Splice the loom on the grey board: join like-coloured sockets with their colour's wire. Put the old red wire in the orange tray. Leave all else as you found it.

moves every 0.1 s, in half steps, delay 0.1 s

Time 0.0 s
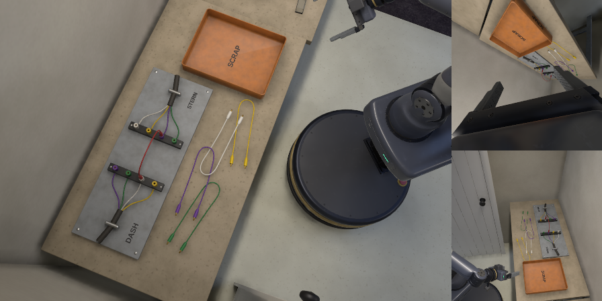C573 R586749419425565491546543423110e671670363

hold
B502502497
B507507489
B515515478
B523523467
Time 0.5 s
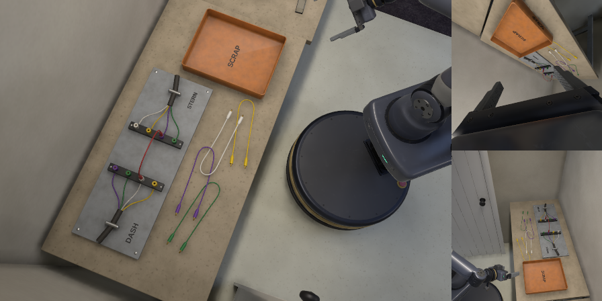C573 R586749419424565493545543421110e670670361

B530529458
B535534449
B541538442
B545541437
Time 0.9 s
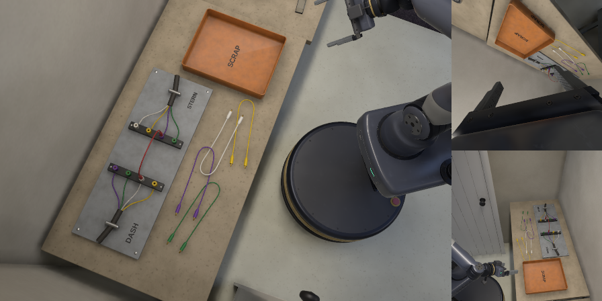C573 R585749415424565503533543416110e662670348

B548543433
B549545430
B550546428
B550545430
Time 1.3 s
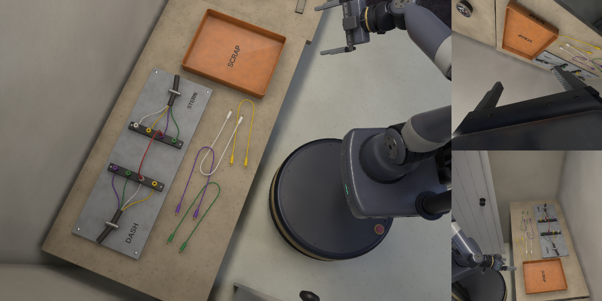C573 R582749409426565518516543411110e645670328

B547543433
B543540438
B538536445
B533531452
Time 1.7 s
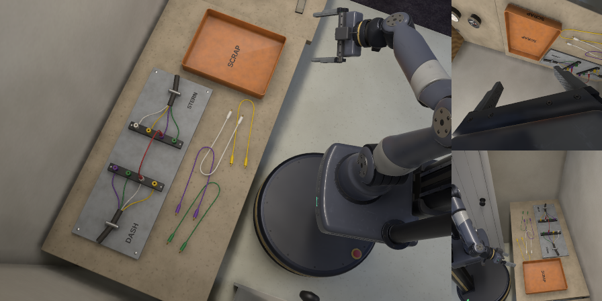C573 R579749404431565533498543410110e624670313

B526525462
B519519472
B512512483
hold
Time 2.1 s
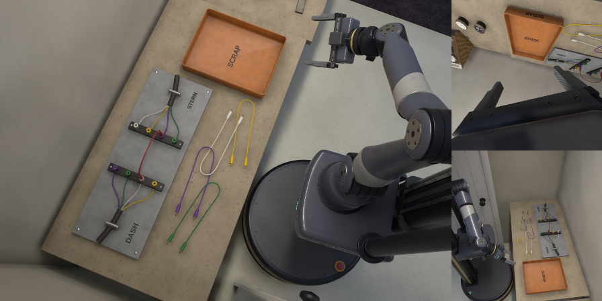C573 R576749402435565540488543411110e610670305

hold
hold
hold
hold
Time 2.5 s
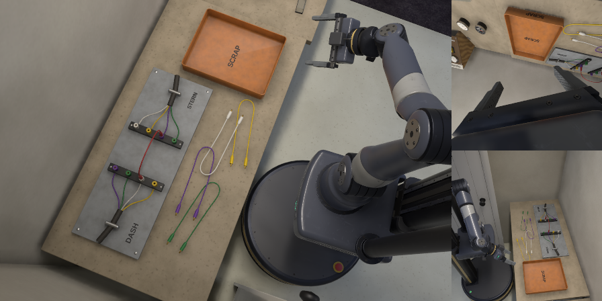C573 R577749402435565540488543411110e608670305

R478508489498498501480
R455518479496496502460
R433528468495494503500
R417534460493492504460
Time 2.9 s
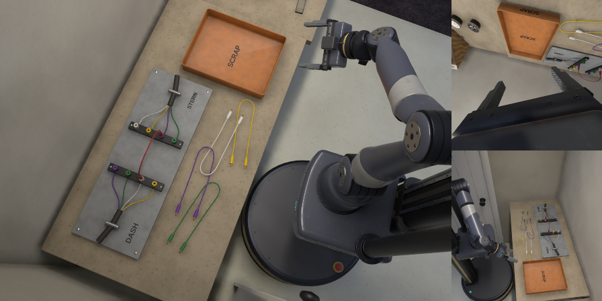C573 R572751400434565538489542410100e608670305

R411538457491492505460
R407538454491492505460
R409536453491492505460
R413536452491490505466
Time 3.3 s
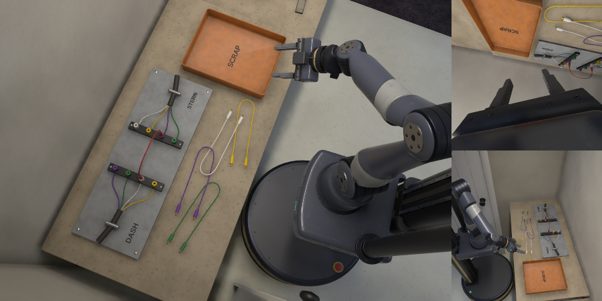C573 R550760390430565529494535407060e609670307

R415536448491490505500
R415536443490492503500
R418534440490492503500
R421534438490490503500
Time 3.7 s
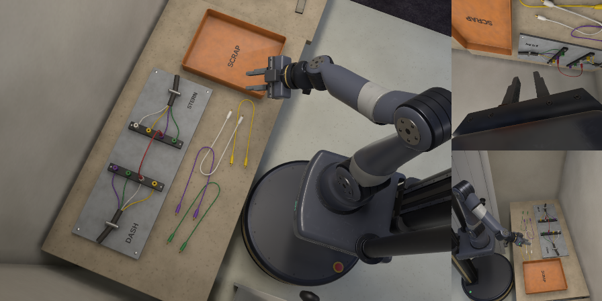C573 R531768378427565520499529404030e606670313

R422534435490490503500
R421534433490492503500
R425534432490492503500
R425532429490490503500
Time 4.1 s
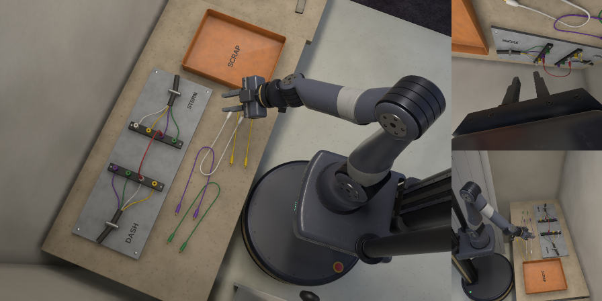C573 R514776363425565511505522403030e598671319

R430532424490490503500
R433532422490492503500
R439530419491492500500
R439528417491490500500
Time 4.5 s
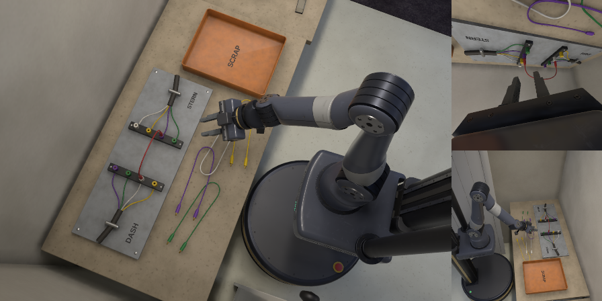C573 R499783346424565501511515402030e586674322

R443528415489490501500
R443530415489492501500
R443528419491492500500
R436530423491490500500
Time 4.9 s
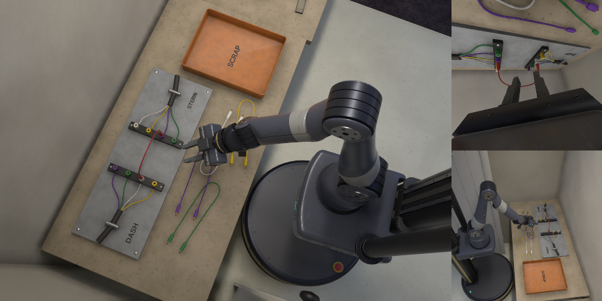C573 R486790328424565492517508402030e573678320

R425536440491490500500
R420538461490492499500
R433530489493494499500
R449520507496496500500
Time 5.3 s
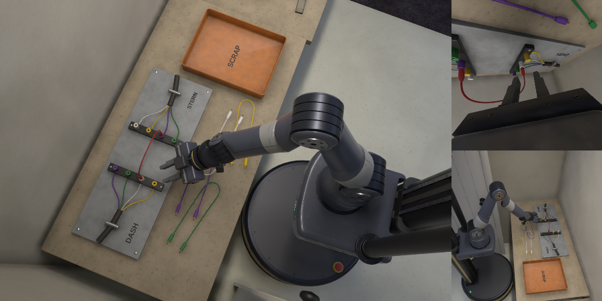C573 R470798316426565483523501403030e558685318

R474508511
R493502508
R502498504
hold
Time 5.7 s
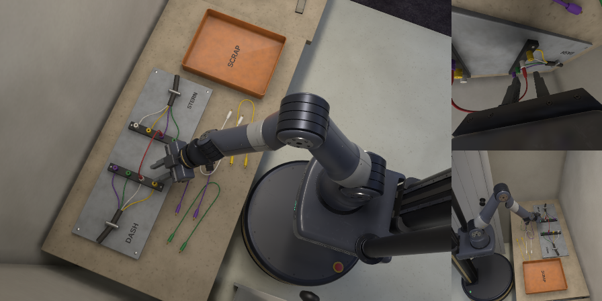C573 R465800317426564481525500403030e553690319

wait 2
R503496501
hold
R504496503
hold
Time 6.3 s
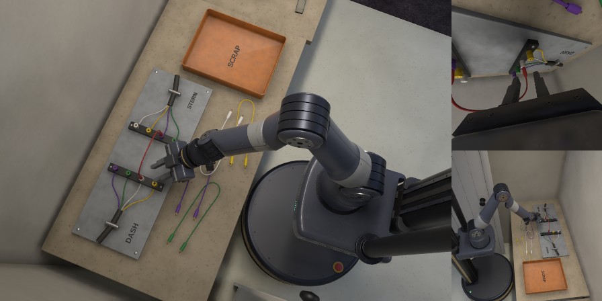C573 R465800318426564481525500403030e553690319

R503498501
hold
R490506499500500500494
R471516497
R455526497498500501500
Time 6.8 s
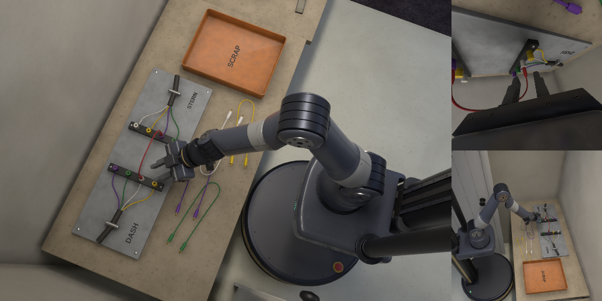C573 R464800318426564481525500403028e552690319

R450530495
R457526496
R473516496
R487506498
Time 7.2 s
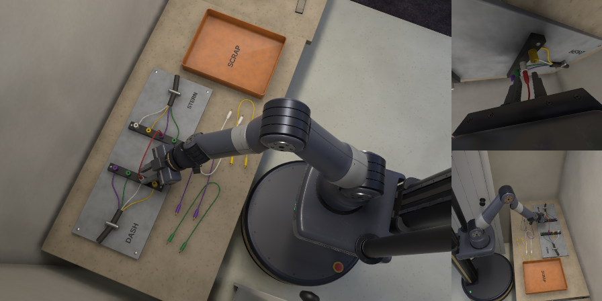C573 R454806317426564481525500403024e544697319

R496500500
hold
hold
R503498501500500500476
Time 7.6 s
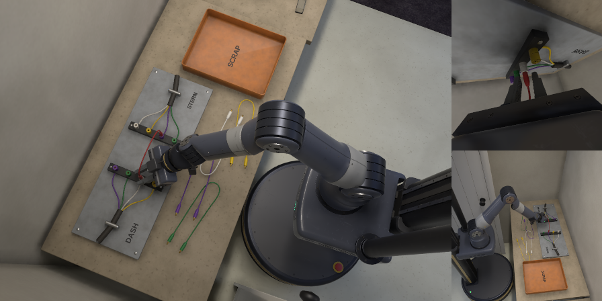C573 R452807316426564481525500403024e543699319

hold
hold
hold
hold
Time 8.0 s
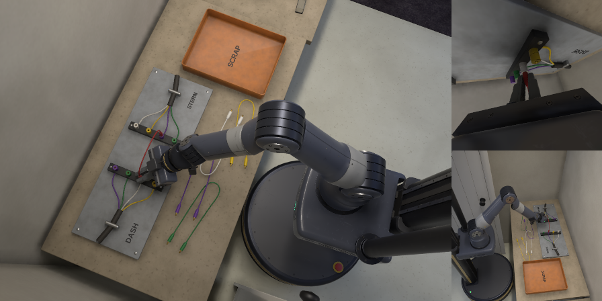C573 R452807316426564481525500403009e543699319

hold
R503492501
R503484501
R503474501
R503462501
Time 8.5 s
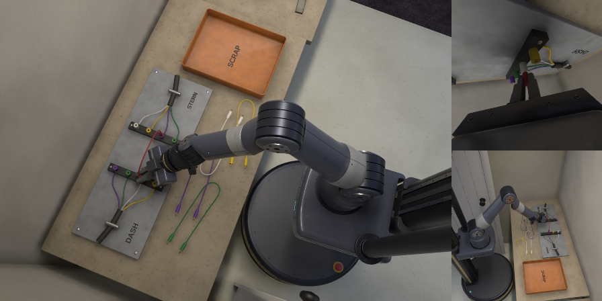C573 R452807316426565481524500403009e543699319

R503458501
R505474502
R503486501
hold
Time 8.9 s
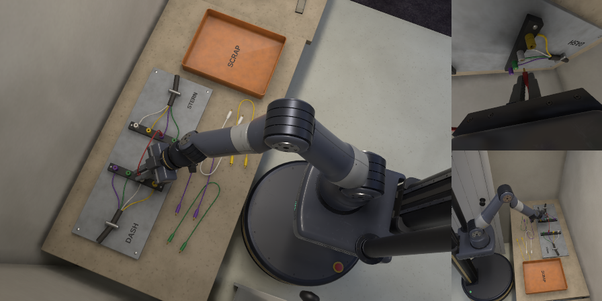C573 R452800316425564481525500403010e547695319

R503498501
hold
hold
R523506506
R544514510
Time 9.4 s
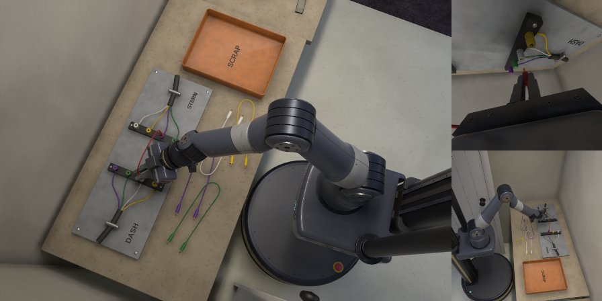C573 R452800316426564481524500403009e547694319

R540524510
R523532506501500502521
R509522504
R505508502
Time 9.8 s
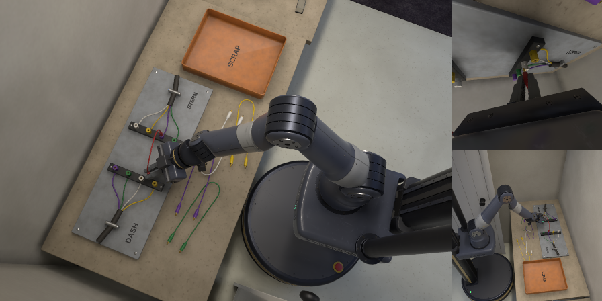C573 R459805318425564481525500403010e547695320

hold
hold
hold
R505496502
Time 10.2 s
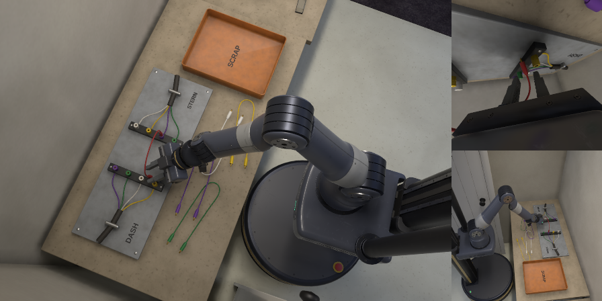C573 R460806318425564481525500403030e546696321

R523494506
R546490514
R562486539499500498500
R568484563
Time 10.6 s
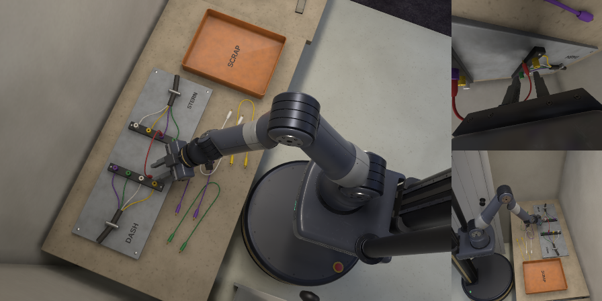C573 R466805320425564481525500403030e549693321

R563484580
R553482590
R533484596
R514486594
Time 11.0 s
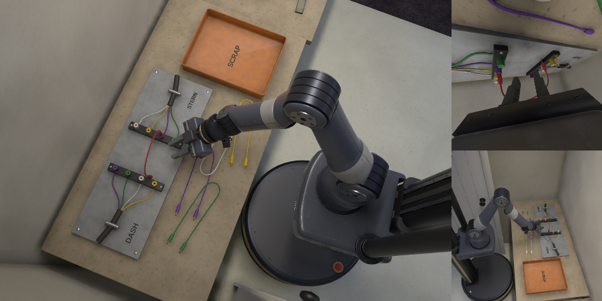C573 R478801339426564481525500403030e558689331

R492488574
R479492550
R484496525
R495498507
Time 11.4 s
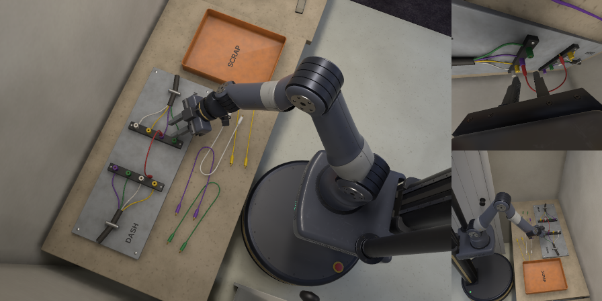C573 R476799353426564481525500403030e560690339

hold
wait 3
R501498497
hold
hold
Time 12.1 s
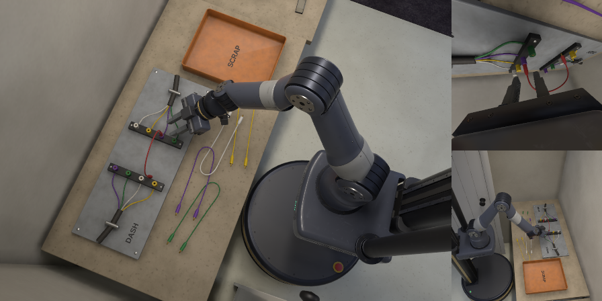C573 R476799353426564481525500403030e560691339

hold
R486512496500500500494
R472526495
R462532493
R463530495
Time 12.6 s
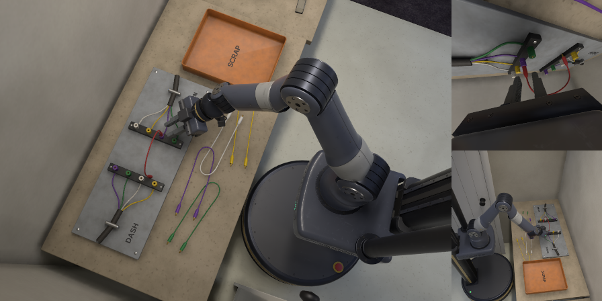C573 R473802352426564481525500403024e556693339

R475522495
R485514497
hold
hold
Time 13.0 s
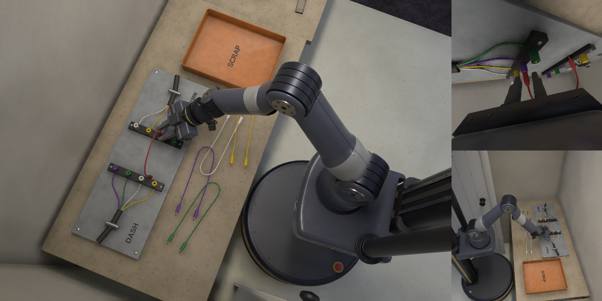C573 R467807351426564481525500403024e551698340

hold
R503498501500500500476
hold
hold
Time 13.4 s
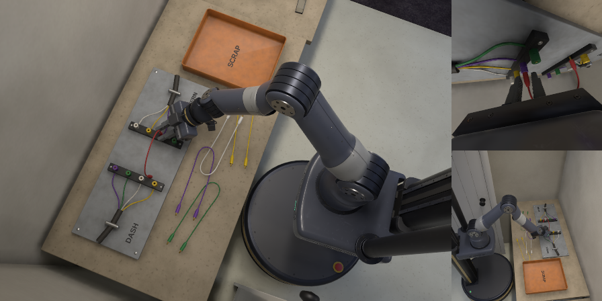C573 R466807351426564481525500403017e551698340

hold
hold
hold
R502494499
R502486499
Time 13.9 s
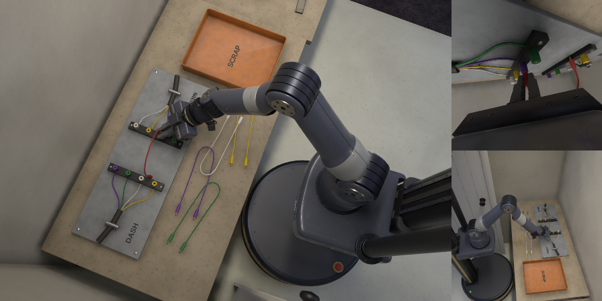C573 R466807351426565481525500403009e551698340

R502474499
R502462499
R502454499
R503466501500500500500
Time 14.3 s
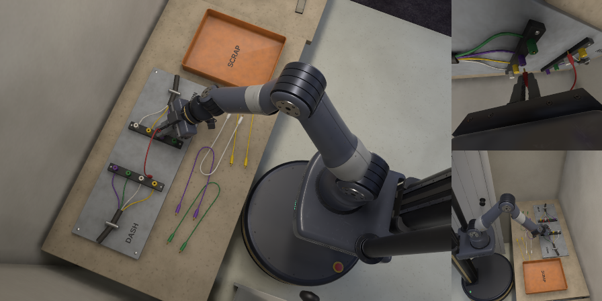C573 R466802351426564481525500403009e553696339

R501474502
R503486501
hold
hold
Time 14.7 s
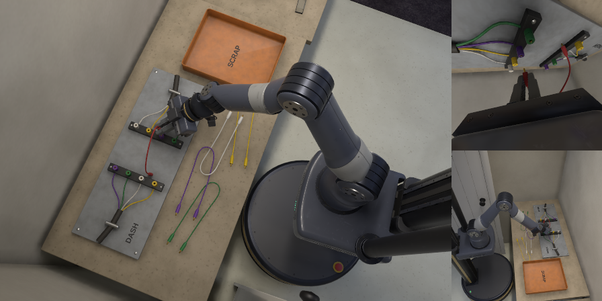C573 R466798351426565481525500403009e556693337

hold
hold
hold
hold
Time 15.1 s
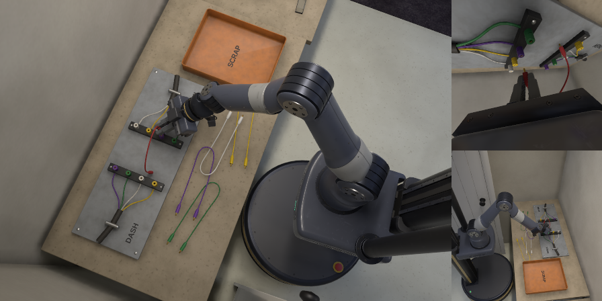C573 R466798351426565481525500403009e556693337

hold
R509470509
R519440519500502500500
R532418530500506500500
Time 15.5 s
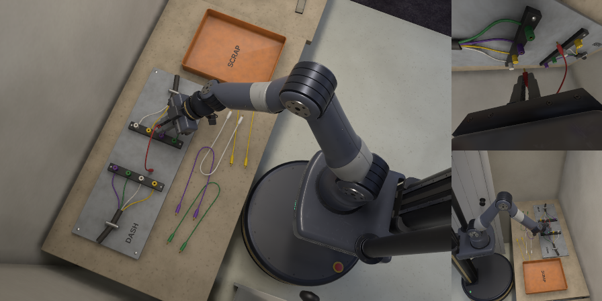C573 R467794353426565481524500403009e557692337

R540416540499510498500
R549426553501512497500
R559438564502514499500
R566460571500514500500
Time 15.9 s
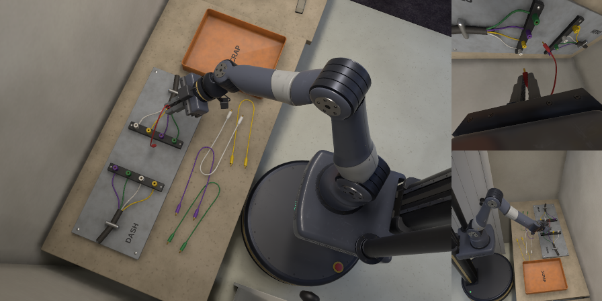C573 R477777363425565487517500401009e570682334

R571478578500514500500
R569492578499514498500
R569498578499514498500
R572500579502514499500
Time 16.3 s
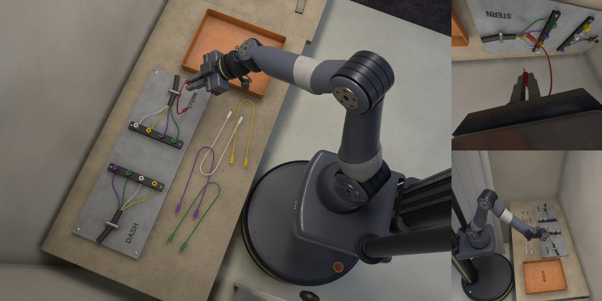C573 R492773380425566495506499400009e580679336

R572500579502514499500
R573500581501514497500
R572502579499514498500
R572502579500514500500
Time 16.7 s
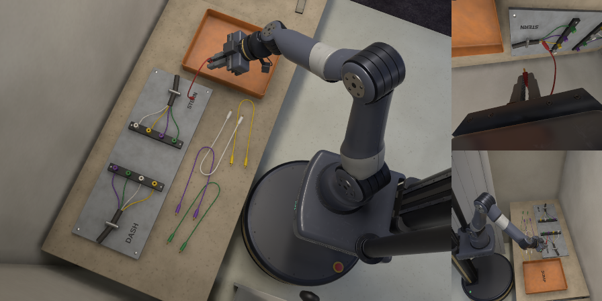C573 R506773395425566502497500400009e586679341

R570500580500514500500
R569500578501514497500
R572504579501514497500
R571514578500514500500
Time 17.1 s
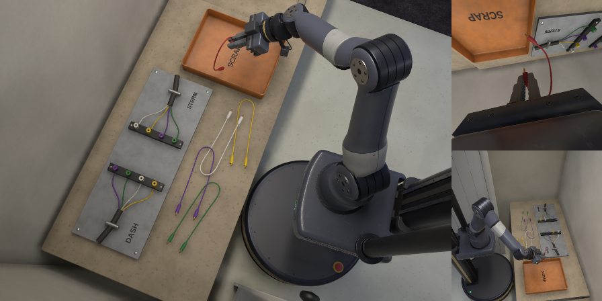C573 R523773415427567511485500401009e591681347

R568528577500514500500
R554552562502514499500
R541576546501516497500
R526594527499516498500
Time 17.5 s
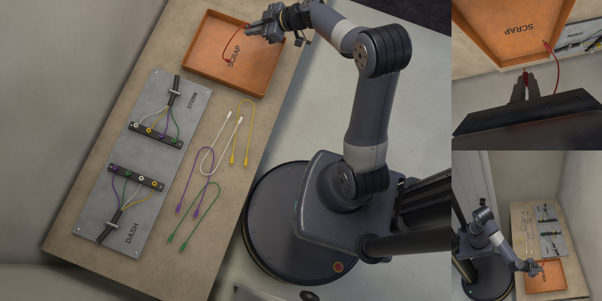C573 R537782430428567518475500403009e595685357

R511600512500514500500
R504604503502512499500
R501600497501510497500
R501576497
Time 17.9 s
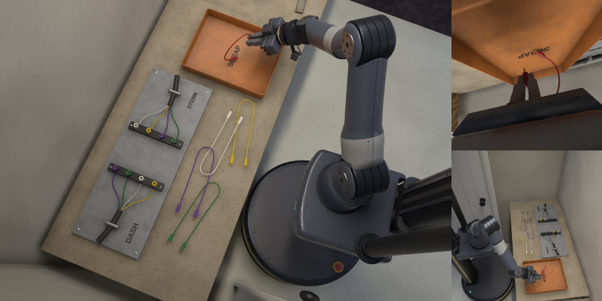C573 R539805433431568525466500406009e593695369

R501546497500502500500
R501520497
hold
R500498500
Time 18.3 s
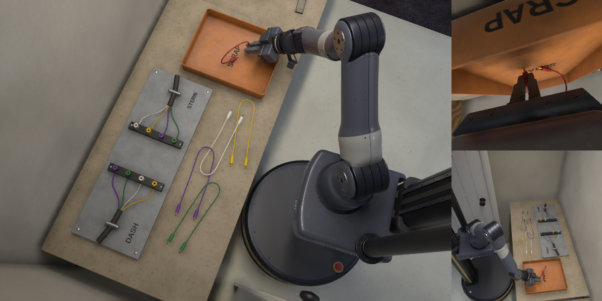C573 R539814433431568526464500407009e591701375

hold
R499498498500500500521
hold
hold
hold
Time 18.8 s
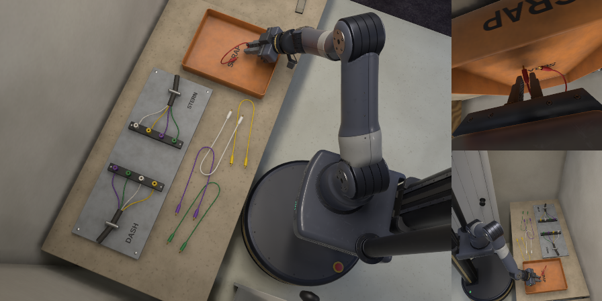C573 R539814433432568526464500407020e590701375

hold
hold
R505498497
R522490490
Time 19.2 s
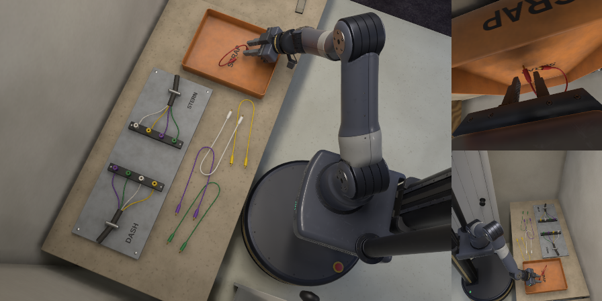C573 R539814433432568526464500407030e590701375

R541482483500498500500
R544472481504488498500
R535470486506478494500
R524472489509472491500
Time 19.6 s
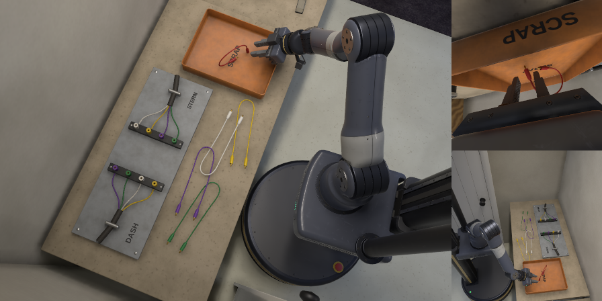C573 R546810430431568524468501405030e595698372

R512476493509468488494
R508476494509464488500
R503476494509462491500
R501480488509464491500
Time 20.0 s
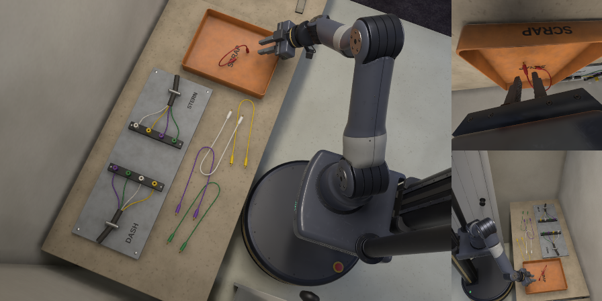C573 R549805429432572513491510401024e598695370

R499484482509464491500
R496486480510464493500
R495490478510464493500
R494492476510464493500
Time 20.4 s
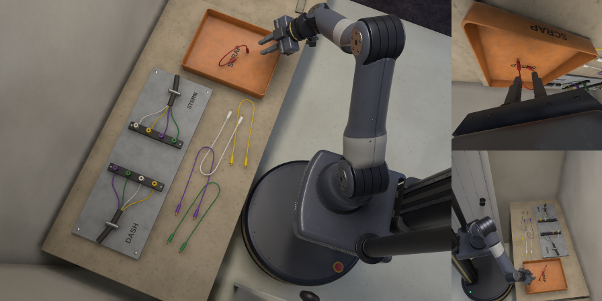C573 R549801426435576500519516403024e597694369

R494494476510464493500
R494496476510464493500
R494496476508464494500
R494496476508464494500
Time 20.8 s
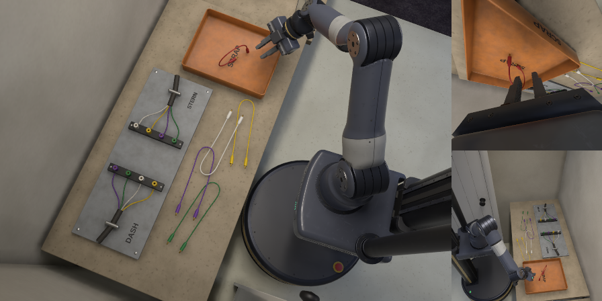C573 R548800421442580489546521413024e595693368

R492498477508464494500
R491500475508462494500
R493500474509462495500
R494500476509464495500
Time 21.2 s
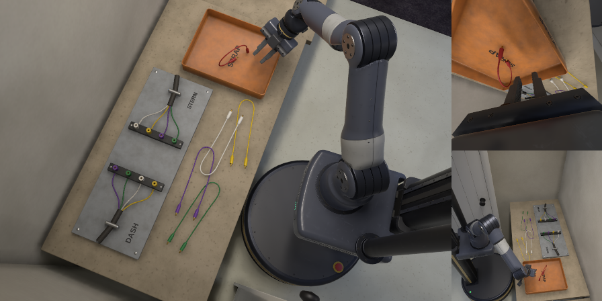C573 R546800416451584478569523431024e592694367

R494500476508464494500
R492500477508464494500
R491500475507462496500
R492500477507464496500
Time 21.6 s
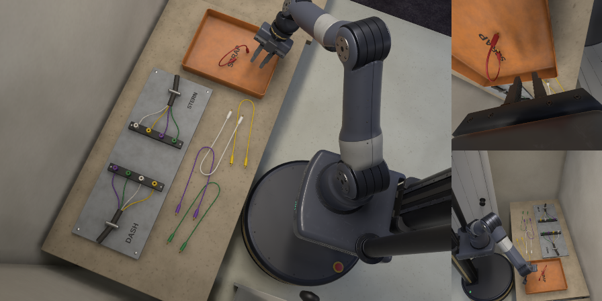C573 R545800411461588472586523454024e588694366

R494502476506464494500
R494500476506462494500
R494500476506462494500
R493500474506462494500
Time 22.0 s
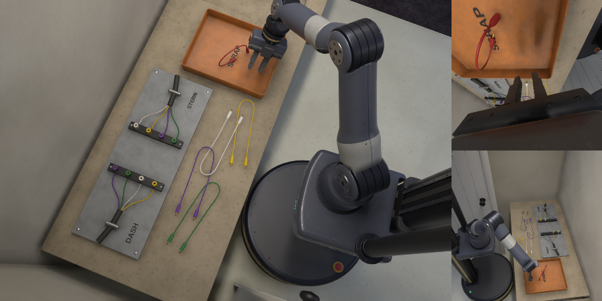C573 R543800406473591467596521481024e584694364

R493502474506464494500
R494500476506464494500
R494500476504462495500
R492500477504462495500
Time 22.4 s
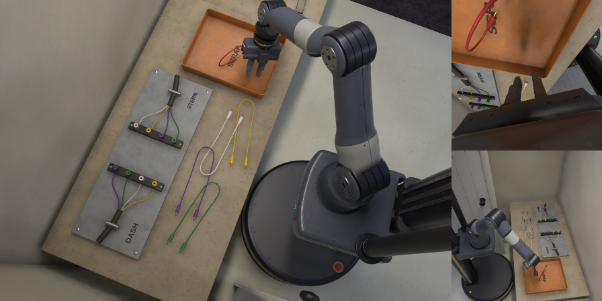C573 R541801400487593466598517510024e580693362

R492502477504462495500
R494500476504464495500
R494500476504464495500
R494500476504462495500
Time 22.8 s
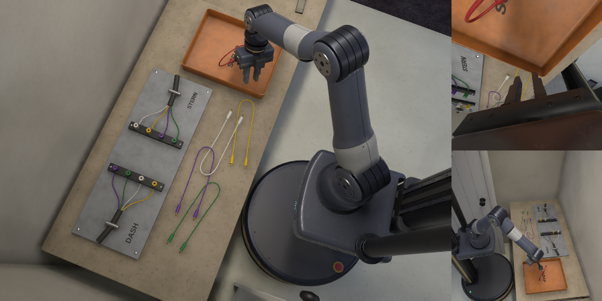C573 R539801396500594467592513538024e576693359

R494502476504462495500
R494502476503462494500
R494500476503464494500
R494500476503464494500
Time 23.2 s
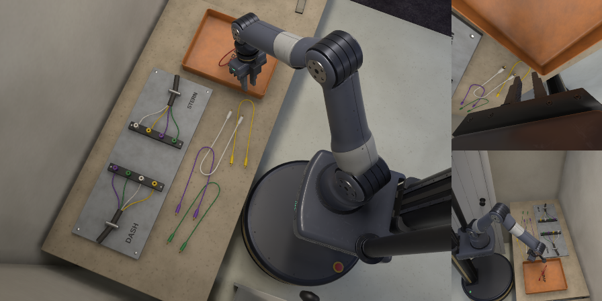C573 R538801390513595472578508563024e571692355

R494500476503462494500
R494500476503462494500
R494500476503462494500
R494500476503464494500
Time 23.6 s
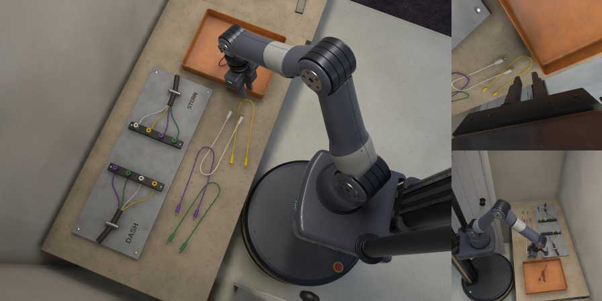C573 R536802385525595480557502582024e567692350

R494500476503464494500
R494502476502462492500
R494502476502462492500
R495500478502464492500
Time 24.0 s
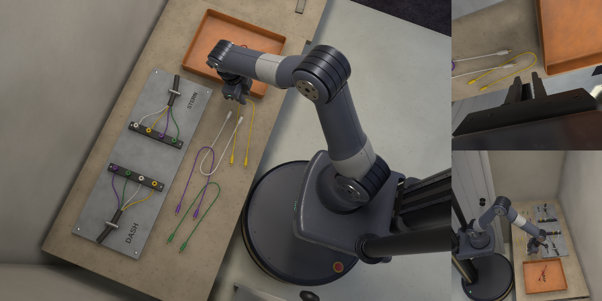C573 R535802381533594489536498593024e563691345

R495500478502464492500
R494502476504462491500
R492500477504462491500
R494500476502464492500
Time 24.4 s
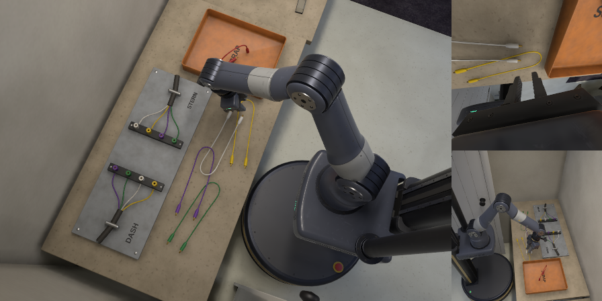C573 R533803375541591504504494600024e560690339

R494500476502464492500
R495502478504464491500
R495502478503464489500
R494502476503464489500
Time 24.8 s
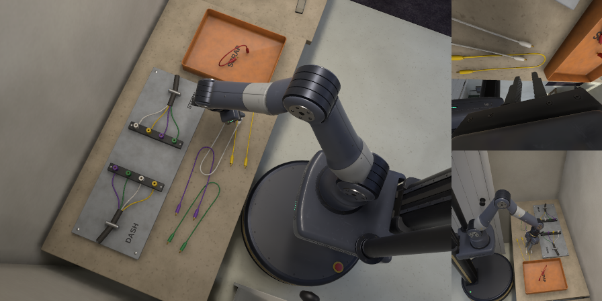C573 R531803370544588518476492597024e557690333

R494502476503464489500
R494502476505464488500
R495504478506464490500
R493506479505464488500
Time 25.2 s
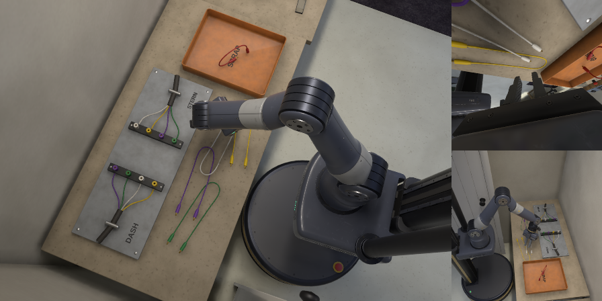C573 R529804365545583533450493586024e555690327

R495506478505466488500
R496510480505466488500
R498512483505464488500
R500518491507464487500
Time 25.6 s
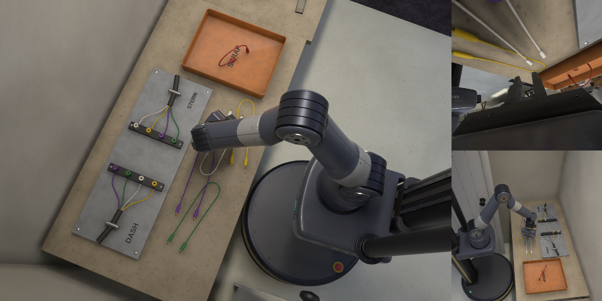C573 R528805360542578546431494572024e552691321

R503520501507466487500
R505518504506472490500
R506512506503480494500
R504506503503490496500
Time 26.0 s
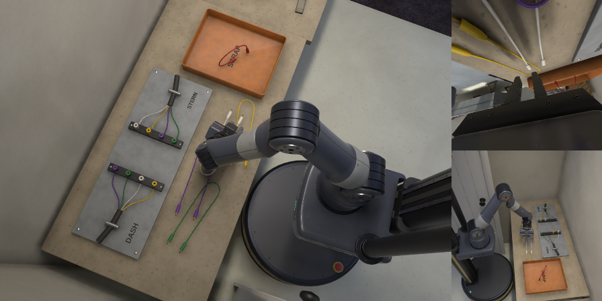C573 R528810359534571561413499549024e548693317

R501500502
hold
hold
hold
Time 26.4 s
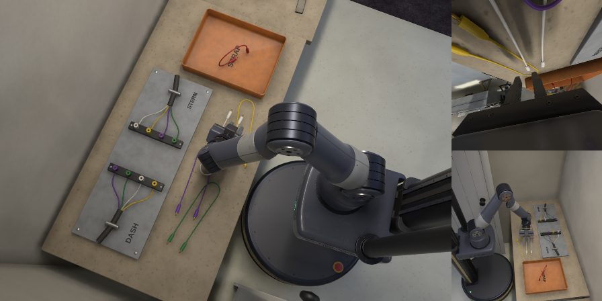C573 R528810359533570564411500545024e547694316

hold
R504500503
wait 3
R503508510498500501494
R505518518
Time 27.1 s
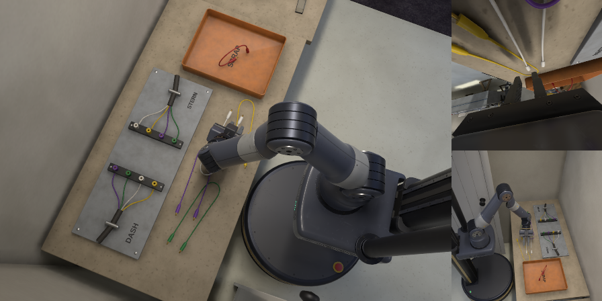C573 R528810359533570564411500545024e547694317

R507528521
R508534519
R505530513
R504522507
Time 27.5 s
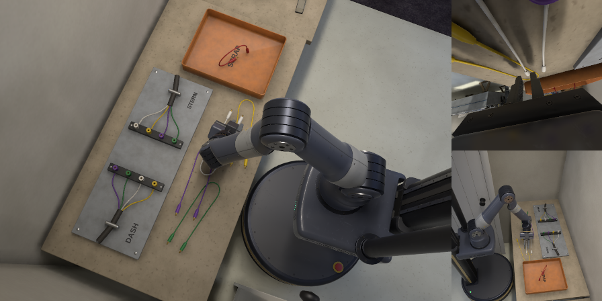C573 R529816363533570563411500546018e544697320

R502514504
R500508500
hold
R502500499
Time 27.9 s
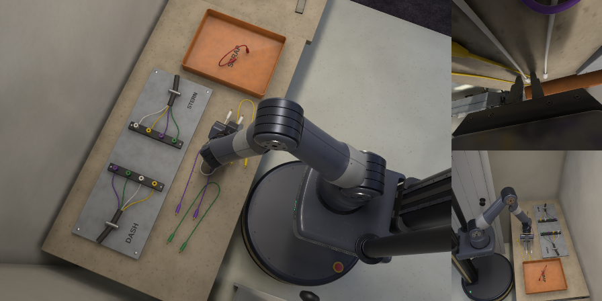C573 R529820364533570563411500545018e542700321

R503500501498500501482
hold
hold
hold
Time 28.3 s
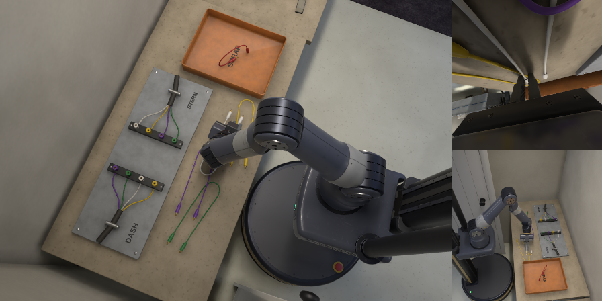C573 R529820364532571563411500545005e542700321

hold
hold
hold
hold
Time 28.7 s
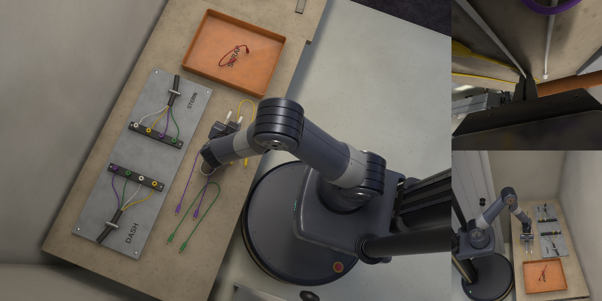C573 R529820364532571563411500545003e542700321

R493490495
R482482487
R469482480
R462490475
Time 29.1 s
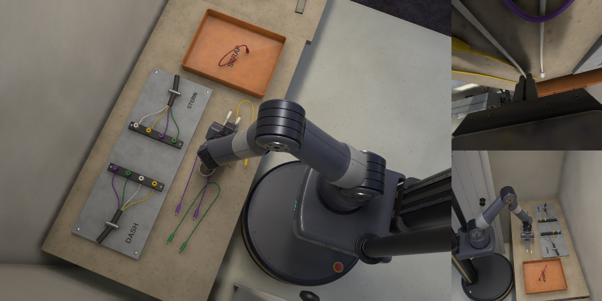C573 R526818362532571563411500546003e543699320

R458498473
R458506473
R468510479
R478512485501500502521
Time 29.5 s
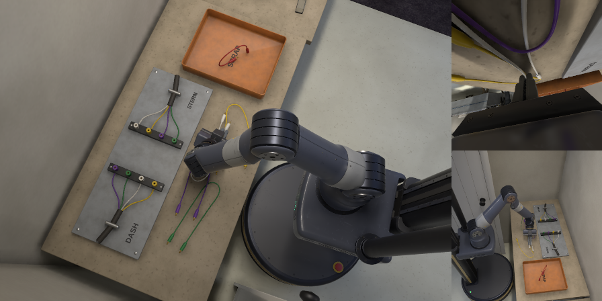C573 R517818356532571563411500546003e540701316

R492508493
R499502498500500500500
hold
R501498502
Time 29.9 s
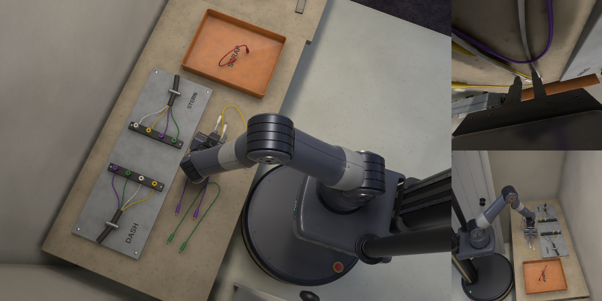C573 R515819355532571563411500546024e538704314

R499484498
R498470496
R497464490
R496466488
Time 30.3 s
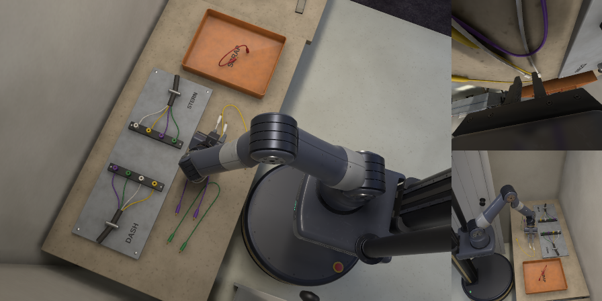C573 R514815354532571563411500546024e539702314

R496472488
R498480492
R498488496
hold
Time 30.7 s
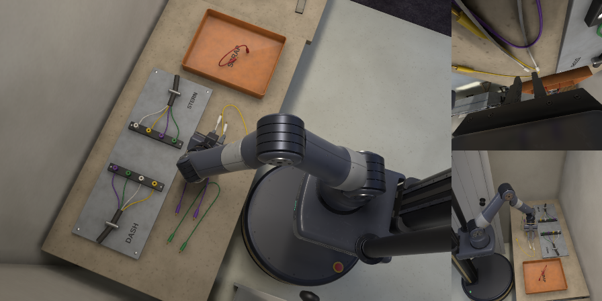C573 R513810352532571563411500546024e542698312

hold
hold
R512508518500490500494
R524518537500478500500
R531524545500472500500
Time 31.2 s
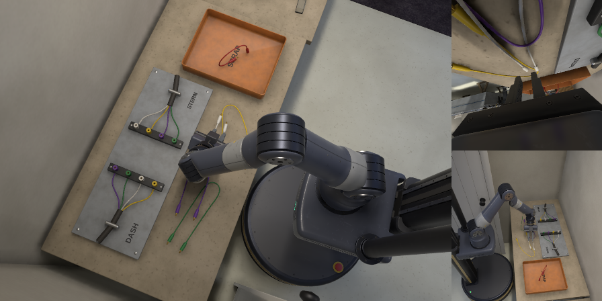C573 R514811354529571565409500541018e543698312

R525526543500472500500
R520528533500482500500
R511526517
R512516505
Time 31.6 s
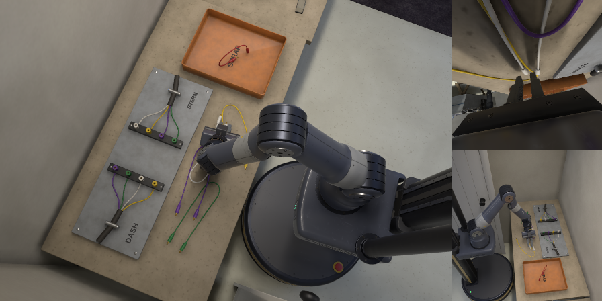C573 R519817362519571568403500526018e543698317

R515506499500506500500
R519500497500510500500
R516500496500510500500
R511502499
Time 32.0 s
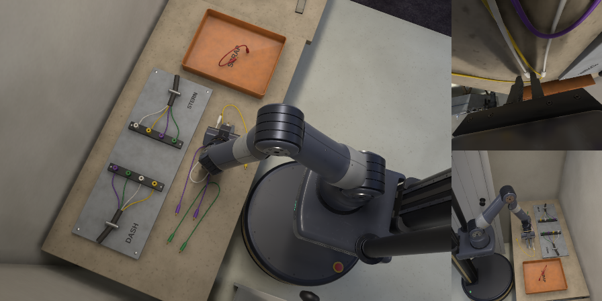C573 R522819362522570568405501530018e542699318

R504506500
R503508501
R502508499
hold
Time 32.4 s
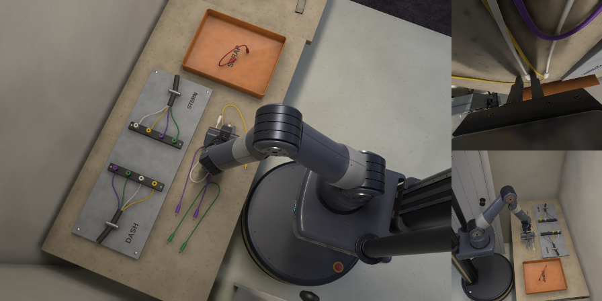C573 R523820362523570567405500532018e541700318

R502504499498500501500
R502504499498500501482
hold
R504504500
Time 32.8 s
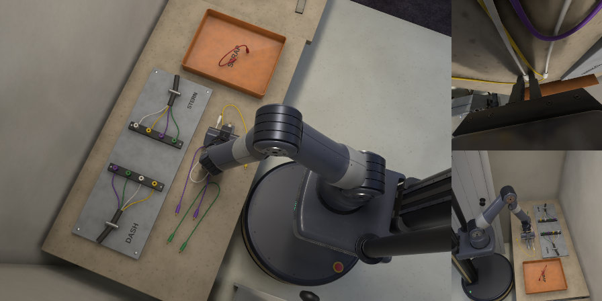C573 R522820362522570568405499532010e541700318

hold
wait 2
R506480499
R504456495498502501500
R500442487502510512500
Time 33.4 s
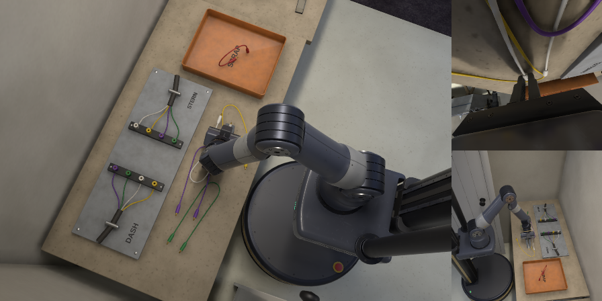C573 R523817362522571567405500532009e542699317

R497442477508518523500
R496448468511522528500
R493454461510522531500
R492462456507520530500
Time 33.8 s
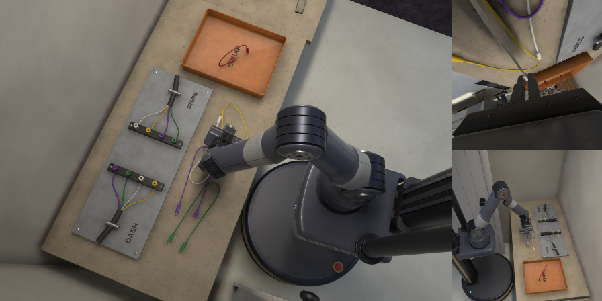C573 R522805356519571568412481543009e551690313

R491468450507520530500
R489474447507522530500
R489478445505524531500
R489484445505522531500
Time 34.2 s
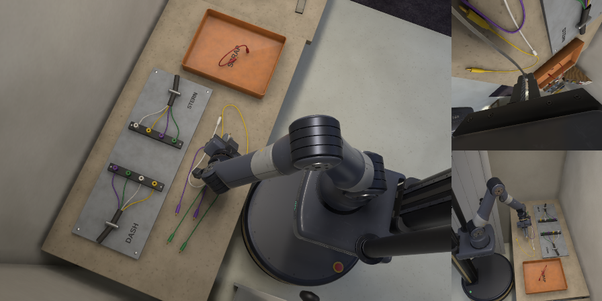C573 R519799344513571569427460555009e557686306

R489490442504522529500
R487492439504522529500
R488494440504522532500
R488498440504522532500
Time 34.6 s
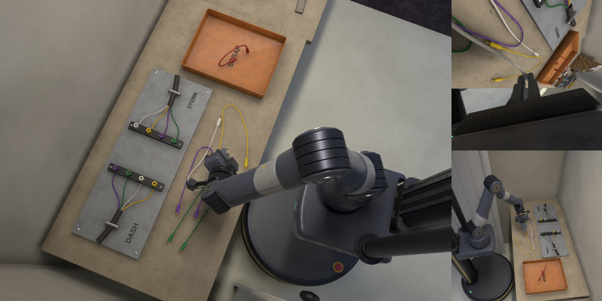C573 R516796331509571570448443564009e559685300

R489500442503522530500
R488500443503522530500
R487500441501520531500
R488500440501522531500
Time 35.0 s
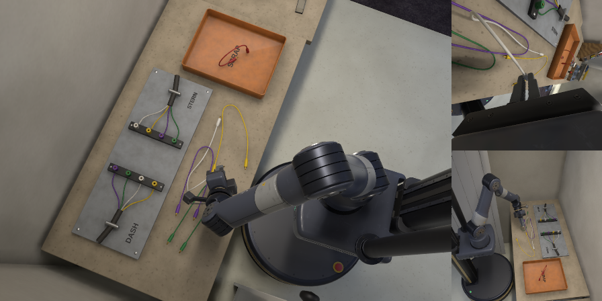C573 R514796318503571570474433569009e559686293

R489500442500522530500
R487500441500522530500
R483498443499522532500
R478498446499522532500
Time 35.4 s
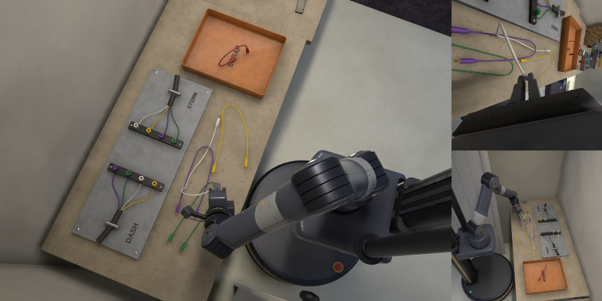C573 R511796305499571570502430571009e559687286

R470496453499520532500
R456496474498520530500
R445494495496522531500
R442494511496522531500
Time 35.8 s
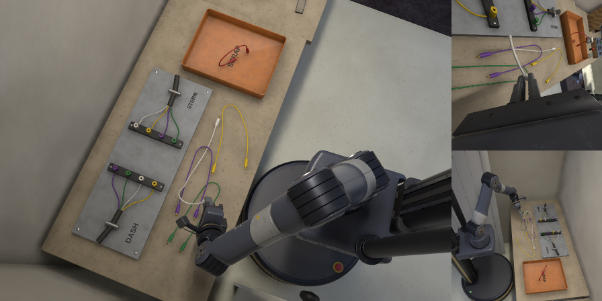C573 R503796296493571570530434569009e558690281

R441496518496520531500
R442496520496520530500
R440496519495522532500
R441496518495522532500
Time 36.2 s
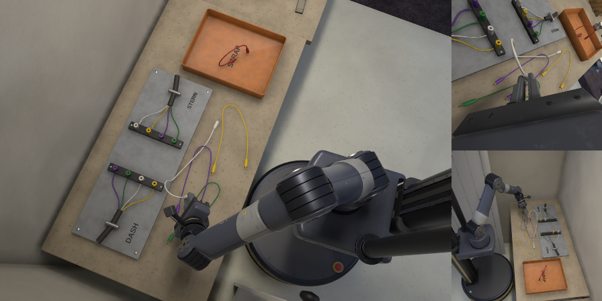C573 R490795299489571569555446564009e553693283

R441496518496520530500
R441498521494520531500
R441498518494520531500
R442498520494522531500
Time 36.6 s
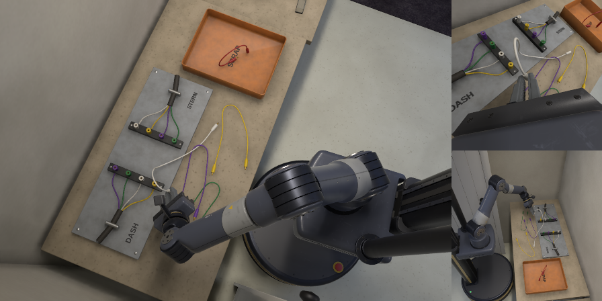C573 R476795303483571568575464556009e548697285

R442498520492522532500
R443502524492520532500
R445508525491520530500
R447520533492520527500
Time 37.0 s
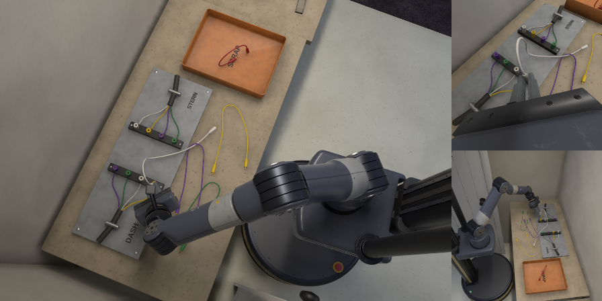C573 R463795308478571567589486543009e542702287

R453530539493516522500
R470532537496508514500
R488526525
R498512513
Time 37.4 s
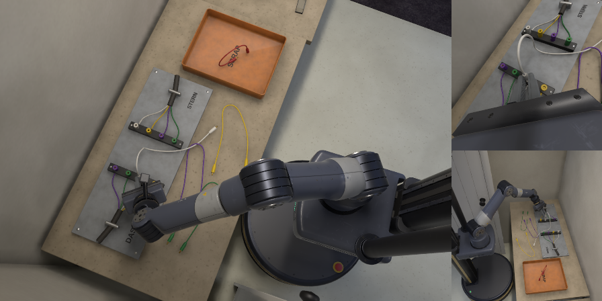C573 R454801315476571566594500535009e536708291

hold
hold
hold
hold
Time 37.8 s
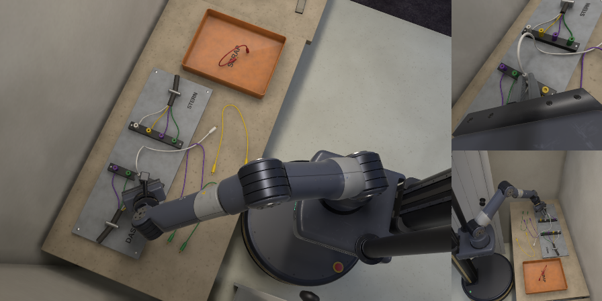C573 R454803316475571566594500535009e535710292

R503504501
R501510502
R501510502
R501508502
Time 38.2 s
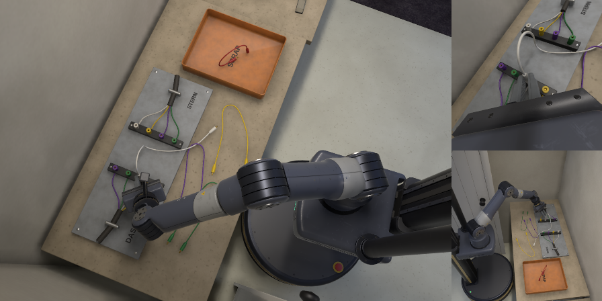C573 R454804316475571566594500535009e534710291

R503510501
R503514501
R503516501
R503520501
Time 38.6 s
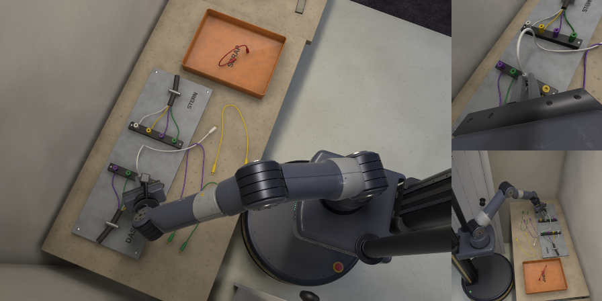C573 R454806316475571566594500535009e534712291

R501522502
R501524502
R501522502
R501520502
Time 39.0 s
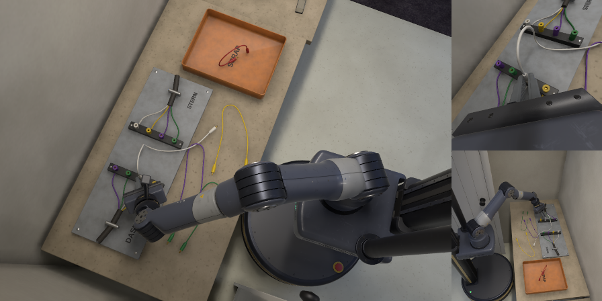C573 R454808316475570567594500535009e533713291

R501512502
R501504502
R501500502
R501496502
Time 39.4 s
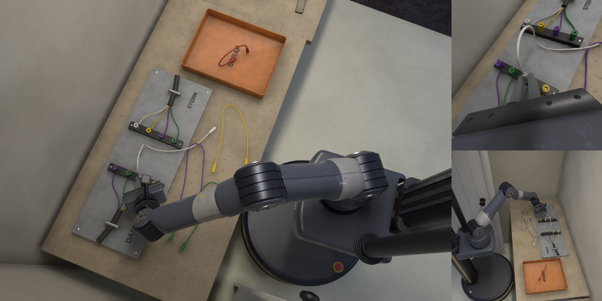C573 R454808316475570567594500535009e533713291

hold
hold
R501496502501500502510
R503496501501500502507
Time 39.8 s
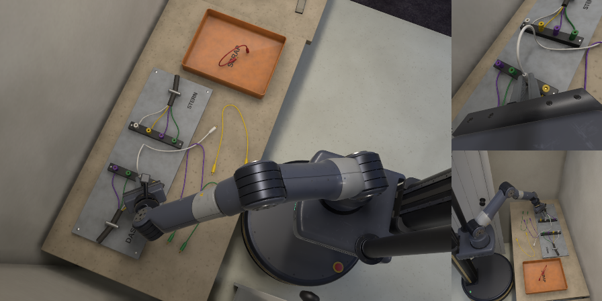C573 R454808316476571566594500535009e533713291

hold
R503498501
R506494490
R515484469
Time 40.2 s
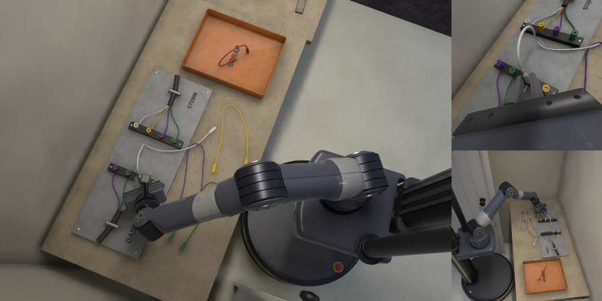C573 R454807315475571566594500535016e533712291

R522478456495500503500
R529480457485498510500
R528486464476498515500
R525490475470498516500
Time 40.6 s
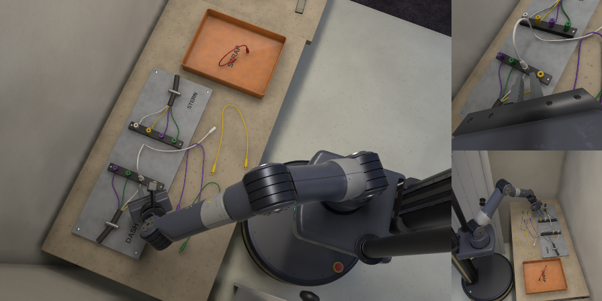C573 R459804306471574561593507536016e537707288

R522494481465498514508
R523494483461500512500
R526494481461500507500
R529496482462502505500
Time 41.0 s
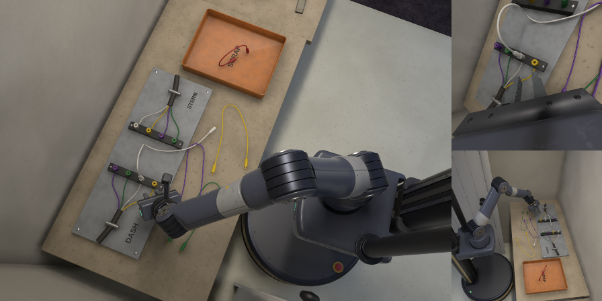C573 R463803302463583543591523533024e545697292

R532498483462504502500
R535498481462506498500
R541498483461508496500
R547500486463508495500
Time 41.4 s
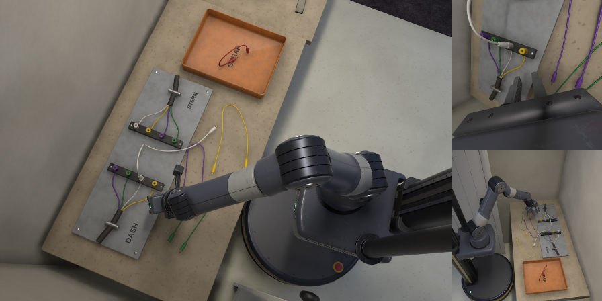C573 R470802298464592516592533521024e552690298

R554500491463510495500
R560500497463512495500
R559502505461512496500
R555502509461512498500
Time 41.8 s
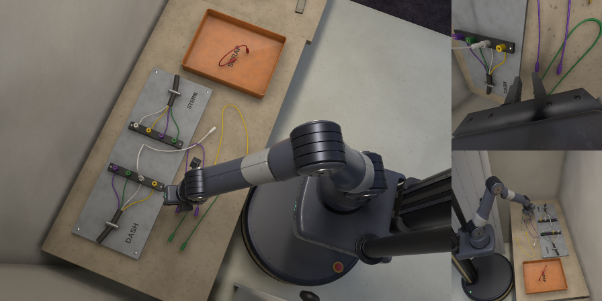C573 R481802296467594493594533504024e558685304

R548502513462510500500
R541502512463508499500
R536502512461506496500
R533504512462502493500
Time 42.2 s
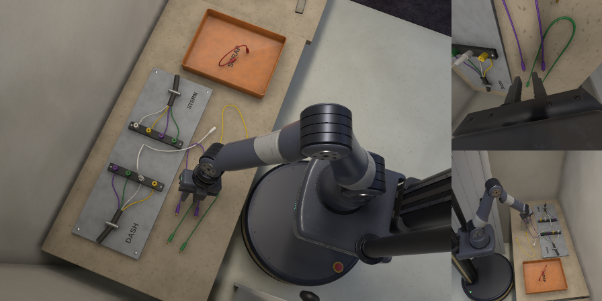C573 R491803299467589470594531488024e562683311

R527508508463502490500
R524512503463502486500
R518516499464500483500
R511520494467498481500
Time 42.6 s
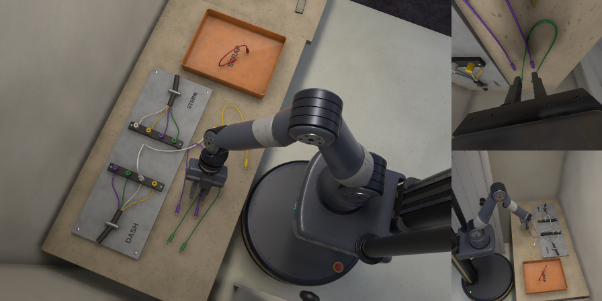C573 R497806301474580447596518480024e558686320

R505520493472496481500
R502514492480496484500
R500508496489498488500
R502502499495500496500
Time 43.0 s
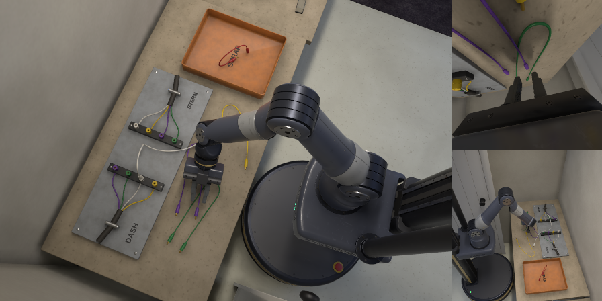C573 R498810300485572433598503480024e549694326

R503500501
hold
hold
R499510485500500500497
R496522471500502500497
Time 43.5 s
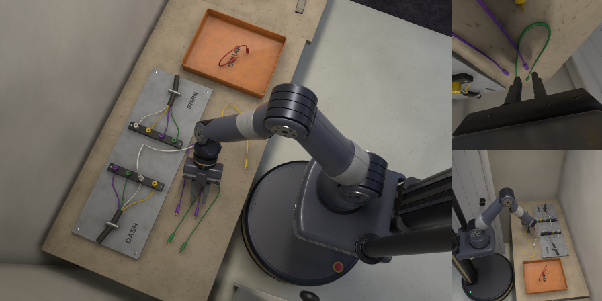C573 R498810299486571431598500480024e548695327

R495530466500504500500
R497530470
R498528479
R500524487
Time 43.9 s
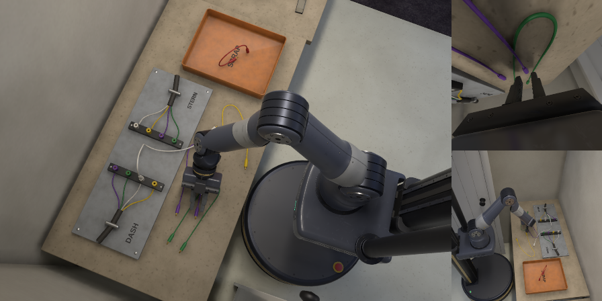C573 R496816293485571431598500479021e544699324

R500516496
R502510499
hold
hold
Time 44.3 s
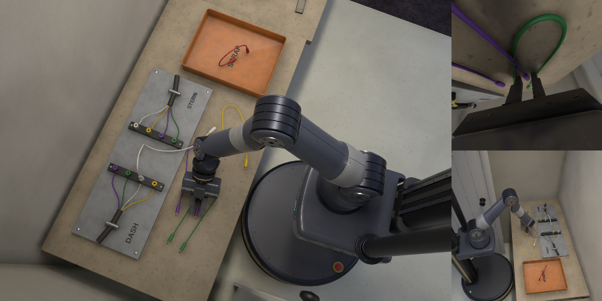C573 R496820291485571431598500479021e541702323

R503500501500502500479
hold
hold
R500502500
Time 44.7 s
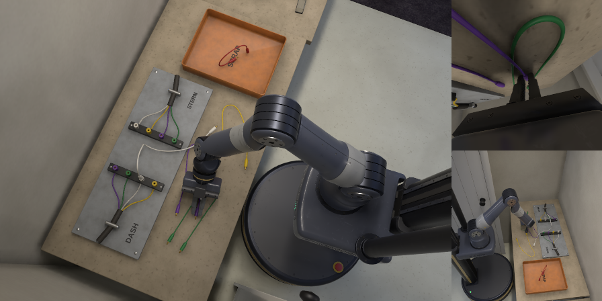C573 R496820291484571431598500478009e541702323

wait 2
R500476500
R499454503502498504500
R499444507505490513500
R499448512509484525500
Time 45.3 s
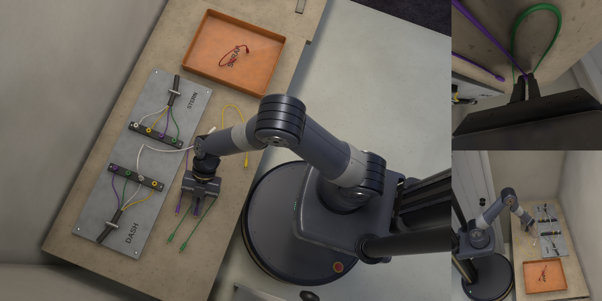C573 R496815291484571432598501478009e544698323

R498452513509480529500
R499454514510480531500
R496454518512480530500
R496454518512480530500
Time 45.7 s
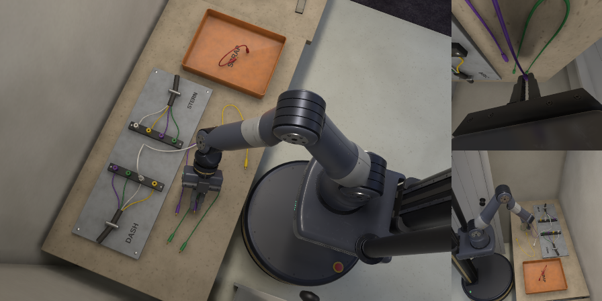C573 R495805294478572434597522493009e552691322

R495454521512480530500
R495454521513480529500
R494456523513480529500
R494458523513480529500
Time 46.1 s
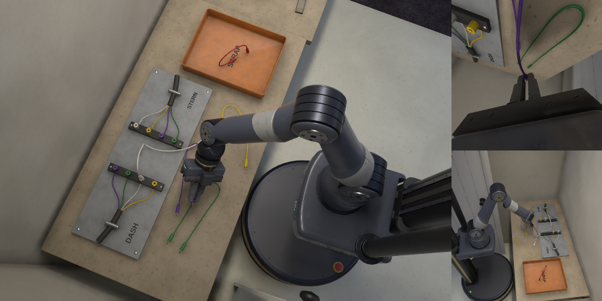C573 R494795298472573437590543510009e560685321

R493458524515480528500
R492458527517480527500
R492462532517480527500
R491466534517480527500
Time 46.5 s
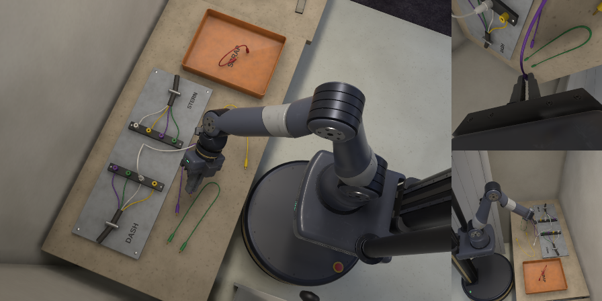C573 R492786304466573441576559529009e567681321

R489470538517480527500
R490474540519480526500
R489478542519480526500
R487484543520480525500
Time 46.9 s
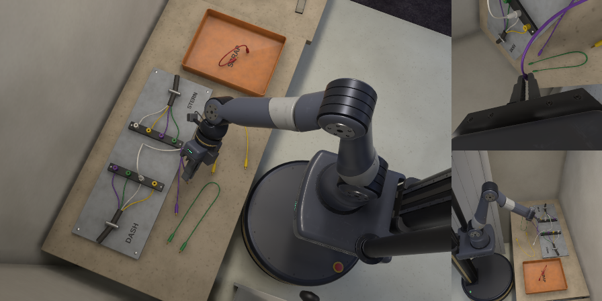C573 R490780311460573444559567545009e572679322

R486490546520480525500
R484492547519480524500
R486498546521480523500
R487500548522480524500
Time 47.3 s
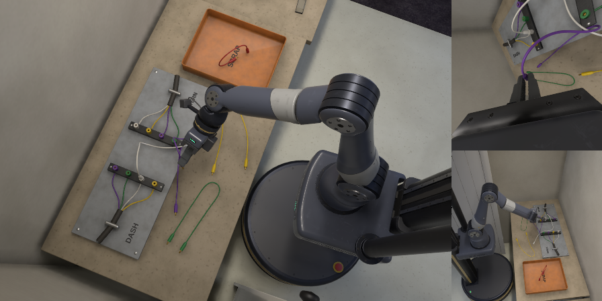C573 R486776322454573449535567565009e572679324

R487502548522480524500
R486506546523480522500
R486510546523480522500
R488512545523482522500
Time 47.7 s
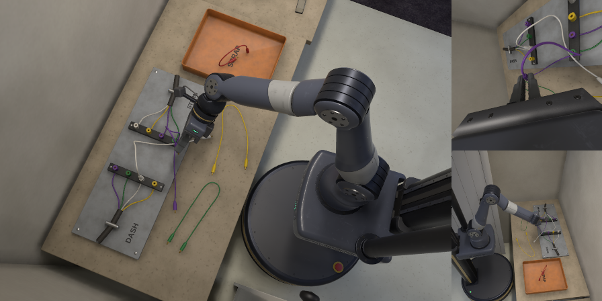C573 R483777332449573454512559580009e571680328

R487516543526482523500
R487520543526480523500
R488524541527480520500
R489528538527480520500
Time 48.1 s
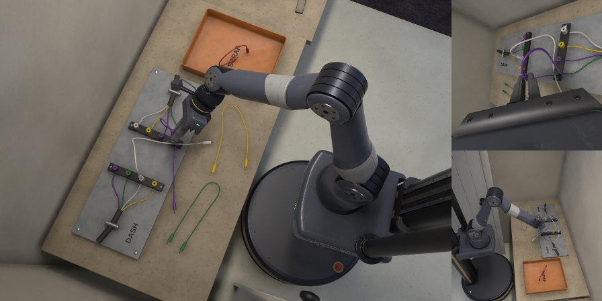C573 R480780340444572459494546589009e568683332

R490532533526482518500
R490534533528482519500
R487536530528480519500
R484540525527480517500
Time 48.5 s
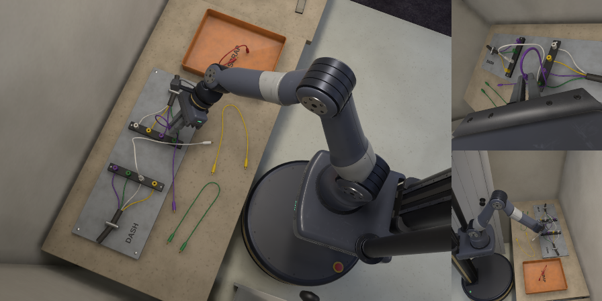C573 R477788349439571465473523594009e564687337

R476546515525484514500
R472548506522488511500
R472544499513492507500
R478530493
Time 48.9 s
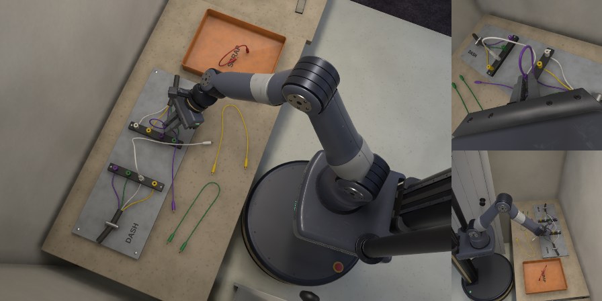C573 R473797353436571470461504592009e557693340

R489514492
hold
hold
R503498501
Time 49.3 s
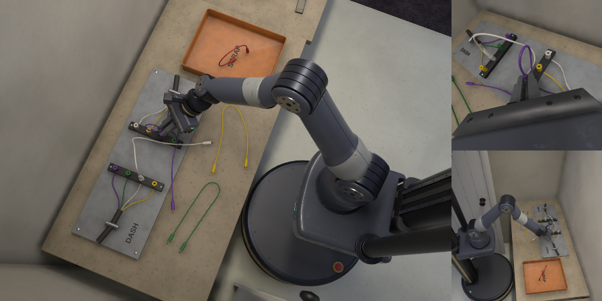C573 R469802352435571471459500591009e554696341

hold
hold
R501502502
R501508502
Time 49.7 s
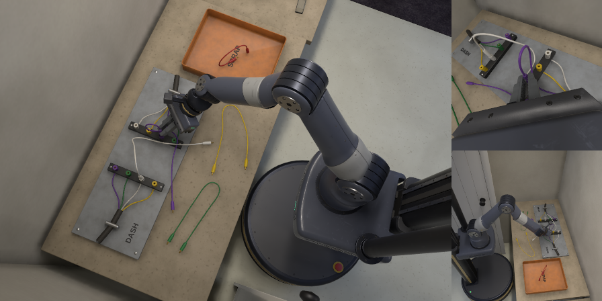C573 R469802352435571471459500591009e554696341

R501512502
R501510502
R502510499
R502512499
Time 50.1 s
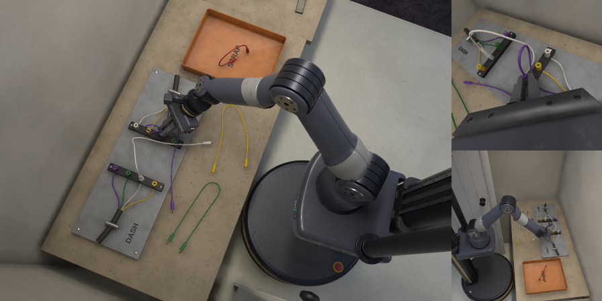C573 R469805352436571471459500591009e553697342

R502516499
R503518501
R503526501
R500528500502500499500
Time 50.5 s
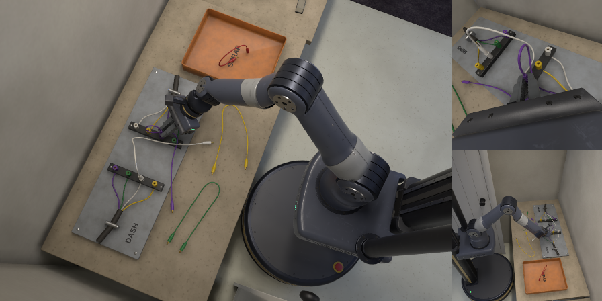C573 R469806352435570470459500591009e551699343

R500528500
hold
R503514501
R503506501
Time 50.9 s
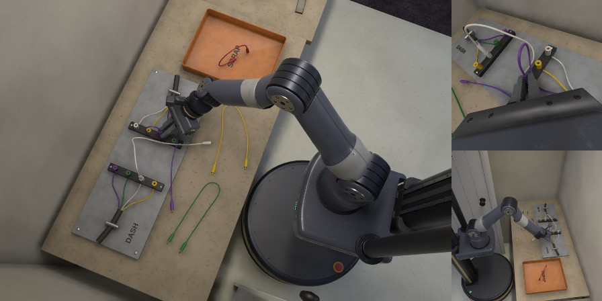C573 R469808352434569470458500591009e551700343

R503500501
R503496501
hold
hold
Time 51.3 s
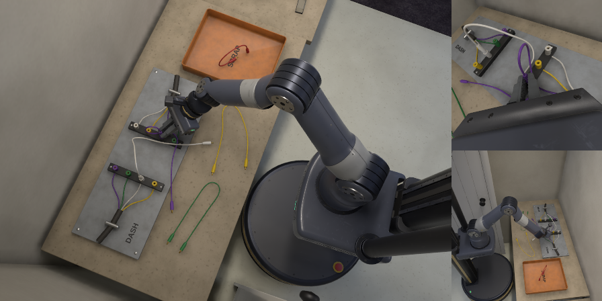C573 R469808352435570470458500591009e551699343

hold
hold
hold
hold
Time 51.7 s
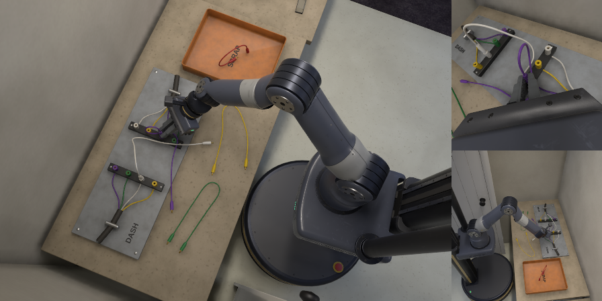C573 R468808352435570470458500591009e551699342

R503496501500500500510
R503496501500500500507
R503496501
hold
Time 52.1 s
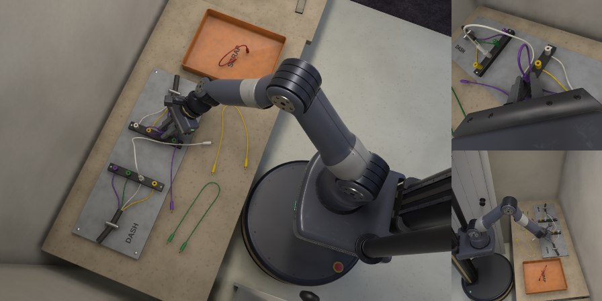C573 R469807352435570470458500591019e551699342

hold
R517492507
R537484514
R551478515495494496500
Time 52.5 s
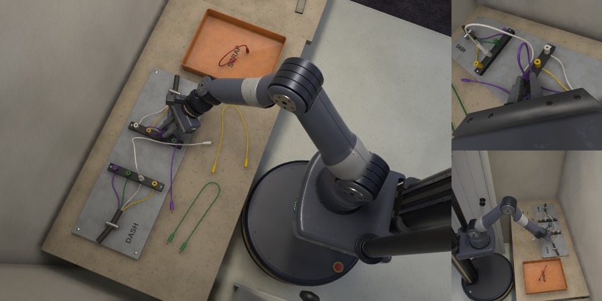C573 R471806353435570471459500591016e552698343

R553480510491488491500
R546486505487482484500
R537492501484478479508
R531494499486478474500
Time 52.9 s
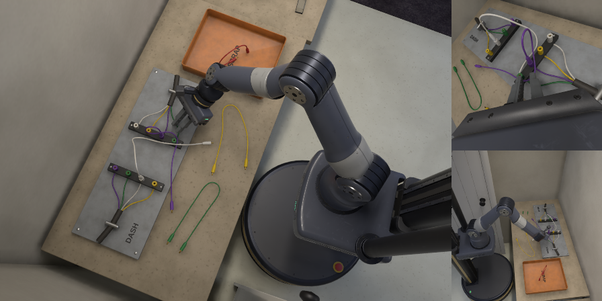C573 R481803355445573459450510586017e558695345

R530496497490480469500
R529496496494484467500
R527498495496486468500
R527498495500486466500
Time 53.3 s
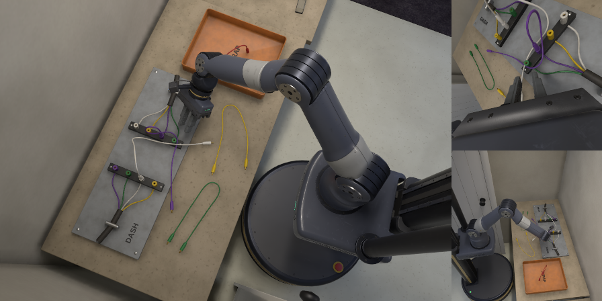C573 R487802355469580448444528578024e556698348

R528498494502488465500
R528498492506492465500
R525498491509492466500
R523498492512494468500
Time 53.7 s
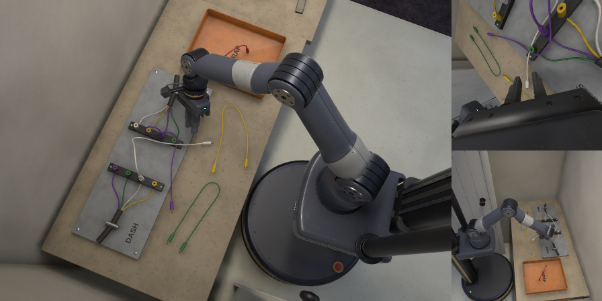C573 R492802354492585449446540574024e553700346

R523500492515496469500
R524498489517498468500
R520498487520498469500
R512496484521500471500
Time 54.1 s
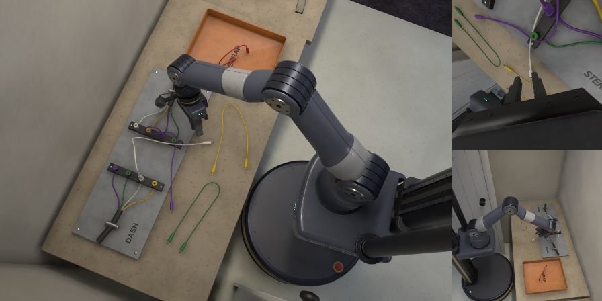C573 R497802352517590460455543578024e549701342

R505494484523502472500
R494496485526502472500
R488498486527502474500
R488504491526504477500
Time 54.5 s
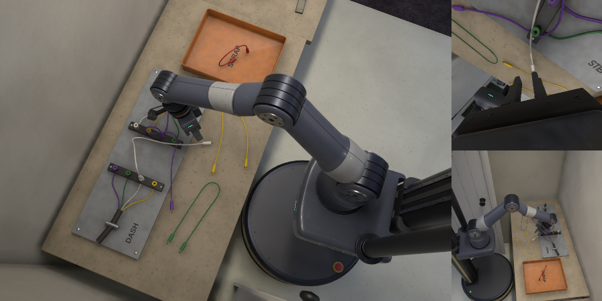C573 R497801348536590476465537586024e544703336

R492508493530504479500
R500514496529504482500
R504516498529506482500
R507516501532506483500
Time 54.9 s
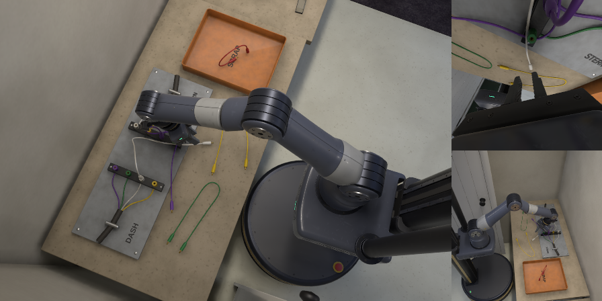C573 R495804347549587494473522594024e537708330

R507516501533506485500
R507512501528506489500
R507510501521504493500
R505504502512502496500
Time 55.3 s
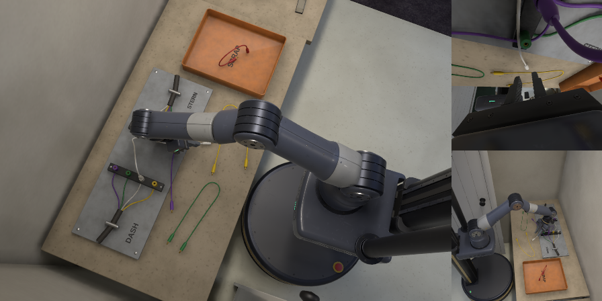C573 R496807347557581510479503598024e533713325

hold
hold
hold
R519516501497502504497
R534534504497506506497
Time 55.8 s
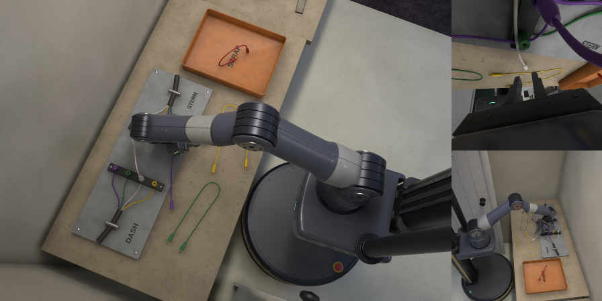C573 R497808347558580512480500598024e532714325

R538544507499508507500
R535544506499506507500
R525534505
R515518503
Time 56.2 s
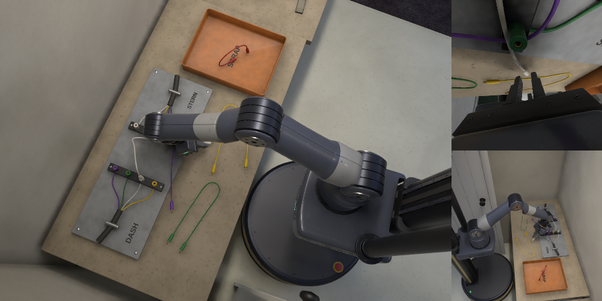C573 R504816348555583509484500599021e534712327

R507508501
hold
hold
R500498500500500500479
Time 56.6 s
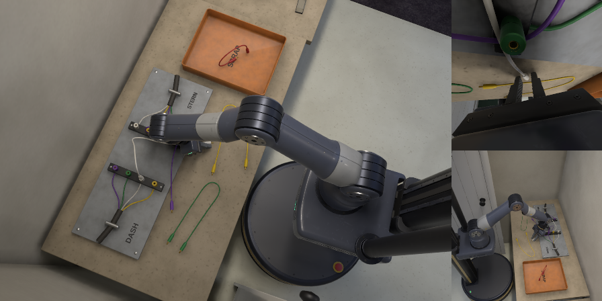C573 R505819349555583508484500599021e534713328

hold
hold
hold
hold
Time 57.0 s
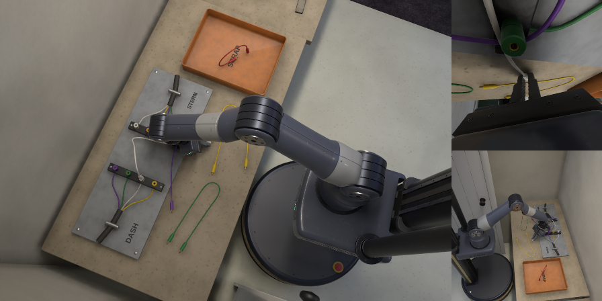C573 R505819349555583508484500599009e534713328

hold
R503472501499500503500
R501448502496500505500
R495440503486498512500
R489442506476496519500
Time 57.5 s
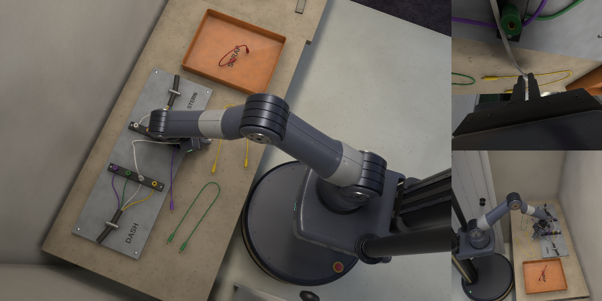C573 R505812349552585506484503599009e536709327

R484444509472496524500
R478446510473496526500
R471448513474496528500
R465452514476494531500
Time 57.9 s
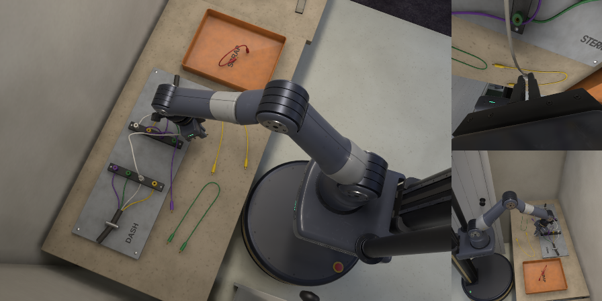C573 R500800350536593490478519596009e545700331

R458460518479494532500
R451468522480496534500
R447480524482498535500
R444488523485498535500
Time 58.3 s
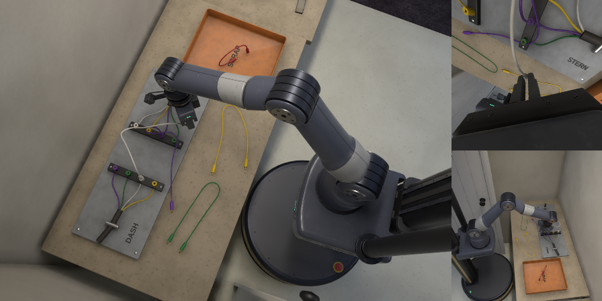C573 R490792355514596476469528591009e550697335

R441492525489498538500
R439496526490498540500
R439496526491500539500
R440498528496500539500
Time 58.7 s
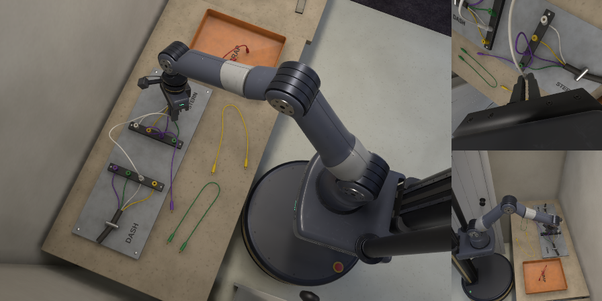C573 R477791360488594467460526588009e550699341

R437496527498502539500
R439502521500504538500
R448524512503504539500
R454544500505506538500
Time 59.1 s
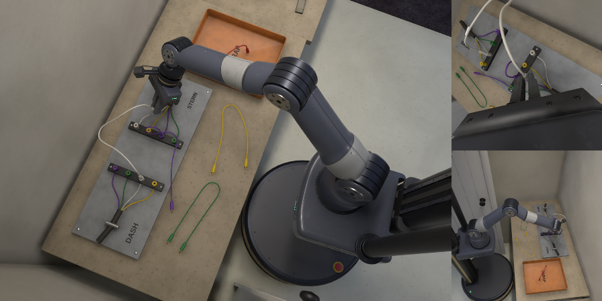C573 R463792366462586466455515588009e550702345

R451550485506508533500
R446544475508508528500
R450526475
R465508482503502505500
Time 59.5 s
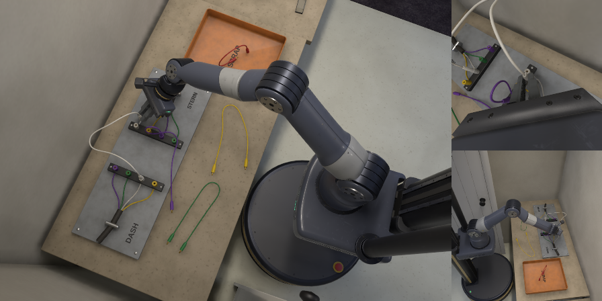C573 R452802362442577472458501591009e546705345

R483498489
hold
hold
hold
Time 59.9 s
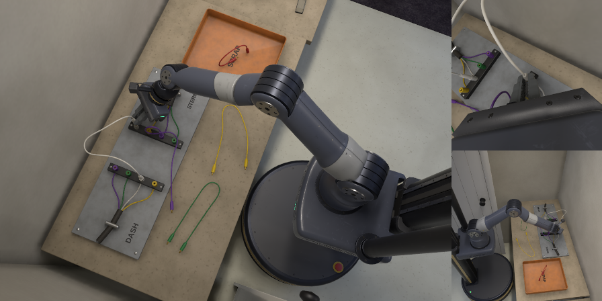C573 R448802361441576473458500591009e544707343

R502506499
R502514499
R502514499
R502508499
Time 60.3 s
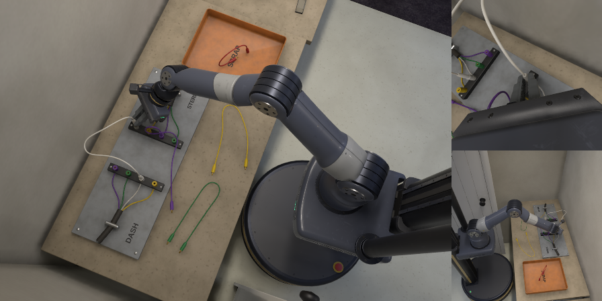C573 R448804360441576473458500591009e543708343

R502506499
R502506499
R502506499
R502508499
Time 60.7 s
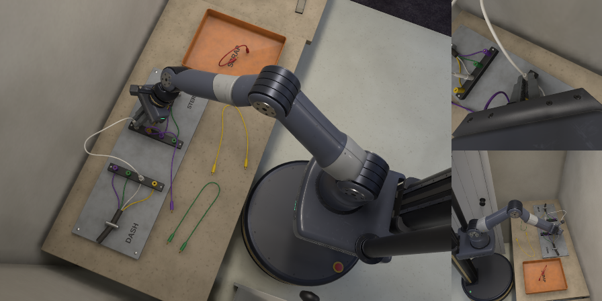C573 R448806360441576473458500591009e542709344

hold
hold
R503510501
R503518501
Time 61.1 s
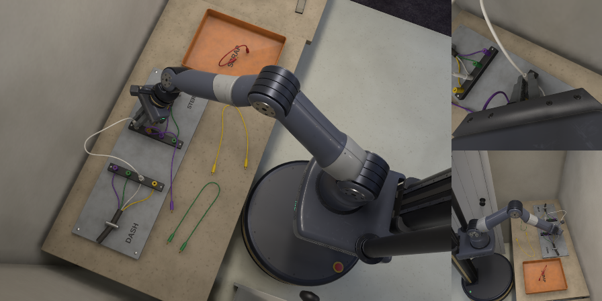C573 R448806360441576473458500591009e542710344

R502522499
R502526499
R502522499
hold
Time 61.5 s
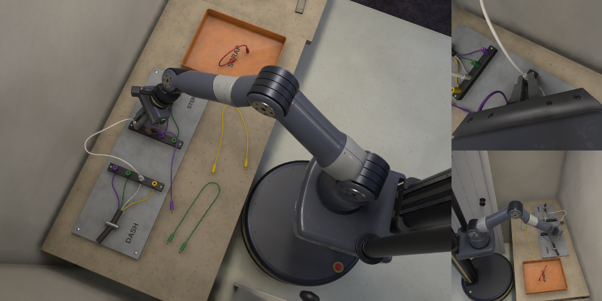C573 R448808360440575473458499591009e542711344

R502512499
R502502499
R502498499
R503496501499500498500
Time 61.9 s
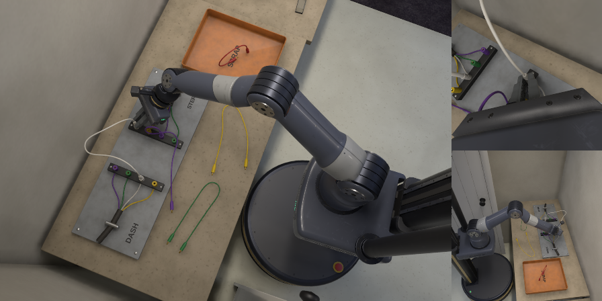C573 R448808360441576473458499591009e542711344

hold
hold
R503494501500500500510
R503494501500500500507
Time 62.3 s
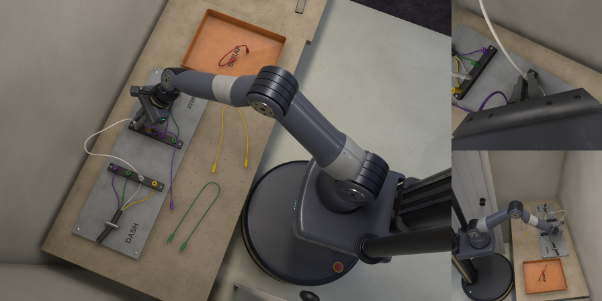C573 R448808360441576473458500591009e542711344

hold
R504500498
R513494502
R533484512
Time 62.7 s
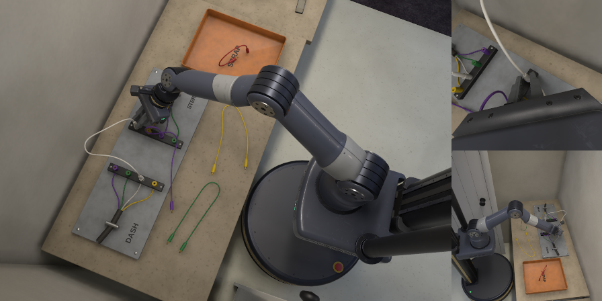C573 R449807360441576473458500591016e542710344

R551478515496502497500
R566476512487508493500
R567480502480512488500
R562482496475516484500
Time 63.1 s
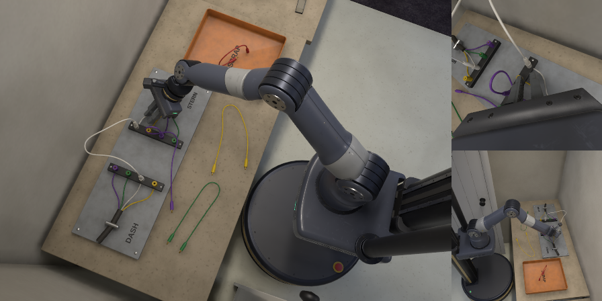C573 R460803363443576470462507592016e548704345

R556486490473518480508
R557486488473518480500
R555488484475516479500
R554490482475518479500
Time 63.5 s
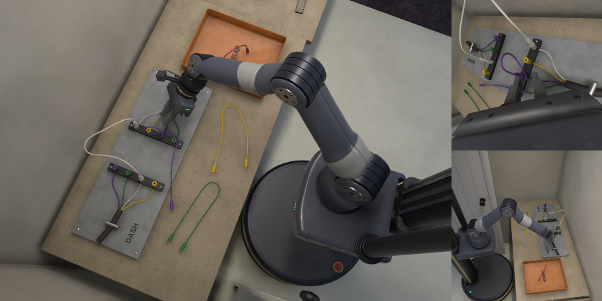C573 R472800361449577463477529593024e554699346

R556490481474518477500
R554490482476518477500
R555490480478518476500
R551490477481516476500
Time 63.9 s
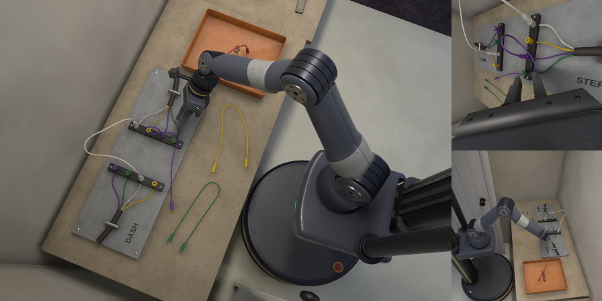C573 R484798357457578455496548587024e558695346

R548490472480516475500
R543490466480518475500
R535492459481518474500
R522492452482518471500
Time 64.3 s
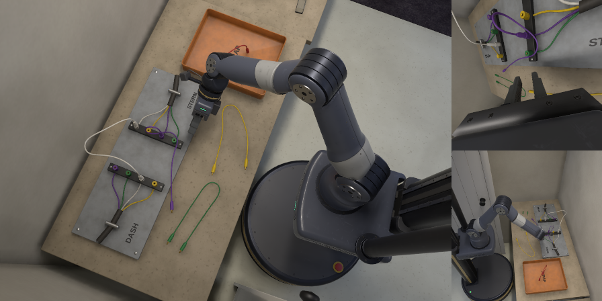C573 R493796352464578449515559580024e562691344

R507494446482518471500
R493496445485518472500
R483496448485518472500
R476498451487518471500
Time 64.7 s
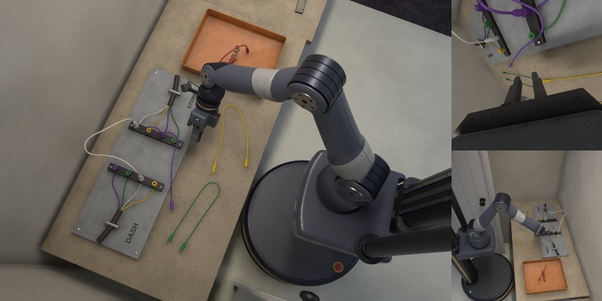C573 R494795339474578443541562567024e561690340

R473500453487518471500
R473500453487518468500
R473500453488518470500
R473502453491516471500
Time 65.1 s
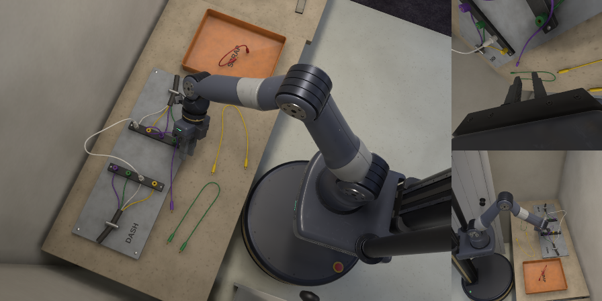C573 R488795329484577439564555554024e555693336

R473504453490518469500
R471508454492518468500
R475510457492518468500
R476514459495518469500
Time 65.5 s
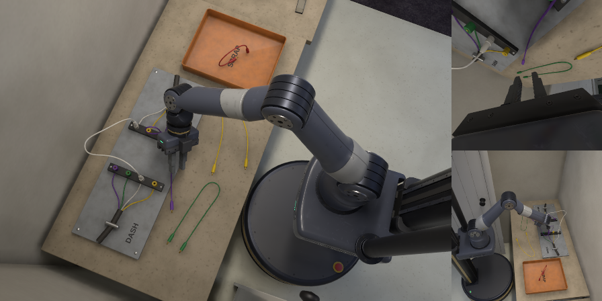C573 R481797319494576435581541541024e547698333

R477522458496518468500
R478528459496516468500
R483532464496516468500
R489536467498518467500
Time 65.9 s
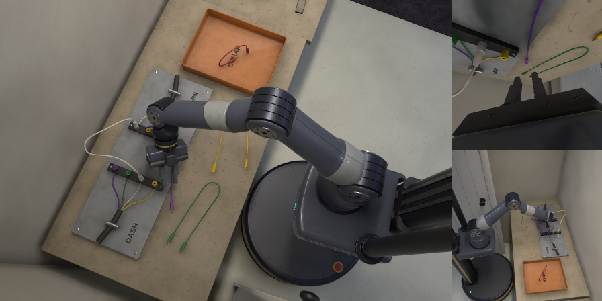C573 R476802310504574433594521529024e539706330

R496536472500516470500
R501530481499510478500
R503518489500506487500
hold
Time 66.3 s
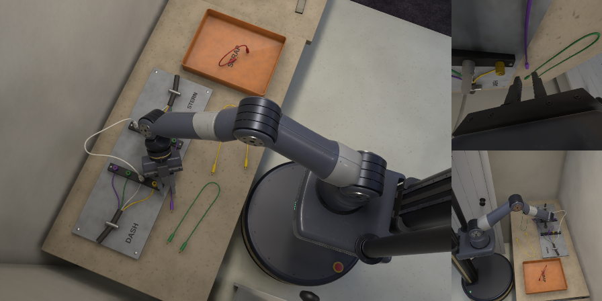C573 R475810304512572432598501519024e533714328

hold
hold
R507510487500510500497
R511520474500518500497
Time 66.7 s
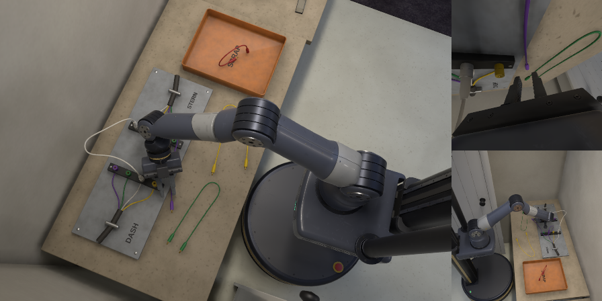C573 R475810304512572432598500517024e532715327

R512528468500522500500
R511530469500520500500
R508528477500514500500
R505524488
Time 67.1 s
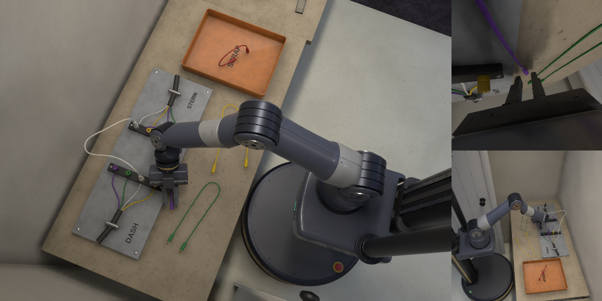C573 R477817297502572431600500503021e533713325

R503516496
R502508499
R502502499
R502502499
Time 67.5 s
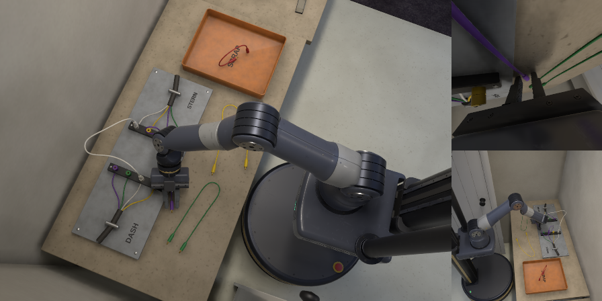C573 R477820296501572431600500501021e532714325

R502502499500500500479
hold
hold
hold
hold
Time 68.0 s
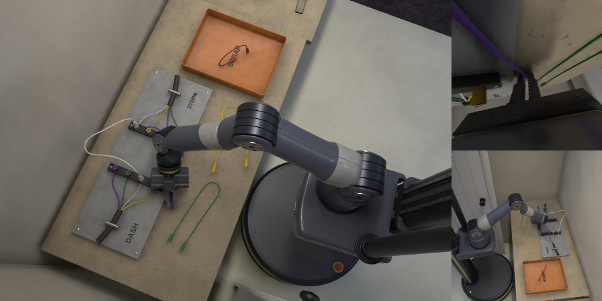C573 R477820296501572431600500501009e532714325

hold
R502476499501500502500
R500454500503500505500
R499446503505502518500
R497452504508506528500
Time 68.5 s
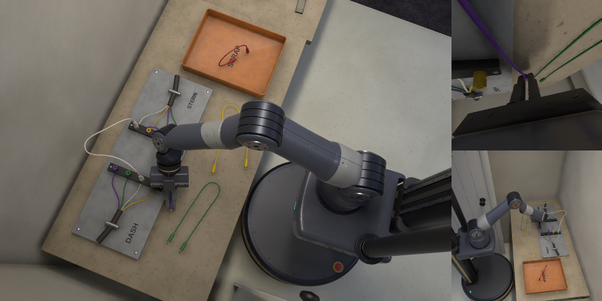C573 R477814296498573432600503501009e534710324

R493456504512508535500
R488458504516508534500
R488458507520508533500
R486458508521508530500
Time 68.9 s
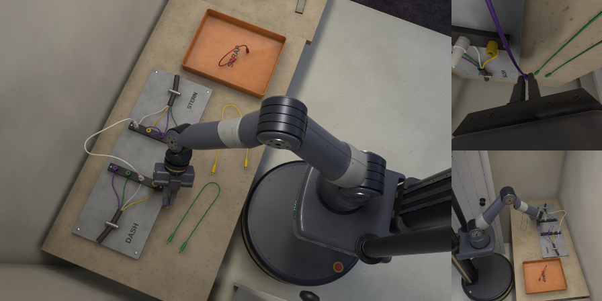C573 R475805297476576440596528497009e544698321

R484458509524506528500
R481460508528506526500
R480460509529506525500
R476460511532506521500
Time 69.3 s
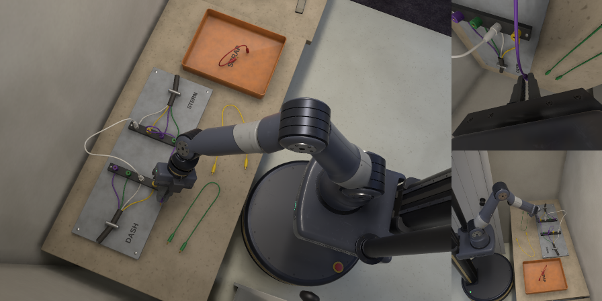C573 R470796299457579456588548500009e553689316

R473464512532506517500
R469468514534506516500
R466474516534506513500
R463480515535504511500
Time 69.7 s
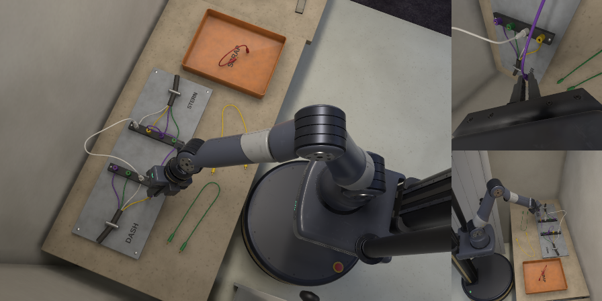C573 R464788301445581478581558509009e559684311

R465490514532504508500
R466496514528504505500
R466500516530504504500
R466502516532506501500
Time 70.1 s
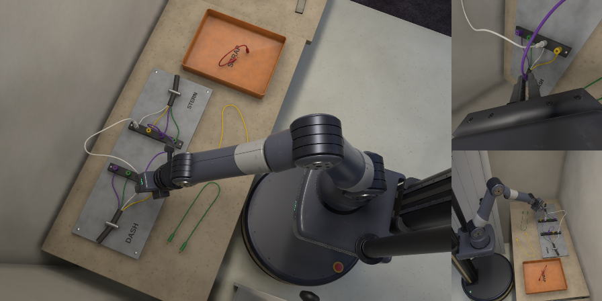C573 R457786303441580496578559519009e558685307

R462502518534506500500
R459504520537506496500
R459506520537506494500
R460508519539508493500
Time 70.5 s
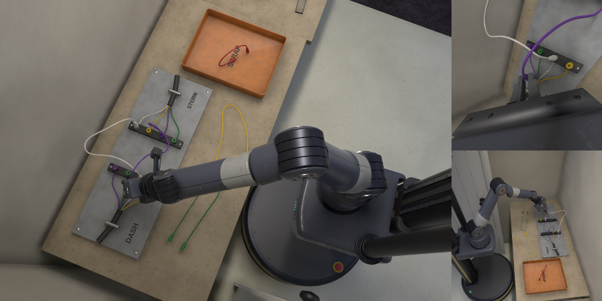C573 R447788307442579521580551531009e551691302

R467514518537508489500
R471522518535506486500
R481528519532506483500
R487534518531508481500
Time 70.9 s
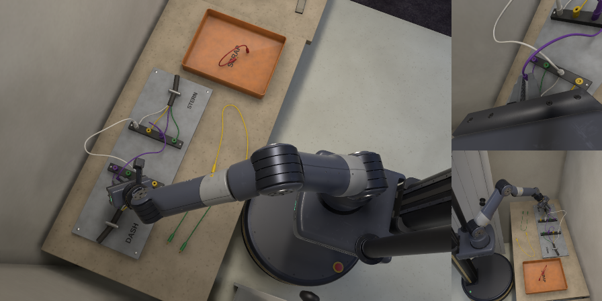C573 R440791310450576542585536538009e541701297

R492534518529508478500
R493532524527508474500
R489524535523508474500
R486520546518506479500
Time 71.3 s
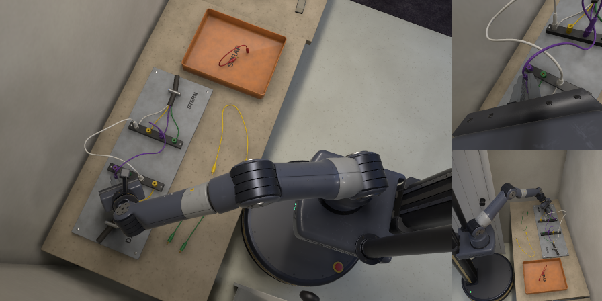C573 R437799315468571562592509537009e531715293

R486512546509504488500
R490504537
R495500521
R499498507
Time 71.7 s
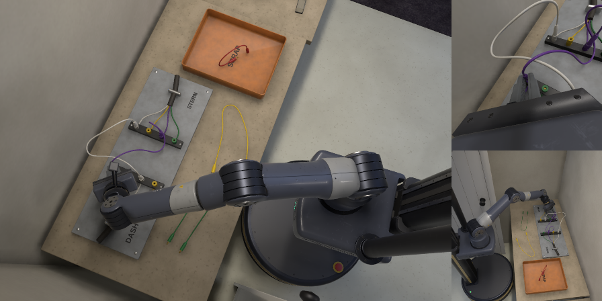C573 R434802324475569568594500535009e525726295

hold
hold
R504504503
R504508503
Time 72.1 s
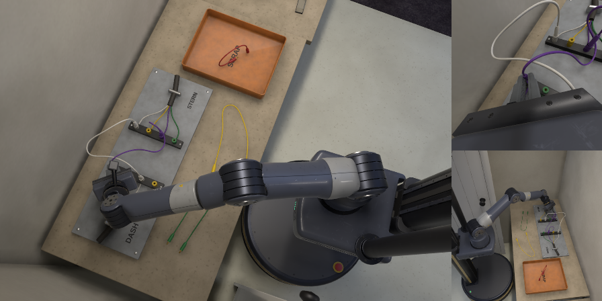C573 R434802324475569568594500535009e525726295

R502510504
R501510502
R503512501
R503514501
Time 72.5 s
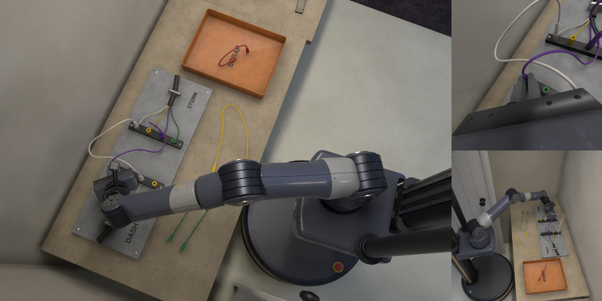C573 R434805324475569568594500535009e525727296

R503514501
R503522501
R504522503
R504524503
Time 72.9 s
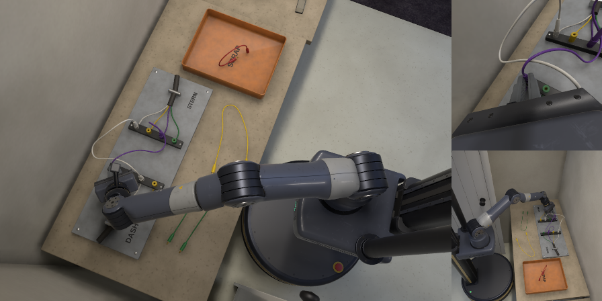C573 R434807324474569568594500535009e524729295

R504522503
R502520504
R502512504
R502504504
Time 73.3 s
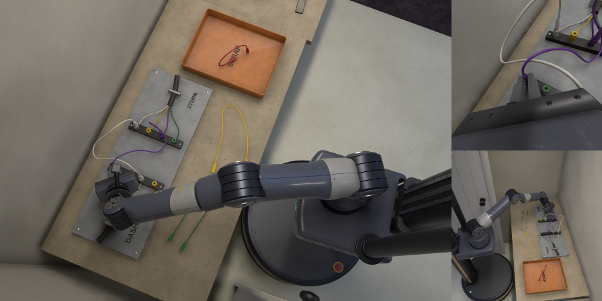C573 R434807324474568569594500535009e524729295

R504500503
R504496503
hold
hold
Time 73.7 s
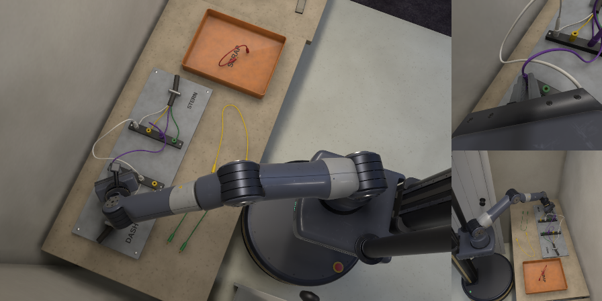C573 R434807324475569567594500535009e524729295

R503496501500500500510
R503496501500500500507
hold
hold
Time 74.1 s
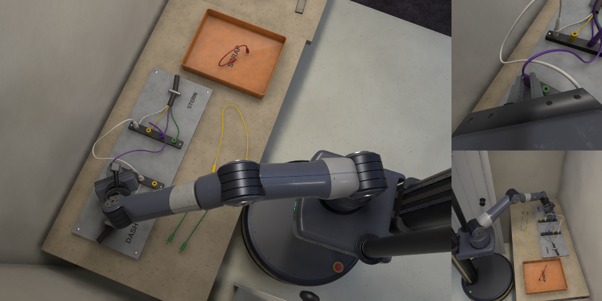C573 R434807324475569567594500535016e524728296

R506492490
R514484472
R522478456496500505500
R525478453491500512500
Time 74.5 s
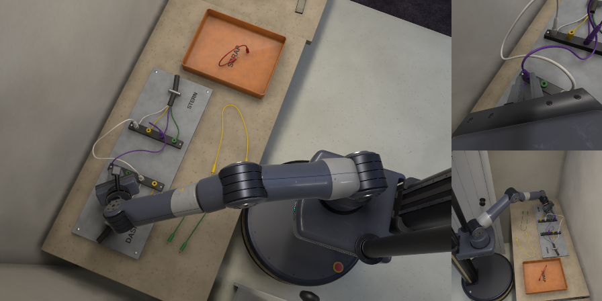C573 R435805320474570567594500535016e525727294

R526480459482500517500
R526486468475502520500
R527490474470504521508
R529492478469504519500
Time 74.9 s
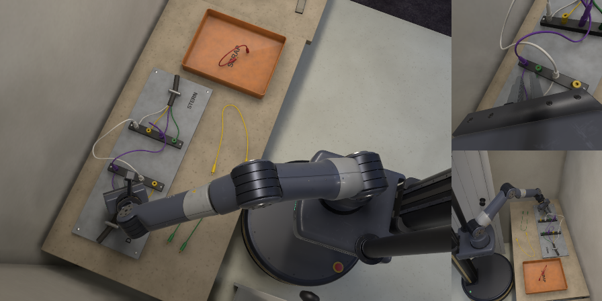C573 R441802311465575556593518533016e531715292

R532492478468504517500
R533492478466506516500
R536494478465506512500
R536496478466508509500
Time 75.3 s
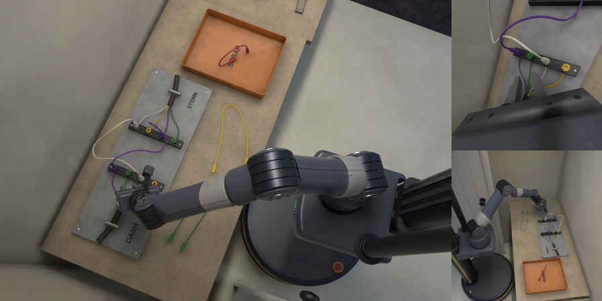C573 R447800306457582539590536523024e539703295

R538496477465510507500
R539498475465510507500
R542500473464510506500
R543500475465512503500
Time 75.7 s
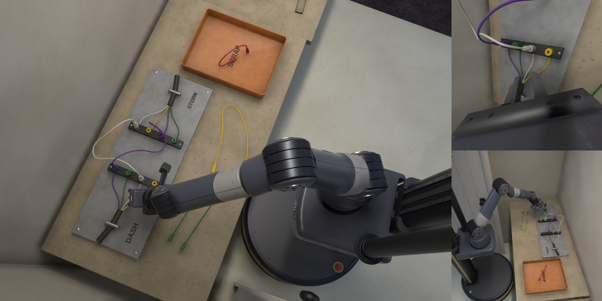C573 R455800301454587520589545506024e546695298

R545498474465512503500
R544498472465512503500
R543498470465514503500
R543500470467514502500
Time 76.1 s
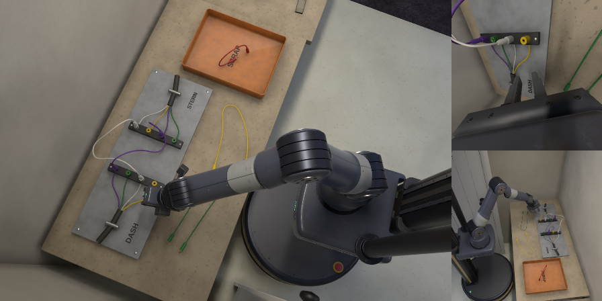C573 R463800295453588503588547488024e552690301

R542502473467512502500
R539502475468510499500
R533502478470508498500
R532502478470508500500
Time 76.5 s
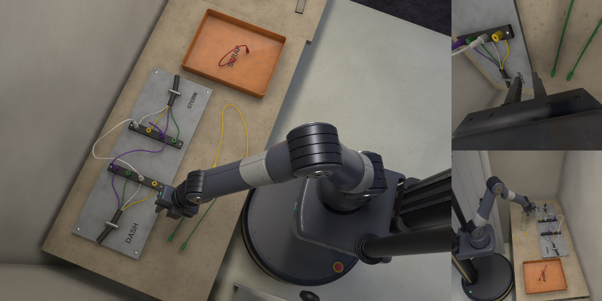C573 R472801289452586484585541467024e556686303

R530504479470508498500
R532506478468508495500
R528510476465506494500
R525516475464506492500
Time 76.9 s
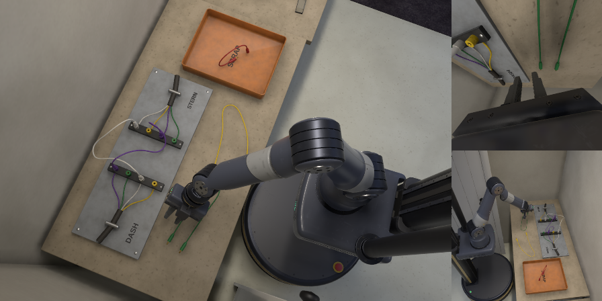C573 R478802285453583470584532456024e557686305

R515520478465506489500
R507524480466504487500
R501524486469502485500
R497520490477502487500
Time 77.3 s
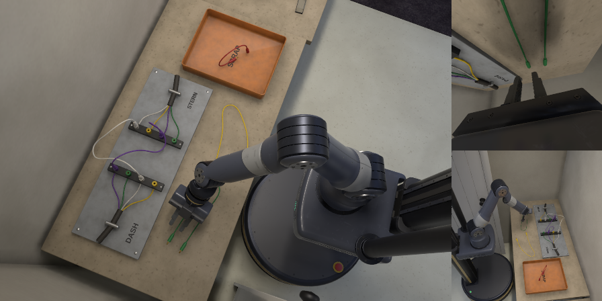C573 R482808279459575449584509446024e552690308

R500512496486502491500
hold
hold
hold
R492510489500498500497
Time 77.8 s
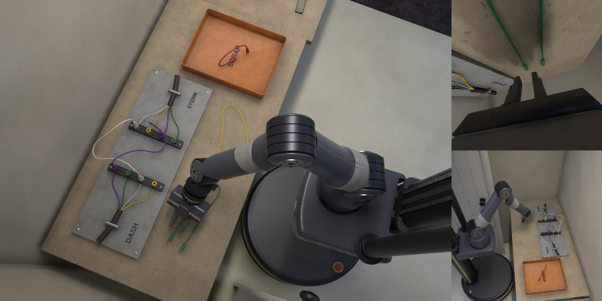C573 R481810278462573443583500445024e547694310

R483522477498496501497
R482530471
R484530475500498500500
R489526483
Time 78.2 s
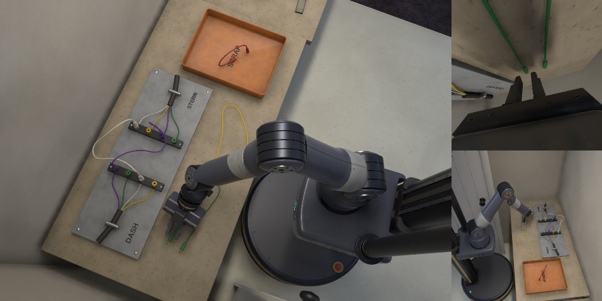C573 R478815273463572442585500447021e542698308

R494524489
R498516496
R502508499
R503504501
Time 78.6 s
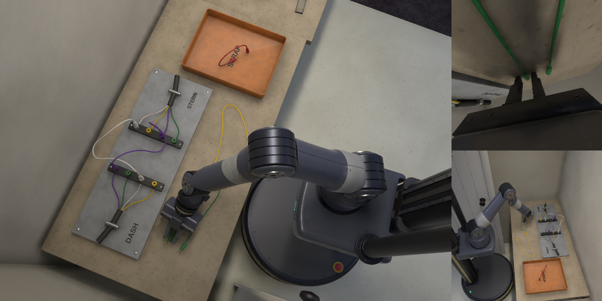C573 R476820271464573442585500447021e539702306

hold
hold
R503502501500500500479
hold
hold
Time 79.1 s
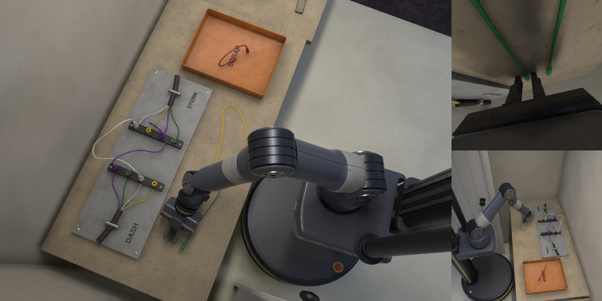C573 R476820271463572442585500447019e538703306

hold
hold
hold
R501478502
R502454504504500503500
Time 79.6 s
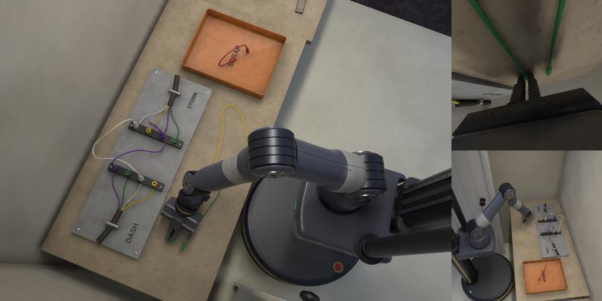C573 R476820271463572442585500447009e538703306

R500446504516498509500
R497454506526496515500
R496458509534496516500
R494460514535496515500
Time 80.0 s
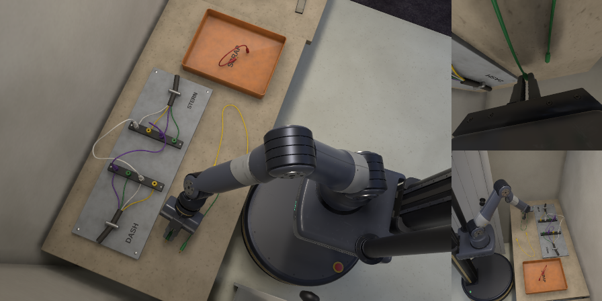C573 R476809272458577451585514449009e546695304

R492462515533496512500
R491464516532496508500
R488466516531494506500
R489468517530492504500
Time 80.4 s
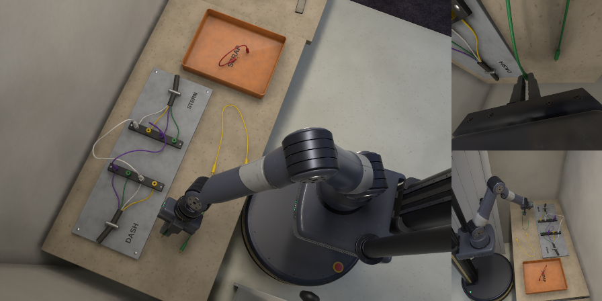C573 R473801275453583470585533458009e555688301

R487470523529492503500
R483470527530492502500
R478472535535490502500
R472476540537488501500
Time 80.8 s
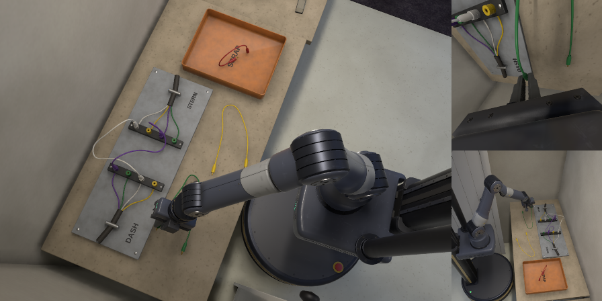C573 R469794280453587486586542472009e558685299

R468482547536488499500
R466488550538488498500
R467494548538488498500
R466496546538486498500
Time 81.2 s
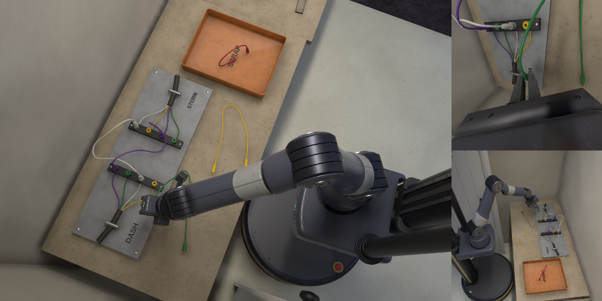C573 R462791289454588506588547493009e556687298

R467498545535488497500
R469496544536488494500
R471494543537490494500
R473496539536490492500
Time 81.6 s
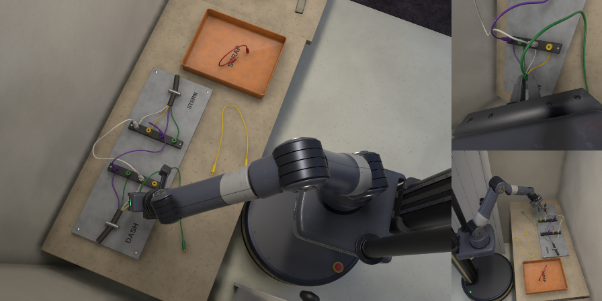C573 R455791299455586526589543513009e551691297

R477504537535492490500
R480512534535494488500
R483522527534494486500
R489530522534494484500
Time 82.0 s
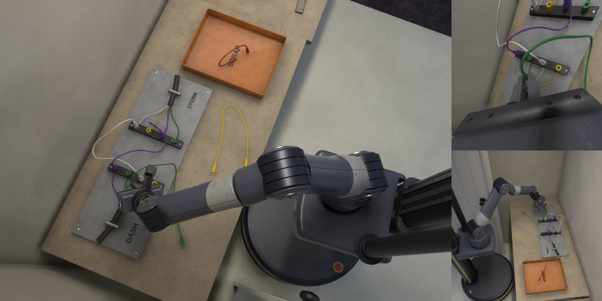C573 R449793306460580545591530528009e544698295

R493532522533496482500
R495530525530498479500
R491524534525500480500
R485520544520500482500
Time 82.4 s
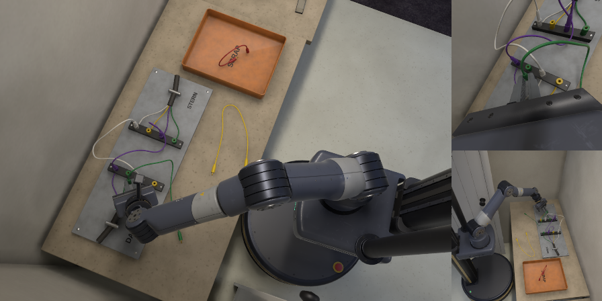C573 R447800311470572562593508535009e535709291

R486512546510500490500
R490504537
R495498521
R499498507
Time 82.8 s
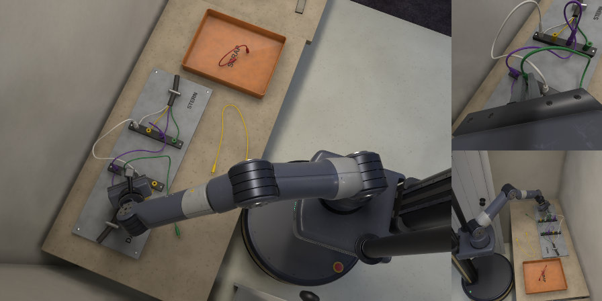C573 R444802319475569568594500535009e530717293

hold
hold
hold
R503504501
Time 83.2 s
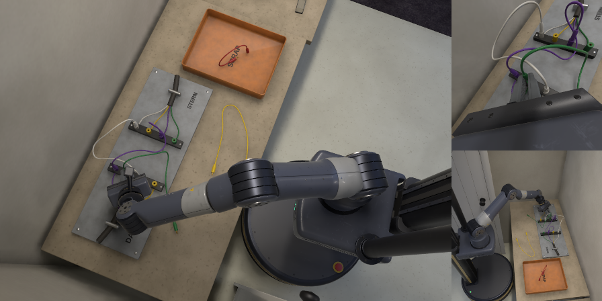C573 R444802320475569568594500535009e530717293

R503510501
R503510501
R504508503
R504510503
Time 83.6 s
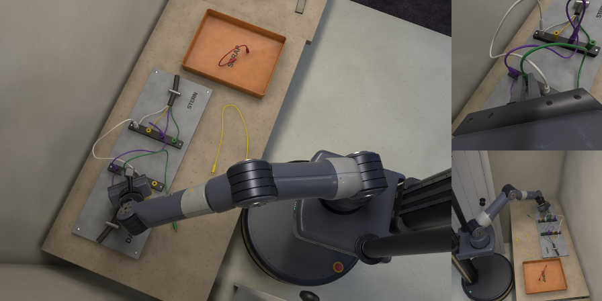C573 R444805320475569568594500535009e529718293

R503514501
R503516501
R503520501500500500500
R501524502
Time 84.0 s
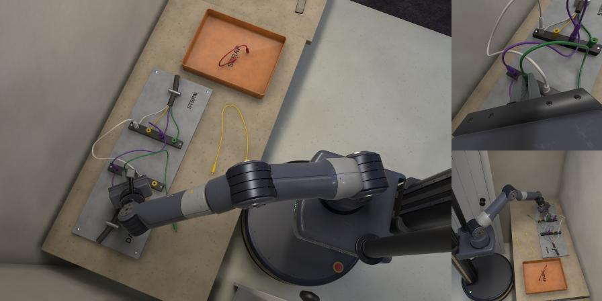C573 R444806320474568568594500535009e529719293

R501530502
hold
hold
R501512502
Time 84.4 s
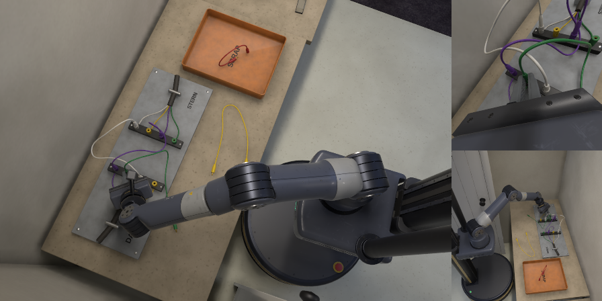C573 R444808320474567569594500535009e528721292

R501504502
R501498502
R501496502
hold
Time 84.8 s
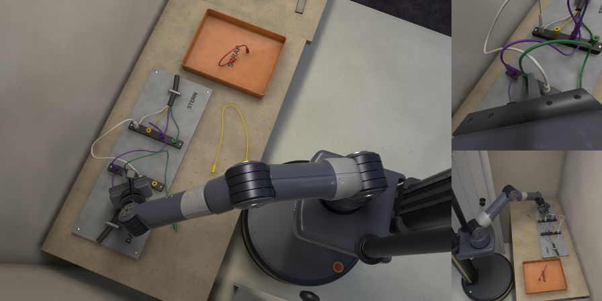C573 R444808320475569568594500535009e528720293

hold
R501496502500500500510
R501496502500500500507
hold
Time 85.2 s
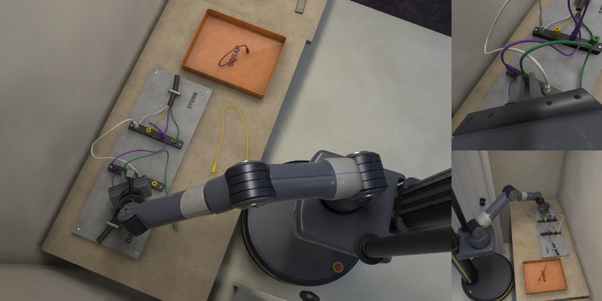C573 R444808320475569568594500535013e528720293

hold
R507490492
R515478474
R519470460496496505500
R520472457490494510500
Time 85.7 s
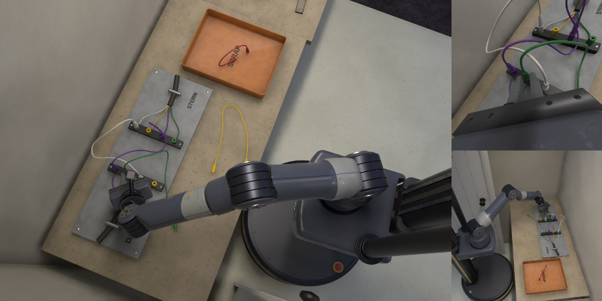C573 R445806317475569568594500535016e529718292

R520478469482492517500
R515484478475490518500
R514488483471488518508
R514492483468488517500
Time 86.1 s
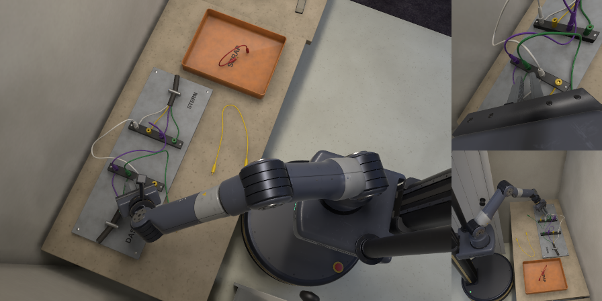C573 R448801310465573559591512539016e537707292

R517492482466490514500
R520492482466490509500
R520494482464490506500
R523496483463490504500
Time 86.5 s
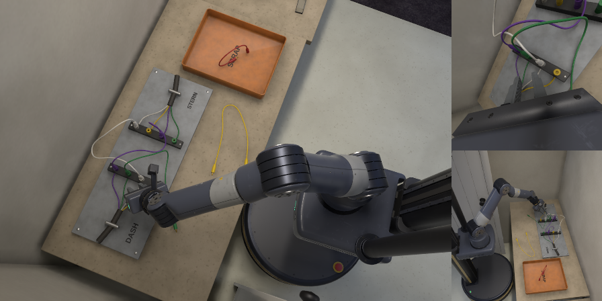C573 R451799306452580535585533541024e544697296

R525496482464492501500
R525498482467492497500
R525500482466492496500
R525500484467492493500
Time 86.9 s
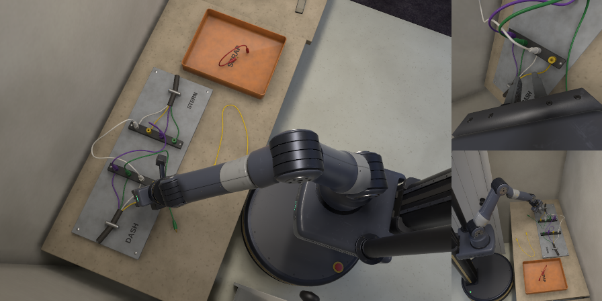C573 R455799302450585513582543537024e549692302

R528502485467492490500
R533504485467492488500
R534506484467492488500
R532506483466490487500
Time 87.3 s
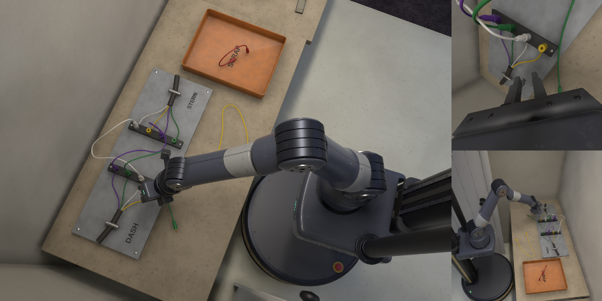C573 R462800299456589486583546530024e551690307

R530508484466490484500
R528508485469492480500
R528508485471492479500
R526510486473490478500
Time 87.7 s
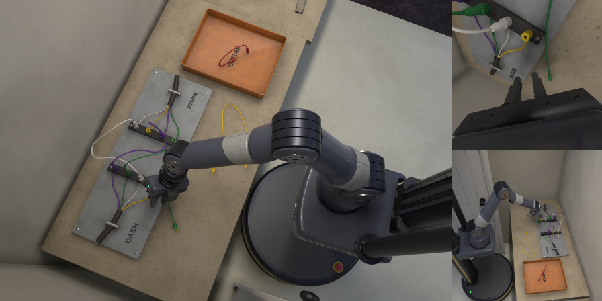C573 R468802295468587462587542525024e549692313

R525510487473490476500
R524510489477490474500
R521512489479490470500
R517514489483490468500
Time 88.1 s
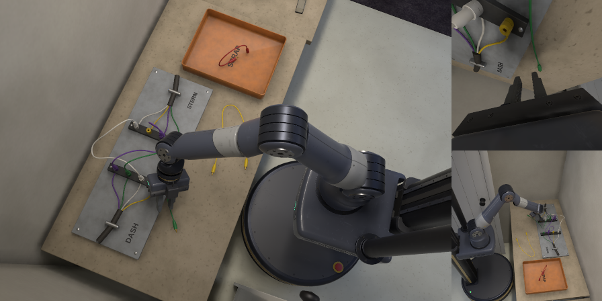C573 R474804292487582444592531524024e543698317

R514516488486490469500
R512518489489488467500
R509516491493490470500
R504512495497492477500
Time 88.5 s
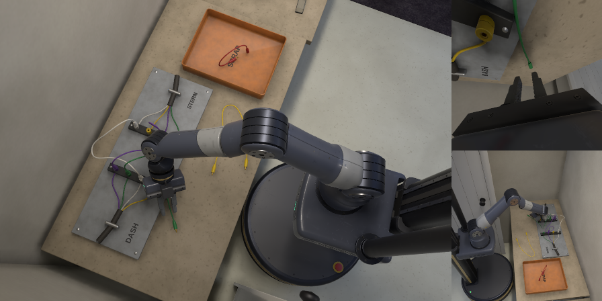C573 R476808290511576436595511530024e534709318

R503506496497494486500
hold
hold
hold
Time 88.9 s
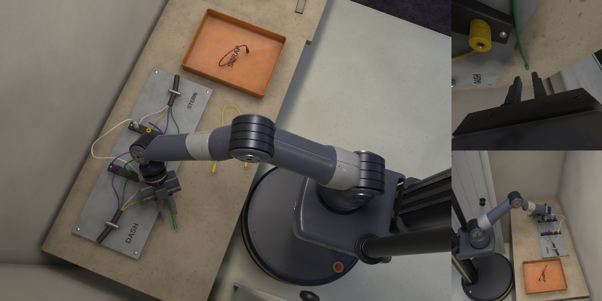C573 R477810289523572435594500534024e530716318

R509508488500506500497
R516520475500510500497
R517528468500512500500
R515532469500512500500
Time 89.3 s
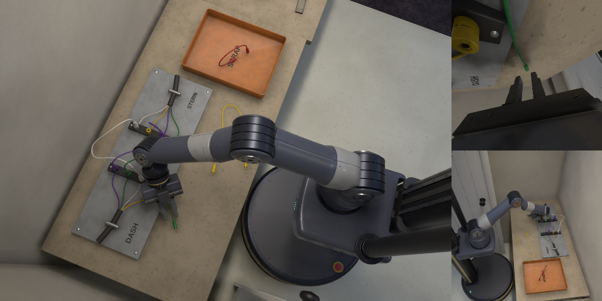C573 R478812286521572434595500530021e530715317

R512528480
R508524489
R503516496
R502508499
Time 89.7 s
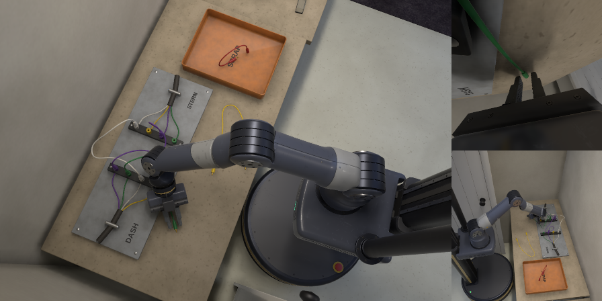C573 R480819281517572433597500525021e530716315

R502502499
hold
R503500501501500502479
hold
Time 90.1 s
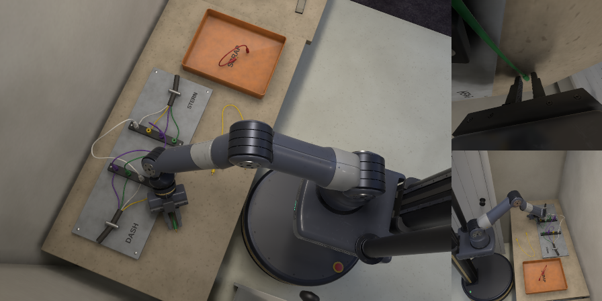C573 R480820281517572433597500525021e529717315

hold
hold
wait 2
R502476499
R501452502499500503500
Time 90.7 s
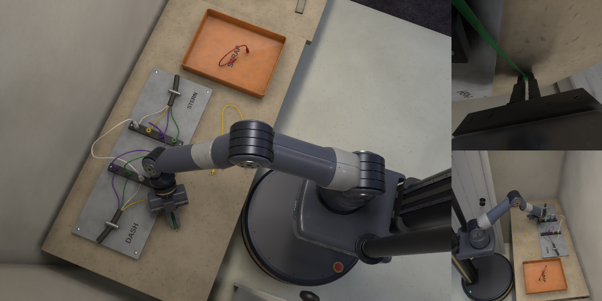C573 R481820281517572433597500525009e529716315

R504440507500494516500
R507444512499488528500
R505446518500486534500
R505450522503484535500
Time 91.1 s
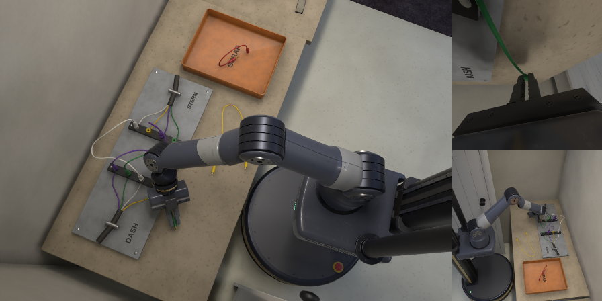C573 R481811282513573433596508528009e535707315

R505452527505484534500
R507454530505484534500
R509456538506482533500
R511464546506482533500
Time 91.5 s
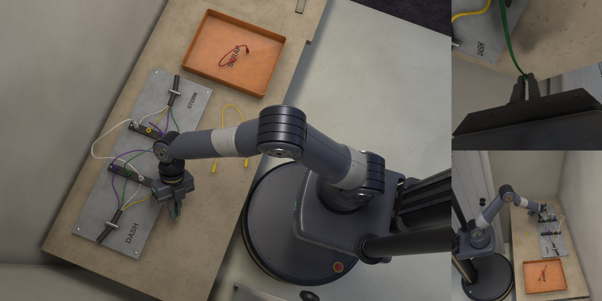C573 R481800287501577436587531539009e544697317

R511472551508482532500
R511480553508482532500
R511486555510480531500
R511490558510480531500
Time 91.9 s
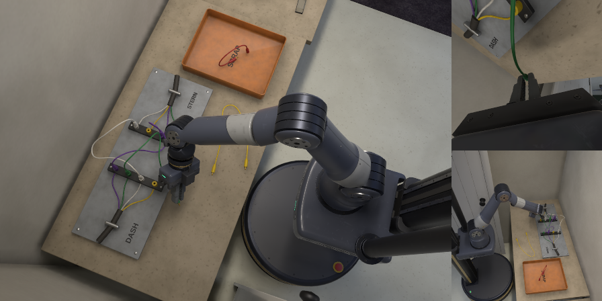C573 R483792298489579440568550554009e552690320

R511494558513480532500
R512498557512482530500
R512498557512482530500
R511498558513480529500
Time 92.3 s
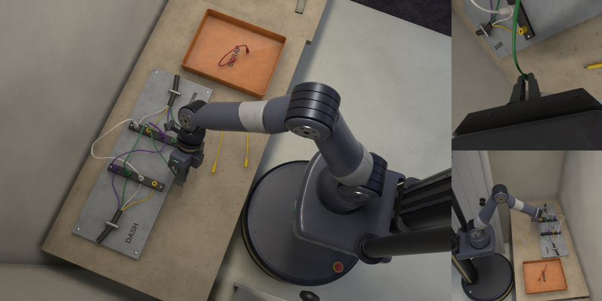C573 R485791311479580444546558567009e558687324

R512498560514480531500
R512500560514480531500
R512500557516480530500
R512500557518480529500
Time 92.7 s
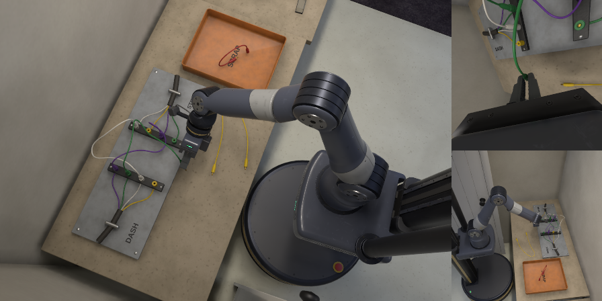C573 R487791324469580448522559578009e562686329

R511498558518482529500
R510498556517482527500
R510498556518482529500
R511496555520482528500
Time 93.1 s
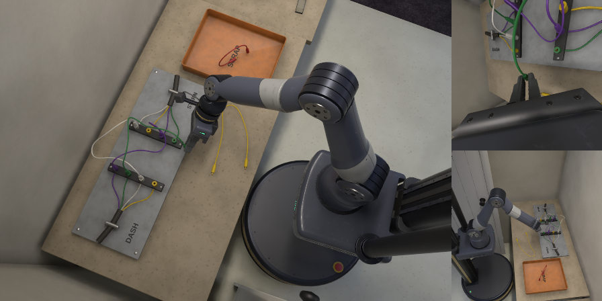C573 R489791336459578453498551586009e565685333

R511494553520484528500
R509498554521484527500
R505510547523484526500
R499522537523484526500
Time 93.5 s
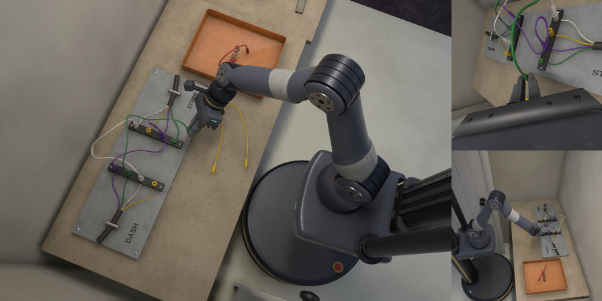C573 R491791349448575459478535591009e568685338

R489536517526486527500
R479542500527488524500
R465538485525488521500
R454530477520490516500
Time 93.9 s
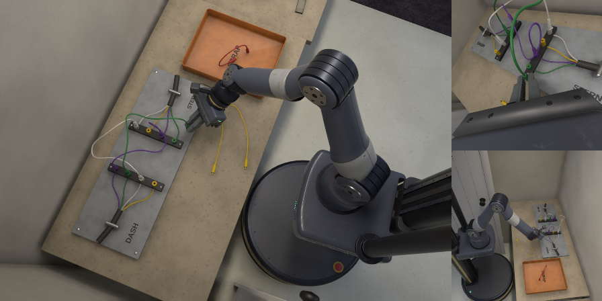C573 R489798353439571466463512592009e565688341

R456516478512494509500
R466504484
R481500490
R494498497
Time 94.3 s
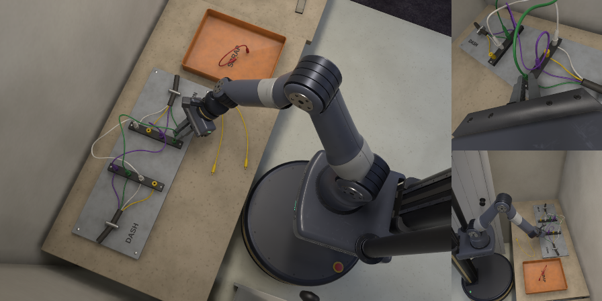C573 R480802349435570470458500591009e559691340

hold
R503498501
hold
R502504499
R502510499
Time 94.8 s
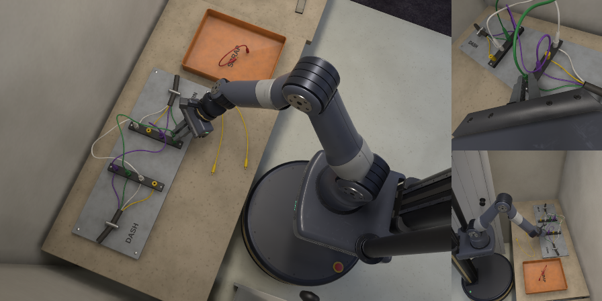C573 R479802348435569470458500591009e558692340

R501512502
R501510502
R502512499
R502514499
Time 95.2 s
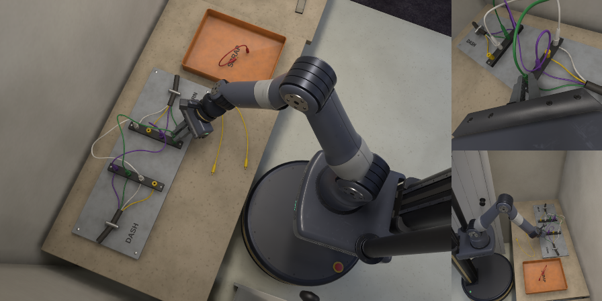C573 R479805348435569470458500591009e557693341

R502514499
R503518501
R503526501
R501526502
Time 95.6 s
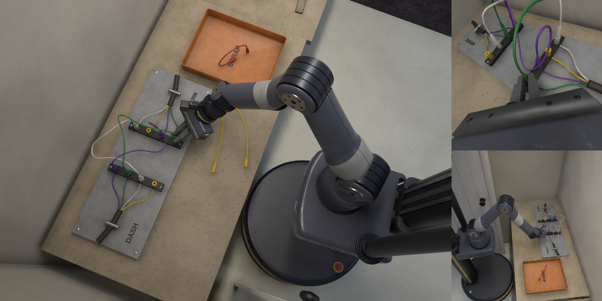C573 R479807348434568469458500591009e556695342

R501524502
hold
R503510501
R503502501
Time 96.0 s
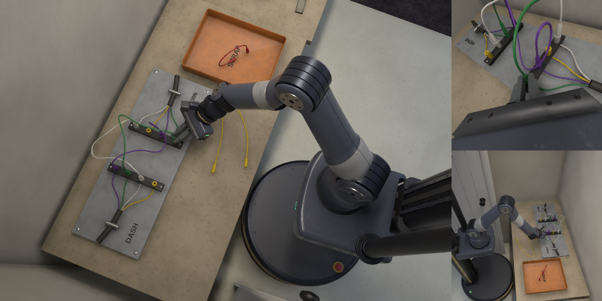C573 R479808348433568469458500591009e555696342

R503498501
R503494501
hold
hold
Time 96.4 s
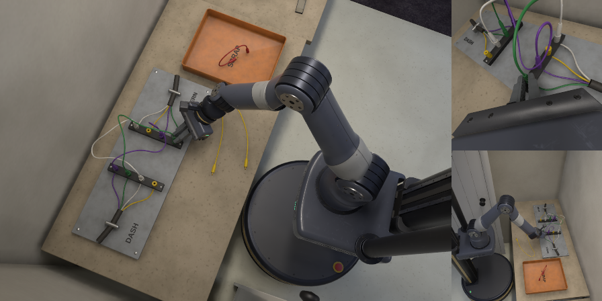C573 R479808348435569470458500591009e555695342

R504494503499500503510
R504494503499500503507
hold
hold
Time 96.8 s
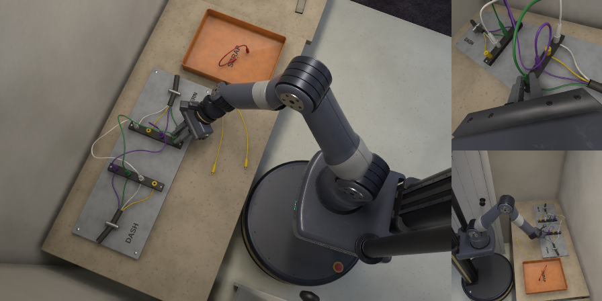C573 R479807348434569469458500591016e556695342

R514494504
R533486512
R550482516495504496500
R554482512486510491500
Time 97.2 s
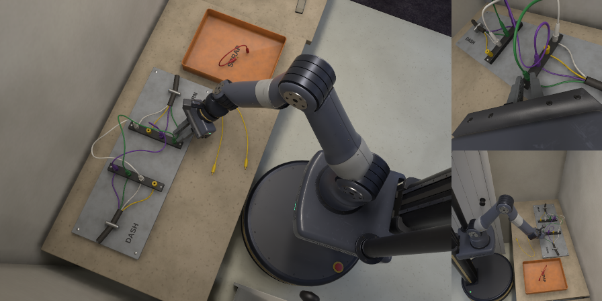C573 R482806350434569470458500591016e558693342

R548488506480514488500
R540492503474516485500
R532496501472518481508
R531496499472520481500
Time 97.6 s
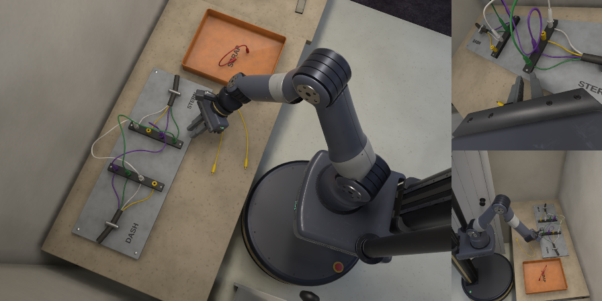C573 R492803352437570466468516593016e564690344

R532496496473520480500
R532498496473520480500
R531498495473518480500
R531500495473518478500
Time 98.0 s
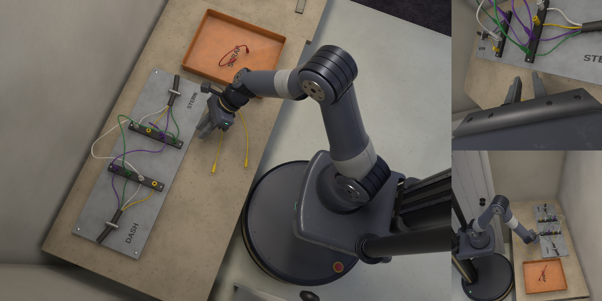C573 R499803351442571461486539591024e567689345

R531500495474520477500
R531500495476520477500
R531498495476520477500
R531500495476520477500
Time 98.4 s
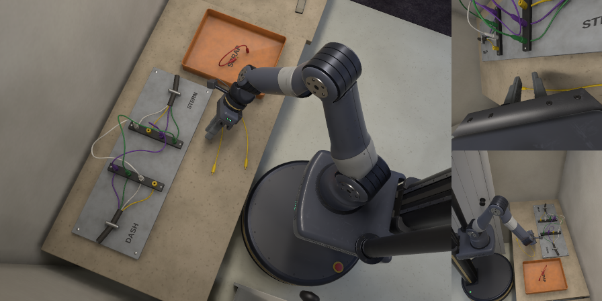C573 R506803350448572455507556582024e569688346

R530500493479518477500
R530500493479518477500
R530500493478520476500
R530500493479520473500
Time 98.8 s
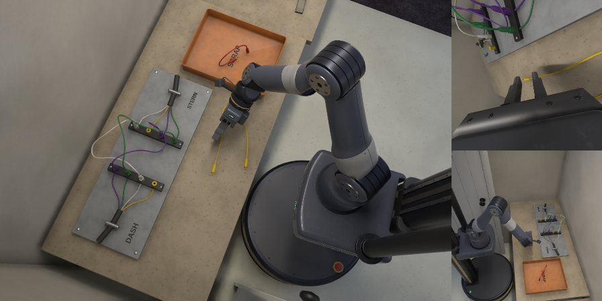C573 R512803349453573450529566569024e571688347

R528500494479518473500
R528502494480518475500
R528502494481520474500
R530500493483520473500
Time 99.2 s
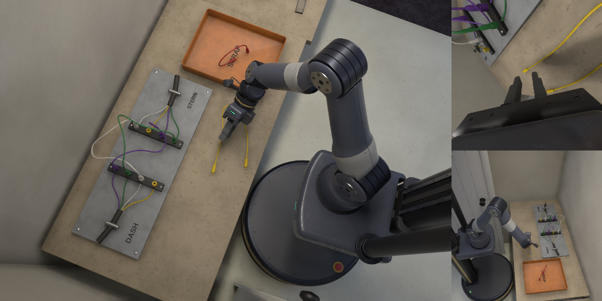C573 R518803348459573445549568554024e572688348

R530500493482520471500
R528502494482518471500
R528502494482518471500
R528502492483518473500
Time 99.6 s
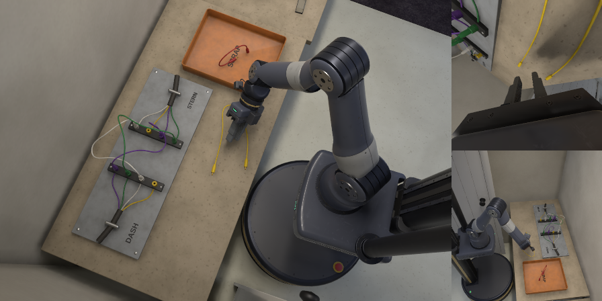C573 R525804346467573440573560534024e573688349

R528502492485520472500
R528502492486520469500
R528504492486518469500
R527506490486518469500
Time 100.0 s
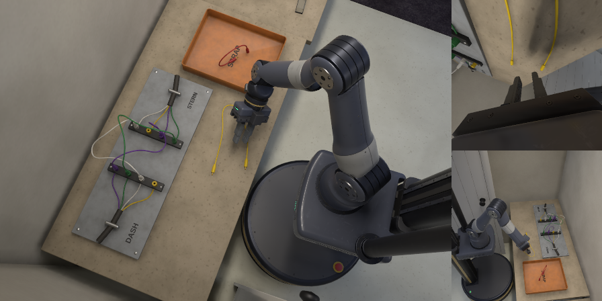C573 R531804345474572436588545515024e573688350

R527508490487518468500
R526510489487518468500
R520514487487518468500
R513518486490518469500
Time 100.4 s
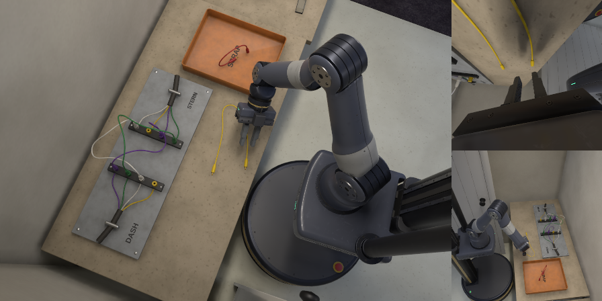C573 R536806343482571432597524498024e572690352

R505518488491516471500
R501516490492512477500
R502510495495508487500
R501504497
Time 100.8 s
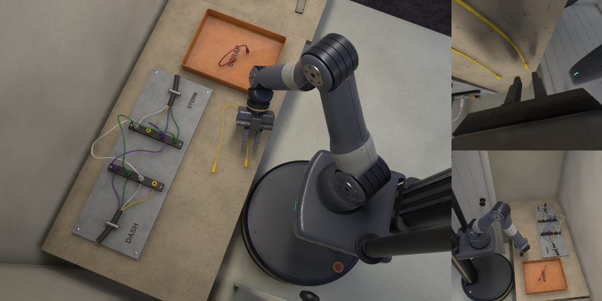C573 R538810340488569429599502486024e569693354

hold
hold
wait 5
R498510483502498499497
R496520468
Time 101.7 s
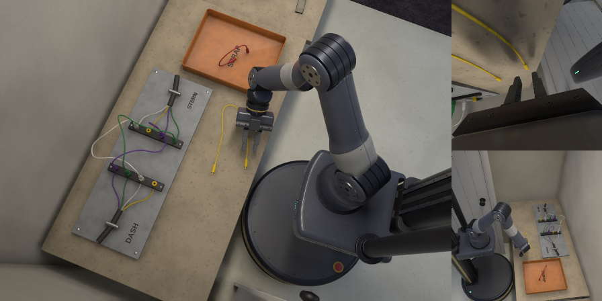C573 R538811340488569428599500484024e568693354

R495528462500498500500
R495530466
R497528477500498500500
R500524487
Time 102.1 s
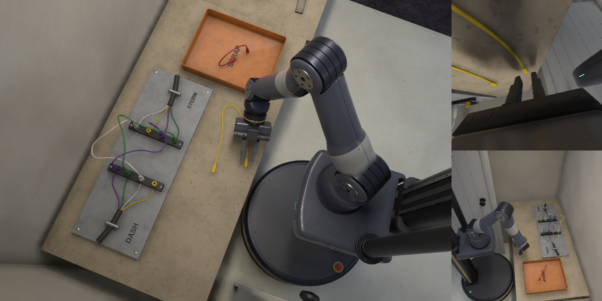C573 R536816333490569429599500486021e564696353

R501518493500500500500
R501510497
hold
hold
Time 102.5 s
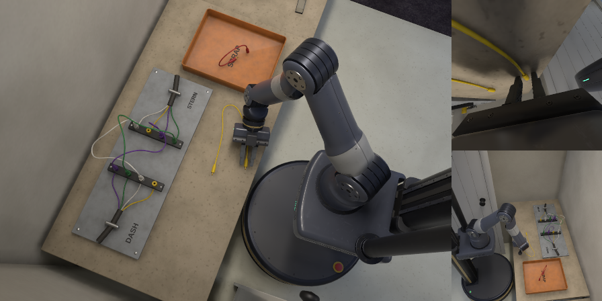C573 R536820331490569428599500486021e561699355

R501502502500500500479
hold
hold
R500502500
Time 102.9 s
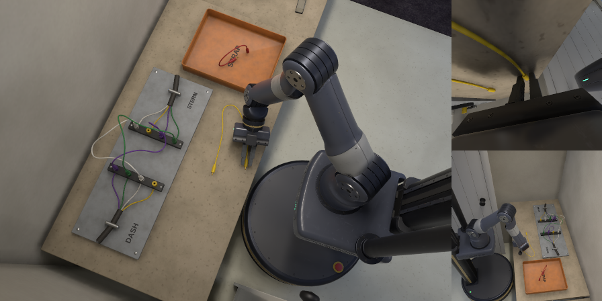C573 R536820331490569428599500486010e561699355

hold
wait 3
R500478500
R498454501502498504500
R496444502503492514500
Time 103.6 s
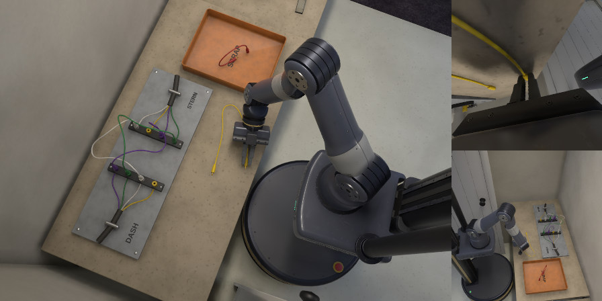C573 R536817331490569428599500486009e562698354

R493450504505486527500
R489452506506484533500
R485454506508484532500
R480456509508484532500
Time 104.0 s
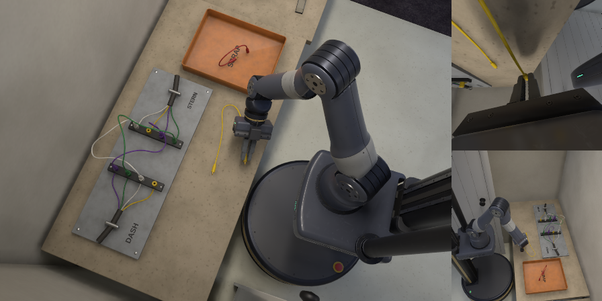C573 R534807332485570430598517495009e569689348

R479458511509482534500
R475462513511482533500
R470466516512482530500
R466470516512482530500
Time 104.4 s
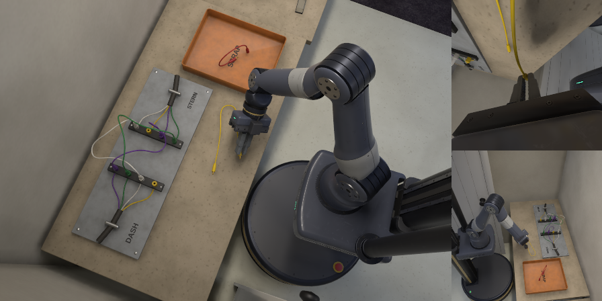C573 R529797335476570433590542512009e574684343

R464476517512484530500
R461482521514484531500
R458486523516482530500
R457490521516482530500
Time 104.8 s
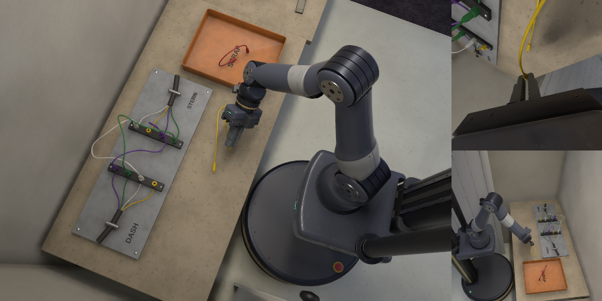C573 R520792339469570436575559529009e575683341

R457494521516484530500
R458496523517484527500
R458498523517482527500
R457500521520482528500
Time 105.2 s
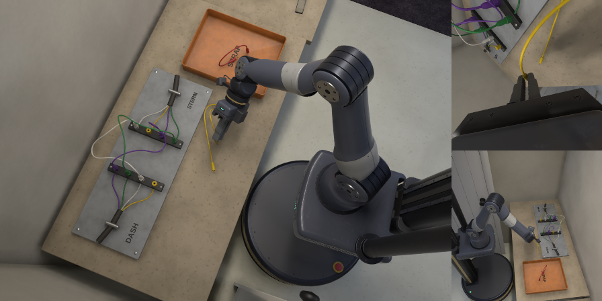C573 R510791344462571440556569546009e573684341

R457500521520484528500
R457500521520484525500
R458500523520482525500
R458498523523482526500
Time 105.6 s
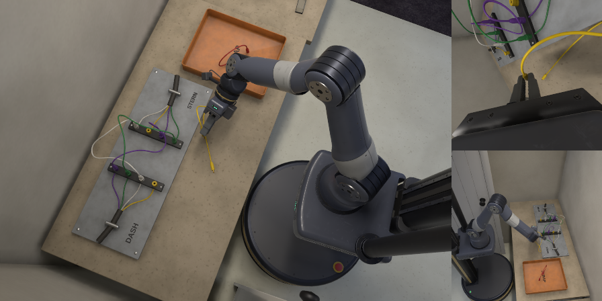C573 R501791348456571445535570562009e569686343

R458498523522482524500
R457498521524482523500
R457498521524482523500
R458498523524482523500
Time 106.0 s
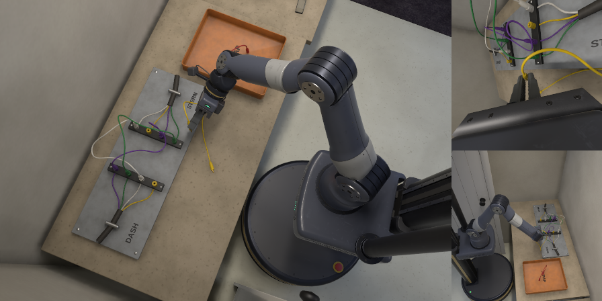C573 R492791353451571450515564576009e566688344

R458498523525482521500
R457498521527482520500
R457496521527482520500
R458498523527482520500
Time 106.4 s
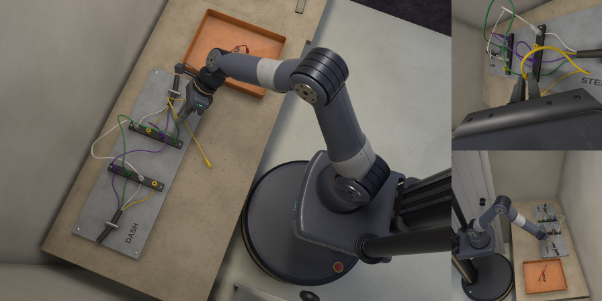C573 R481791358446572457492547588009e563691344

R459500520527482520500
R462512514528482519500
R467526506527482517500
R472534499527482517500
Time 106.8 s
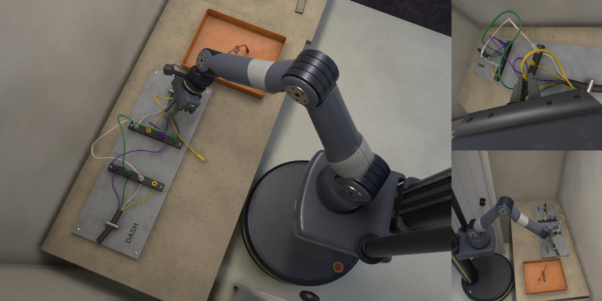C573 R472793361441572464474526593009e559694345

R475538491529482516500
R465534482525484514500
R456528478521488509500
R456516481514492504500
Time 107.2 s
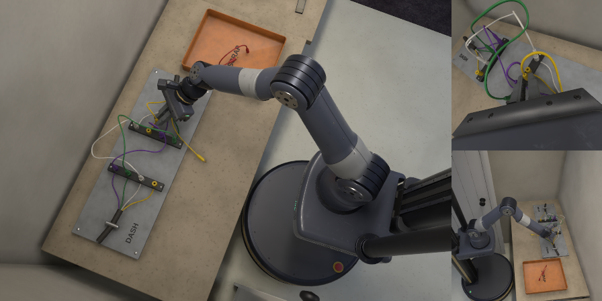C573 R465801359438572470460504592009e553698344

R466504484
R484500491501500502500
R495498496
hold
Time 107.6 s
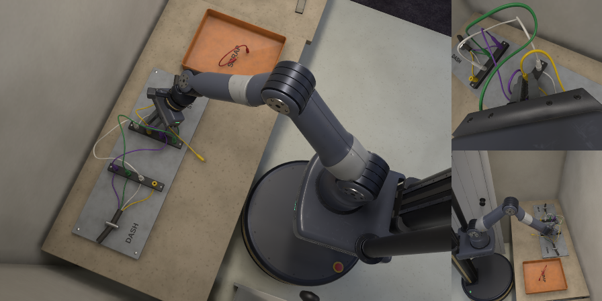C573 R458803356437573472458500591009e549701342

hold
hold
hold
R503504501
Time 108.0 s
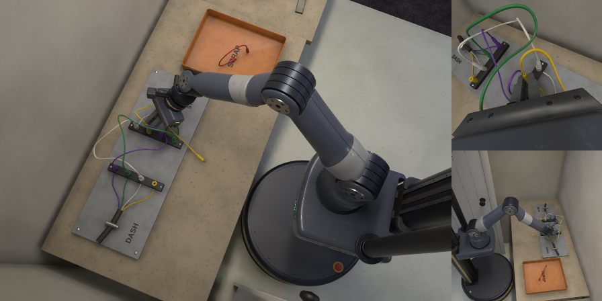C573 R458802356437572472458500591009e549701342

R503510501
R503512501
R502510499
R502512499
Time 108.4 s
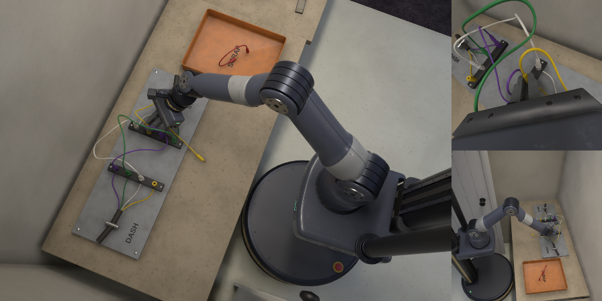C573 R458804356437572472458500591009e548702343

R504514498
R502516499
R502520499
R502522499
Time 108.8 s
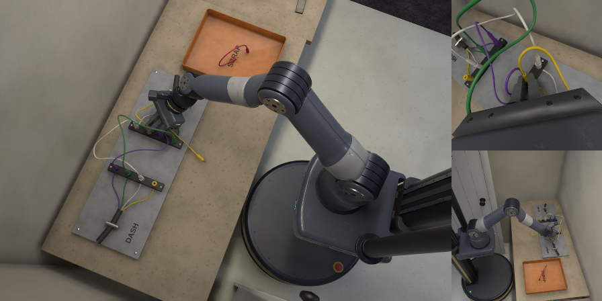C573 R458807356437572471458500591009e547704343

R502524499
R502520499
hold
R502512499
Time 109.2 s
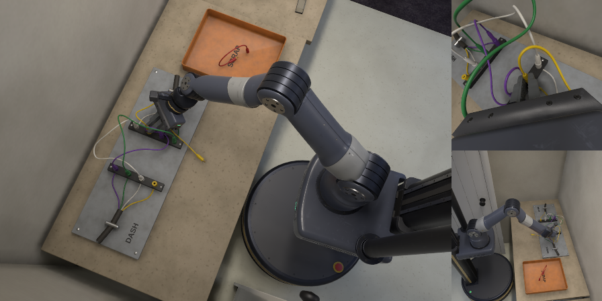C573 R458808356436571471458499591009e546705344

R502504499
R502498499
R502496499
hold
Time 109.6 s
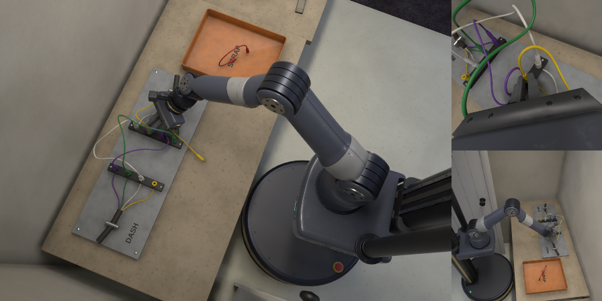C573 R458808356437572472459500591009e547704343

hold
hold
R503496501498500501510
R503496501498500501507
R503496501500500500500
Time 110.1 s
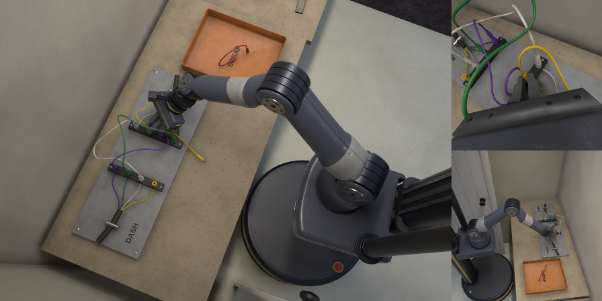C573 R458808356437572471458500591009e547704343

hold
R504496500
R520486507
R537474514
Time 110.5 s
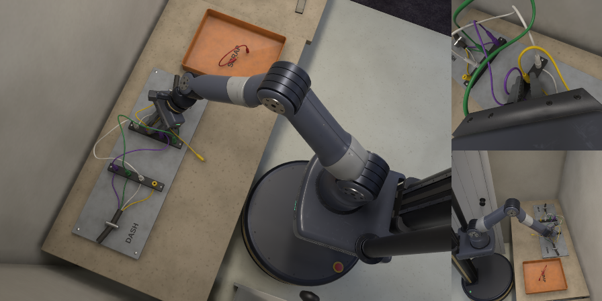C573 R459807356437572471458500591016e547704343

R547468516492502493500
R547470516482504487500
R541478512476504481500
R535482506474504477508
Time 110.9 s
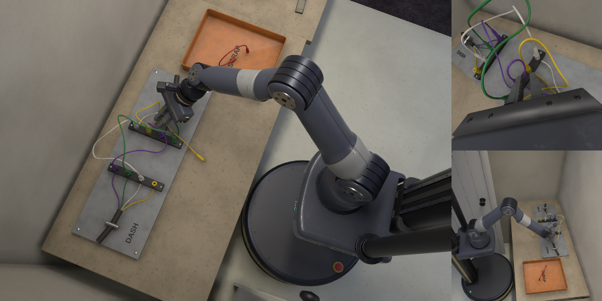C573 R467802360440573468460508591016e553699345

R533486503474506473500
R532488501478506471500
R533488498479506470500
R534490495481508469500
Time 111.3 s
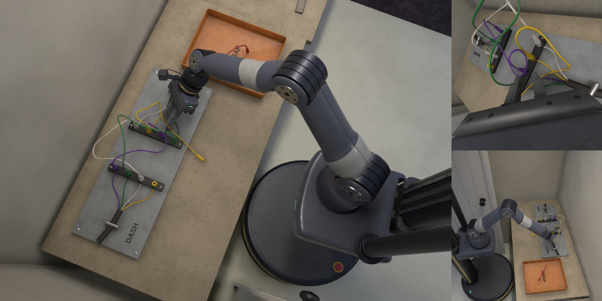C573 R474798361453577456468531589024e555699348

R536490494485508467500
R535492493486508466500
R535494490488508465500
R535496488491510466500
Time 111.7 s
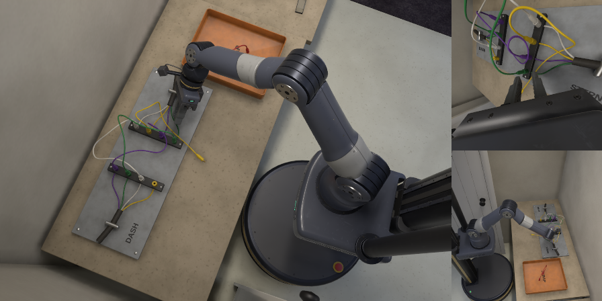C573 R481797360469580449483548586024e555699348

R535496486493510465500
R534496484497510465500
R534498484499512464500
R535500481502512465500
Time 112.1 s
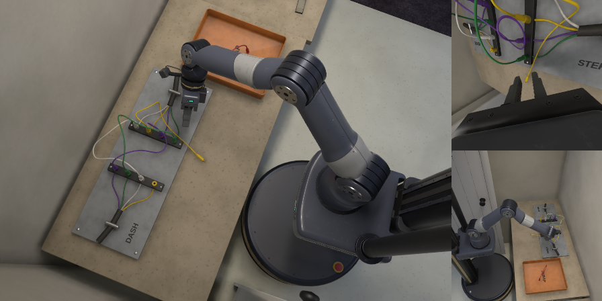C573 R489796357486583447503554584024e554699347

R534500479504512466500
R532500476509514466500
R528502471512514468500
R523504467513514470500
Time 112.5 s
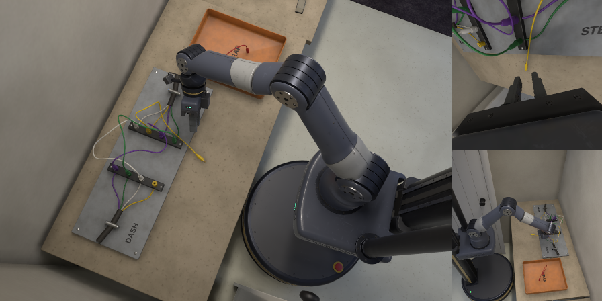C573 R496796353503587450526547584024e553698344

R510506463514516472500
R496510463517518473500
R488516465520518473500
R486520466523518476500
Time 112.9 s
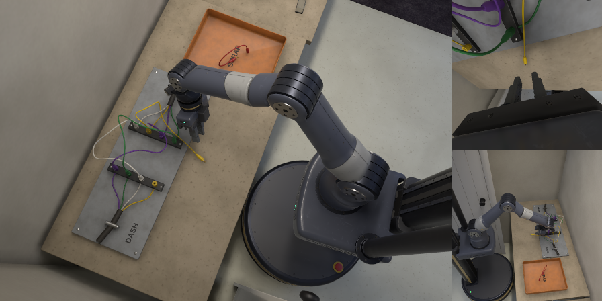C573 R498798345516590459544530584024e550697337

R493526474524518481500
R499534480523520483500
R503530489519516490500
R505522493517512493500
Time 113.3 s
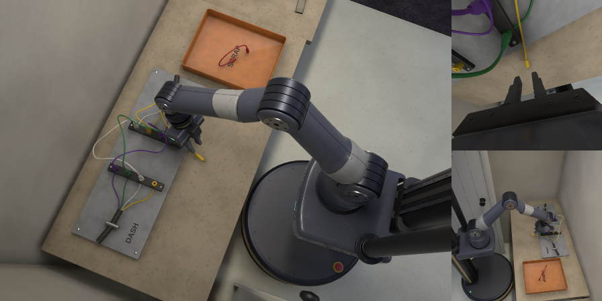C573 R495803340525592470558510581024e545700332

R505512497
R503504501502502499500
hold
hold
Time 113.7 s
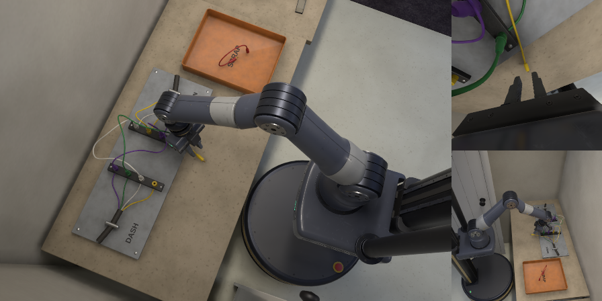C573 R496808338528593477564500577024e544701330

R507518496501500502497
R514538492501500502497
R516548491501498502500
R513546491
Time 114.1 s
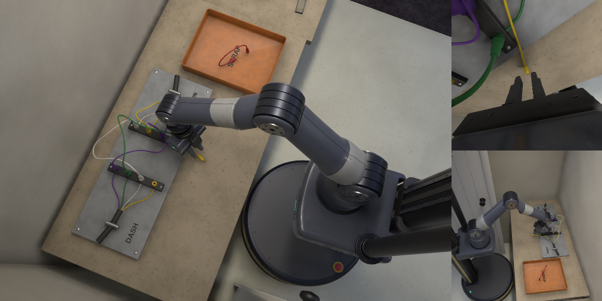C573 R497812337527594477564500577021e543702330

R511536492501500502500
R507520496
R504506500
hold
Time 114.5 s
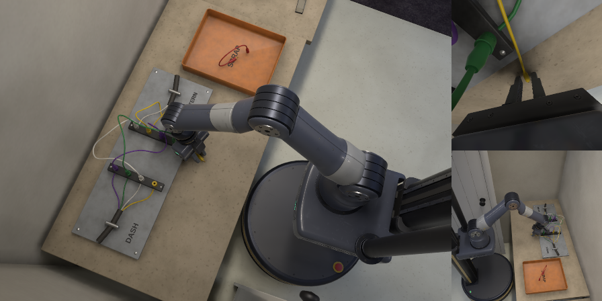C573 R499820336526594478564500577021e541704330

hold
R500498500500500500479
hold
hold
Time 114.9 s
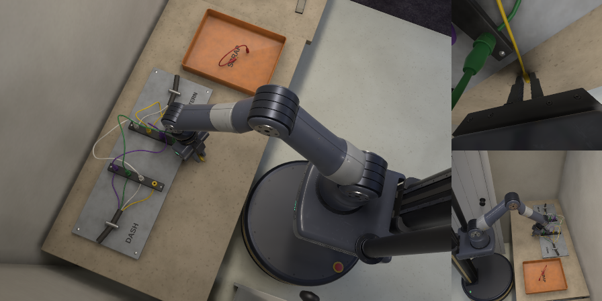C573 R499820336526594478564500577012e541704330

hold
hold
hold
R503476501
R502452499504500498500
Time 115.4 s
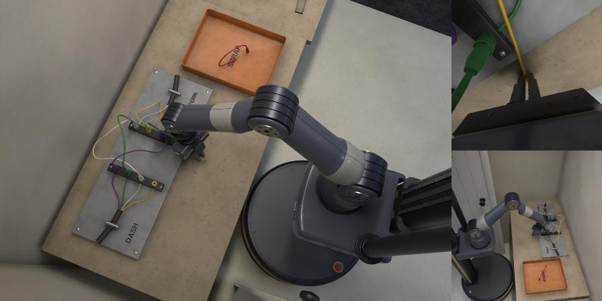C573 R499820336527594478564500577009e540704330

R500440496515502494500
R494444489527506490500
R491446487533506489500
R489450483535506490500
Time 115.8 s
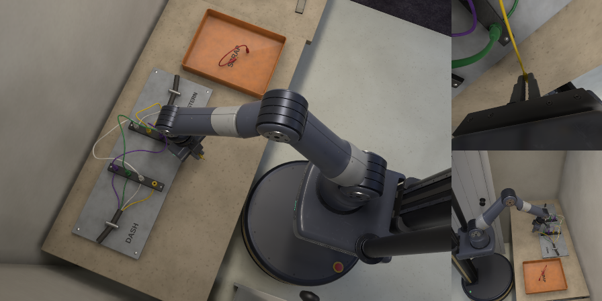C573 R498809335530595488565489575009e544699325

R487452480535506493500
R483454477535506497500
R479458473537506501500
R477466469536506503500
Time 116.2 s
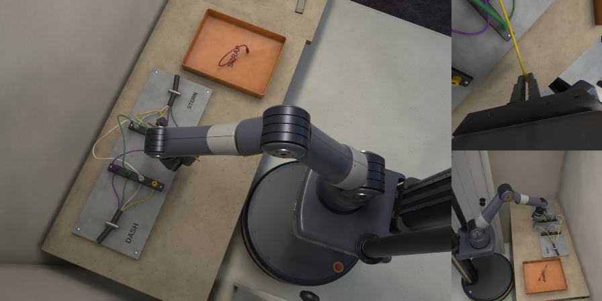C573 R494797330534593514568465564009e545696316

R475474466535506506500
R471480463534504509500
R472486461534504513500
R470492462534502516500
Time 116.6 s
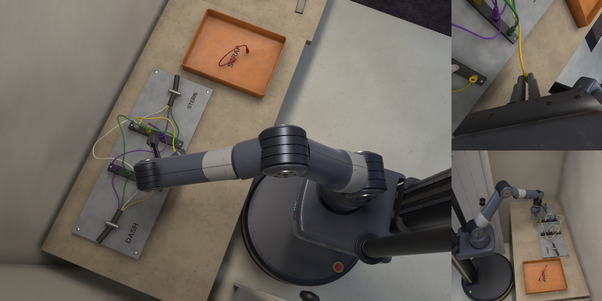C573 R489792323531589534572454552009e544697305

R470496462532502517500
R470498462531502520500
R470498462530500522500
R470496462527500524500
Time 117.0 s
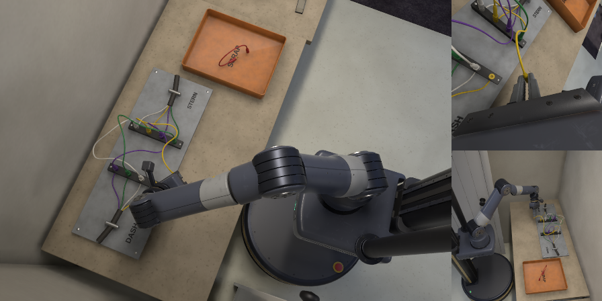C573 R481791313520580557580454538009e541700295

R470496462526498527500
R471494463524498528500
R472494465521496527500
R473498467521496530500
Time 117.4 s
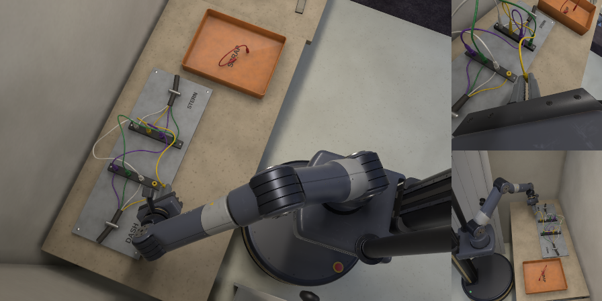C573 R475791305506572570587463531009e541704286

R476512477518494533500
R480528493515494533500
R485536510515492533500
R489536522513492532500
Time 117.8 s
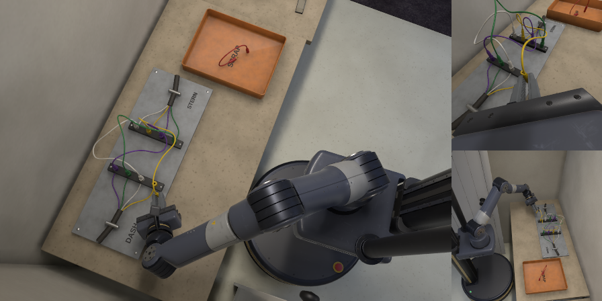C573 R469795300485559579594482530009e540707280

R489530538509492529500
R485524549506494524500
R486516546503496514500
R490506537
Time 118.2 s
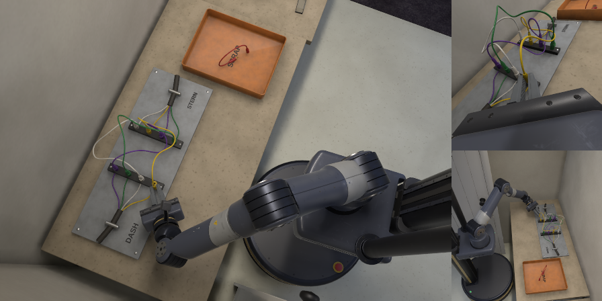C573 R465801308471550582594499534009e538710280

R496500522
hold
hold
hold
hold
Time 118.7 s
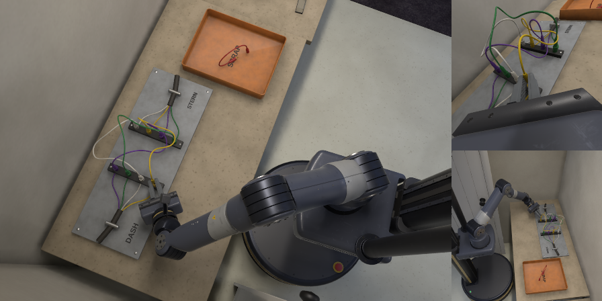C573 R464802312470549582594500535009e537710283

hold
R504496503
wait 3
R501506502
R500512500
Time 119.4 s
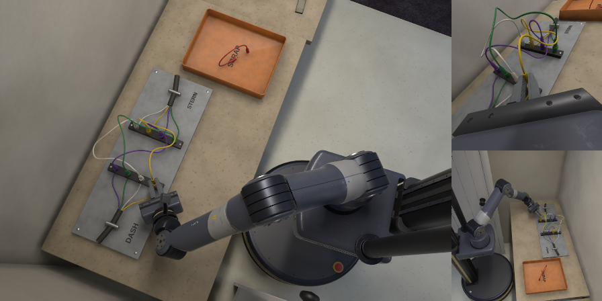C573 R464802312470549582594500535009e537710283

R500512500
R501508502
R501508502
R503508501
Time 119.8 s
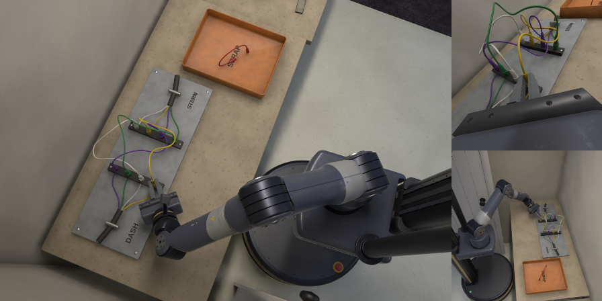C573 R464804312470549582594500535009e536712283

R503506501
R503506501
hold
hold
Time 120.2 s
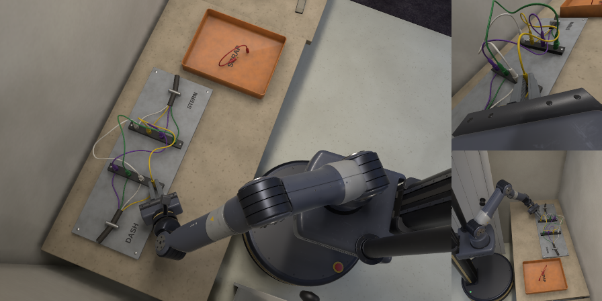C573 R464805312470549582594500535009e535713282

R504512503
R504520503
R503522501
R502526504
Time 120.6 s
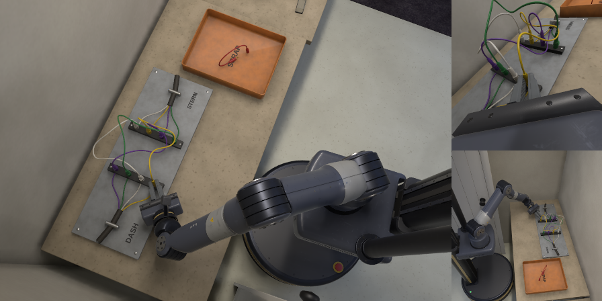C573 R464806312469548582594500535009e535714282

R502522504
hold
R502512504
R502502504
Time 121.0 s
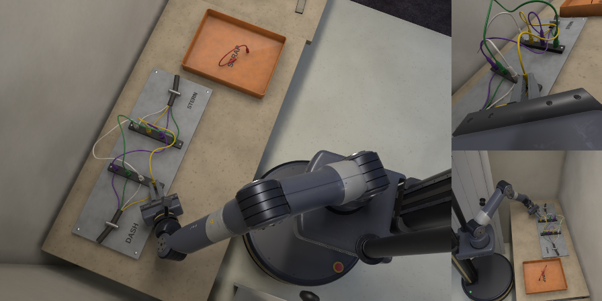C573 R464807312469547583594500535008e534715282

R502498504
R501496502
R501494502
hold
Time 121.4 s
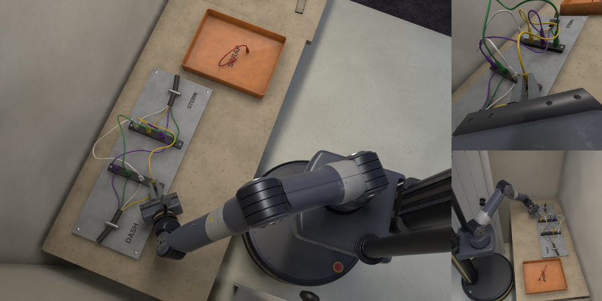C573 R464807312470549582594499535008e535714282

hold
R503494501501500502510
R503494501501500502507
R503496501
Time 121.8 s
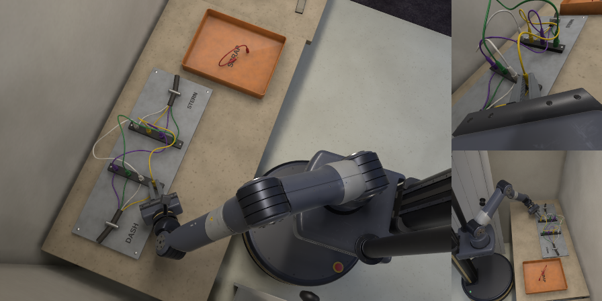C573 R464806312470550581594500535014e535714282

hold
R507496492
R514486475
R522472456
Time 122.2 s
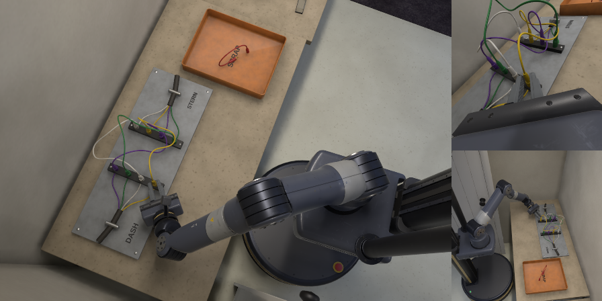C573 R464806311470549582594500535015e535713282

R531458444
R541448446
R548438454
R550432462500500500540
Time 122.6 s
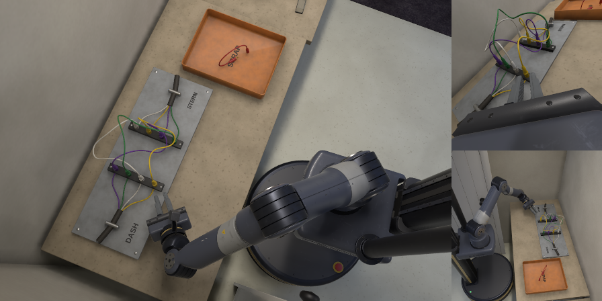C573 R472797299470549582594500535015e542707277

R553428467
R546440475500500500540
R535452481500500500540
R523468488500502500540
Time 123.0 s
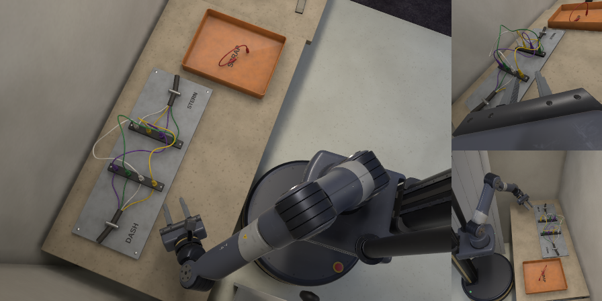C573 R481784293469549581593500536036e553696276

R512486496500502500540
R503498501500500500540
R499500503500500500540
R501498502500500500538
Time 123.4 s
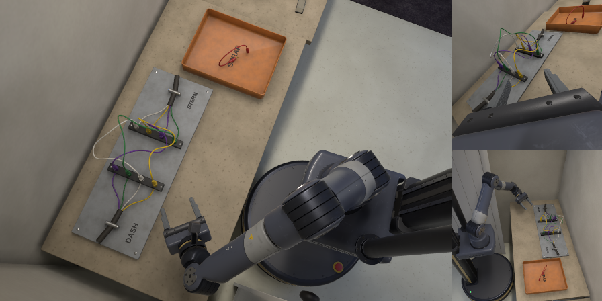C573 R484780291469549581594500535072e556694276

hold
hold
hold
R513500525500502500460
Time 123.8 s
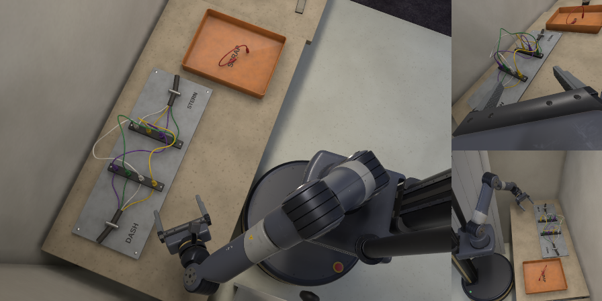C573 R484780291469549581594500535108e556694276

R527504549497502499460
R542506573496504500460
R553506590495506498460
R556506595495506498460
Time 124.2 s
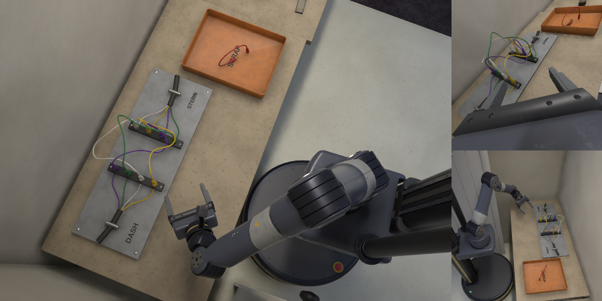C573 R490781302471551581594500533087e558690281

R554508596495506498460
R554508596496508500460
R556508595496508500460
R556508595495506498460
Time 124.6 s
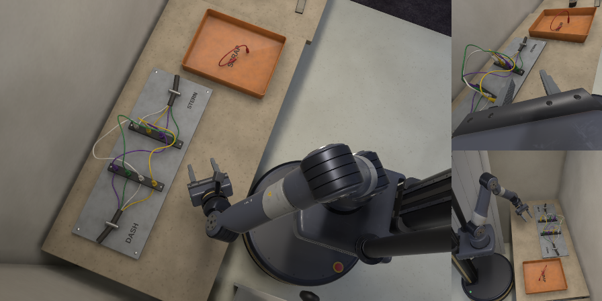C573 R499783321475554580596501529055e563684291

R553508594495506498462
R554508596495506498500
R555508593495506498500
R555508593496506500500
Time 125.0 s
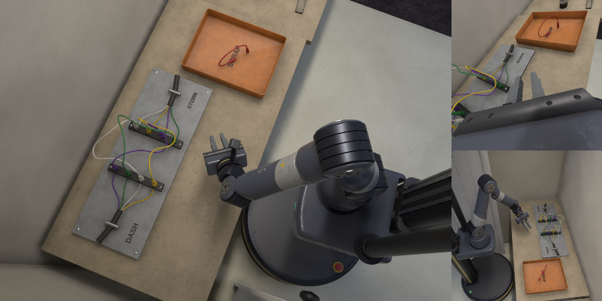C573 R512785344480558579597501524015e568679302

R552506592497506499500
R553508594496506497500
R552508592495506498500
R550510593496506500500
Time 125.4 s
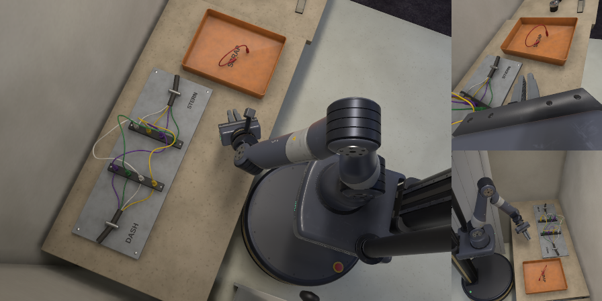C573 R523787365484561578598500520006e573677312

R547512595496506500500
R540516596496506500500
R536518596495506498500
R530522598496506497500
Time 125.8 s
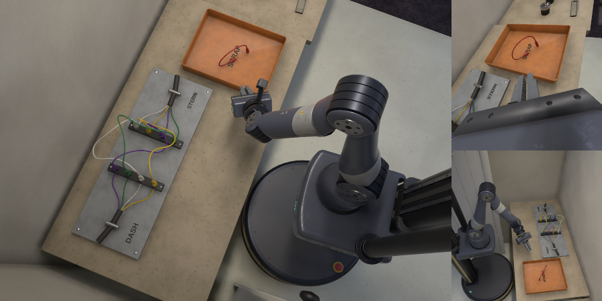C573 R533790386487564576599501516006e576677323

R524526600497506499500
R515530599496506500500
R505530597496506500500
R491526589497504499500
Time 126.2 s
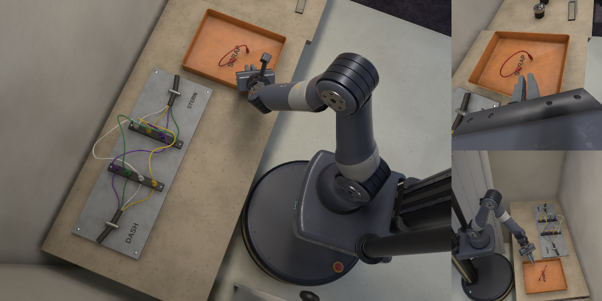C573 R537795405491566574599500512006e574682336

R480518572
R475508554
R473502546
R473500539
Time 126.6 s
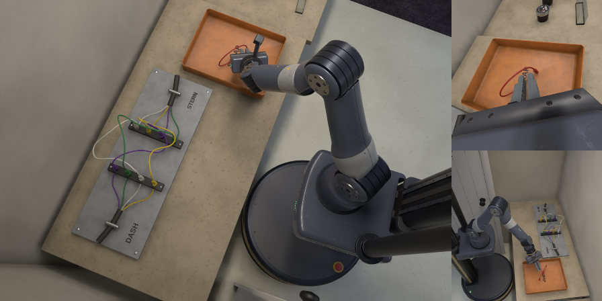C573 R533800423493567574600500510006e570688347

R475502538
R477504537
R475510538
R474518537
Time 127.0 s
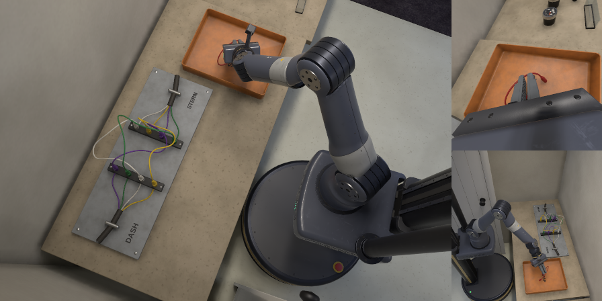C573 R528801432493567574600500510006e567692351

R477520533
R491502514
R507478492500500500540
R521450468500500500540
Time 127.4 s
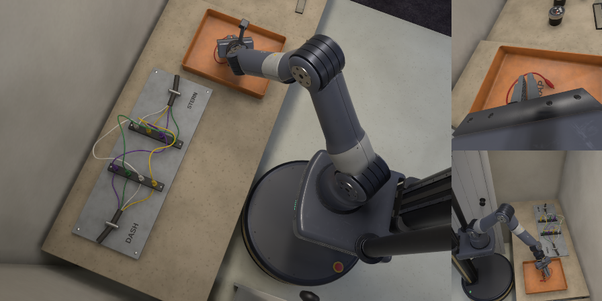C573 R524803437493567574599500510006e564697355

R531434452500500500540
R539422441501500502540
R541424437500500500540
R536436444500500500540
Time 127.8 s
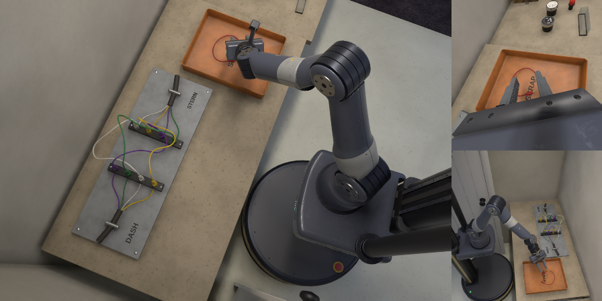C573 R531789426492567574599500510041e572686345

R530450454500502500540
R521470471499502498540
R510486485499500498540
R504496495500500500537
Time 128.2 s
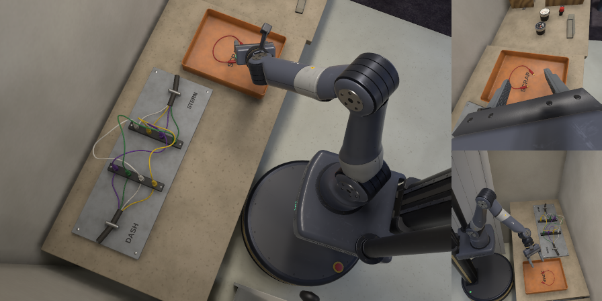C573 R536779418493567574600500510073e582678334

hold
hold
hold
hold
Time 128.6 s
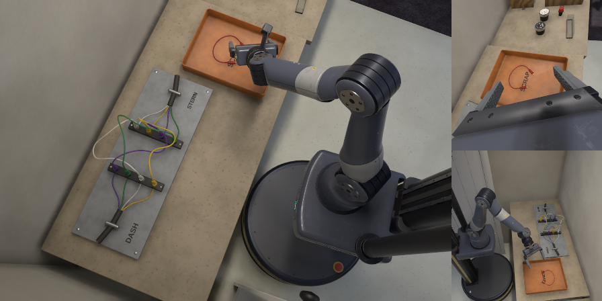C573 R537779417493567574600500510109e582678334

hold
R499500498
hold
hold
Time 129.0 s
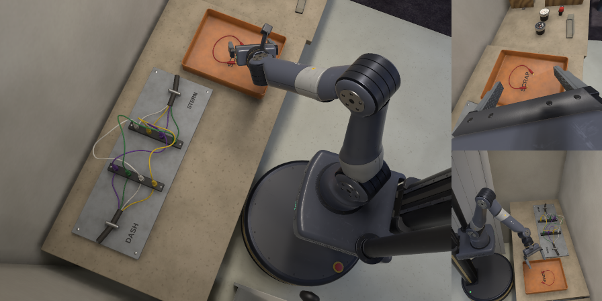C573 R536779417493567574600500510110e582678334

hold
hold
hold
hold
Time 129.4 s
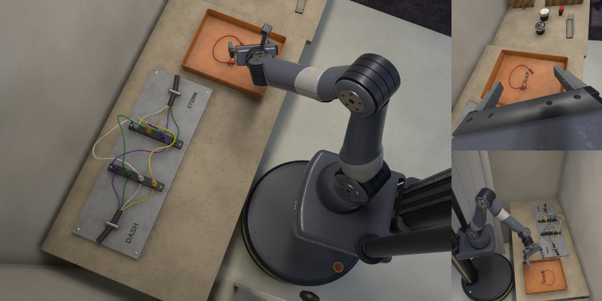C573 R536779417493567574600500510110e582678334

hold
hold
hold
hold
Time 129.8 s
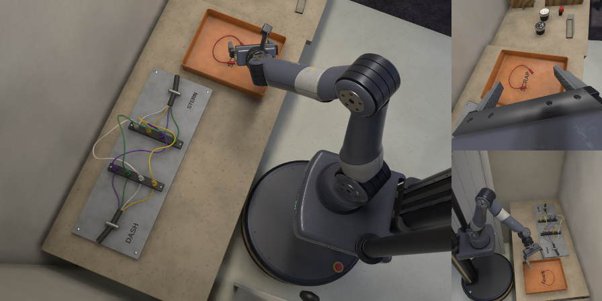C573 R536779417493567574600500510110e582678334

done
